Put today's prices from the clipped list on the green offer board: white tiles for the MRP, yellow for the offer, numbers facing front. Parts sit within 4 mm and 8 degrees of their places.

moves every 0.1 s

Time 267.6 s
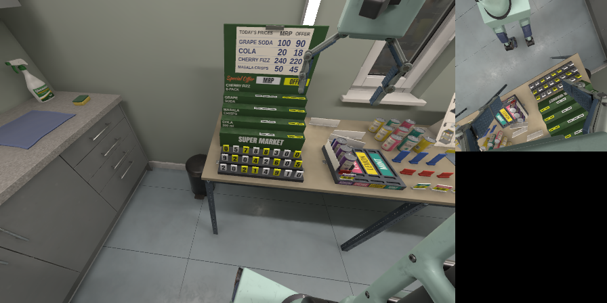C545 R563550343500600500408500538138e547506261 E523545

hold
B504501502
B513503508
B525507516
B537511524
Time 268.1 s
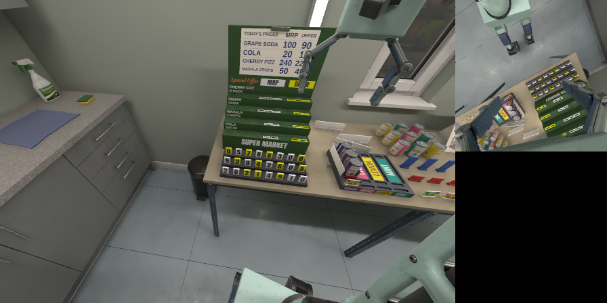C545 R563550343500600501408500538138e547506259 E523545

B546514530
B554516536
B558517538
B559517539
B558517538
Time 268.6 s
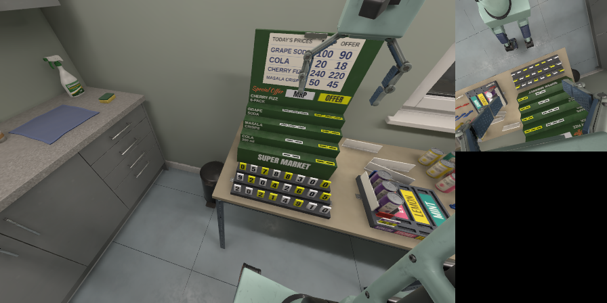C545 R563550343500600500408500538138e547506257 E523545

B555516536
B548515532
B538512525
B529508519
B516504511
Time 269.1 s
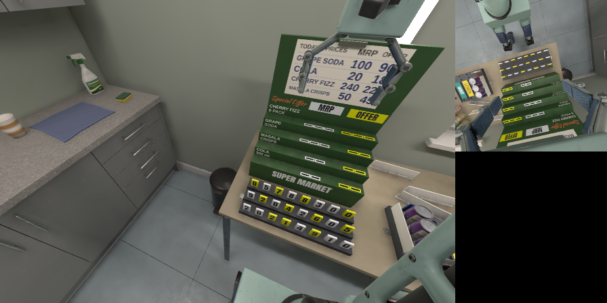C545 R563550343500600500408500538138e547506260 E523545

hold
hold
hold
hold
hold
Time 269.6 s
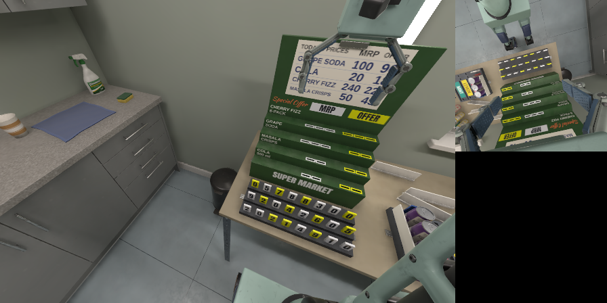C545 R563550343500600500408500538138e547506261 E523545

hold
E499500
E486497
E459491
E427483
E404478
E401477
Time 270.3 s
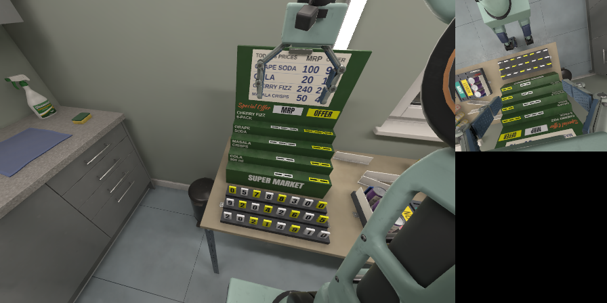C542 R534551354500600500401500514138e538507271 E508542

E419482
E450489
hold
hold
hold
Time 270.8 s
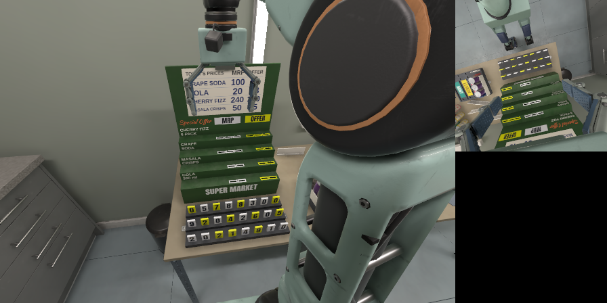C538 R498552358500600500401500486138e526509279 E492538

hold
hold
hold
R501508502500496500460
R502517505500492500460
R503527506500487500460
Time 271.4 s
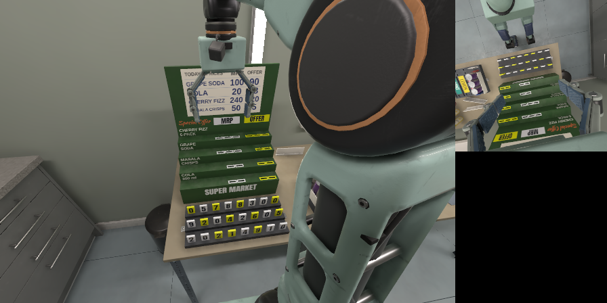C538 R498557359500600500403500477120e526508279 E492538

R504534506500484500460
R506538504500482500460
R507537503500482500460
R507537501500482500460
R508536499501482500460
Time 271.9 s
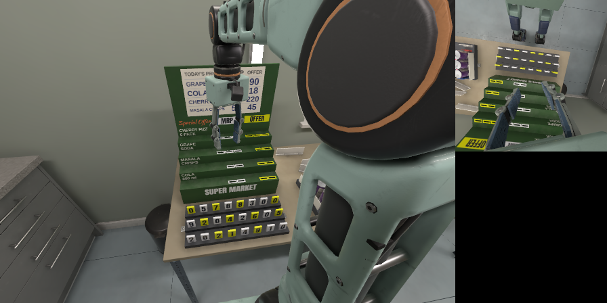C538 R502578361500600499416500446048e527508278 E492538

R508536496501482500464
R509537494500482500500
R509536494500482500500
R510536493500482500500
R510535491500482500500
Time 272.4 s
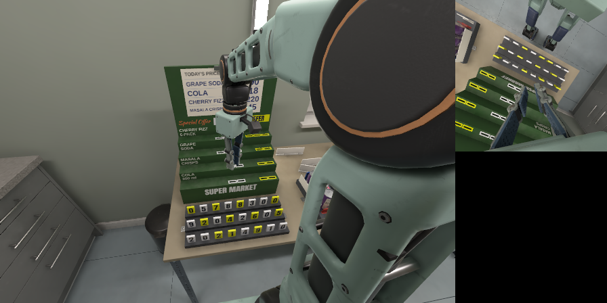C538 R507598358500600500440500420020e528508276 E492538

R510535491500482500500
R511535490501482500500
R511534489501483500500
R510535489500482500500
R509536490500482500500
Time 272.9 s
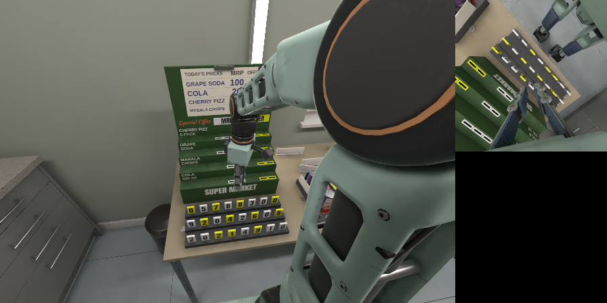C538 R513618352500600500470500405020e529508276 E492538

R508536491500482500500
R508536492500482500500
R506536494500482500500
R505537495500482500500
R503534496500484499500
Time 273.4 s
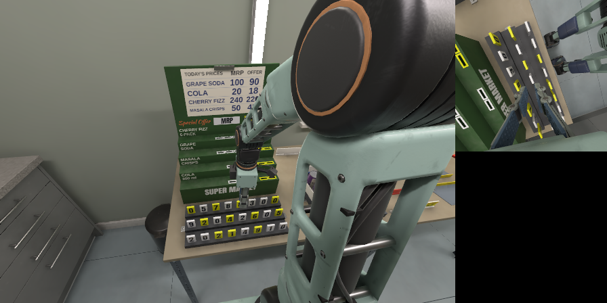C538 R516638349500600499504499400020e528509284 E492538

R501529498501487499500
R500520500501492500500
R501511500
R500504500
hold
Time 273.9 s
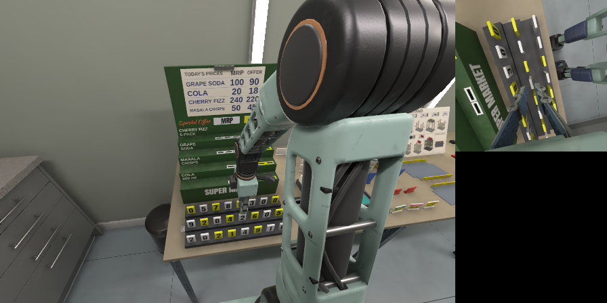C538 R516646349500600500514500401020e526511290 E492538

R500500500
hold
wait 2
R500507499
R500515499
R501523499499499500500
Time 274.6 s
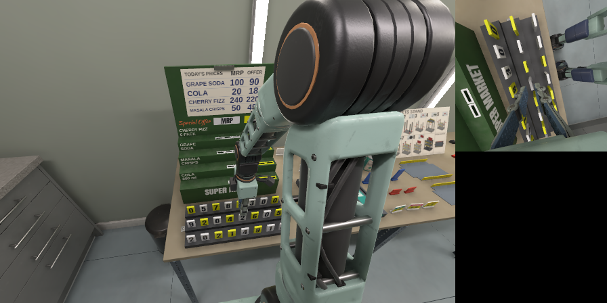C538 R516649348500600500514500401020e526512293 E492538

R501526499
R500520499500500501500
R500512499
R500505500
hold
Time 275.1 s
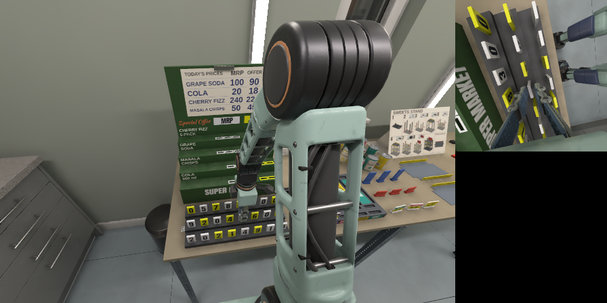C538 R517658348499600499514500401020e525515301 E492538

hold
hold
hold
R500500500500500500480
hold
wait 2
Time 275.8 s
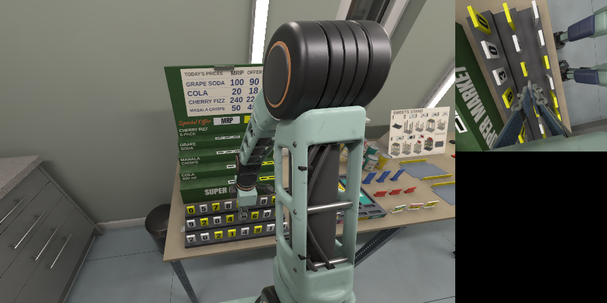C538 R517658348499600500514500401006e525515301 E492538

hold
hold
hold
hold
R500490500
R500479502
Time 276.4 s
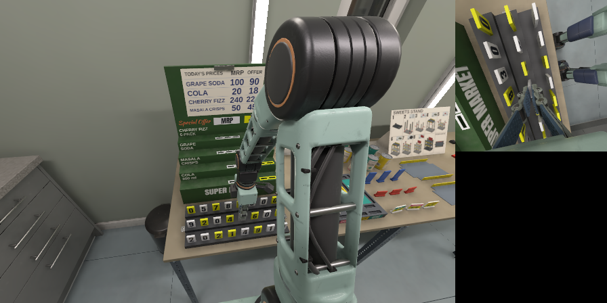C538 R517655348499600500514500401006e525515299 E492538

R498467508
R496459517
R493459528
R491463538
R490471545
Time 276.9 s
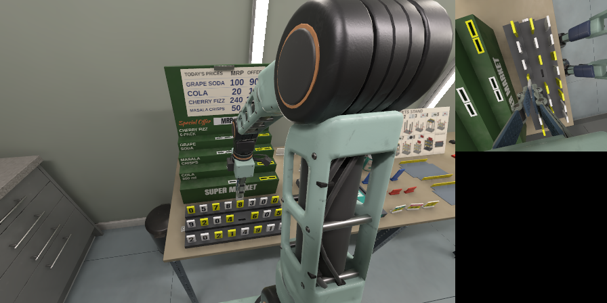C538 R513635362499600499514499401006e526512292 E492538

R489477548
R488483549
R489491546e489515530
R491504536
R494515521
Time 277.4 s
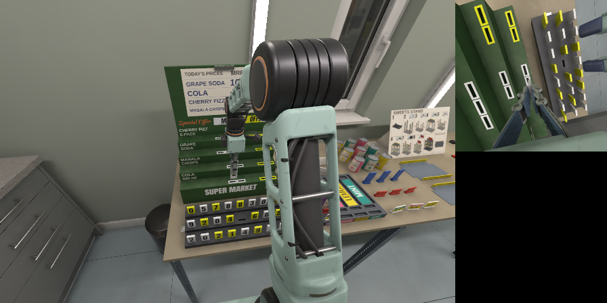C538 R508631384500600499514499401006e522519308 E492538

R498515509
R499510502
R499505500
R500502500
hold
hold
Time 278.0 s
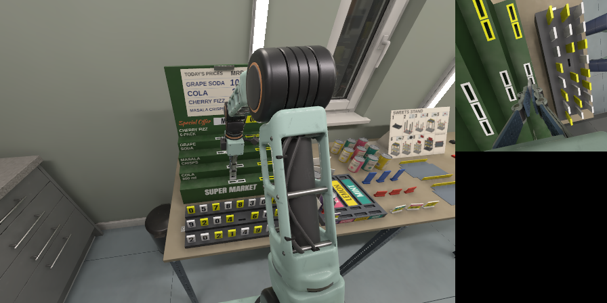C538 R507634386499600500514500401006e521521311 E492538

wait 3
R499503498
R498507497
R498507498
R499505500
R500505500
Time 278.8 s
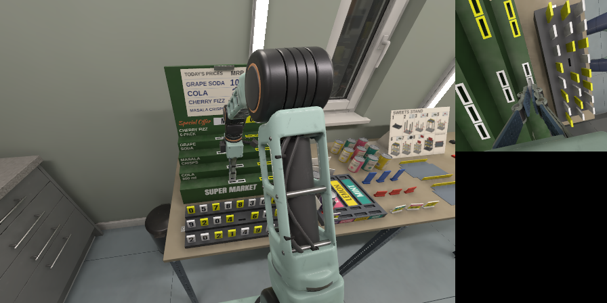C538 R507637385499600500514500401006e521522312 E492538

R500507500
R500509500
R500510500
R500506500
hold
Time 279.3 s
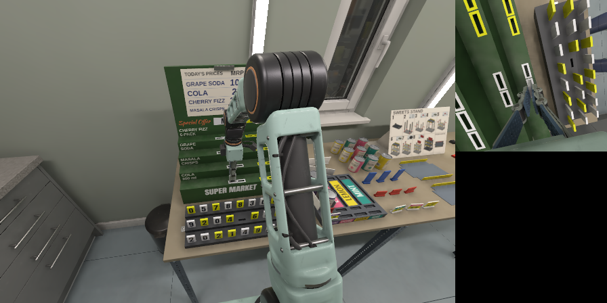C538 R507641385499600499514499401006e521523314 E492538

hold
R500500500
R500500500500500500514
hold
hold
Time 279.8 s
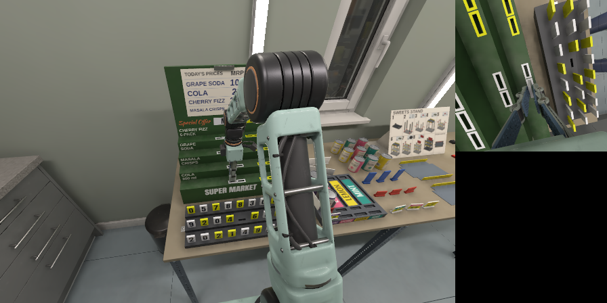C538 R507641385499600500514500401017e521523314 E492538

hold
hold
hold
R500491500
R501482499
R508479492
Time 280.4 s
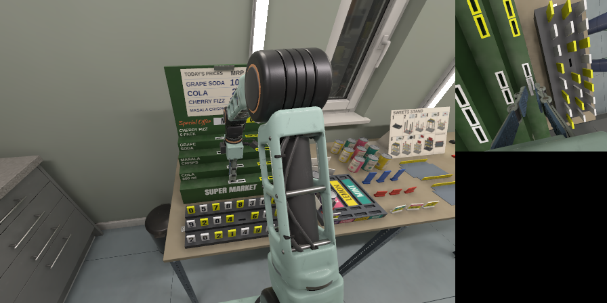C538 R507637385499600500514500401020e521522312 E492538

R517481485
R528489475
R535500467
R537508464
R538513463
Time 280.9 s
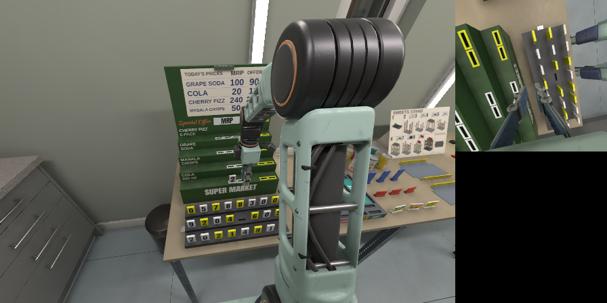C538 R522634371499600500514500401020e528514299 E492538

R537517464
R536521466
R531528470
R527535474
R517536483
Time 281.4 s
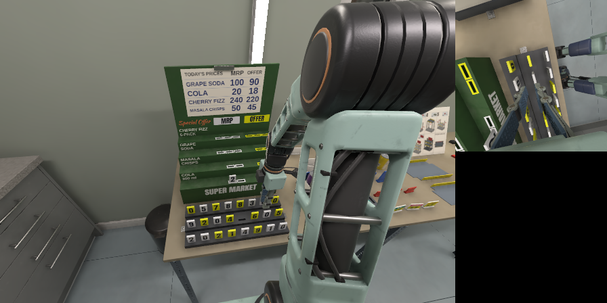C538 R540648354499600500514500401020e533513295 E492538

R507532493500500499500
R502523498
R500513500
R500505500
hold
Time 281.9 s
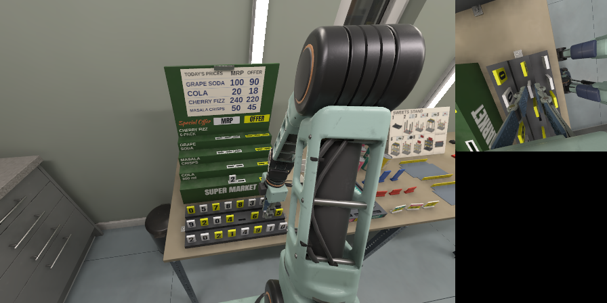C538 R542658352500600500514500401020e534516303 E492538

hold
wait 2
R500500501500500500480
hold
R499500501
hold
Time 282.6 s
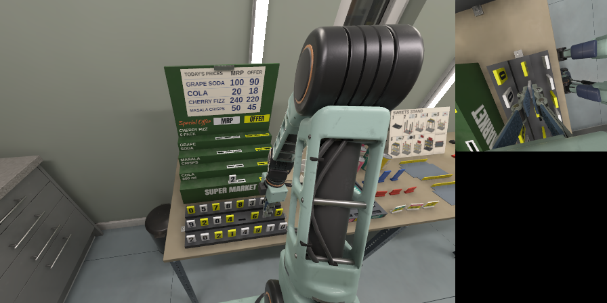C538 R542658352500600500514500401006e534516303 E492538

R500500500
hold
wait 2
R500491500
R499479501
R496466505
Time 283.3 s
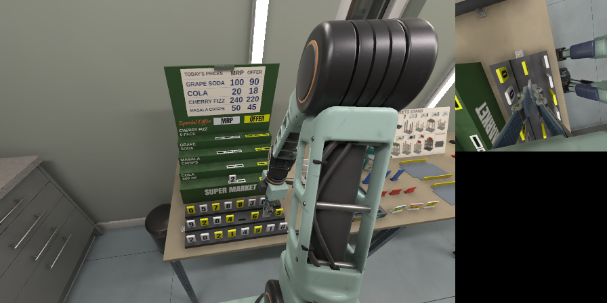C538 R542654352500600500514500401006e534515299 E492538

R492457511
R485458522
R478466532
R472477540
R469485543
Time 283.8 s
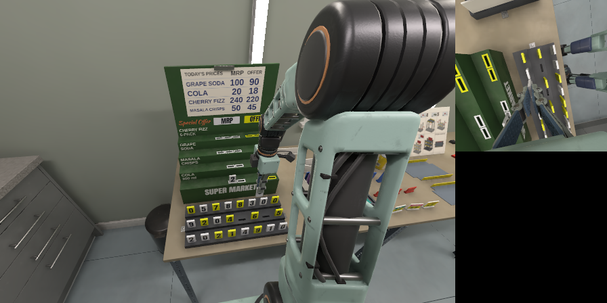C538 R533634366500600500514500401006e531513295 E492538

R468491544
R469496543e486515530
R475502535
R480506527
R490508514
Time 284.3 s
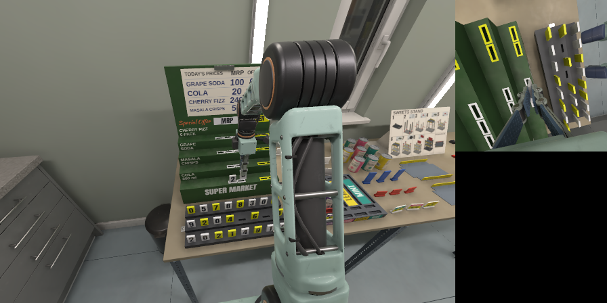C538 R518633386500600499514499401006e525520310 E492538

R497508504
R500505500
hold
hold
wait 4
R500503500
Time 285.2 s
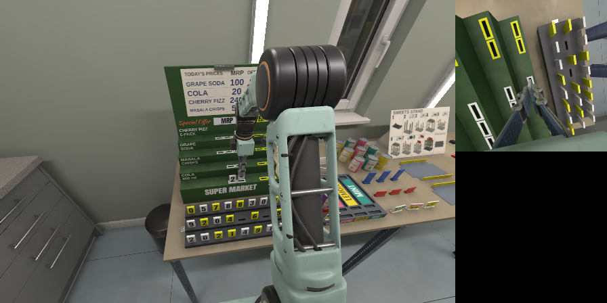C538 R517635387500600500514500401006e524521312 E492538

R500507499
R500509499
R500508500
R500509500
R500510500
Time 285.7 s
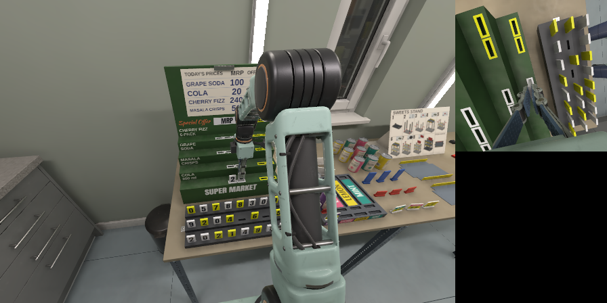C538 R517639387500600500514500401006e524523314 E492538

R500506500
hold
hold
R500500500500500500514
hold
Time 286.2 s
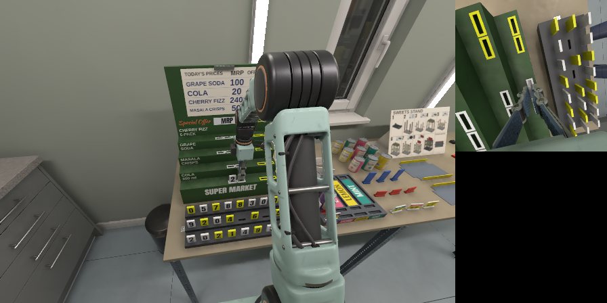C538 R517641387500600500514500401011e524523314 E492538

hold
hold
hold
hold
hold
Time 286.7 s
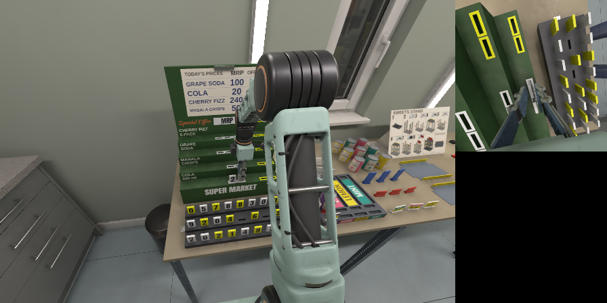C538 R517641387500600500514500401020e524523314 E492538

R500491500
R500482499
R498475492
R496475483
R493483469
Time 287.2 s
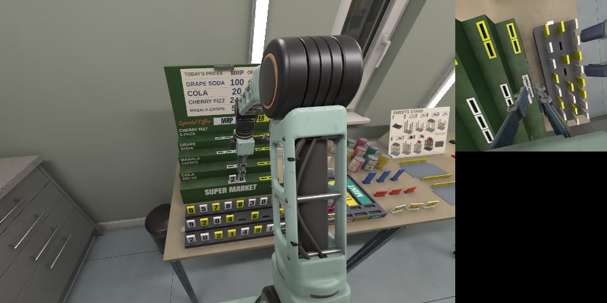C538 R516630382500600500514500401020e525519307 E492538

R491496458
R489507452
R489514451
R490518452
R490519454
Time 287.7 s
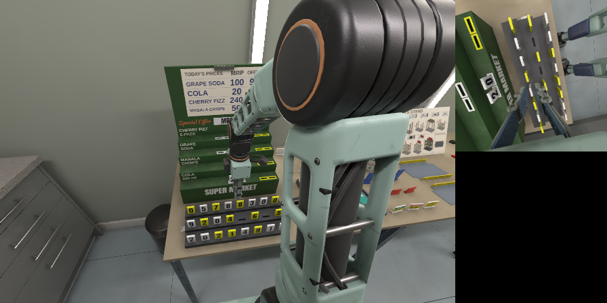C538 R510637356500600501514501401020e526511290 E492538

R490523454
R490526456
R491532462
R493537468
R496536480
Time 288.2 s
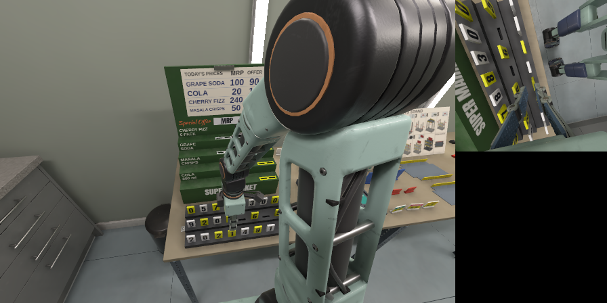C538 R506654335500600500514500401020e524511288 E492538

R498531492
R499522498
R500512500
R501505500
hold
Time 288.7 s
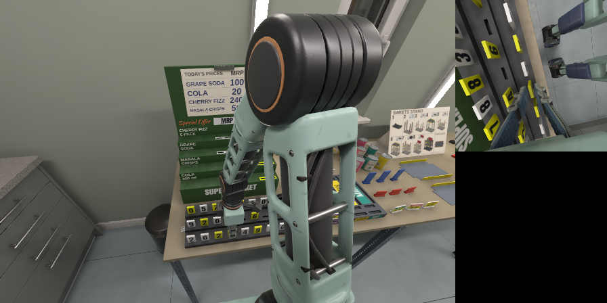C538 R506663334500600500514500401020e520514297 E492538

hold
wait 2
R500499500500500500480
hold
R500500500
hold
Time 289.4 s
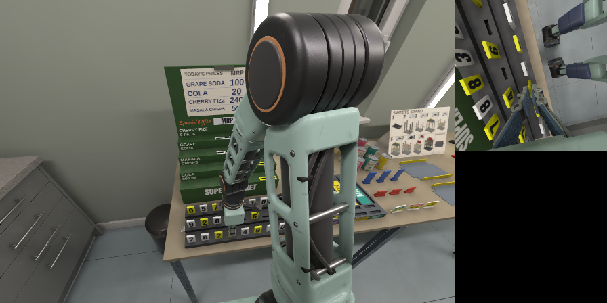C538 R506662334500600500514500401006e520514297 E492538

hold
hold
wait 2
R500492500
R500483501
R504471506
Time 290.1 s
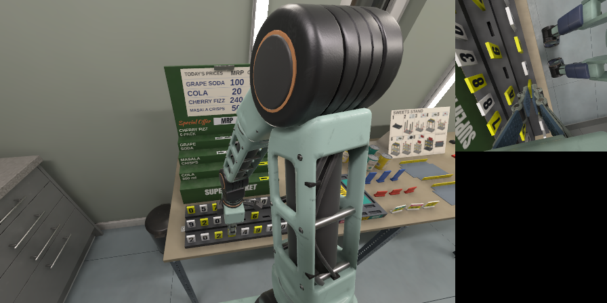C538 R506659334500600500514500401006e522513293 E492538

R509463514
R516463523
R521468531
R524475537
R526480539
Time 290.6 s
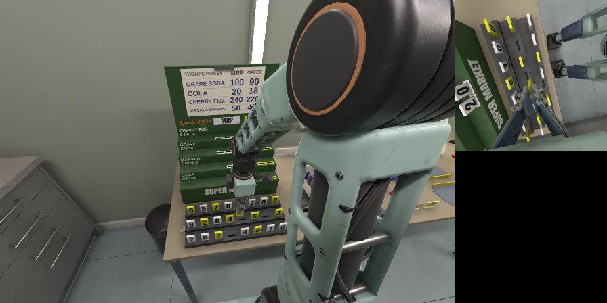C538 R514641347499600500514500401006e527510286 E492538

R527483540
R527485540
R528486541
R528486541
R528487541e502510525
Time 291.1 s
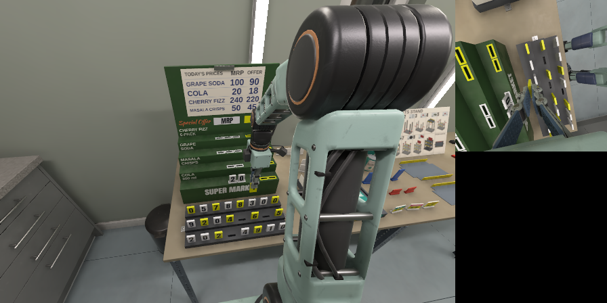C538 R529632369499600499514499401006e530513297 E492538

R527490541
R527494541
R525500537
R518509527
R510515516
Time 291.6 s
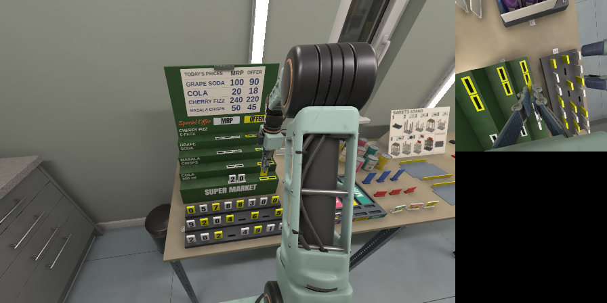C538 R543631389499600499514499401006e533521312 E492538

R504514507
R501509502
hold
hold
hold
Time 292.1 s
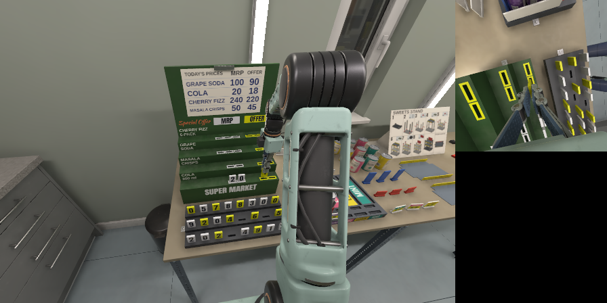C538 R544635391500600500514500401006e533523315 E492538

R500501500
hold
hold
hold
R500504499
R500508498
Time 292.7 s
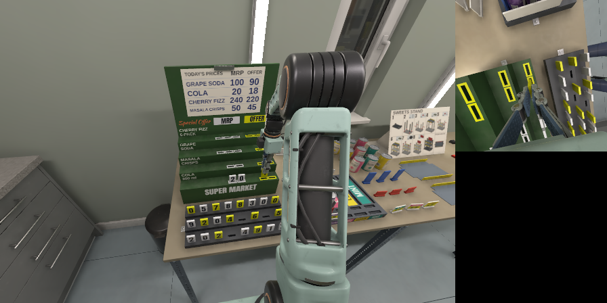C538 R544636391500600500514500401006e533523315 E492538

R500509499
R500508500
R500509500
R500509500
R500506500
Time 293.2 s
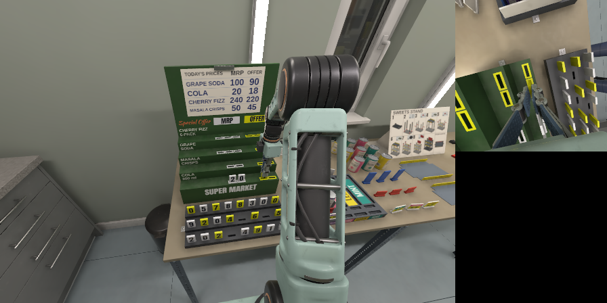C538 R544641391500600500514500401006e534525317 E492538

hold
hold
R500501500500500500514
hold
hold
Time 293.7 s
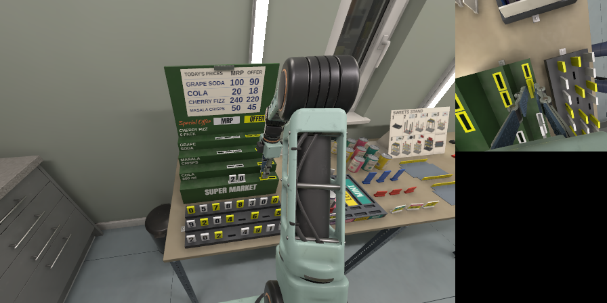C538 R544641391500600500514500401020e534525317 E492538

hold
hold
hold
R500492500
R499484499
R495479495
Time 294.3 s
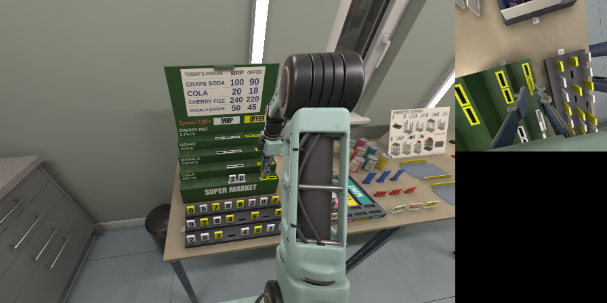C538 R544637390500600500514500401020e534524316 E492538

R489480489
R480487480
R472497471
R467506467
R466511466
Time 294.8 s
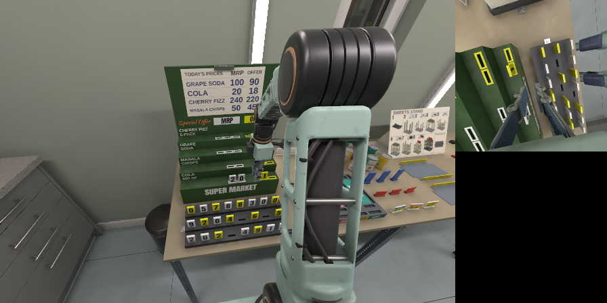C538 R530634377500600500514500401020e530517304 E492538

R467516467
R468520468
R472525472
R478529478
R486530486
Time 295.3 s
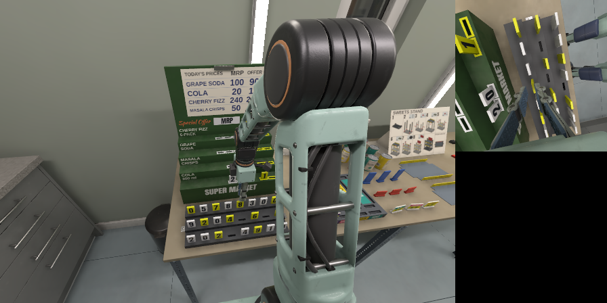C538 R515647362500600500514500401020e525515300 E492538

R494527494
R499518499
R500510500
R500504500
hold
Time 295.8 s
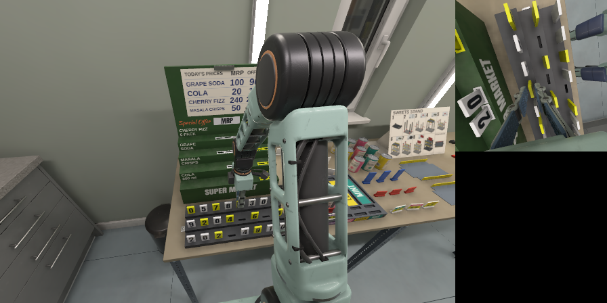C538 R515654361500600500514500401020e524518305 E492538

hold
hold
hold
R500500500500500500480
hold
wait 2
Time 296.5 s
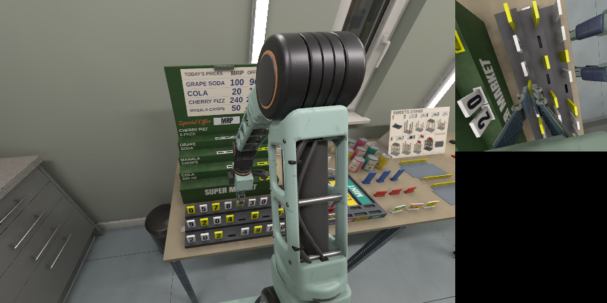C538 R515654361500600500514500401006e524518305 E492538

hold
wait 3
R500490500
R501479500
R503465502
R508456505
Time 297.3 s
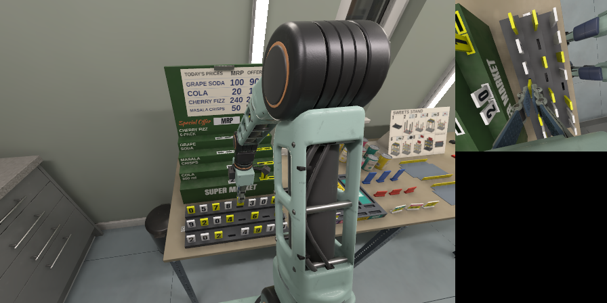C538 R515645361500600500514500401006e525515299 E492538

R518455510
R528460515
R537472520
R544483524
R547494526e507508520
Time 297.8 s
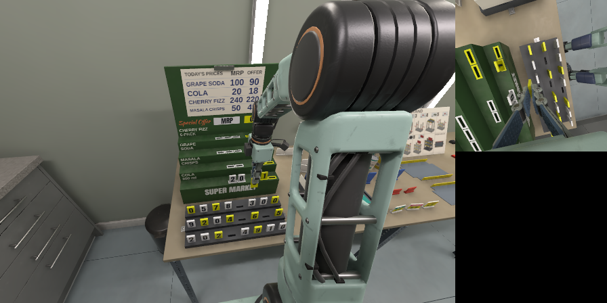C538 R531627370499600500514500401006e530513295 E492538

R548499528
R544502530
R540502531
R528503530
R514505526
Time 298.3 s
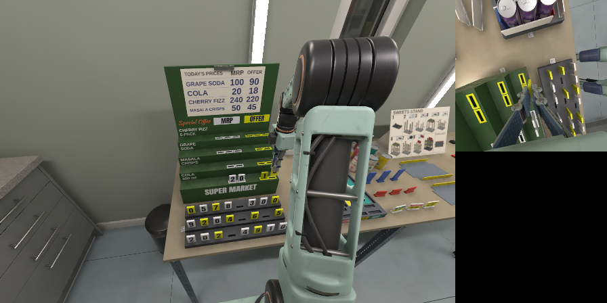C538 R553627387499600499514499401006e536520310 E492538

R503513518
R499520512
R499518506
R499512501
hold
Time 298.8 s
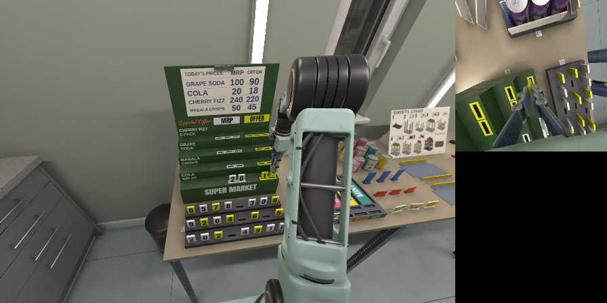C538 R554635392500600500514500401006e537525317 E492538

hold
R500500500
hold
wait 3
R500503500
R500506499
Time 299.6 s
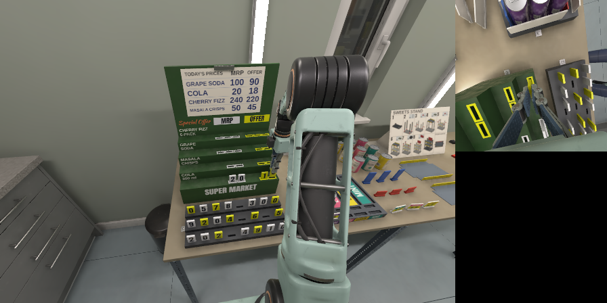C538 R554636392500600500514500401006e537525317 E492538

R500508499
R500508500
R500509500
R500509500
R500505500
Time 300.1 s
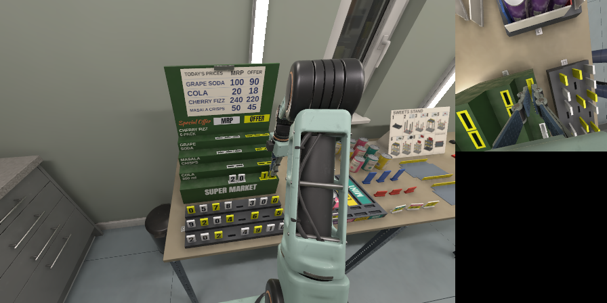C538 R554641392500600500514500401006e537526319 E492538

hold
hold
R500500500500500500514
hold
hold
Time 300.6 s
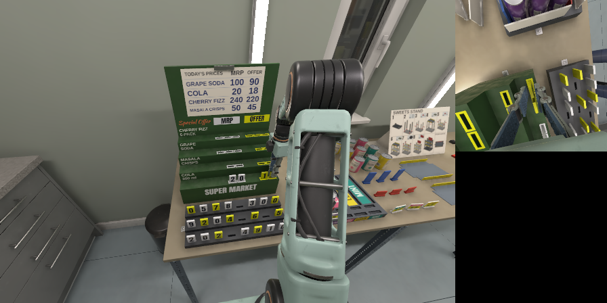C538 R554641392500600500514500401020e537526319 E492538

hold
hold
hold
R500491500
R498482499
R490478495
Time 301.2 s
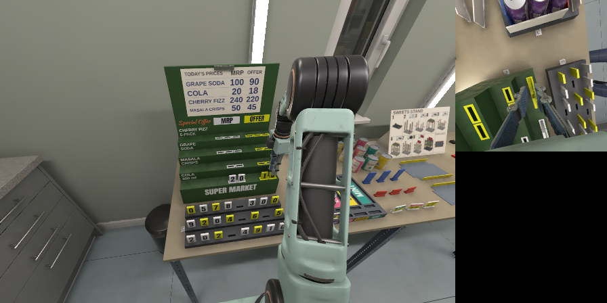C538 R553636392500600500514500401020e537525317 E492538

R479479490
R466485485
R457493480
R452501478
R452505478
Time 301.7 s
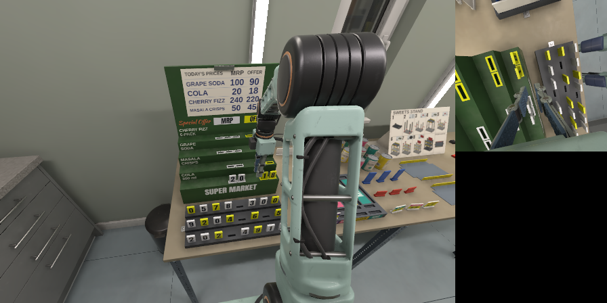C538 R532631382500600500514500401020e530518307 E492538

R452507478
R452507478
R453507478e484496490
R451508477e483497491
R452508478
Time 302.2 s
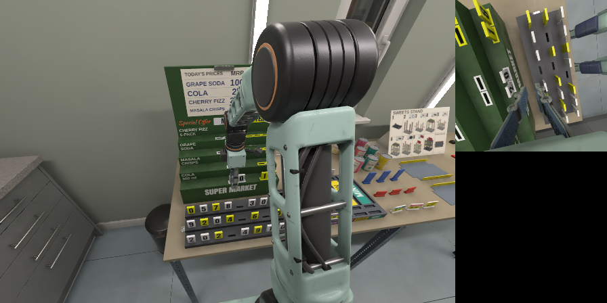C538 R506636369500600500514500401020e522515300 E492538

R453508479
R452510478
R454513479
R457519480
R463524483
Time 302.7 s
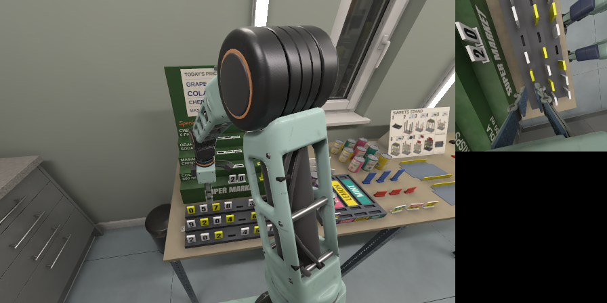C538 R481643358500600500514500401020e513516299 E492538

R475527488
R489527495
R498520499
R500512499
R500504500
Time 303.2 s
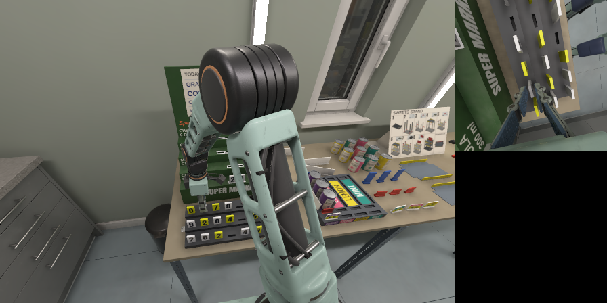C538 R476654355500600500514500401020e507520304 E492538

hold
hold
R500500500
hold
hold
R500500500500500500480
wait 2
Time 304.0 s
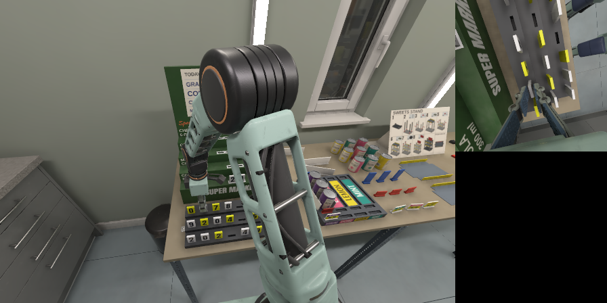C538 R476654356500600500514500401011e507520304 E492538

hold
hold
hold
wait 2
R501491500
R502480502
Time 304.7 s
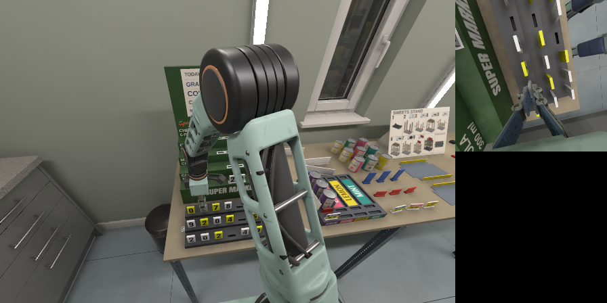C538 R476653355500600500514500401006e508520303 E492538

R507468510
R513461520
R519461529
R523467534
R525470539
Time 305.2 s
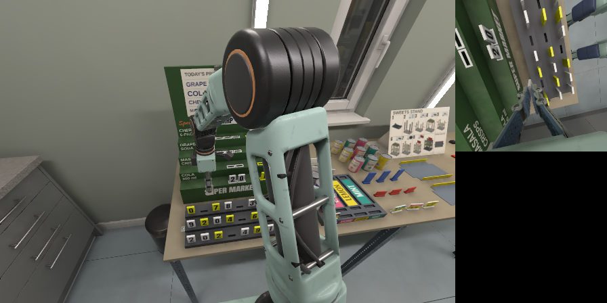C538 R484634368499600500514500401006e515517300 E492538

R526473540
R527475541500500500500
R528477541e503510518
R527481540
R525486539
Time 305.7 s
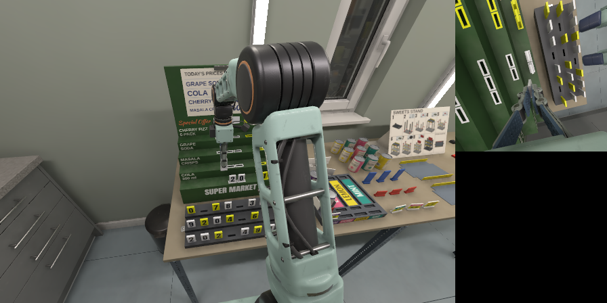C538 R498620390499600499514499401006e518521310 E492538

R521499531
R513511520
R505513509
R501510502
R500505500
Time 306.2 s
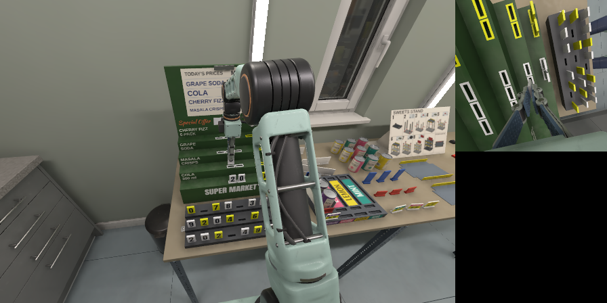C538 R505623399499600499514500401006e519526317 E492538

hold
hold
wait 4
R500503499
R500507499
R500508499
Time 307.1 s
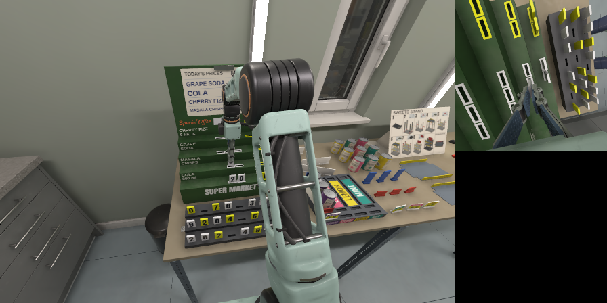C538 R505625399499600500514500401006e519526318 E492538

R500508500
R500509500
R500510500
hold
R500502500
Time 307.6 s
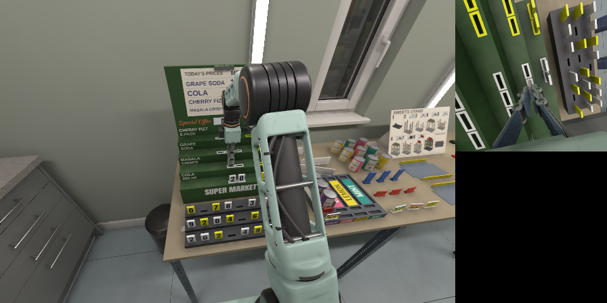C538 R505629399499600500514500401006e519527319 E492538

hold
hold
R500500500500500500514
hold
hold
hold
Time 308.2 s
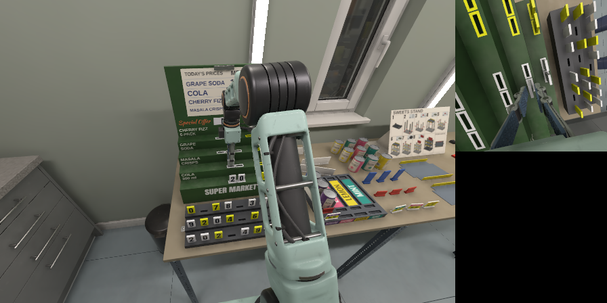C538 R505629399499600500514500401020e519527319 E492538

hold
hold
hold
R500492500
R500484499
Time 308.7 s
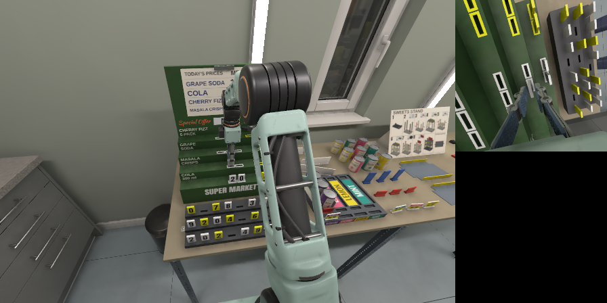C538 R505628399499600500514500401020e519527318 E492538

R499477495
R497477488
R494487476
R491500466
R489512460
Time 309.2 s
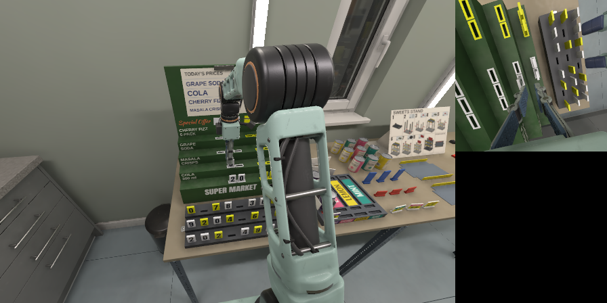C538 R502620389499600500514500401020e520520308 E492538

R489520458
R489524459
R489525459
R489526460
R489527459
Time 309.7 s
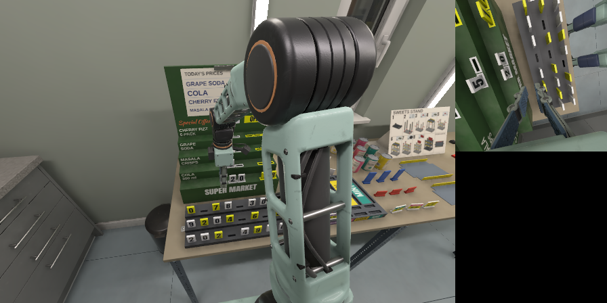C538 R496633366499600500514500401020e520514297 E492538

R489528460
R490529461
R491531465
R492531471
R495529481
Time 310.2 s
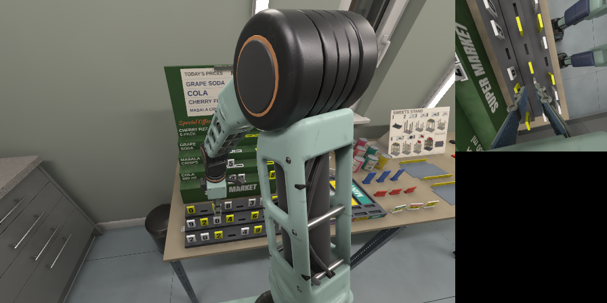C538 R491650346499600500514500401020e517514295 E492538

R498524492
R499517498
R500510500
hold
R500501500
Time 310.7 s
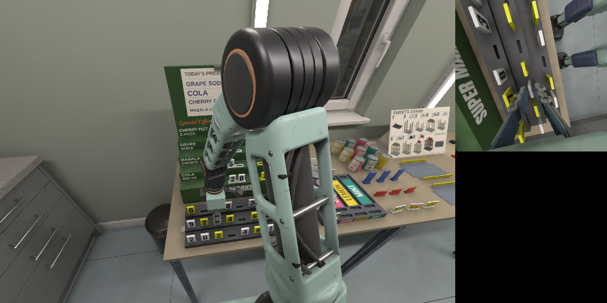C538 R491658344499600500514500401020e514516300 E492538

hold
hold
hold
R500500500500500500480
hold
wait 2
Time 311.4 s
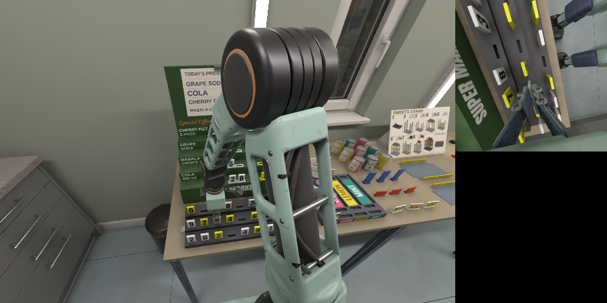C538 R491658344499600500514500401006e514516300 E492538

hold
hold
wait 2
R500490500
R501479502
R505467510
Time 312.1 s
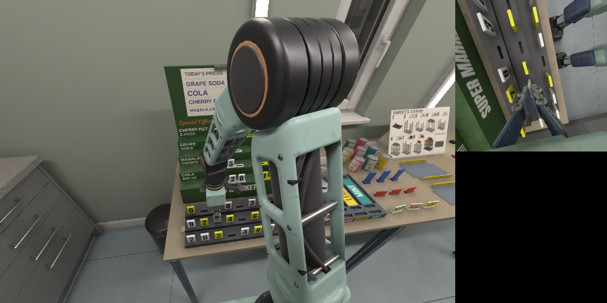C538 R491652345499600500514500401006e516515297 E492538

R509460519
R512458528
R514462533
R516464538
R518466540e501502508
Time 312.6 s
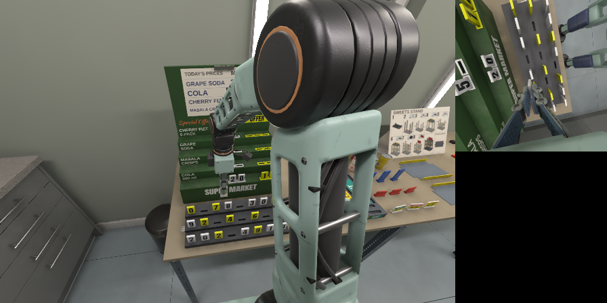C538 R498630362499600499514500401006e522512292 E492538

R518468540
R518468541
R519468542
R519469542
R518474543
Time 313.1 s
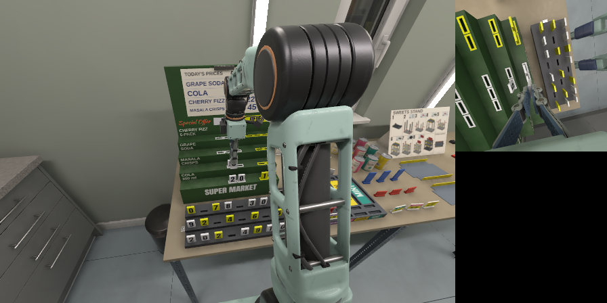C538 R508612385499600499514499401006e522516301 E492538

R518483542
R516499537
R512516528
R507528518
R503532508
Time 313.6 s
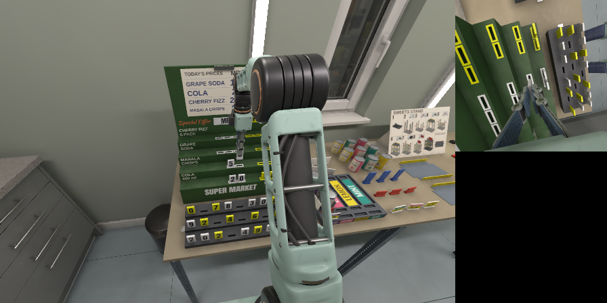C538 R515618400499600499514499401006e523524316 E492538

R501526502
R500514500
R500505500
hold
R499500500
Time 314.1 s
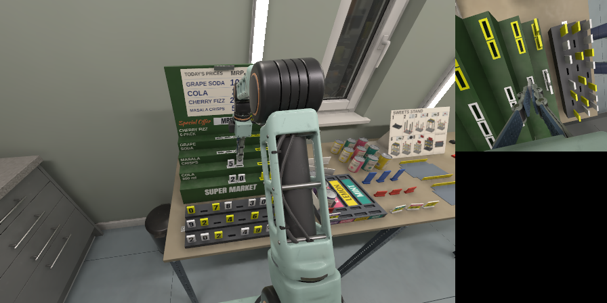C538 R515623401499600500514500401006e523526318 E492538

hold
hold
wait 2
R500504500
R500507499
R500508499
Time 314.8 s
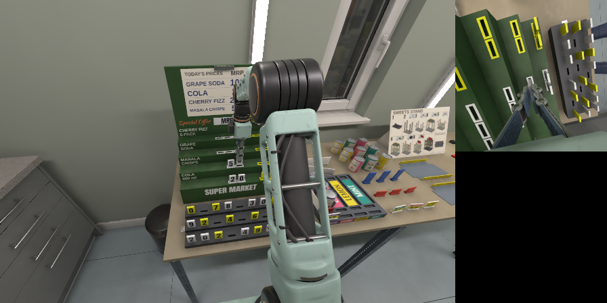C538 R515625400499600500514500401006e523526318 E492538

R500507500
R500509500
R500510500
hold
R500502500
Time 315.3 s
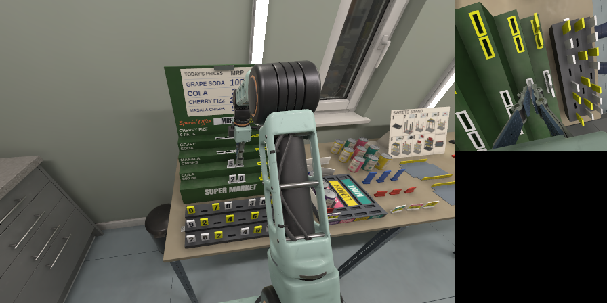C538 R515629400499600500514500401006e523527319 E492538

hold
hold
R500500500500500500514
hold
hold
hold
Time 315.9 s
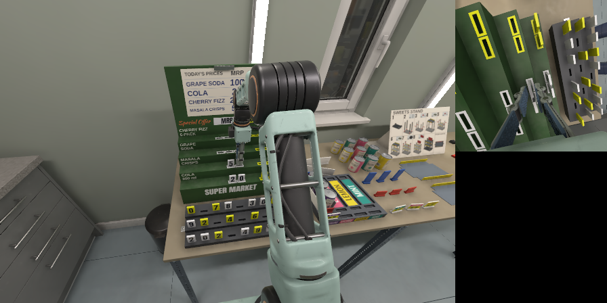C538 R515629400499600500514500401020e523527319 E492538

hold
hold
hold
R500490500
R500481499
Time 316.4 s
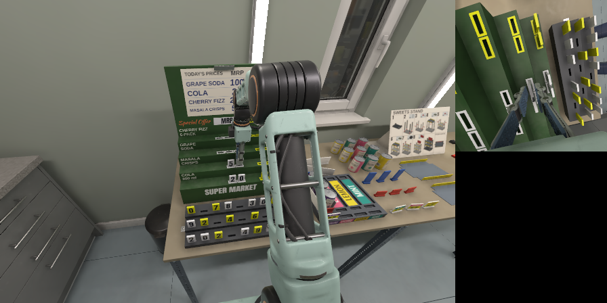C538 R515628400499600500514500401020e523527319 E492538

R498475492
R496477482
R493488468
R491503456
R490514452
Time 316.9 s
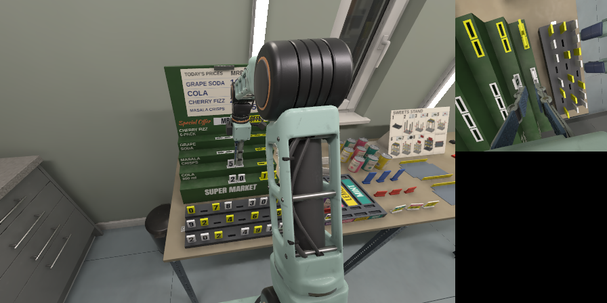C538 R512620387499600500514500401020e523518306 E492538

R490521451
R490525452
R490526452
R490528454
R491531457
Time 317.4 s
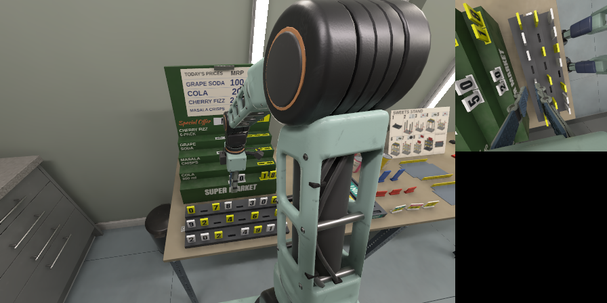C538 R507634361499600500514500401020e524512292 E492538

R492537461
R493541467
R496540479e488507516
R498536490
R499524497
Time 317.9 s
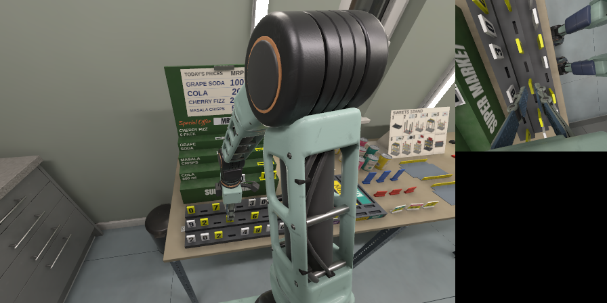C538 R504655347499600500514500401020e519514297 E492538

R500513499
R500505500
hold
hold
hold
hold
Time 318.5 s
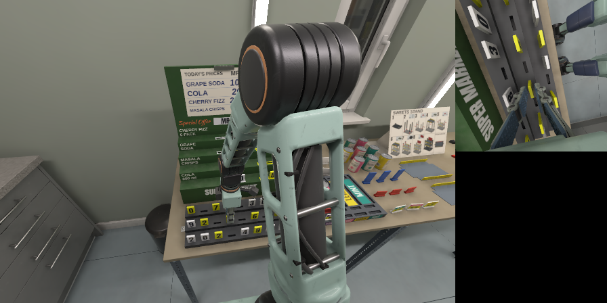C538 R504658346499600500514500401020e518516300 E492538

R500500500500500500480
hold
hold
hold
hold
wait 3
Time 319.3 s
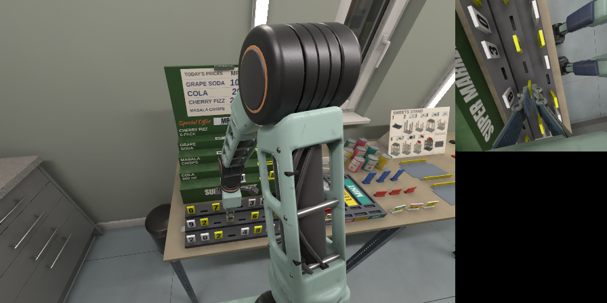C538 R504658346499600500514500401006e518516300 E492538

R500491500
R501480502
R507469509
R513463519
R518463528
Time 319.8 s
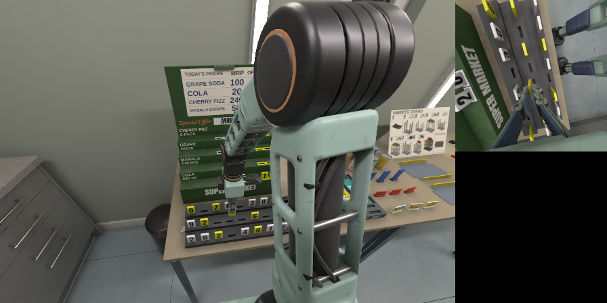C538 R506646351499600500514500401006e522512292 E492538

R522468534
R525472537
R526475539
R526476539
R526476540
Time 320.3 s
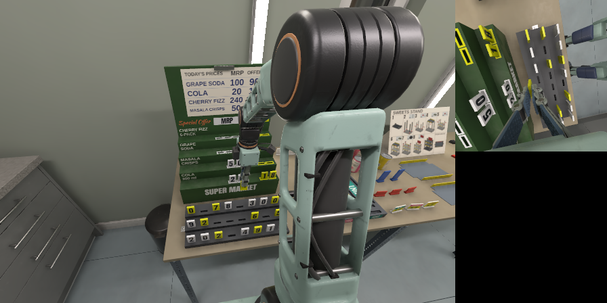C538 R520630371499600499514499401006e526514297 E492538

R526477540
R527477541
R527479540
R527481540
R526488539
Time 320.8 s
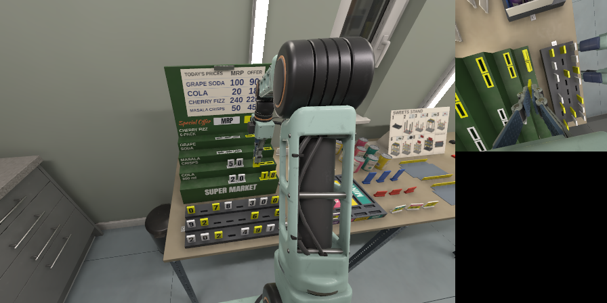C538 R534618393499600499514499401006e530520310 E492538

R523497536
R516510525
R509519514
R504518506501500500500e498507508
R501512501
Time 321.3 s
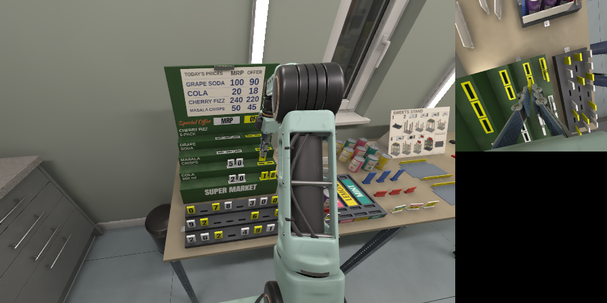C538 R542622404499600499514499401006e532528321 E492538

R499505500
hold
R500500500
hold
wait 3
R500503499
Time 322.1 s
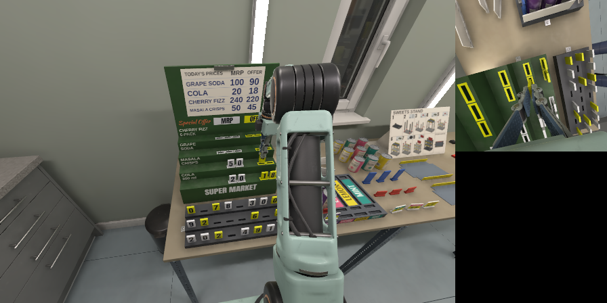C538 R542624405499600500514500401006e532528322 E492538

R501507499
R501508500
R500508500
R499509499
R500510499
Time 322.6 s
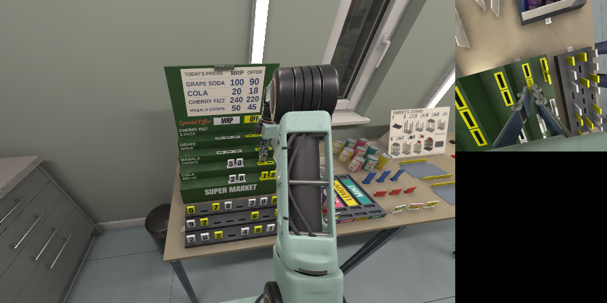C538 R542628404499600500514500401006e532529322 E492538

R500506500
hold
hold
R500500500500500500514
hold
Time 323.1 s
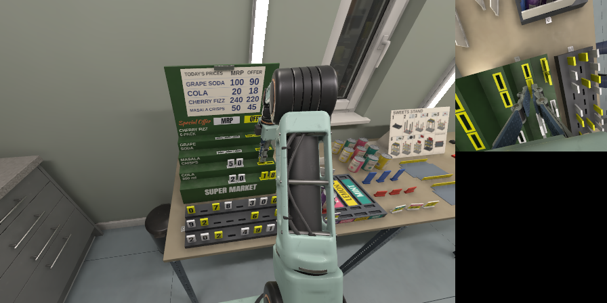C538 R542629404499600500514500401012e532529323 E492538

hold
hold
hold
hold
R500491500
R500481499
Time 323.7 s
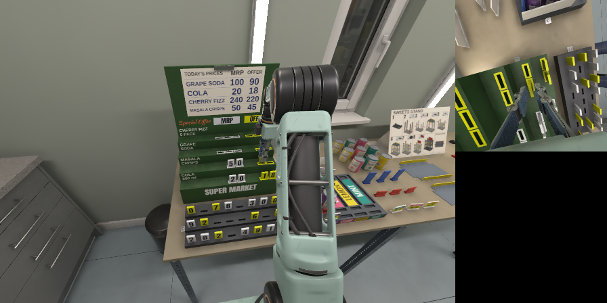C538 R542627404499600500514500401020e532529322 E492538

R502476493
R505478483
R508488470
R510502459
R511514455
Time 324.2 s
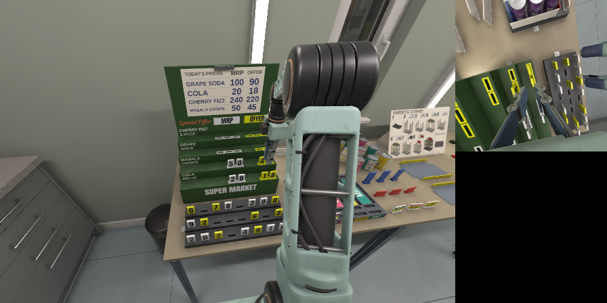C538 R546621389499600500514500401020e533520311 E492538

R512521454
R512524454
R512526454
R511530456
R510532460
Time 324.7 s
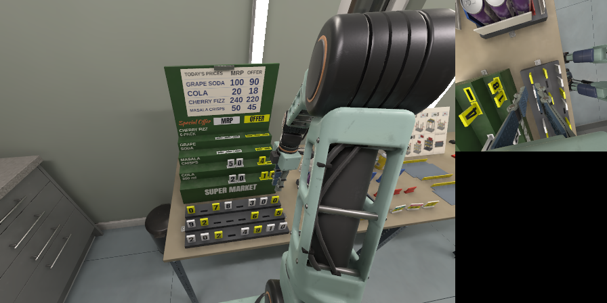C538 R552636365499600500514500401020e535514298 E492538

R509537464
R508540470
R504539482
R502535491
R501523498500500499500
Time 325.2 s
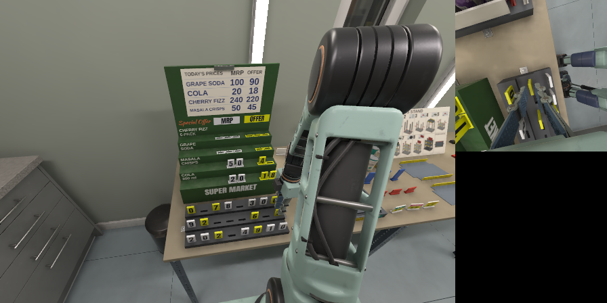C538 R555656353499600499514500401020e538516303 E492538

R500512500
hold
R500501500
hold
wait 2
R500500500500500500480
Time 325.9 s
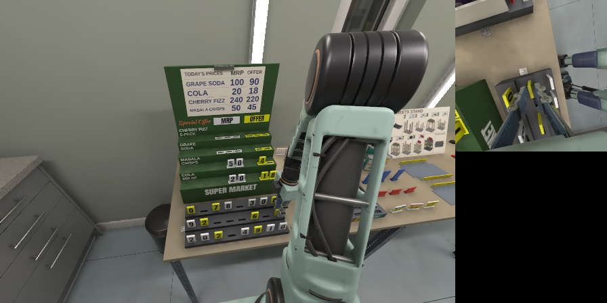C538 R555658354500600500514500401020e538517305 E492538

hold
hold
hold
hold
hold
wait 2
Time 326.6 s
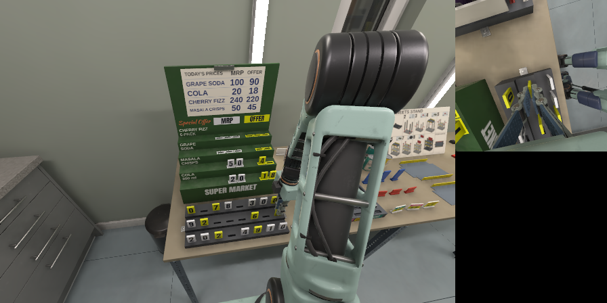C538 R555658354500600500514500401006e538517305 E492538

R500490500
R500479502
R499467509
R499459519
R499459529
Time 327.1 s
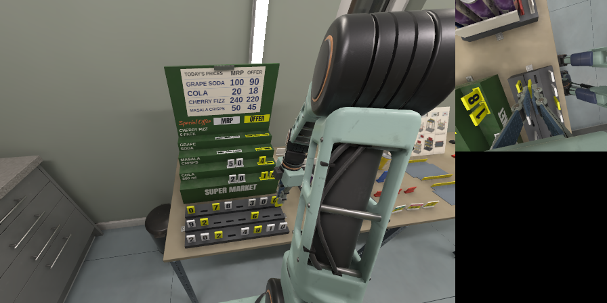C538 R555642360500600500514500401006e537514298 E492538

R498464538e494502507
R497470544
R497473548
R498475550
R498477550
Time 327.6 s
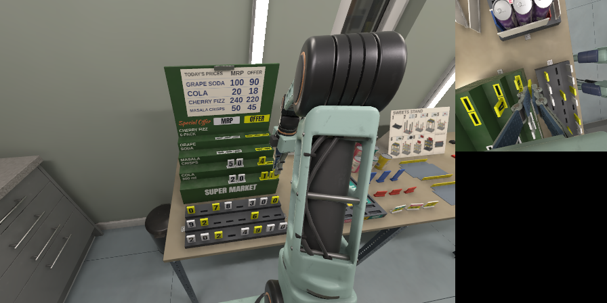C538 R554626385500600499514499401006e535518306 E492538

R497480550
R497484549
R498494541
R498503530
R499508516
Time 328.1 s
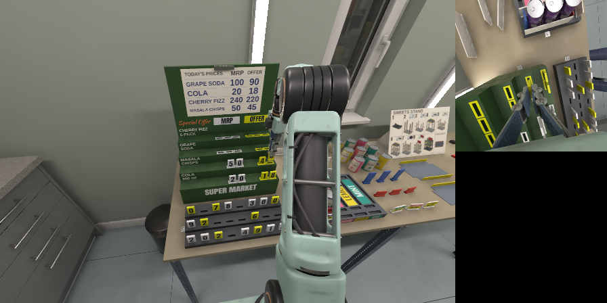C538 R552622406500600499514499401006e536529322 E492538

R500508505
R500505500
hold
hold
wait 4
R501504499
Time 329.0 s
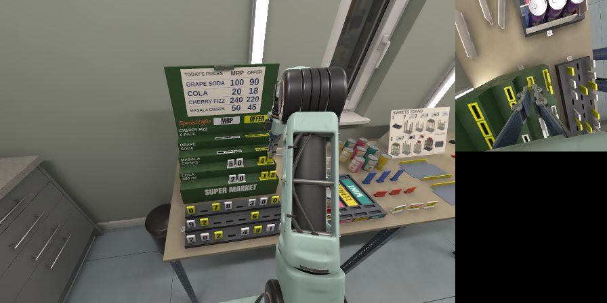C538 R552624406500600500514500401006e536530323 E492538

R501507499
R500508499
R500508500
R500509500
R500510500
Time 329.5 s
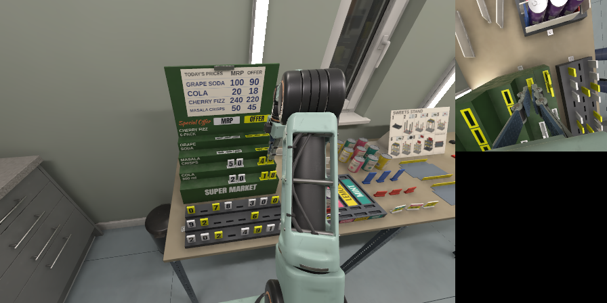C538 R552628406500600500514500401006e536531324 E492538

hold
R500502500
hold
hold
R500500500500500500514
hold
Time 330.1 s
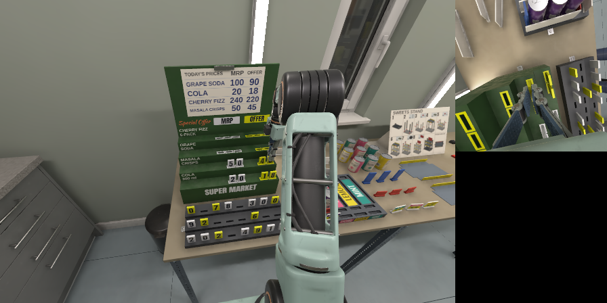C538 R552630406500600500514500401006e536531325 E492538

hold
hold
hold
hold
hold
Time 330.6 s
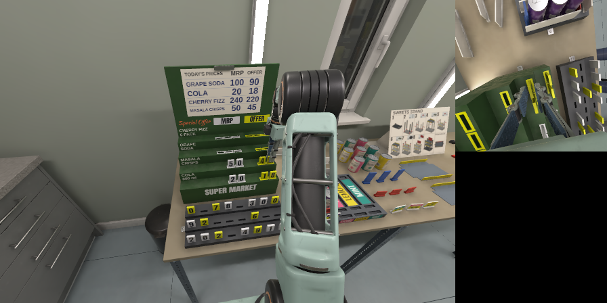C538 R552630406500600500514500401020e536531325 E492538

hold
R500491500
R500481498
R499475491
R498477482
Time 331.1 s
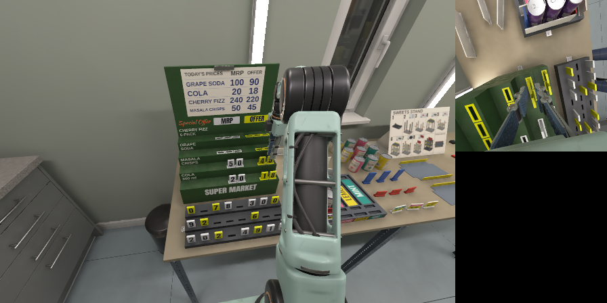C538 R552623404500600500514500401020e536528321 E492538

R495487467
R494501455
R494512450
R494519449
R494522451
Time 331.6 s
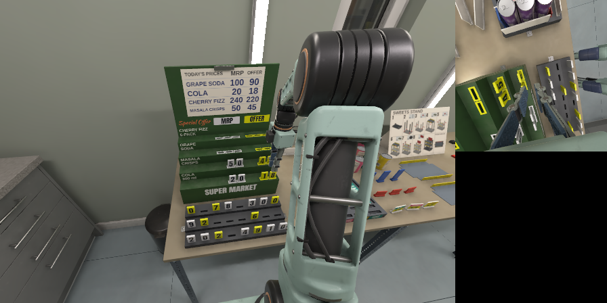C538 R549625381500600501514501401020e534516303 E492538

R494524452
R494524452
R493525452
R494527453
R494530455
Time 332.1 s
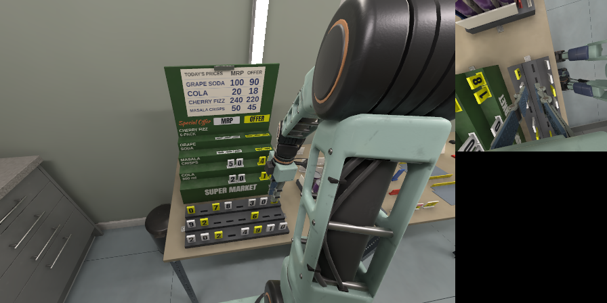C538 R546639354500600501514501401020e534511289 E492538

R495535460
R496538467
R497540478e498508523
R499536489
R500524497
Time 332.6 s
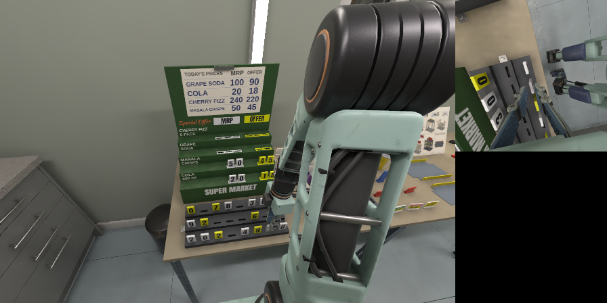C538 R544659339500600500514500401020e534513296 E492538

R500513499
R500505500
hold
hold
hold
hold
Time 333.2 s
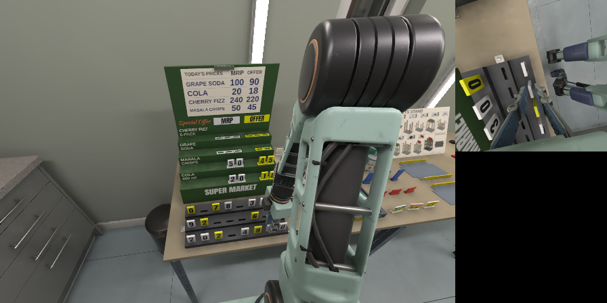C538 R544662339500600500514500401020e534515300 E492538

R500500500500500500480
hold
hold
hold
hold
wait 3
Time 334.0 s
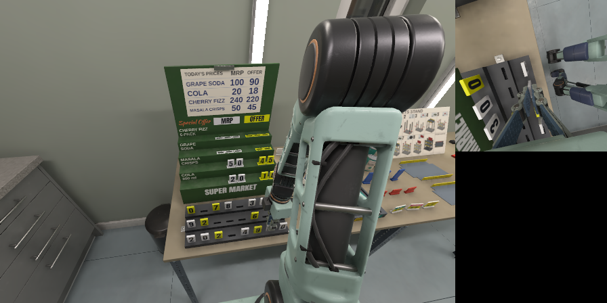C538 R544662339500600500514500401006e534515300 E492538

R500491500
R499481501
R495469506
R491461514
R485460522
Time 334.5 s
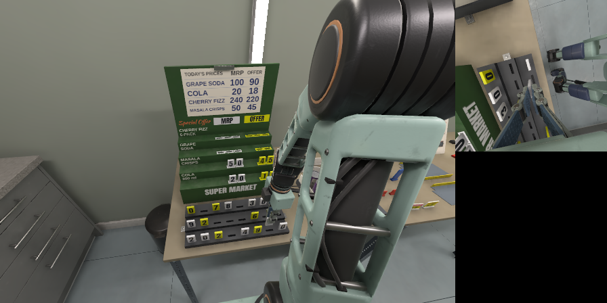C538 R542650342500600500514500401006e532511289 E492538

R480462529
R476469533
R474472536
R473475538
R472477540
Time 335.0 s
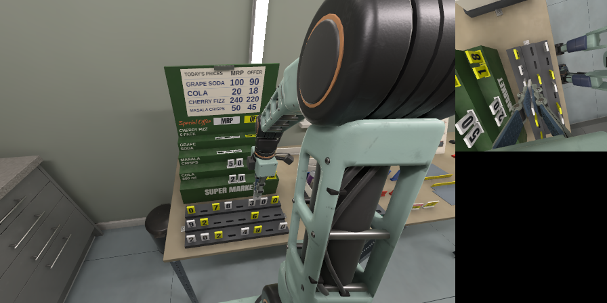C538 R529632360500600500514500401006e529511289 E492538

R472478540
R472477539
R473477538
R473478538
R472478539
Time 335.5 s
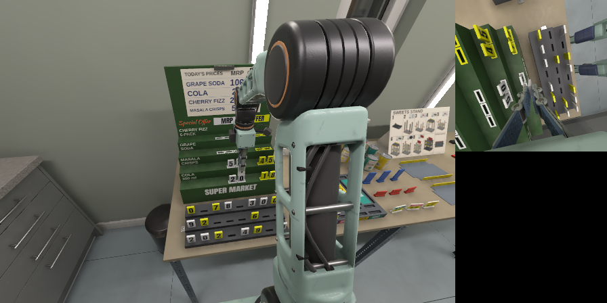C538 R514619381500600499514499401006e524516301 E492538

R472478539
R473478540
R473480539
R473484539
R475491537
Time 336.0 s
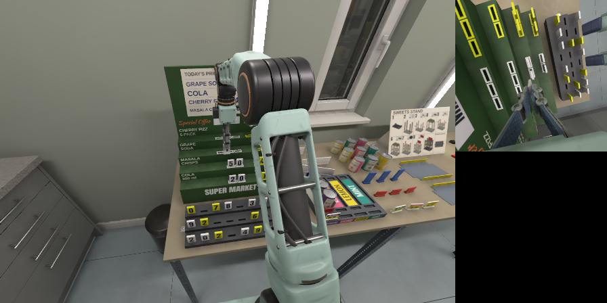C538 R499608403500600499514499401006e518527318 E492538

R481502528
R487512518
R495513508
R499509502
R501505500
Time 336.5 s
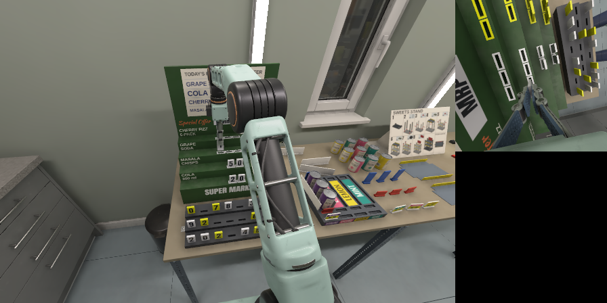C538 R493612411500600500514500401006e514535326 E492538

hold
R500500500
hold
hold
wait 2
R500504500e497501500
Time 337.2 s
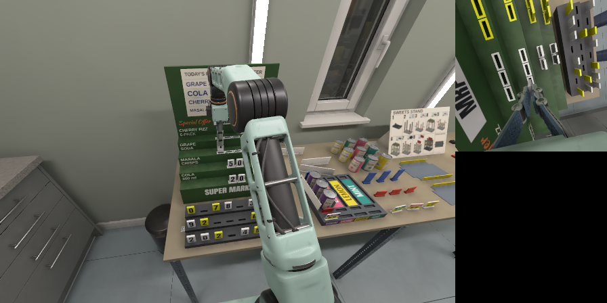C538 R493612411499600500514500401006e514535326 E492538

R501508499e496501500
R500509499
R500507500
R500508500
R500510500
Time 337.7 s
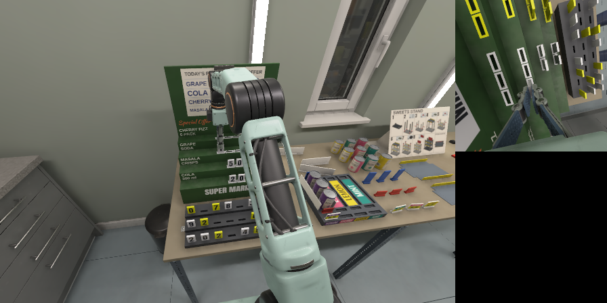C538 R493617411500600500514500401006e513535326 E492538

R500506500
hold
hold
R500500500500500500514
hold
hold
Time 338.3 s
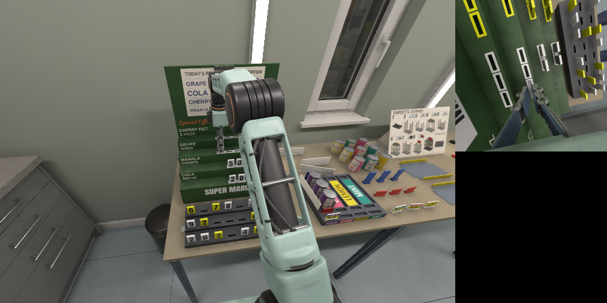C538 R493618411500600500514500401015e513535327 E492538

R500500500
hold
hold
hold
R500491500
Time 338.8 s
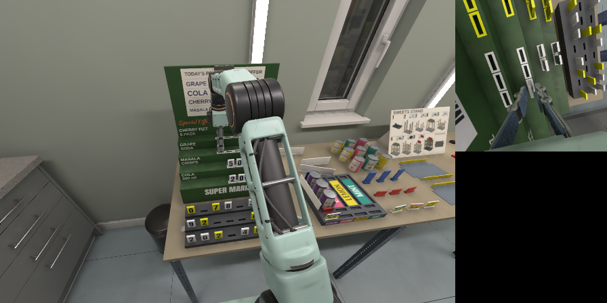C538 R493618411500600500514500401020e513535327 E492538

R500482499
R499476493
R498478484
R495489471499500500500
R493502461
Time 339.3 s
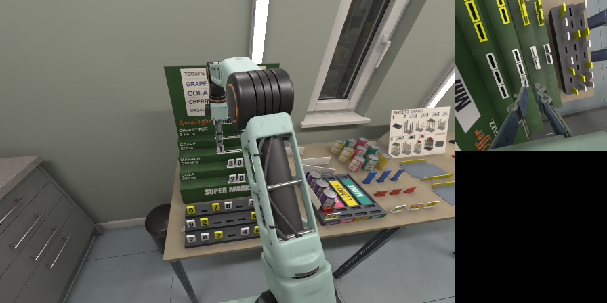C538 R492608404499600500514500401020e514529319 E492538

R493513456
R493520455
R492525454
R492526454
R492527454
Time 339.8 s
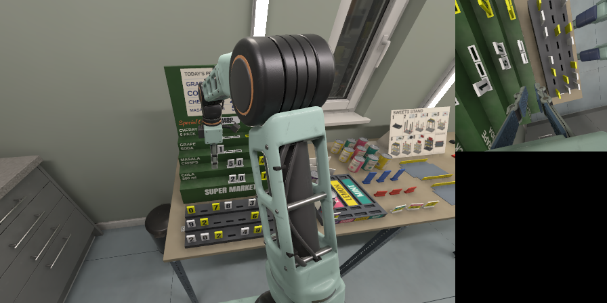C538 R488619379499600500514500401020e516517302 E492538

R493526455
R493526455
R493526456
R492527455
R492526455
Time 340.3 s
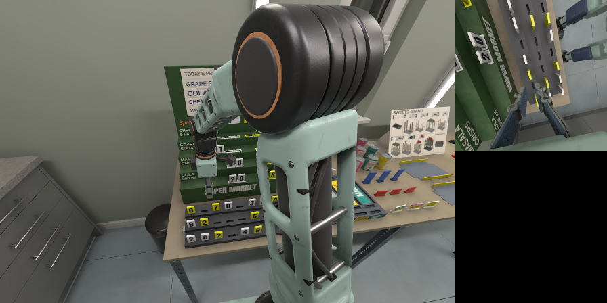C538 R484634354499600500514500401020e517513292 E492538

R493528456
R493530458
R493534461
R495536467
R497536478
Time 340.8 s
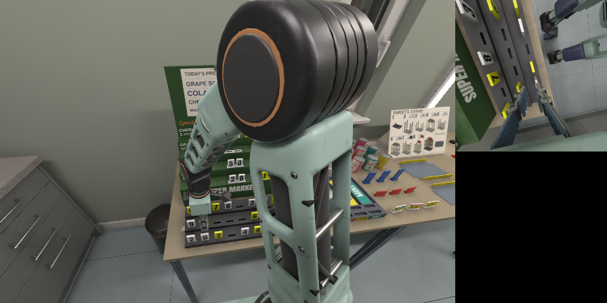C538 R480652333500600500514500401020e513513290 E492538

R498531490
R499522497
R500512499
R500504500
R500501500
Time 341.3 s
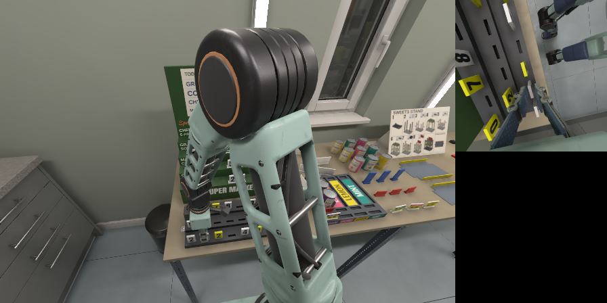C538 R480662330499600499514499401020e508516296 E492538

hold
hold
hold
R500500500500500500480
hold
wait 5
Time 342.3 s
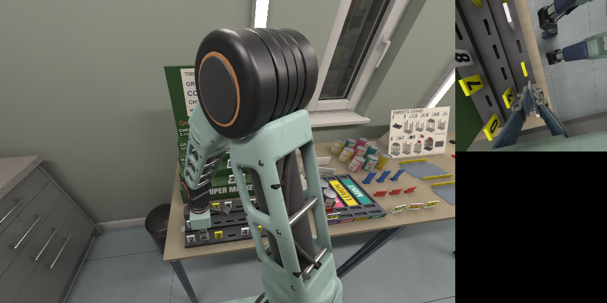C538 R480662330499600499514499401006e508516296 E492538

hold
hold
hold
R500490500
R501479502
R503467508
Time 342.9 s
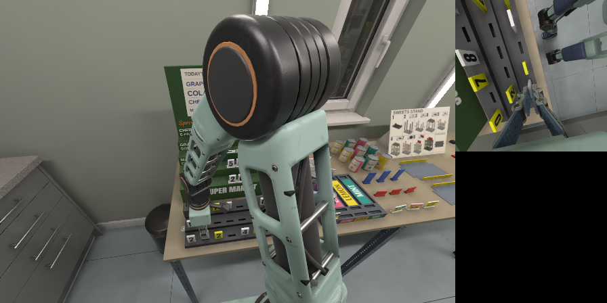C538 R480656330499600499514500401006e511515293 E492538

R505459517
R509459527
R512461535
R514467540
R514470544e501501507
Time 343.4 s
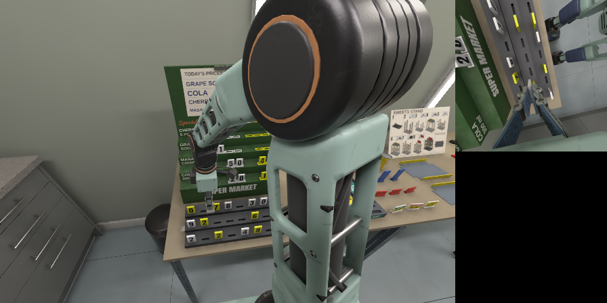C538 R486635348499600499514499401006e519511287 E492538

R515473546
R515476545
R516476546
R515475546
R515475546
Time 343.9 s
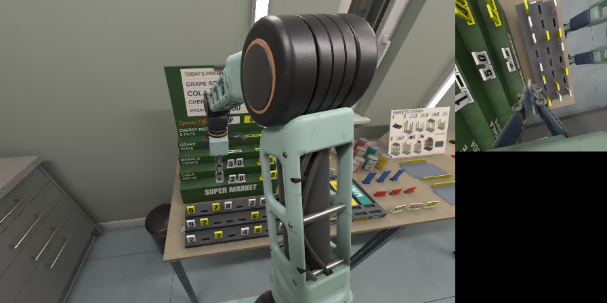C538 R494621373499600499514499401006e519514296 E492538

R515475547
R515476546
R515477546
R513478547
R512479547
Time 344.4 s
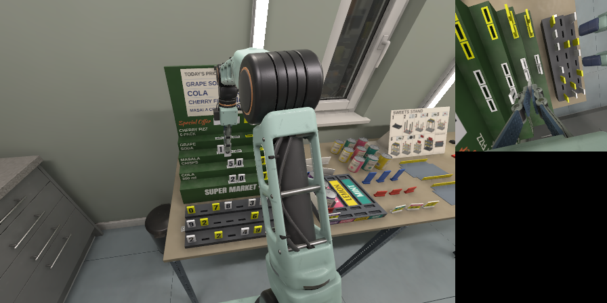C538 R502607399499600498514499401006e519523313 E492538

R508486542
R503495535
R499509523
R497520512
R498519506
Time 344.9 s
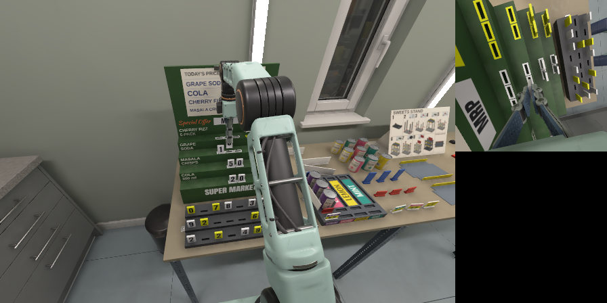C538 R503610412500600499514499401006e518534327 E492538

R500512502
R500505500
hold
hold
hold
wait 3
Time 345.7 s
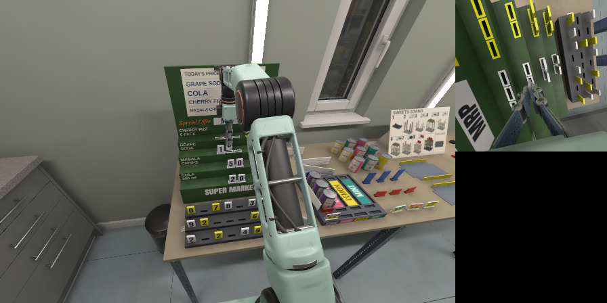C538 R503612413499600499514499401006e518535327 E492538

R500504500
R501508499
R501509500
R500508500
R500509500
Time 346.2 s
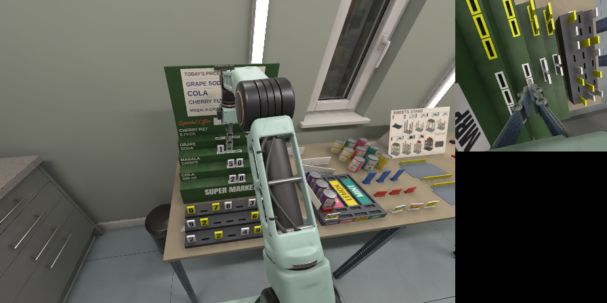C538 R503616413499600499514499401006e518535327 E492538

R500509500
R500506500
hold
hold
R500500500500500500514
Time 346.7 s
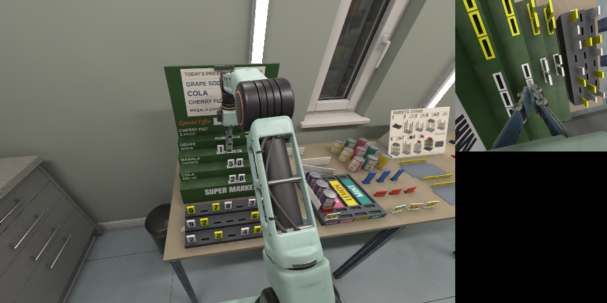C538 R503618413499600499514499401006e518535328 E492538

hold
R500500500
hold
hold
hold
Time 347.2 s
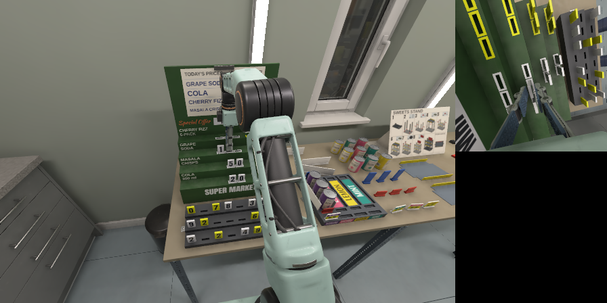C538 R503618413499600499514499401020e518535328 E492538

hold
R500491500
R501482499e498496496
R505476494e500491491
R509477487e504485485
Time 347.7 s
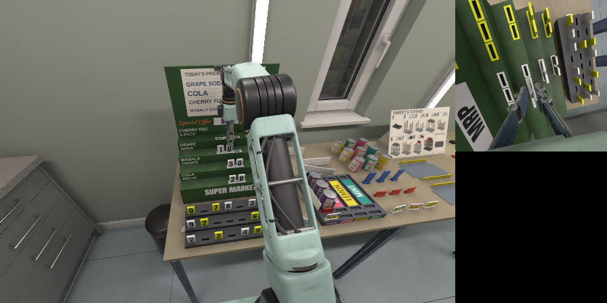C538 R504610411499600500514500401020e518533325 E492538

R519489477e509478477
R526503468e512474471
R529515463e513476469
R529522462e512480471
R527525464e510484475
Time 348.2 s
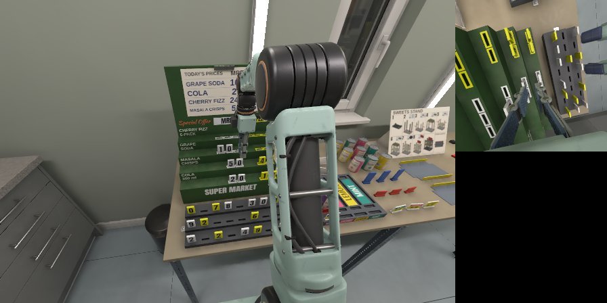C538 R519616393499600500514500401020e524521311 E492538

R527527464
R528528464
R528528465
R527530466
R525533467
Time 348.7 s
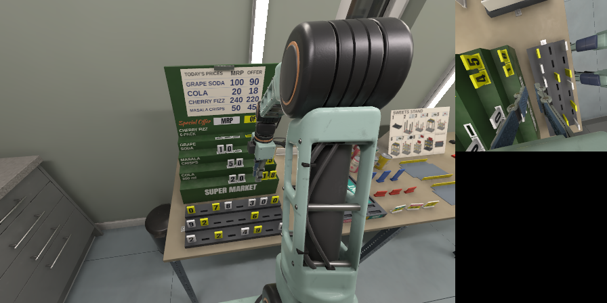C538 R534632374499600500514500401020e529515301 E492538

R522538471
R518541477
R511539486
R504533494
R501523498
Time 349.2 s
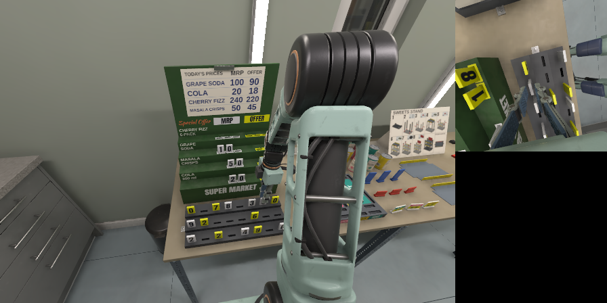C538 R540652365499600499514499401020e532518306 E492538

R500512500
R500505500
hold
hold
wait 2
R500500500500500500480
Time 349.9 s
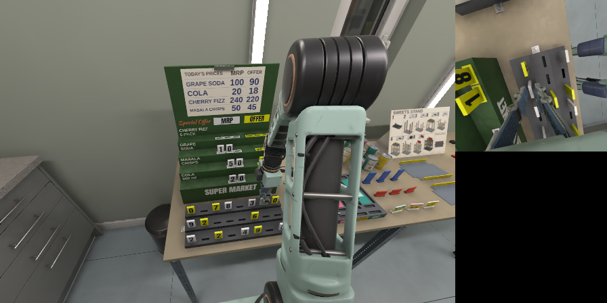C538 R540654365499600499514499401020e532519308 E492538

hold
hold
hold
hold
hold
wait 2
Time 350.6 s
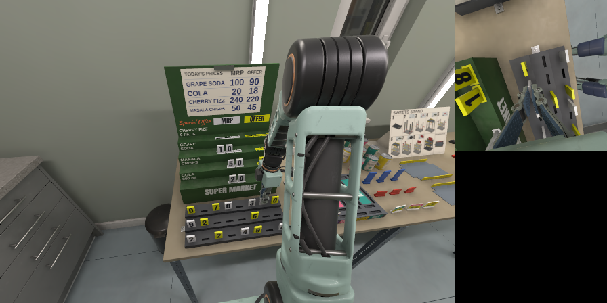C538 R540654365499600499514499401006e532519308 E492538

R500490500
R499479501
R496467507
R493459514
R488457522
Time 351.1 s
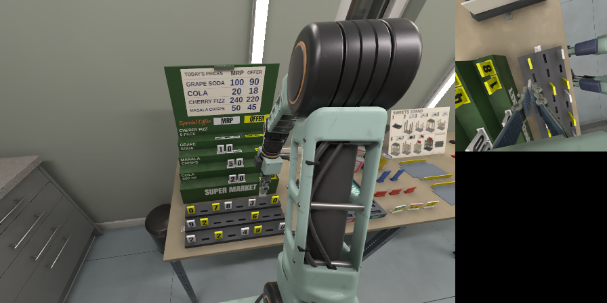C538 R538638369500600500514500401006e531515301 E492538

R484460530
R481464536
R479468538
R477469540e489510519
R477472540
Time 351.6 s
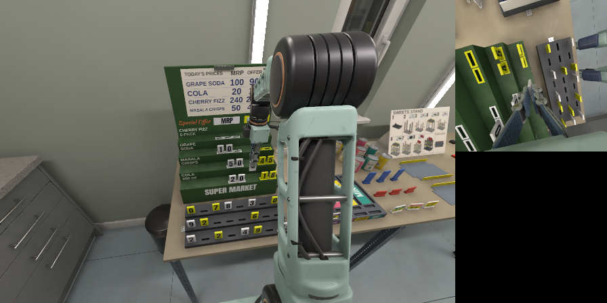C538 R527619389500600499514499401006e528518306 E492538

R477473542
R477474543
R478479541
R478485539
R483498530
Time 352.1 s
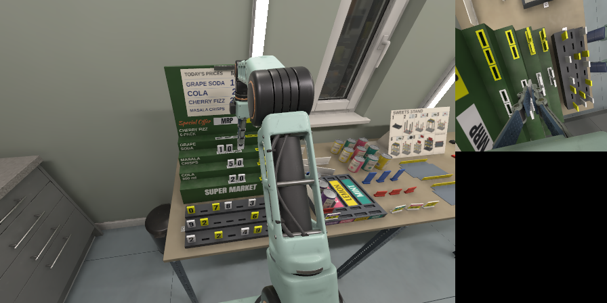C538 R515608410500600499514499401006e523530323 E492538

R489510519
R495513510
R498510504
R500505500
R500502499501500500500
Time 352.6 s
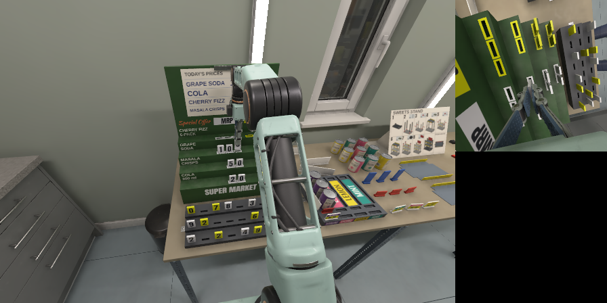C538 R513612414499600499514499401006e521535328 E492538

hold
hold
hold
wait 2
R501504500
R501507499
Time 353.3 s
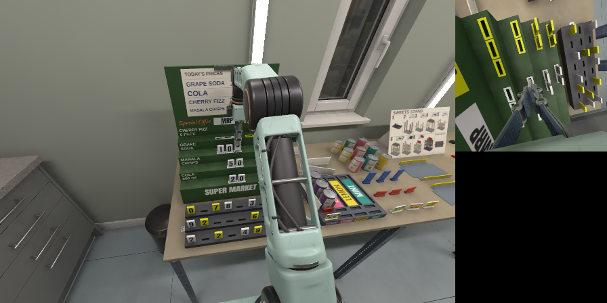C538 R513613414500600500514500401006e521534327 E492538

R500509499
R500508500
R500508500
R500509500
R500506500
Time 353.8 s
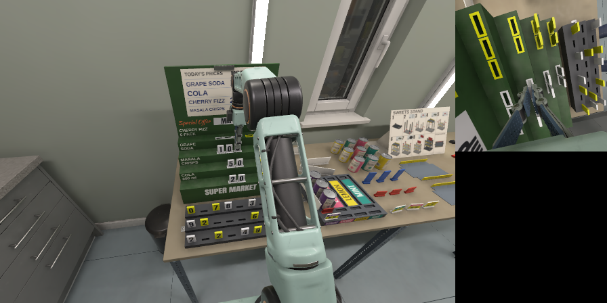C538 R513618414499600500514500401006e521535328 E492538

hold
hold
R500501500500500500514
hold
hold
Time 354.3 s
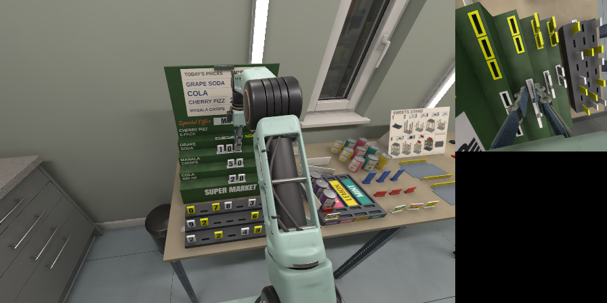C538 R513618414499600500514500401020e521535328 E492538

hold
hold
hold
R500491500
R500482499
R502475493
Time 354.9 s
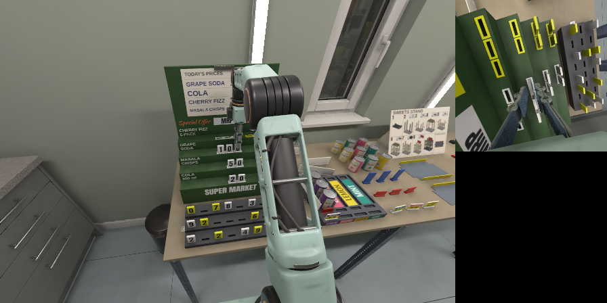C538 R513613413499600500514500401020e521534327 E492538

R504476484
R507485471
R509499460
R510510455
R511517453
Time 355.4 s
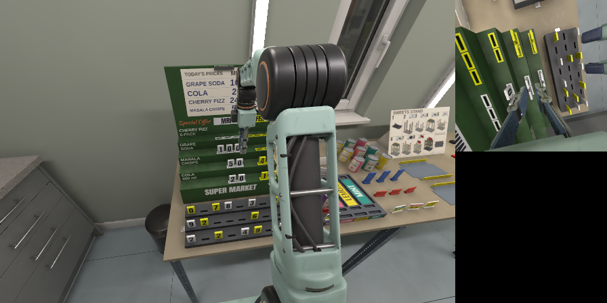C538 R518611394499600501514501401020e524521311 E492538

R511522454
R511523455
R511523454
R511523453
R510523454
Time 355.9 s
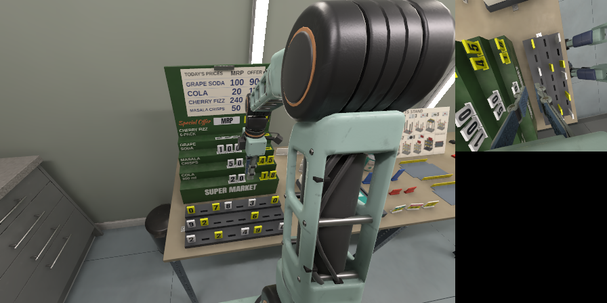C538 R524624369499600501514501401020e528512294 E492538

R510524454
R510525456
R510527457
R510531460
R509535463
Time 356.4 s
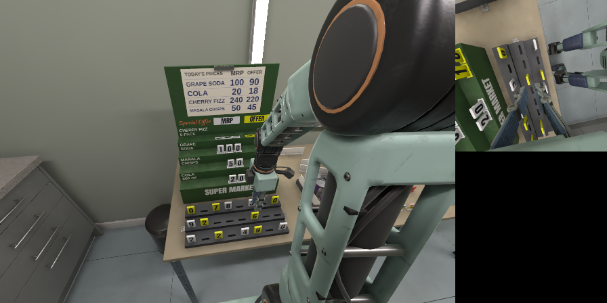C538 R530640346499600501514501401020e530509283 E492538

R506539471
R504542478
R503540487
R502534494e495511532
R500523498
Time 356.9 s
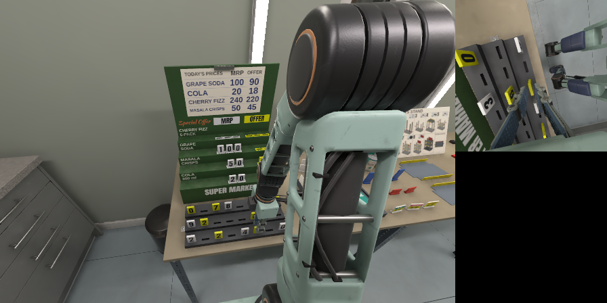C538 R531661337499600500514500401020e529513295 E492538

R499512500
hold
R500501500
R500500500
hold
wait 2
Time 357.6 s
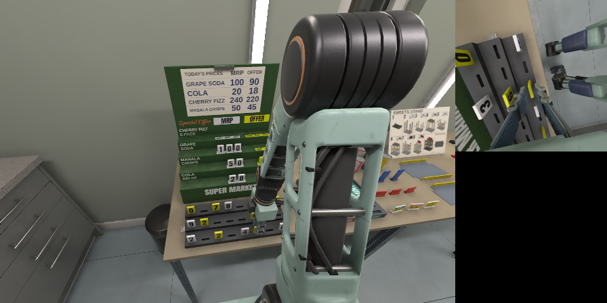C538 R531662337499600500514500401020e529514298 E492538

R500500500500500500480
hold
hold
hold
hold
hold
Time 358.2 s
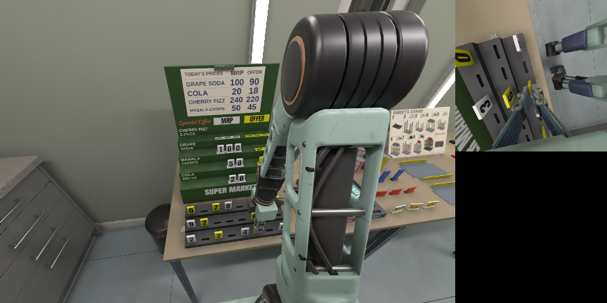C538 R531662337499600500514500401006e529514298 E492538

R500491500
R500479502
R501467509
R502458518
R504457528
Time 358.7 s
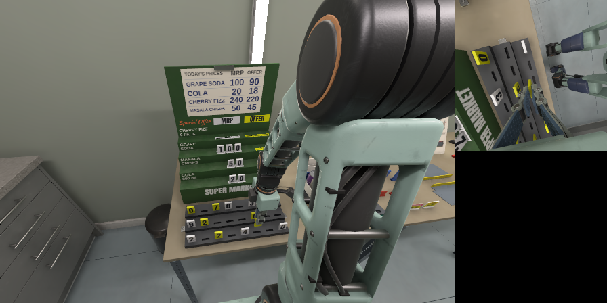C538 R532649341499600500514501401006e530510287 E492538

R504461537
R505467543
R505470547
R506473548
R506475548
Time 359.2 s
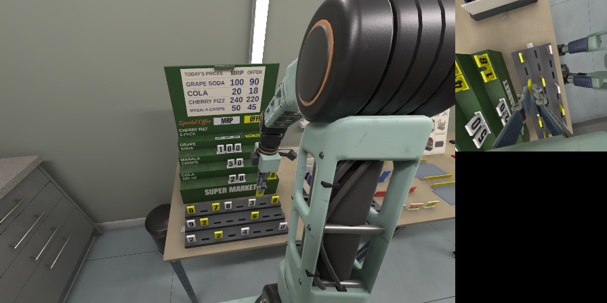C538 R534630364499600499514500401006e530512292 E492538

R506474549
R505475549
R505475549
R505475549
R505475549
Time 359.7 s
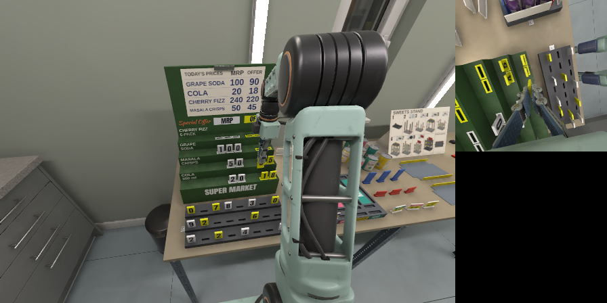C538 R537616390499600499514499401006e530519308 E492538

R505477550
R506482549e500529540
R505487547
R503499537
R503511523
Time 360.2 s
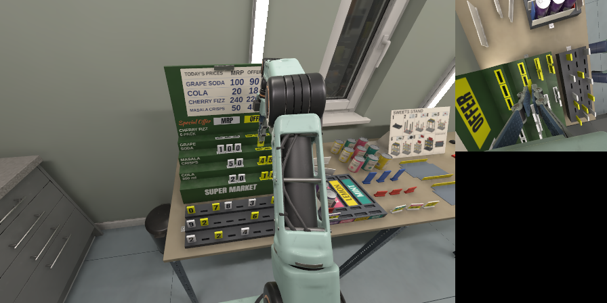C538 R540608415500600499514499401006e531534328 E492538

R501513511
R500510504
R500505500
hold
R500500500
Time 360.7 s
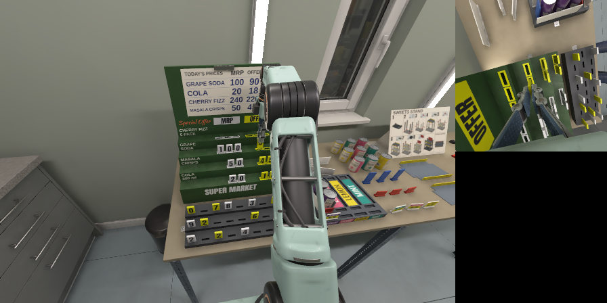C538 R540612418499600500514500401006e531537331 E492538

hold
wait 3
R500503500
R500507499
R500509499
R500507500
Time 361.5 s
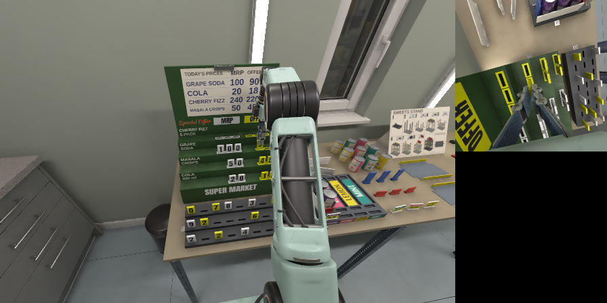C538 R540615418499600500514500401006e531537331 E492538

R500508500
R500509500
R500506500
hold
hold
R500500500500500500514
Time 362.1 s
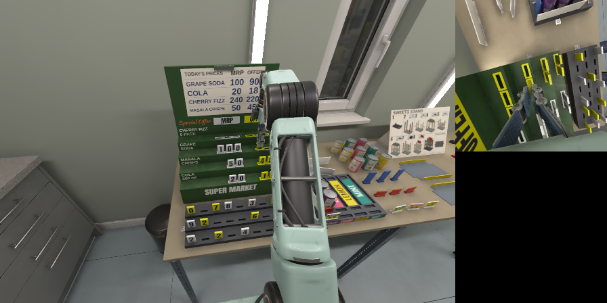C538 R540618418499600500514500401006e531538331 E492538

hold
hold
hold
hold
hold
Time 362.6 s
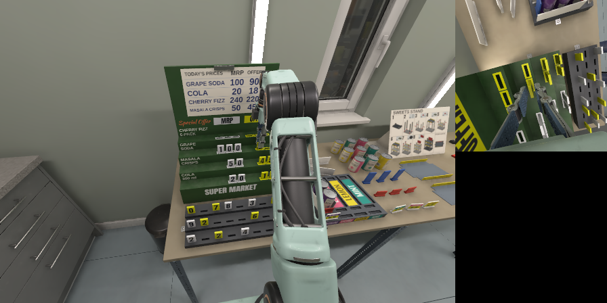C538 R540618418499600500514500401020e531538331 E492538

R500492500
R501484499
R502478495
R503478488
R506489477
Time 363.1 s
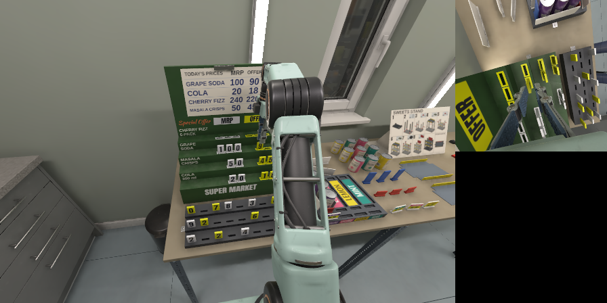C538 R541609415499600500514500401020e532534328 E492538

R509503468
R510516462
R510523459499500500500
R510528459
R510530461
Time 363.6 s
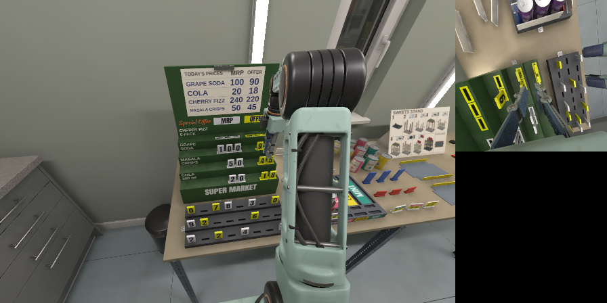C538 R546618395499600500514500401020e533522313 E492538

R510531461
R510530462
R509531463
R508533465
R508537468
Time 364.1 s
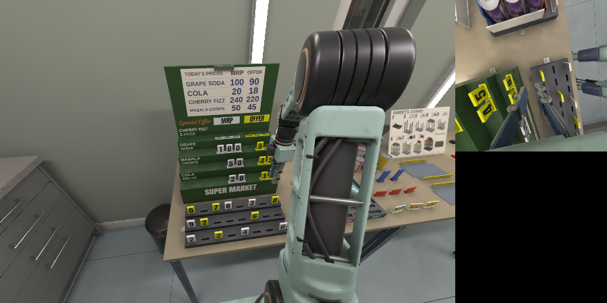C538 R551636375499600500514500401020e535517304 E492538

R507539473e501502505
R504535483e500506511
R501530492e501508514
R500520498
R500510500
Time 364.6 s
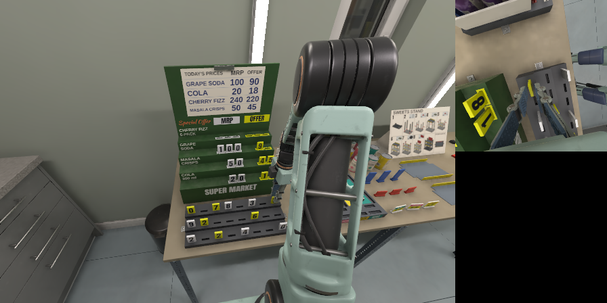C538 R553653366499600499514500401020e536520309 E492538

R500504500
hold
hold
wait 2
R500500500500500500480
hold
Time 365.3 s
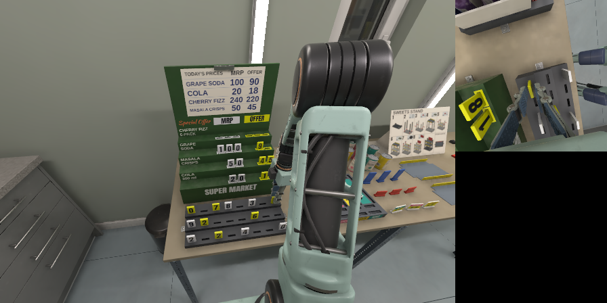C538 R553654367499600500514500401018e536520310 E492538

hold
hold
hold
hold
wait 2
R500490500
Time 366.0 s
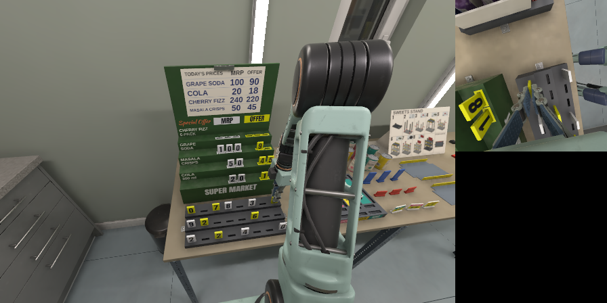C538 R553654366499600499514499401006e536520310 E492538

R500479502
R500467510
R499460520
R499457529
R498460535
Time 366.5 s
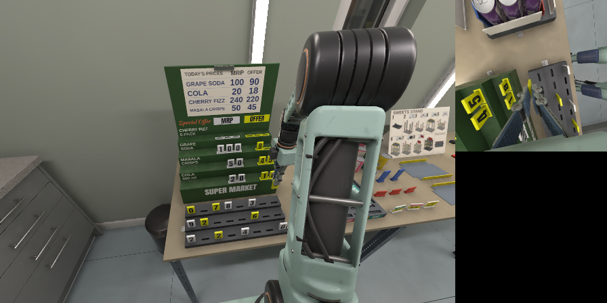C538 R553634376500600500514500401006e535517305 E492538

R498463539
R498465541
R498466543
R497467543
R497467545
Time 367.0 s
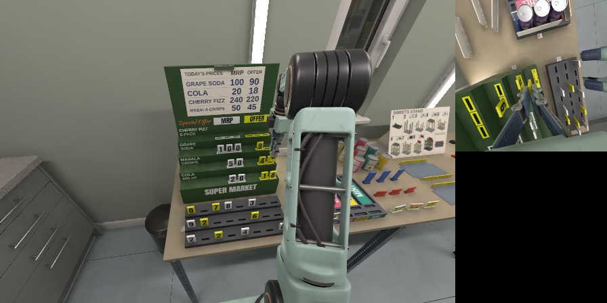C538 R551614399500600499514499401006e535523315 E492538

R498470545
R498478544
R498488540
R498504528
R499516516
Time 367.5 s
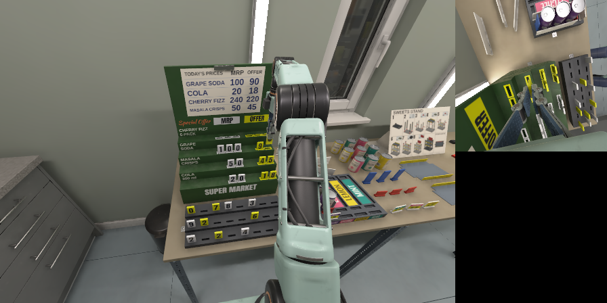C538 R550608418500600499514499401006e537538331 E492538

R500517508
R500512503
R500506500
hold
hold
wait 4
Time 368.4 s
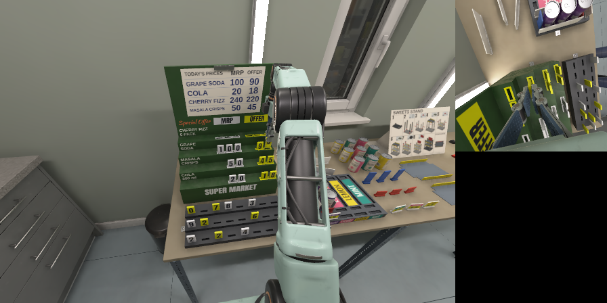C538 R550612419499600499514500401006e537540333 E492538

R500503500
R500507500
R500508500
R500508499e496500500
R500509499
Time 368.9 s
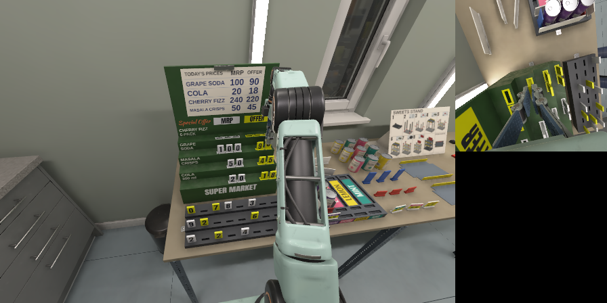C538 R550616419499600499514500401006e536540333 E492538

R500509500
R500506500
hold
R500500500
hold
R500500500500500500514
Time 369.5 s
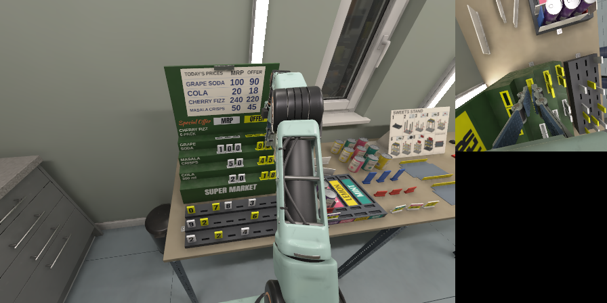C538 R550618419499600499514500401006e536540334 E492538

R500500500
hold
hold
hold
hold
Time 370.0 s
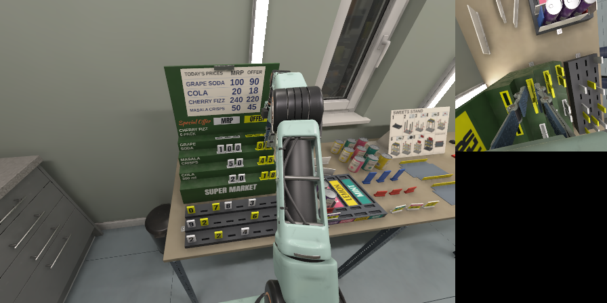C538 R550618419499600499514500401020e536540334 E492538

hold
R500491500
R499483499
R494480493
R486482485
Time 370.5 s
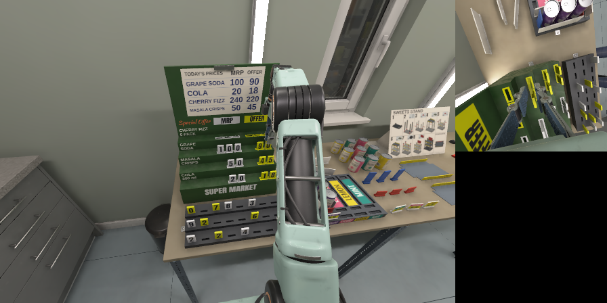C538 R549612418499600500514500401020e535539332 E492538

R476490474
R469501466
R466510463
R465514463
R466516464
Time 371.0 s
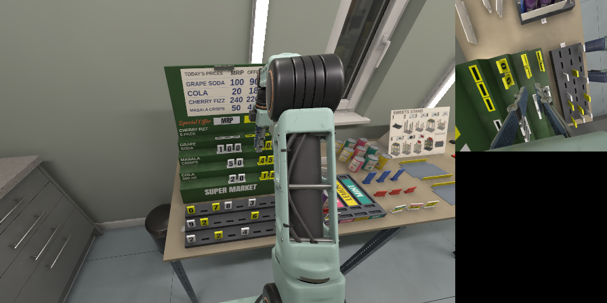C538 R533613401500600500514500401020e528524315 E492538

R467517464
R467517463
R467517463
R466518463
R466518463
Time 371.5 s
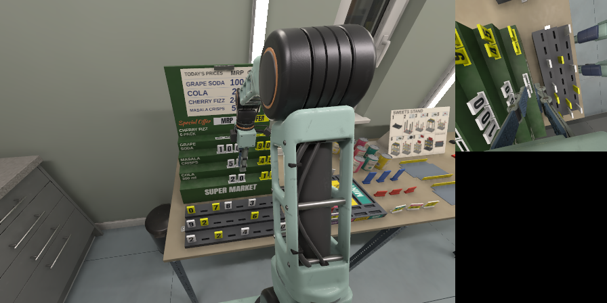C538 R515623380500600500514500401020e523516302 E492538

R467517464
R466517464
R466517463
R467517464
R466517463
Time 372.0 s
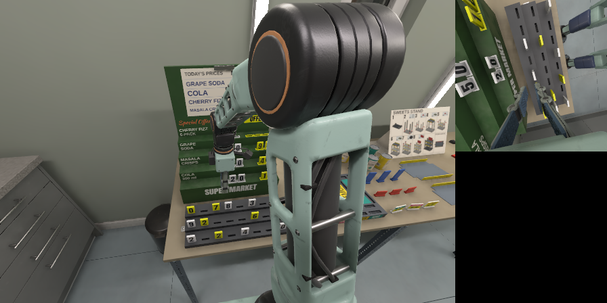C538 R496633360500600500514500401020e520513292 E492538

R466518463
R467517464
R467518464
R467520465
R468522465
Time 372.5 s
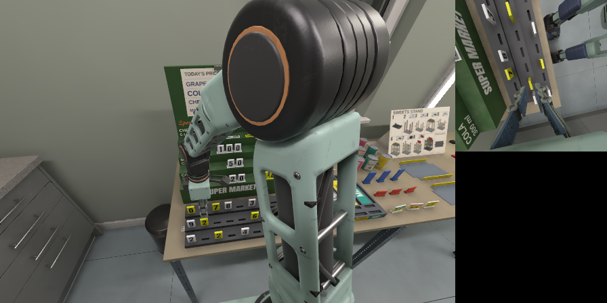C538 R478643340500600500514500401020e514512289 E492538

R471526468e479505502
R476530473
R483532482
R492529491
R498520497
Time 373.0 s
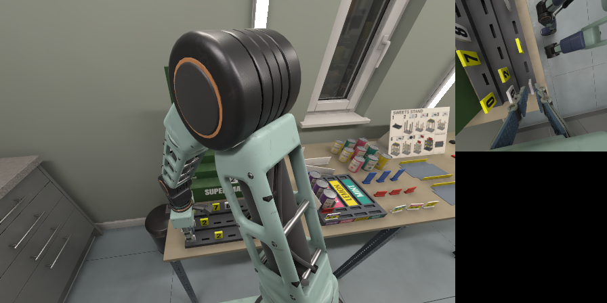C538 R467659328500600499514499401020e503517293 E492538

R500511500
R500505501
R500501501
hold
hold
hold
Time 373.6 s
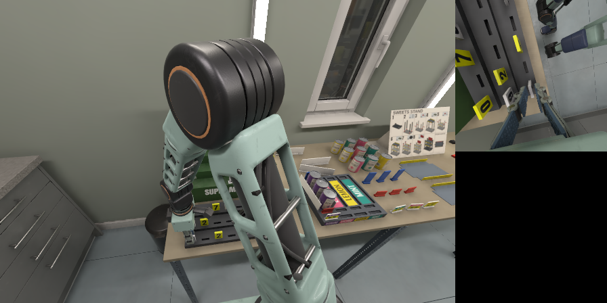C538 R467662328499600499514499401020e501518295 E492538

R500500500500500500480
hold
hold
hold
hold
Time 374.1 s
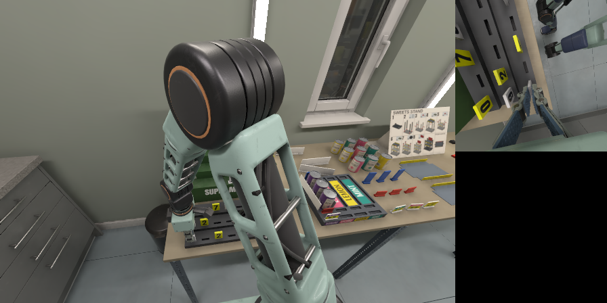C538 R467662328499600499514499401006e501518295 E492538

hold
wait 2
R500491500
R500480501
R502468507
R504460516
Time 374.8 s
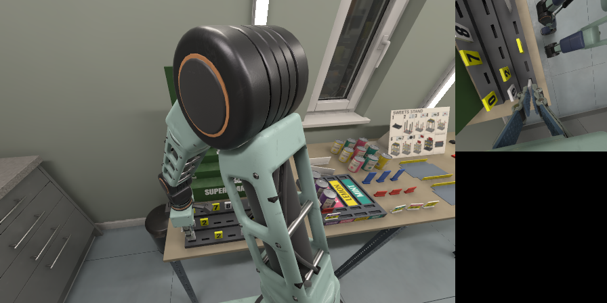C538 R467654329499600500514500401006e506515291 E492538

R507459525
R509461533
R510465540
R511469543501500500500
R511473544502500500500
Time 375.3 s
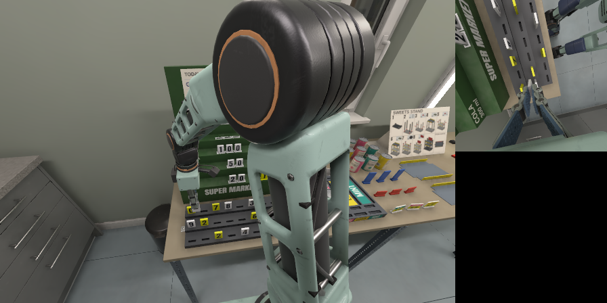C538 R472633348499600500514500401006e514513289 E492538

R512474545
R512476545502501500500
R512475545503500500500
R512475545
R511475545502500500500
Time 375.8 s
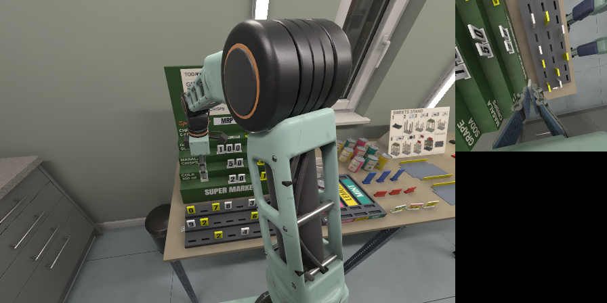C538 R478619373499600503514503401006e514516298 E492538

R511475546502501500500
R512473546503500500500e495511521
R512474545
R511475545502500500500
R512477545502501500500
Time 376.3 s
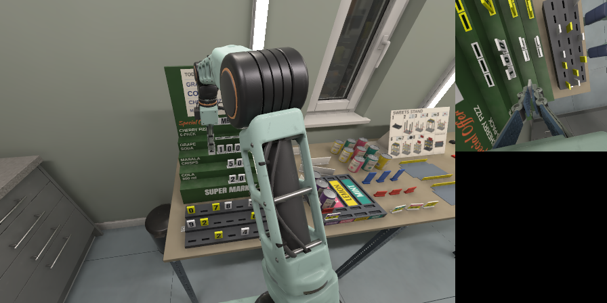C538 R485604398499600506514506401006e512523311 E492538

R512477546
R511481546502500501500
R511487545
R508499534501500500500
R504511522
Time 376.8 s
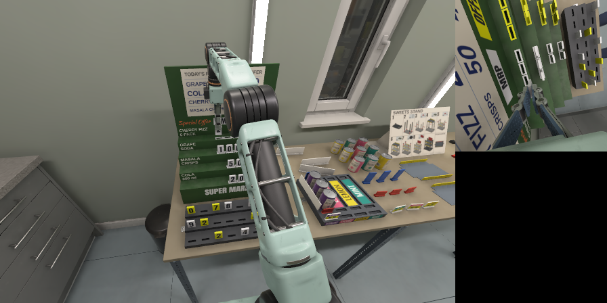C538 R491596420498600507514507401006e512541331 E492538

R501513511
R500510504
R500505501
hold
hold
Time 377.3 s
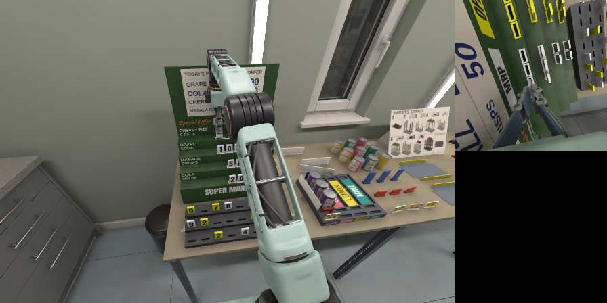C538 R491601424498600508514508401006e512544334 E492538

hold
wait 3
R500504500
R500507499
R500508499
R500508500
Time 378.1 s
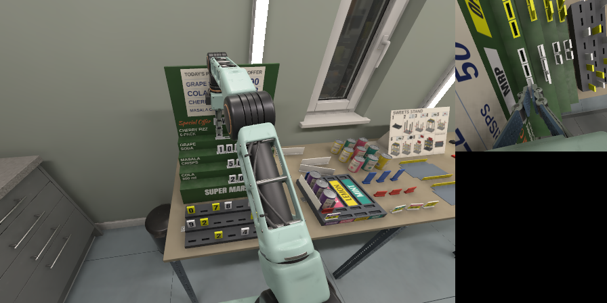C538 R491603423498600508514508401006e512543333 E492538

R500509500
R500510500
R500506500
hold
hold
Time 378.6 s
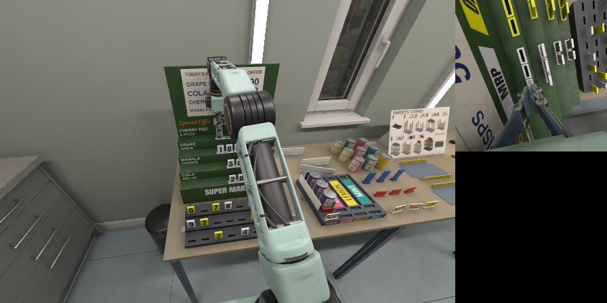C538 R491606424498600508514508401006e512543333 E492538

R500501500500500500514
hold
hold
hold
R500500500
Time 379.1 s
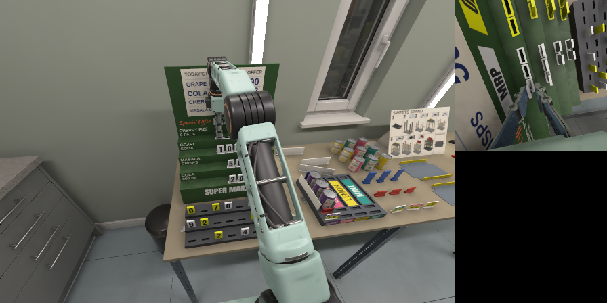C538 R491606424498600508514508401020e512543333 E492538

hold
hold
hold
hold
R500491499
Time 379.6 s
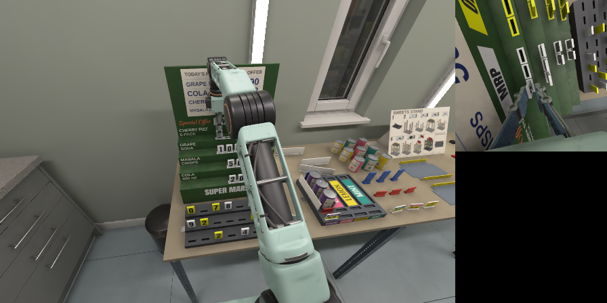C538 R491606423498600508514508401020e512543333 E492538

R500482497
R503476490
R505478482
R509489471
R512503461
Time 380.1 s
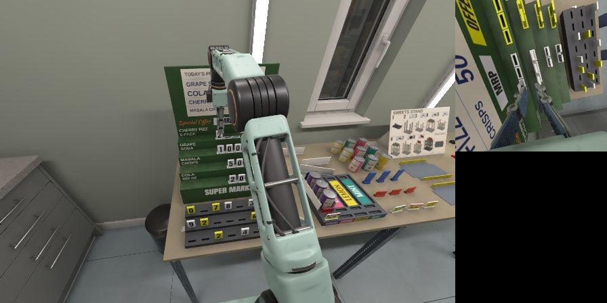C538 R494598414498600508514508401020e514533325 E492538

R514515455499500500500
R514522454498500500500
R513527454497500499500
R513528455497500499500
R513528455
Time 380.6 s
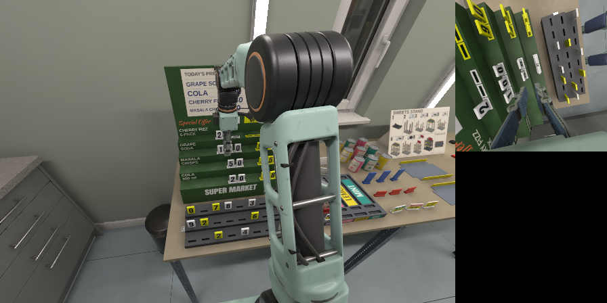C538 R502611389499600506514506401020e520518304 E492538

R514528455497500500500
R514527457
R514528457497500500500
R514528456
R514528455498500499500
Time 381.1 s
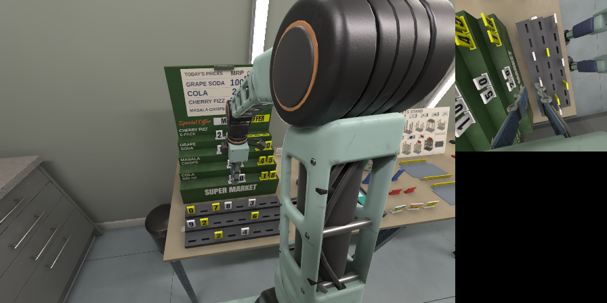C538 R509626365499600503514503401020e525511290 E492538

R513528457498500499500
R513529457497500499500
R513531458
R512533461
R511538465499500500500
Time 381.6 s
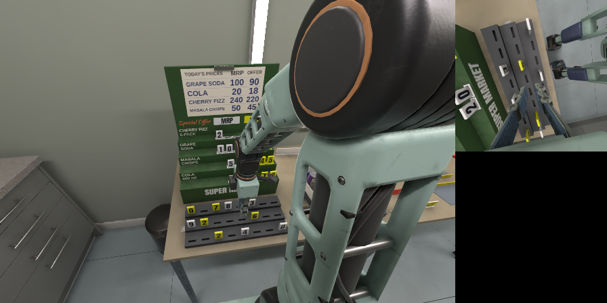C538 R516644342499600500514501401020e527509283 E492538

R509541471
R506540481
R502534491e490510529
R501525497e491509523
R500513500e495506513
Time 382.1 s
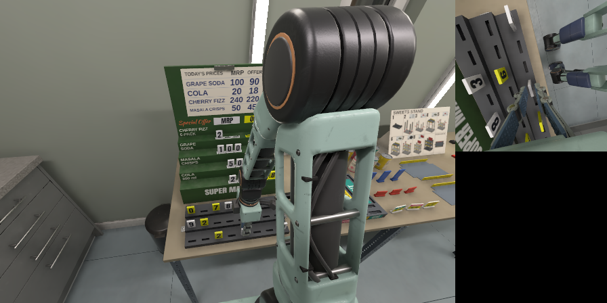C538 R519662335499600500514500401020e524513295 E492538

R500505500
hold
hold
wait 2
R500500500500500500480
hold
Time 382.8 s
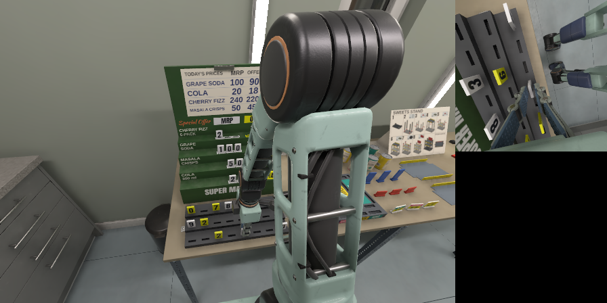C538 R518662335499600500514500401014e523514297 E492538

hold
hold
hold
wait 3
R500491500
R500480501
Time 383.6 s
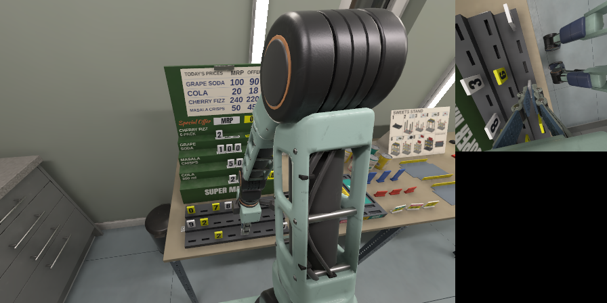C538 R518661335499600500514500401006e524513295 E492538

R499467508
R497459517
R495457527
R493461535
R492466541500500500500
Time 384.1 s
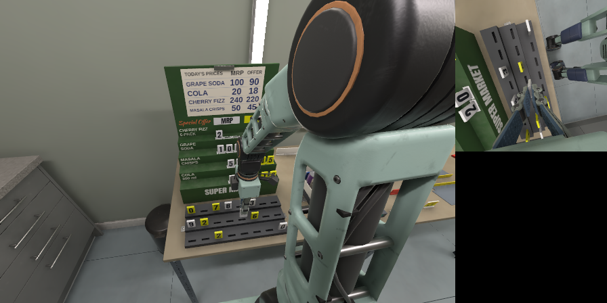C538 R516640346499600500514500401006e527509284 E492538

R492469544501500500500
R491471547502500500500
R491473547502500500500
R491474546502500501500
R491474547503500501500
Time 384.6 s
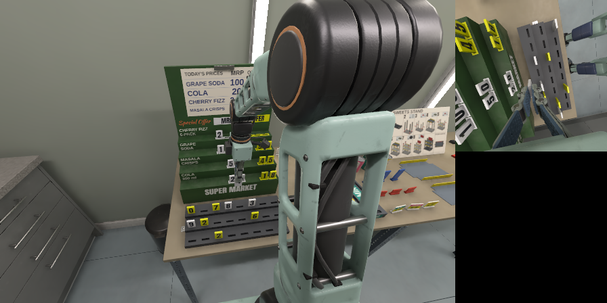C538 R512624371499600502514502401006e524512293 E492538

R491474547
R491474546502500500500
R491473547503500500500
R492474547
R491473548503500501500
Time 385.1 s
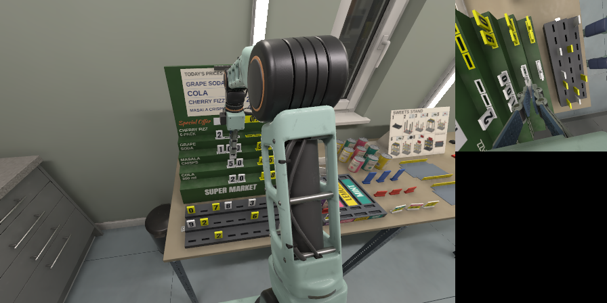C538 R507608397499600505514505401006e521520309 E492538

R491476547
R491476547502500500500
R492481546
R493490539
R494501529
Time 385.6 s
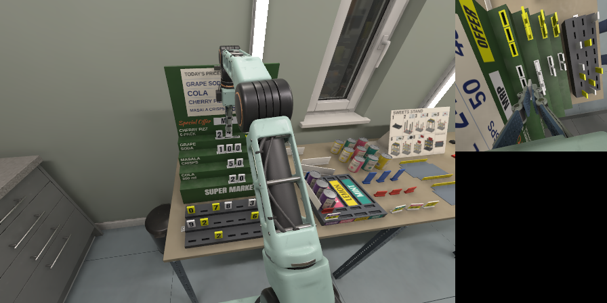C538 R502598421499600507514507401006e517538330 E492538

R497507516
R499508506
R500505501
hold
hold
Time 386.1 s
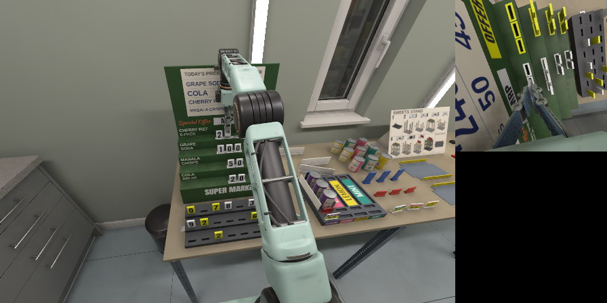C538 R501600425499600508514508401006e517543334 E492538

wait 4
R500503500
R500507500
R500508500
R500508500
R500508500
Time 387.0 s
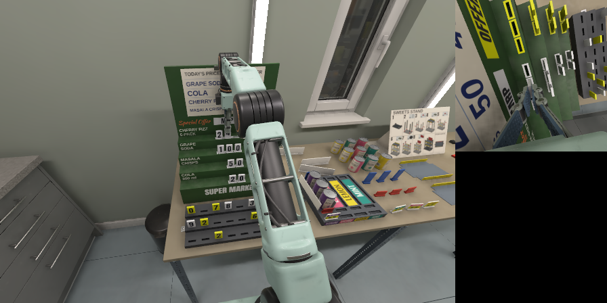C538 R501604425499600508514508401006e517542334 E492538

R500509500
R500506500
hold
hold
R500501499500500500514
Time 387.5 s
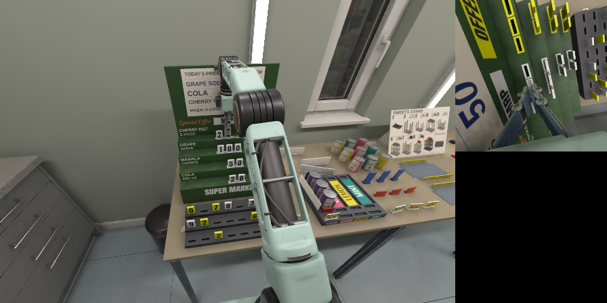C538 R501606425499600508514508401006e517542333 E492538

hold
hold
hold
hold
hold
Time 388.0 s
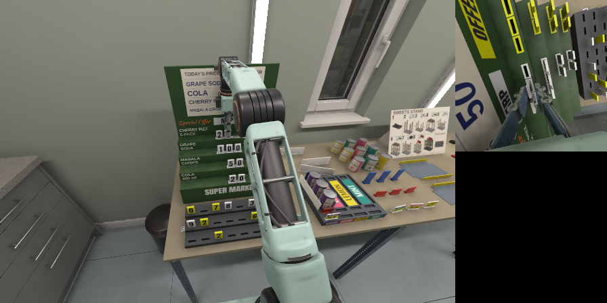C538 R501606425499600508514508401020e517542333 E492538

R500491500
R501482498
R505476492
R509477484
R517487473e505467470
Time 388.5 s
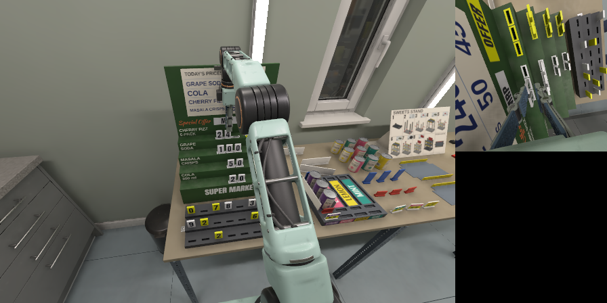C538 R503597421499600508514508401020e518537329 E492538

R523499464
R527510459
R528518459498500500500
R527523460
R526524461498500500500
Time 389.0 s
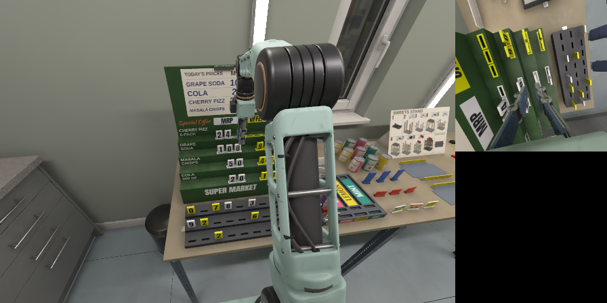C538 R517603401498600507514507401020e524520309 E492538

R526524459498500499500
R526524460497500499500
R526524461
R526524462498500500500
R526524460498500500500
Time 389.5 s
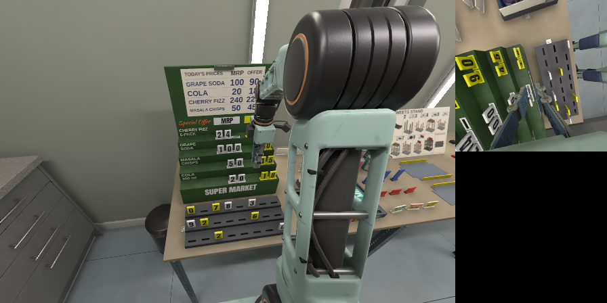C538 R532617379498600504514504401020e529513295 E492538

R525524461497501499500
R525523462
R526524462498500500500
R526526461498500500500
R525527463
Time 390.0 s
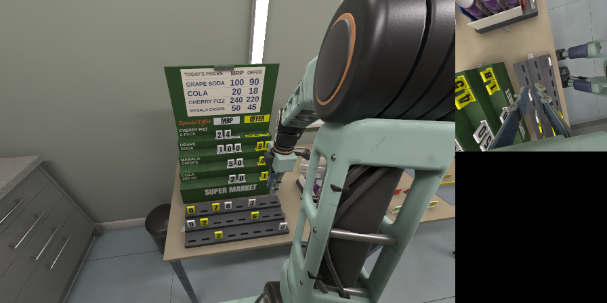C538 R546631358499600501514501401020e533510287 E492538

R523531465
R520535469499500499500
R517540474
R513544480
R508541488
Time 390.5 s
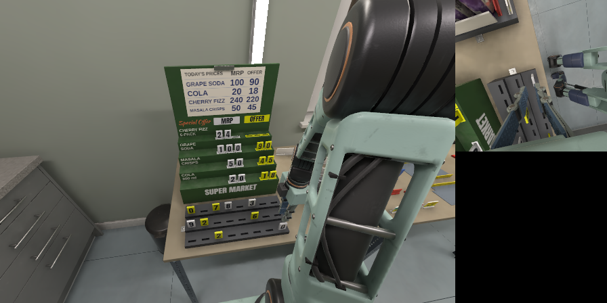C538 R556651342499600500514500401020e537512292 E492538

R503534495
R500522499e502509521
R500512500e499506512
hold
R500501500
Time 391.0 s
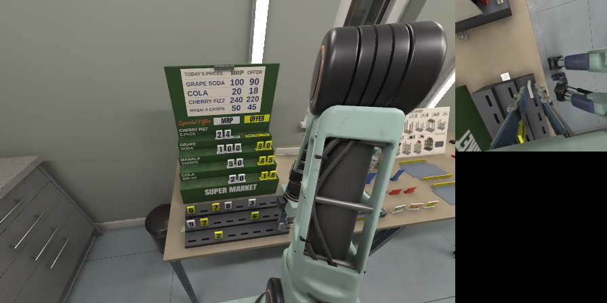C538 R557662341500600500514500401020e538516302 E492538

hold
hold
hold
R500500500500500500480
hold
hold
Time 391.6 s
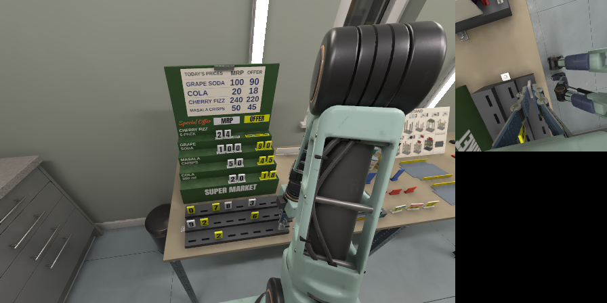C538 R557662341500600500514500401007e538516302 E492538

hold
hold
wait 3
R500491500
R499481502
R495470509
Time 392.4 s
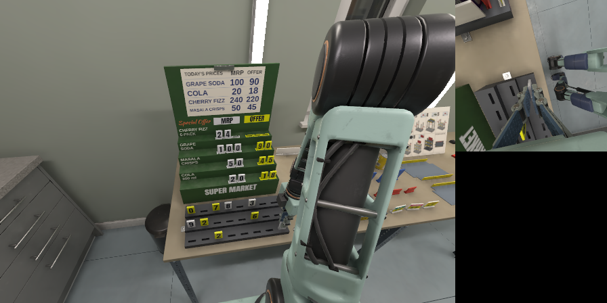C538 R557658341500600500514500401006e537514298 E492538

R491463518
R486461527
R483464533
R481469536500500501500
R479470539501500501500
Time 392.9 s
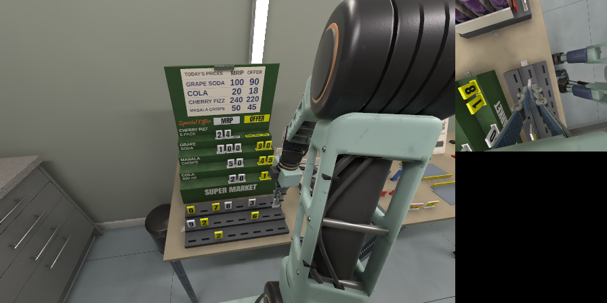C538 R549639356500600500513500401006e533511291 E492538

R478472539502499501500
R479473540
R479474540502500500500
R478472541
R479473539502500500500
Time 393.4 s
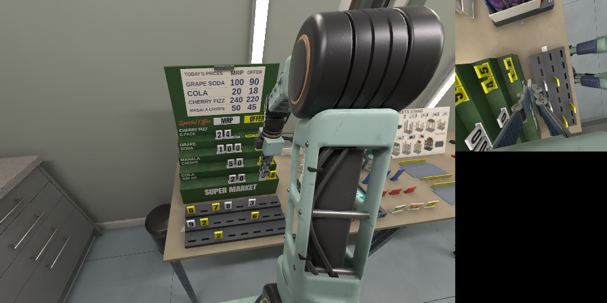C538 R537623378499600502514503401006e530514298 E492538

R479474540502500501500
R479473541502500501500
R479474539502500500500
R479474539503500500500
R479473539
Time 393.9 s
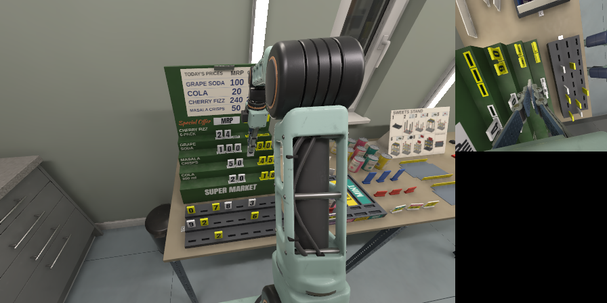C538 R525608400499600506514506401006e526520310 E492538

R479474540502500501500
R479476541
R479481541
R480487540
R485500530501500500500
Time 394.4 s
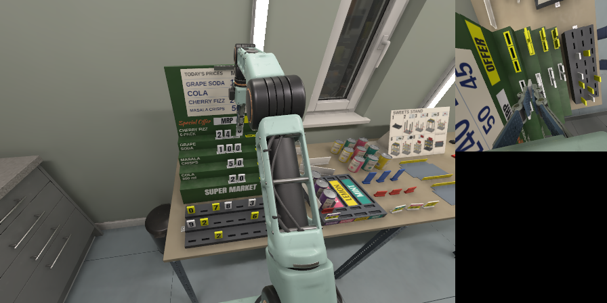C538 R514596421499600507514507401006e522537329 E492538

R491510519
R496512509
R499509504
R500505501
R500502500
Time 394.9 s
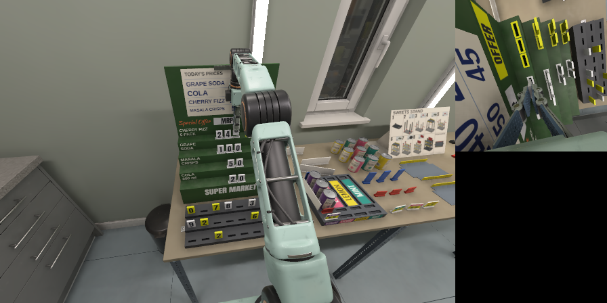C538 R511600426498600508514508401006e521543335 E492538

hold
hold
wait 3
R500504500
R501507500
R500508500
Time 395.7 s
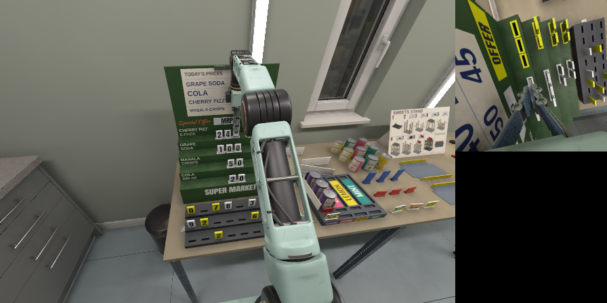C538 R511602426498600508514508401006e521542334 E492538

R500508500
R500509500
R500509500e496499498
R500505500
hold
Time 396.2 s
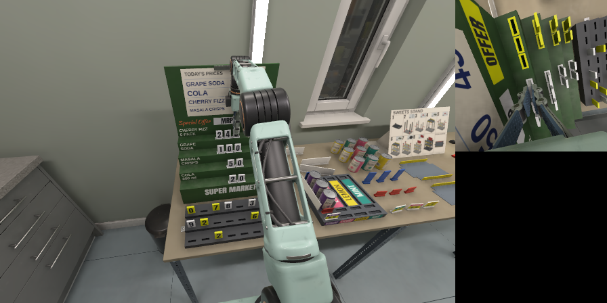C538 R511606427498600508514508401006e520542334 E492538

hold
R500502500500500500514
hold
R500501500
hold
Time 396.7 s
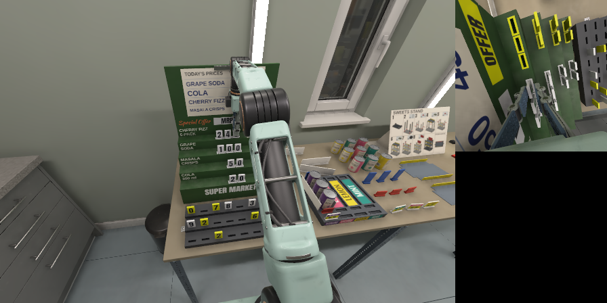C538 R511607426499600508514508401020e520542334 E492538

hold
hold
hold
R500491499
R500481497
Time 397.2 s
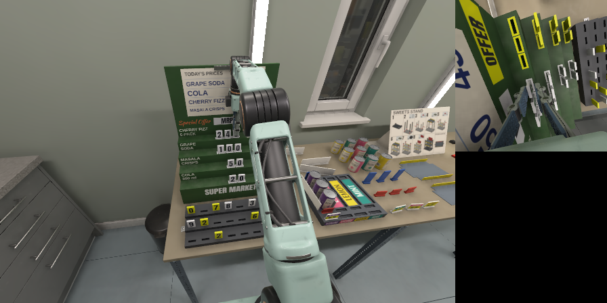C538 R511605426499600508514508401020e520542334 E492538

R498472492
R496469486
R491479474
R487495464
R483510459499500500500
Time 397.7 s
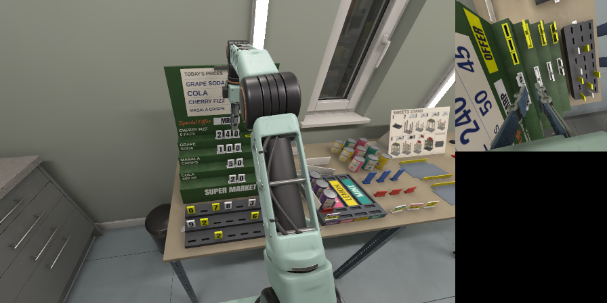C538 R508594415498600508514508401020e519530323 E492538

R482520457
R483527457498500500500
R484529458497500500500
R483530459
R483530460498500499500
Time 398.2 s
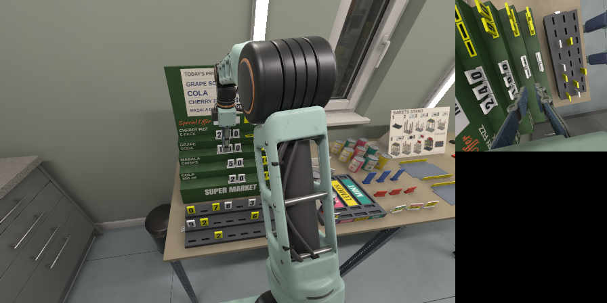C538 R498608392498600506514506401020e518518305 E492538

R483529459498500499500
R483529459497500500500
R483530458
R483530459498500500500
R483529459498500500500
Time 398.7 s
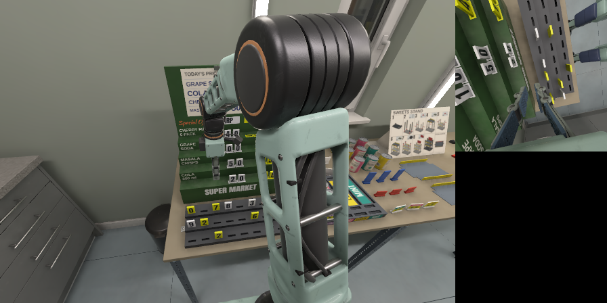C538 R489625370499600503514503401020e517514295 E492538

R484529460498500500500
R484532460498500500500
R484534461498500500500
R485536465
R487538469e484505505
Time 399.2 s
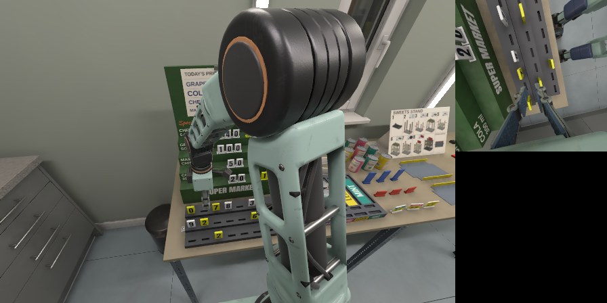C538 R480643348499600500514500401020e513514293 E492538

R492537480e482508510
R496532491
R499523497
R500512499
R500504500
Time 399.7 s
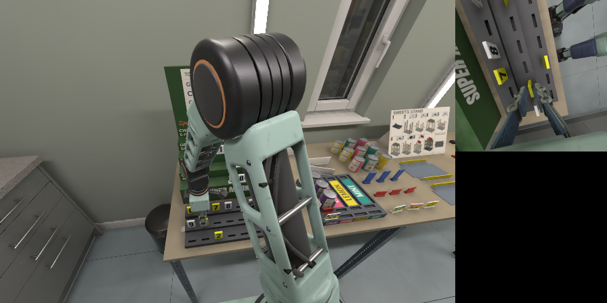C538 R478658342499600500514500401020e506518298 E492538

R500501500
hold
hold
hold
R500500500500500500480
hold
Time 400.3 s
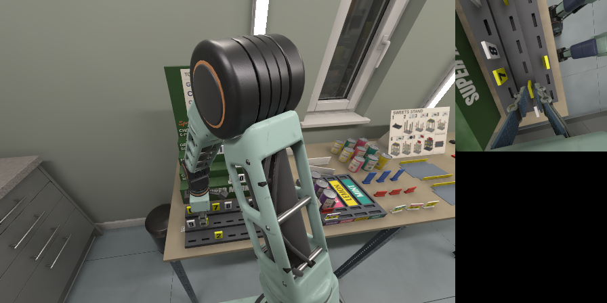C538 R478658342499600500514500401018e506518298 E492538

hold
hold
hold
hold
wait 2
R500491500
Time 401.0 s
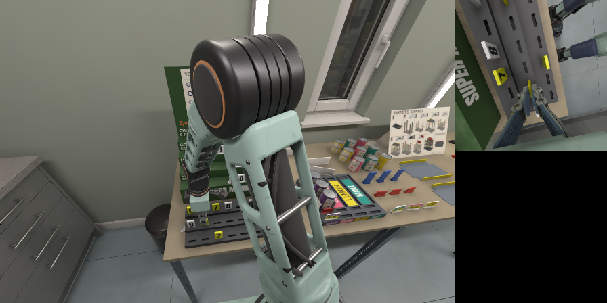C538 R478658342499600500514500401006e506518298 E492538

R501481502
R506470509
R511463518
R516463527
R519467533
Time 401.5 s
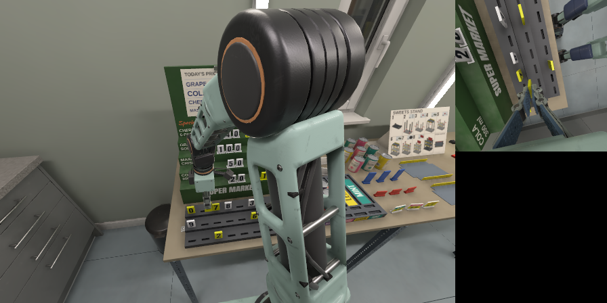C538 R483640352499600500514500401006e514514292 E492538

R522470537
R524471540501500500500
R524474540502500500500
R524475540502500500500
R523476540502500500500
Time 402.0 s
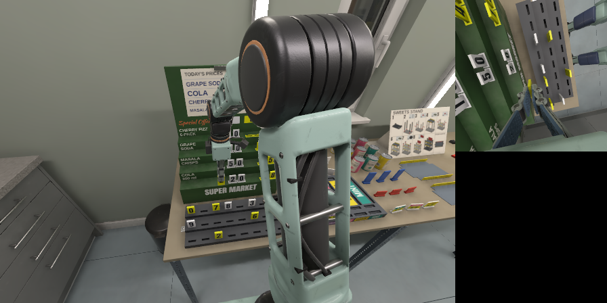C538 R496625373499600502514502401006e518514296 E492538

R523475540502500500500
R523475539502500500500
R524475540502500500500
R524476540502500500500
R523476539502500500500
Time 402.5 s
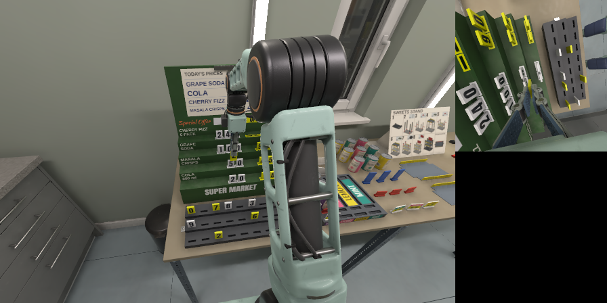C538 R509611395498600504514504401006e521519307 E492538

R523475539503500500500
R523475540
R524476541502500500500
R524478541
R523482540
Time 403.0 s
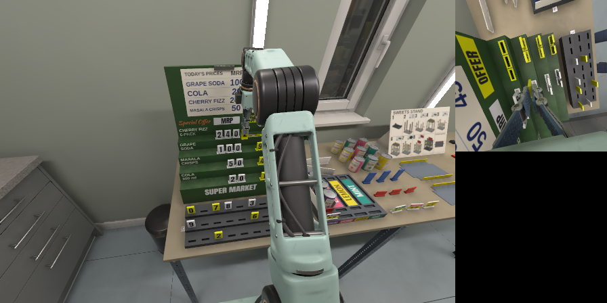C538 R522597417498600507514507401006e525529323 E492538

R521488539
R515501530
R510511520501500500500
R504513510
R501510503
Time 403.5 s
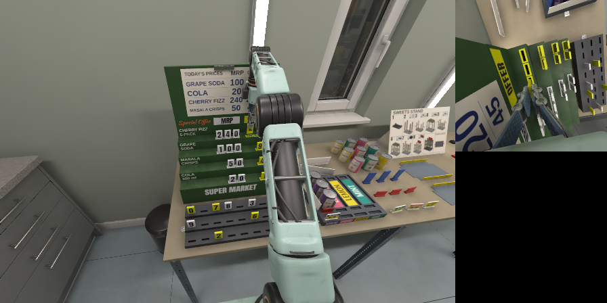C538 R528600429498600507514507401006e529545337 E492538

hold
R500501500
hold
hold
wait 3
R500504500
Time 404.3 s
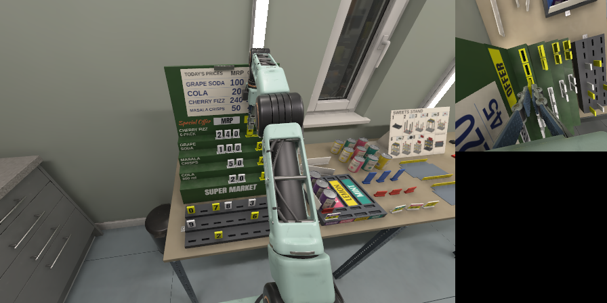C538 R528600429498600508514508401006e529545337 E492538

R500508500
R500508500
R500507500
R500508500
R500510500
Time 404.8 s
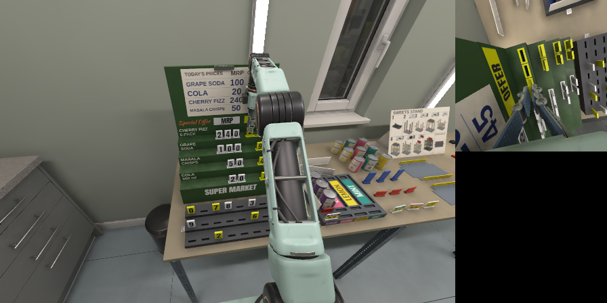C538 R528605429498600508514508401006e529544336 E492538

R500506500
R500502500
hold
hold
R500501500500500500514
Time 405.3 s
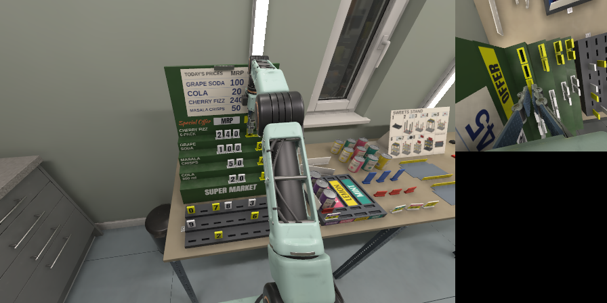C538 R528606429498600508514508401006e528544336 E492538

hold
hold
hold
hold
hold
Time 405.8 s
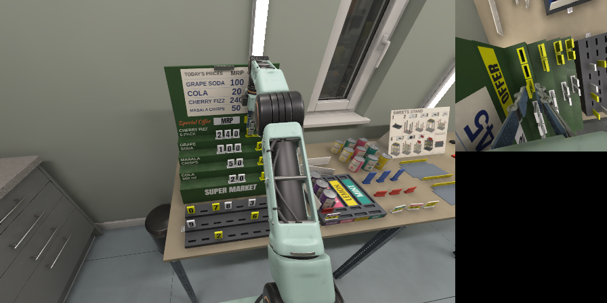C538 R528606429498600508514508401020e528544336 E492538

R500491499
R500482497
R498477491
R495478483e493481484
R489487471
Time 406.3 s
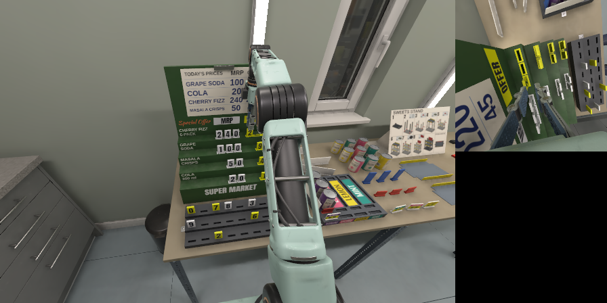C538 R527597423498600508514508401020e527539332 E492538

R485501461
R484513456
R484521456498500500500
R484525456
R484526457498500499500
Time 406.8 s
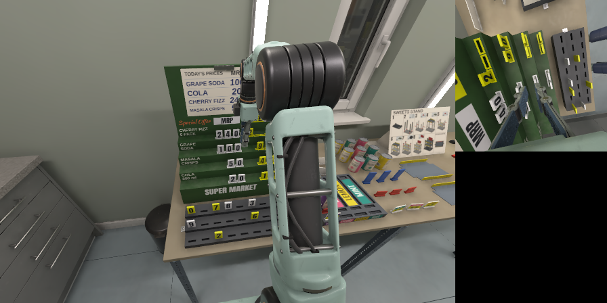C538 R518606400498600507514507401020e523521310 E492538

R484526457498500499500
R483527457497500500500
R484526457
R484526456498500500500
R484526457498500500500
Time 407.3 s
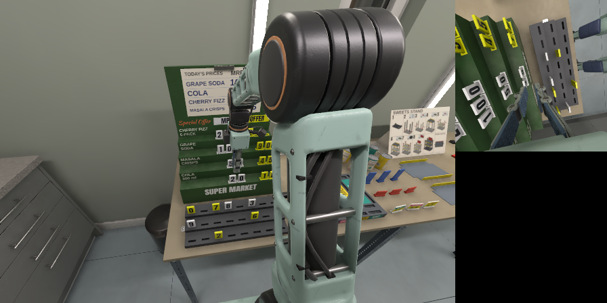C538 R509621376499600504514505401020e523514296 E492538

R484526458498500500500
R484526457497500500500
R484525458
R484526459498500500500
R484527458
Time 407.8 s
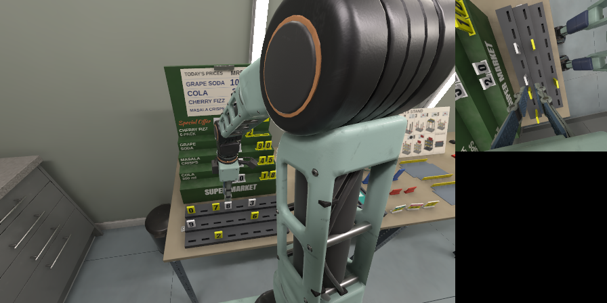C538 R500636353499600501514501401020e522511287 E492538

R485528459498500500500
R485530459
R486533464
R488537468
R492535479
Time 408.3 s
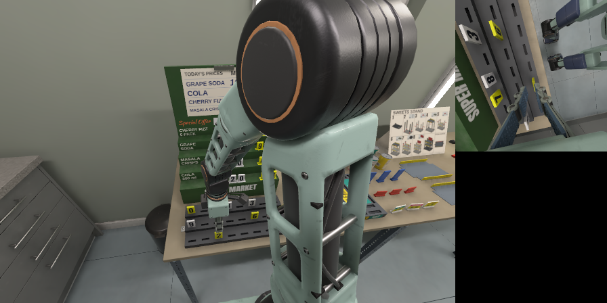C538 R493654333500600500514500401020e518511288 E492538

R496530491
R499522496
R500512499
R500504500500500500500
hold
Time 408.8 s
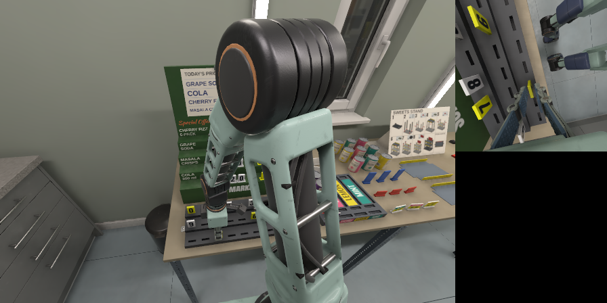C538 R492662332499600500514500401020e513515295 E492538

hold
hold
hold
R500500500500500500480
hold
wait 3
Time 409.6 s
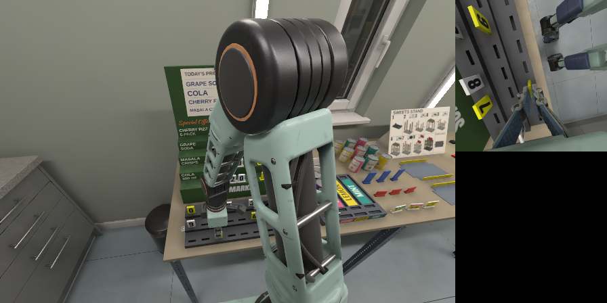C538 R492662332499600500514500401006e513515295 E492538

hold
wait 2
R500491500
R501480502
R506468510
R511462520
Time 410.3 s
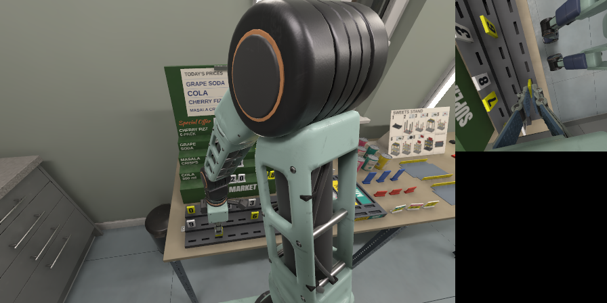C538 R494654333499600500514500401006e518512289 E492538

R515462530
R519466536
R521469540
R522471542501500500500
R522474542502500500500
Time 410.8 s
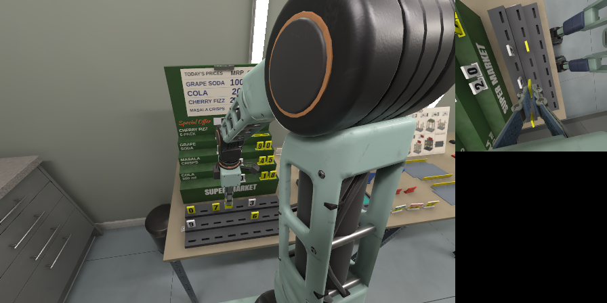C538 R504635353499600500514500401006e523511287 E492538

R523474543e499503511
R522474542502500499500
R522474542502500499500
R523474542
R522474542502500501500
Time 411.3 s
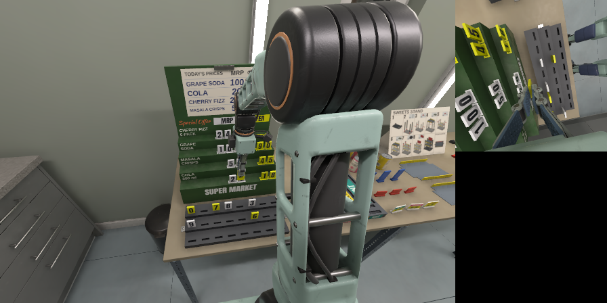C538 R516620376499600502514502401006e524513296 E492538

R522474543
R523475542502500500500
R522474542
R522474542502500500500
R522474543
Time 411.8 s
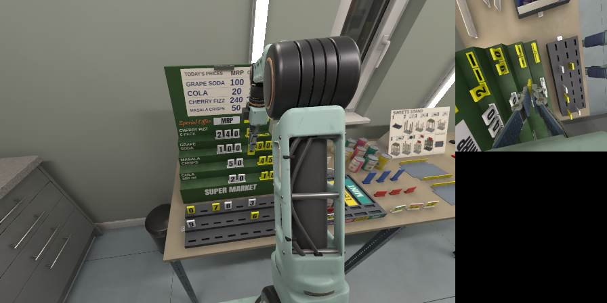C538 R528605400498600505514505401006e526520310 E492538

R521475543502500500500
R520475546
R518477546502501500500
R513485541
R506495533502500500500
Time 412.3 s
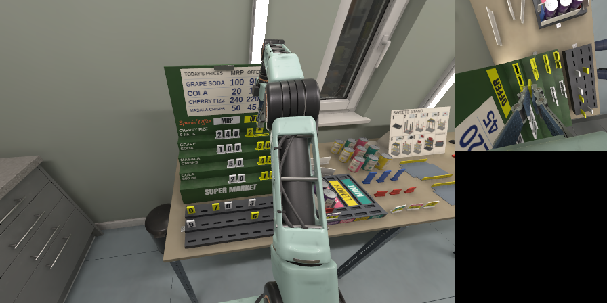C538 R538593423498600506514506401006e532539332 E492538

R500509524
R498520516
R498519508
R499512503
R499505500
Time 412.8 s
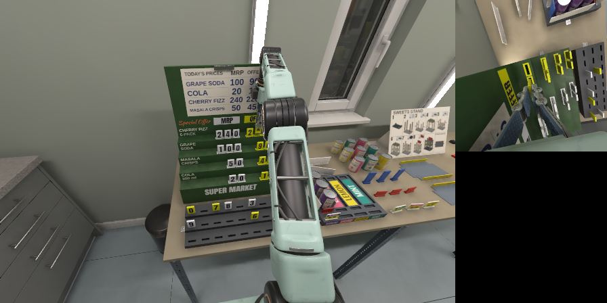C538 R538600430498600507514508401006e533548339 E492538

hold
hold
hold
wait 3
R500503500
R500507500
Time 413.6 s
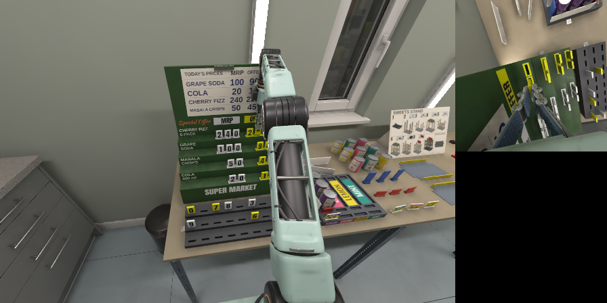C538 R538601430498600508514508401006e533548339 E492538

R500508500
R500508500
R500508500
R500509500
hold
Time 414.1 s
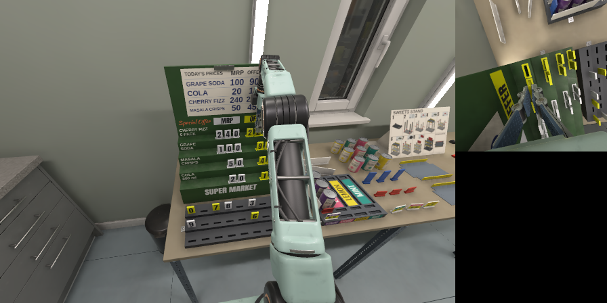C538 R538606430498600508514508401006e532546338 E492538

R500502500
hold
hold
R500501500500500500514
hold
hold
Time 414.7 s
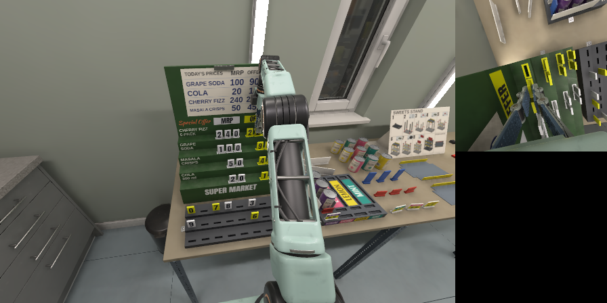C538 R538606430498600508514508401015e532546338 E492538

hold
hold
R500500500
hold
hold
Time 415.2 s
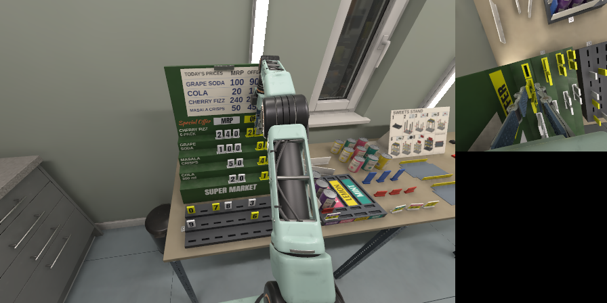C538 R538606430498600508514508401020e532546338 E492538

hold
R500492499
R499483498
R495476493
R489476486
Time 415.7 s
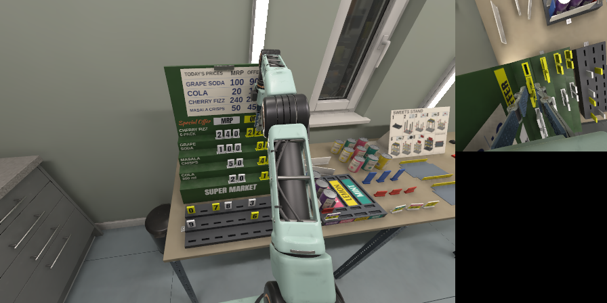C538 R537600429498600508514508401020e532545337 E492538

R479485476
R471498469
R466509465499500500500
R465517465498500500500e480473468
R466521466
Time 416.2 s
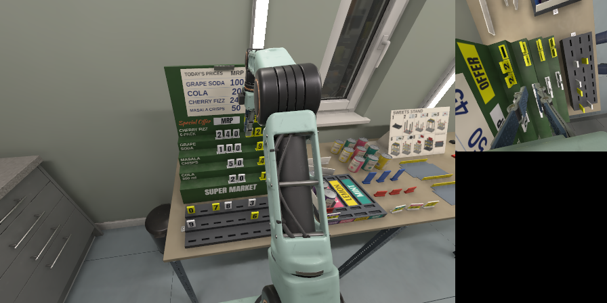C538 R522600413498600507514508401020e523527320 E492538

R467522466498500500500
R467523466498500500500
R466523466498500500500
R467522467498500499500
R467522467498500500500
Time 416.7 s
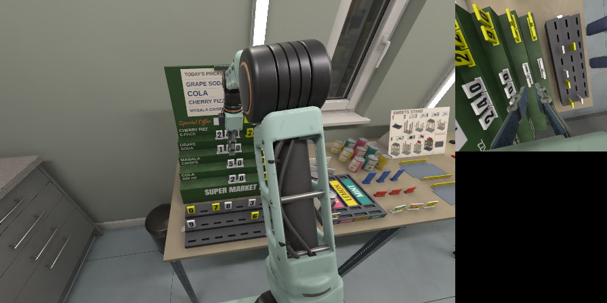C538 R504613394499600505514505401020e517520307 E492538

R466523467498500500500
R467523466498500500500
R467522467498500500500
R466522466498500500500
R466523466498500500500
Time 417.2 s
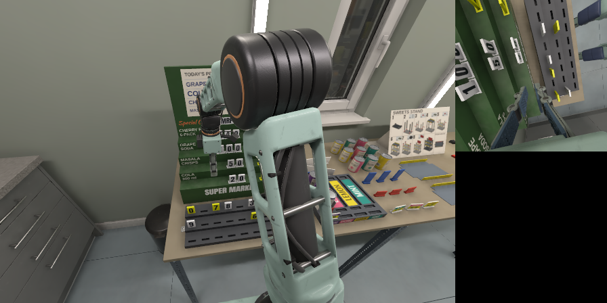C538 R485626376499600502514502401020e513517300 E492538

R467523467498500500500
R468525468
R468527469
R470531470499500500500
R474534474
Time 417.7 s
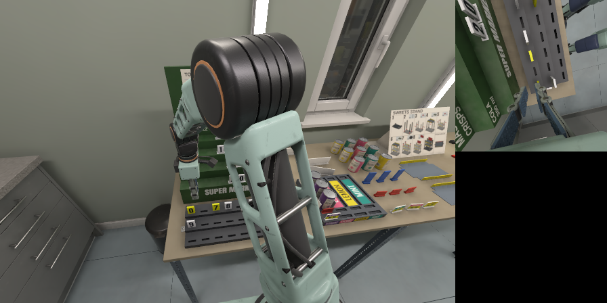C538 R468640358500600500514500401020e505518299 E492538

R483534484
R493530493e486510509
R499522497e491508507
R500512499e496504504
R500504500500500501500e499501502
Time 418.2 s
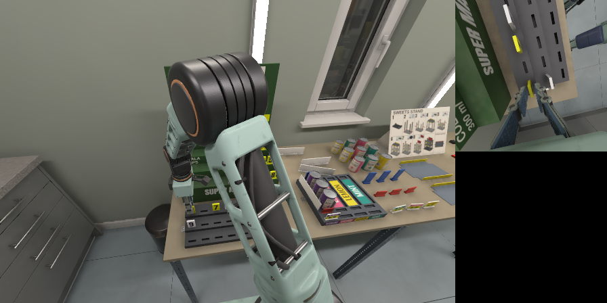C538 R463654353500600500514500401020e499523302 E492538

hold
hold
hold
hold
R500500500500500500480
hold
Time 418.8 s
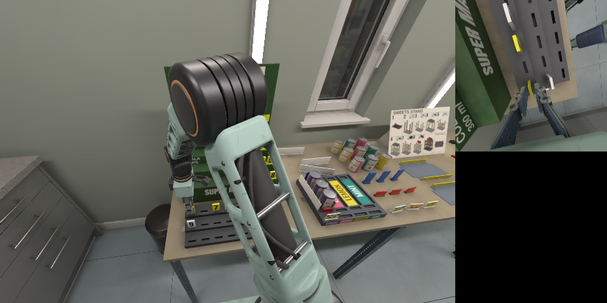C538 R463654354499600500514500401014e499523302 E492538

hold
hold
hold
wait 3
R500491500
R502481502
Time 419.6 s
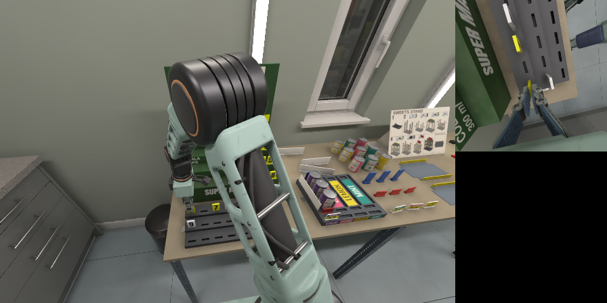C538 R463653353499600500514500401006e500522301 E492538

R509471507
R517465514
R526465521
R532469525
R536473528
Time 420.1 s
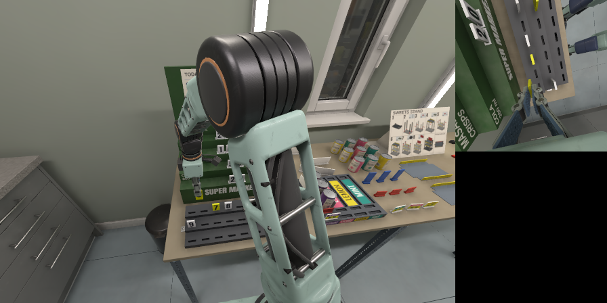C538 R474635362499600500514500401006e509517298 E492538

R537477529501500500500
R537479530
R538478530
R538479530501500499500
R538480530502500499500
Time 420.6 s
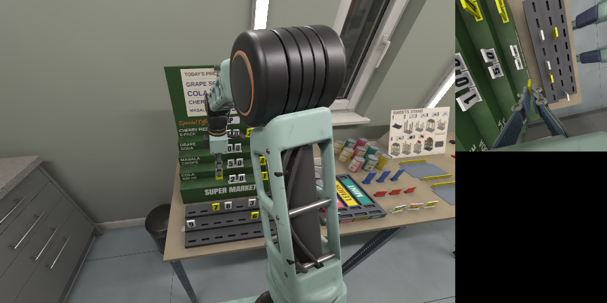C538 R494623378499600501514501401006e516517301 E492538

R537480530502500500500
R538479530
R538479530501500500500e506506513
R538480530502500500500
R536480530
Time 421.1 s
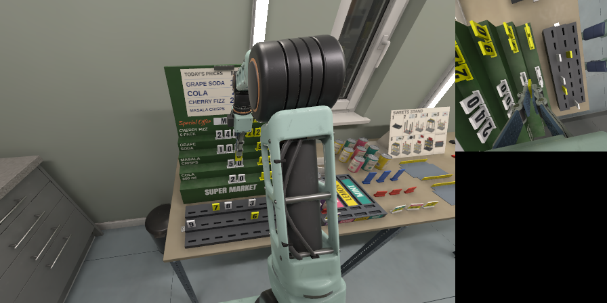C538 R515611395498600503514504401006e521519308 E492538

R537479530
R538479530502500500500
R538480530
R537480531
R536481532502500500500
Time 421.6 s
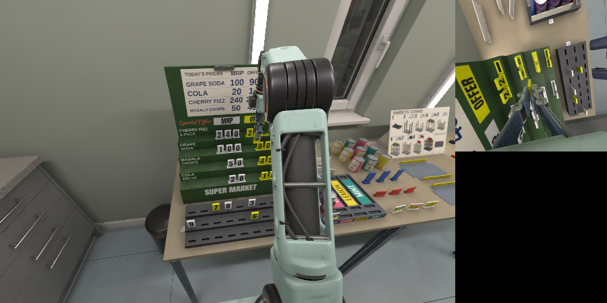C538 R536599412498600505514505401006e529528321 E492538

R533482532
R530482532
R519491528
R508497523501500500500
R501501518
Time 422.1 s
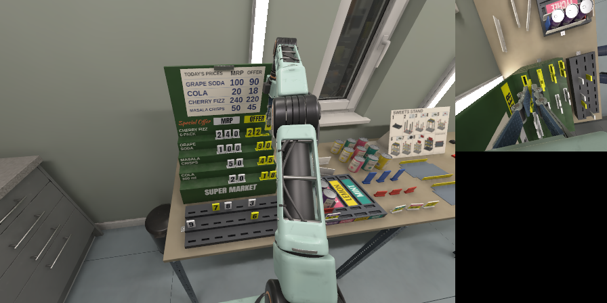C538 R549593427498600507514507401006e538549339 E492538

R499512513
R498522511
R498518506
R499511503
hold
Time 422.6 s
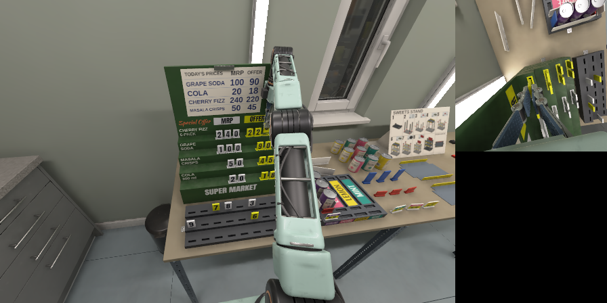C538 R548600432498600507514507401006e540556344 E492538

hold
R500500500
hold
hold
hold
hold
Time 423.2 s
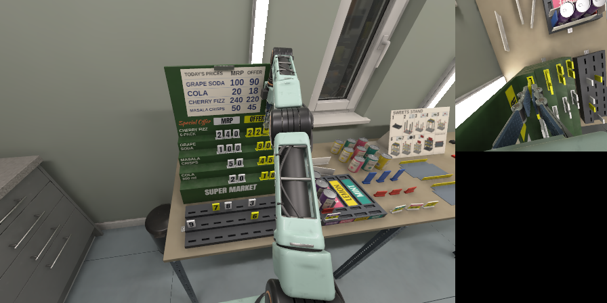C538 R548600432498600507514508401006e539556343 E492538

R500504500
R500507500
R500508500
R500508500
R500508500
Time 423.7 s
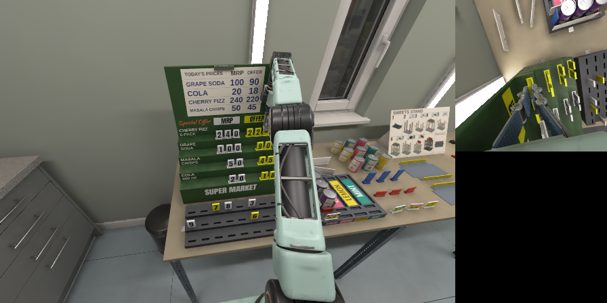C538 R548604432498600507514507401006e538553342 E492538

R500509500
R500506500
hold
hold
R500500500500500500514
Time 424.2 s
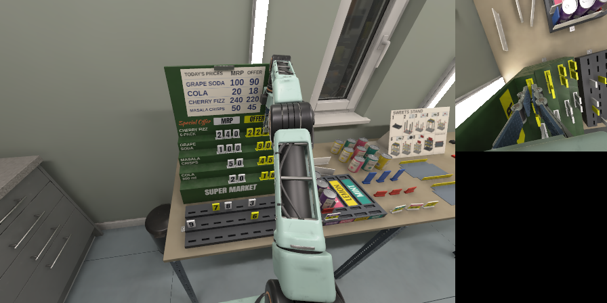C538 R548606432498600508514508401006e538552341 E492538

hold
hold
hold
hold
hold
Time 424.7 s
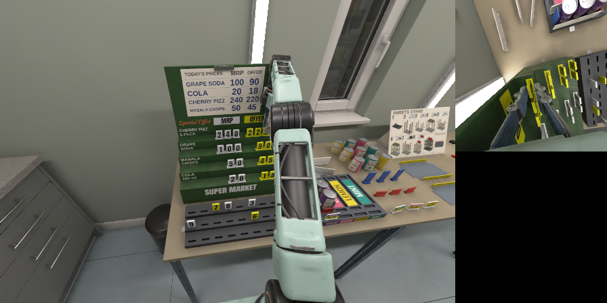C538 R548606432498600507514508401020e538552341 E492538

hold
hold
hold
R500492499
R501484497
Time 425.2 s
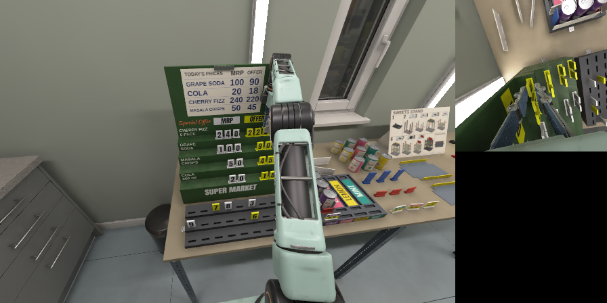C538 R548604432498600508514508401020e538552341 E492538

R503480490
R507479482500500500540
R511482469
R515488458
R517494452499500500500e494456457
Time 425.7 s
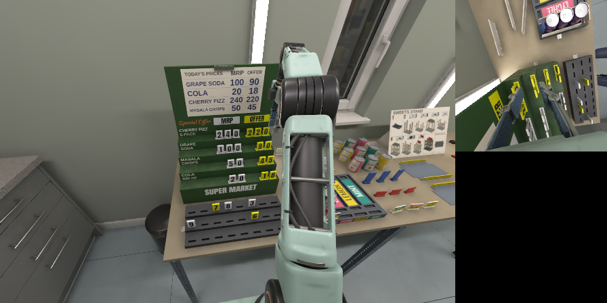C538 R554595416498600508514508401050e537534328 E492538

R517498452497500499500e496466461
R516501452e499471463
R517501452497500499500
R517501452497500500500
R517501453497500500500
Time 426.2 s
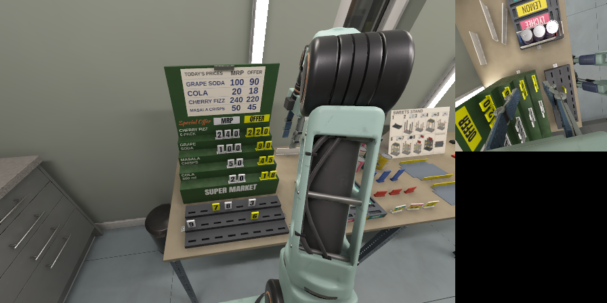C538 R564595390499600504515504401060e537518306 E492538

R517501453497500500500
R516501454497500499500
R516501456
R515500459498500500500
R511500468497500500500
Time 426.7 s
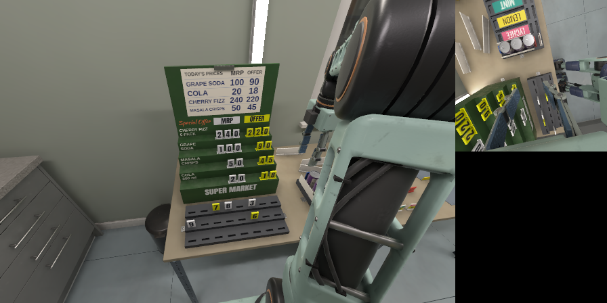C538 R572596366499600501514501401060e537510288 E492538

R507500480
R503501491
hold
hold
hold
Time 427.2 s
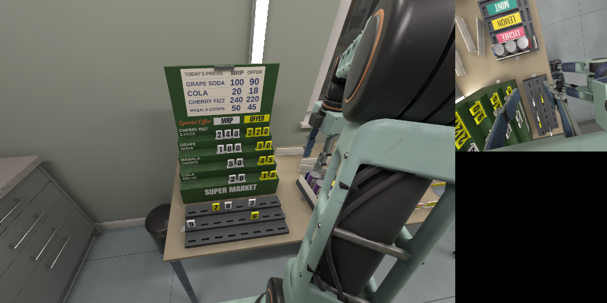C538 R574596362499600500515500401060e537510284 E492538

hold
hold
hold
hold
hold
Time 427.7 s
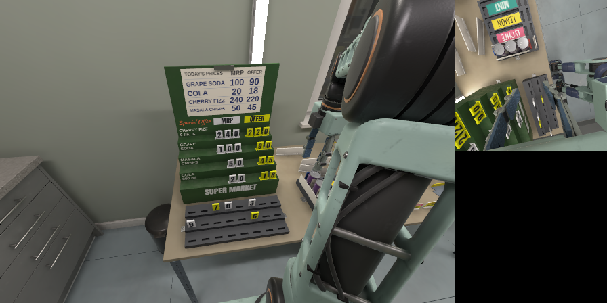C538 R574596362499600500515500401060e537510284 E492538

hold
hold
hold
hold
hold
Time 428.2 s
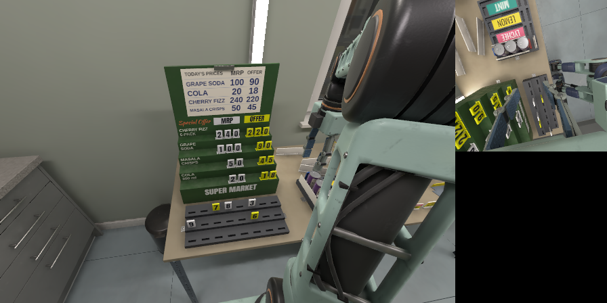C538 R574596362499600500515500401060e537510284 E492538

done
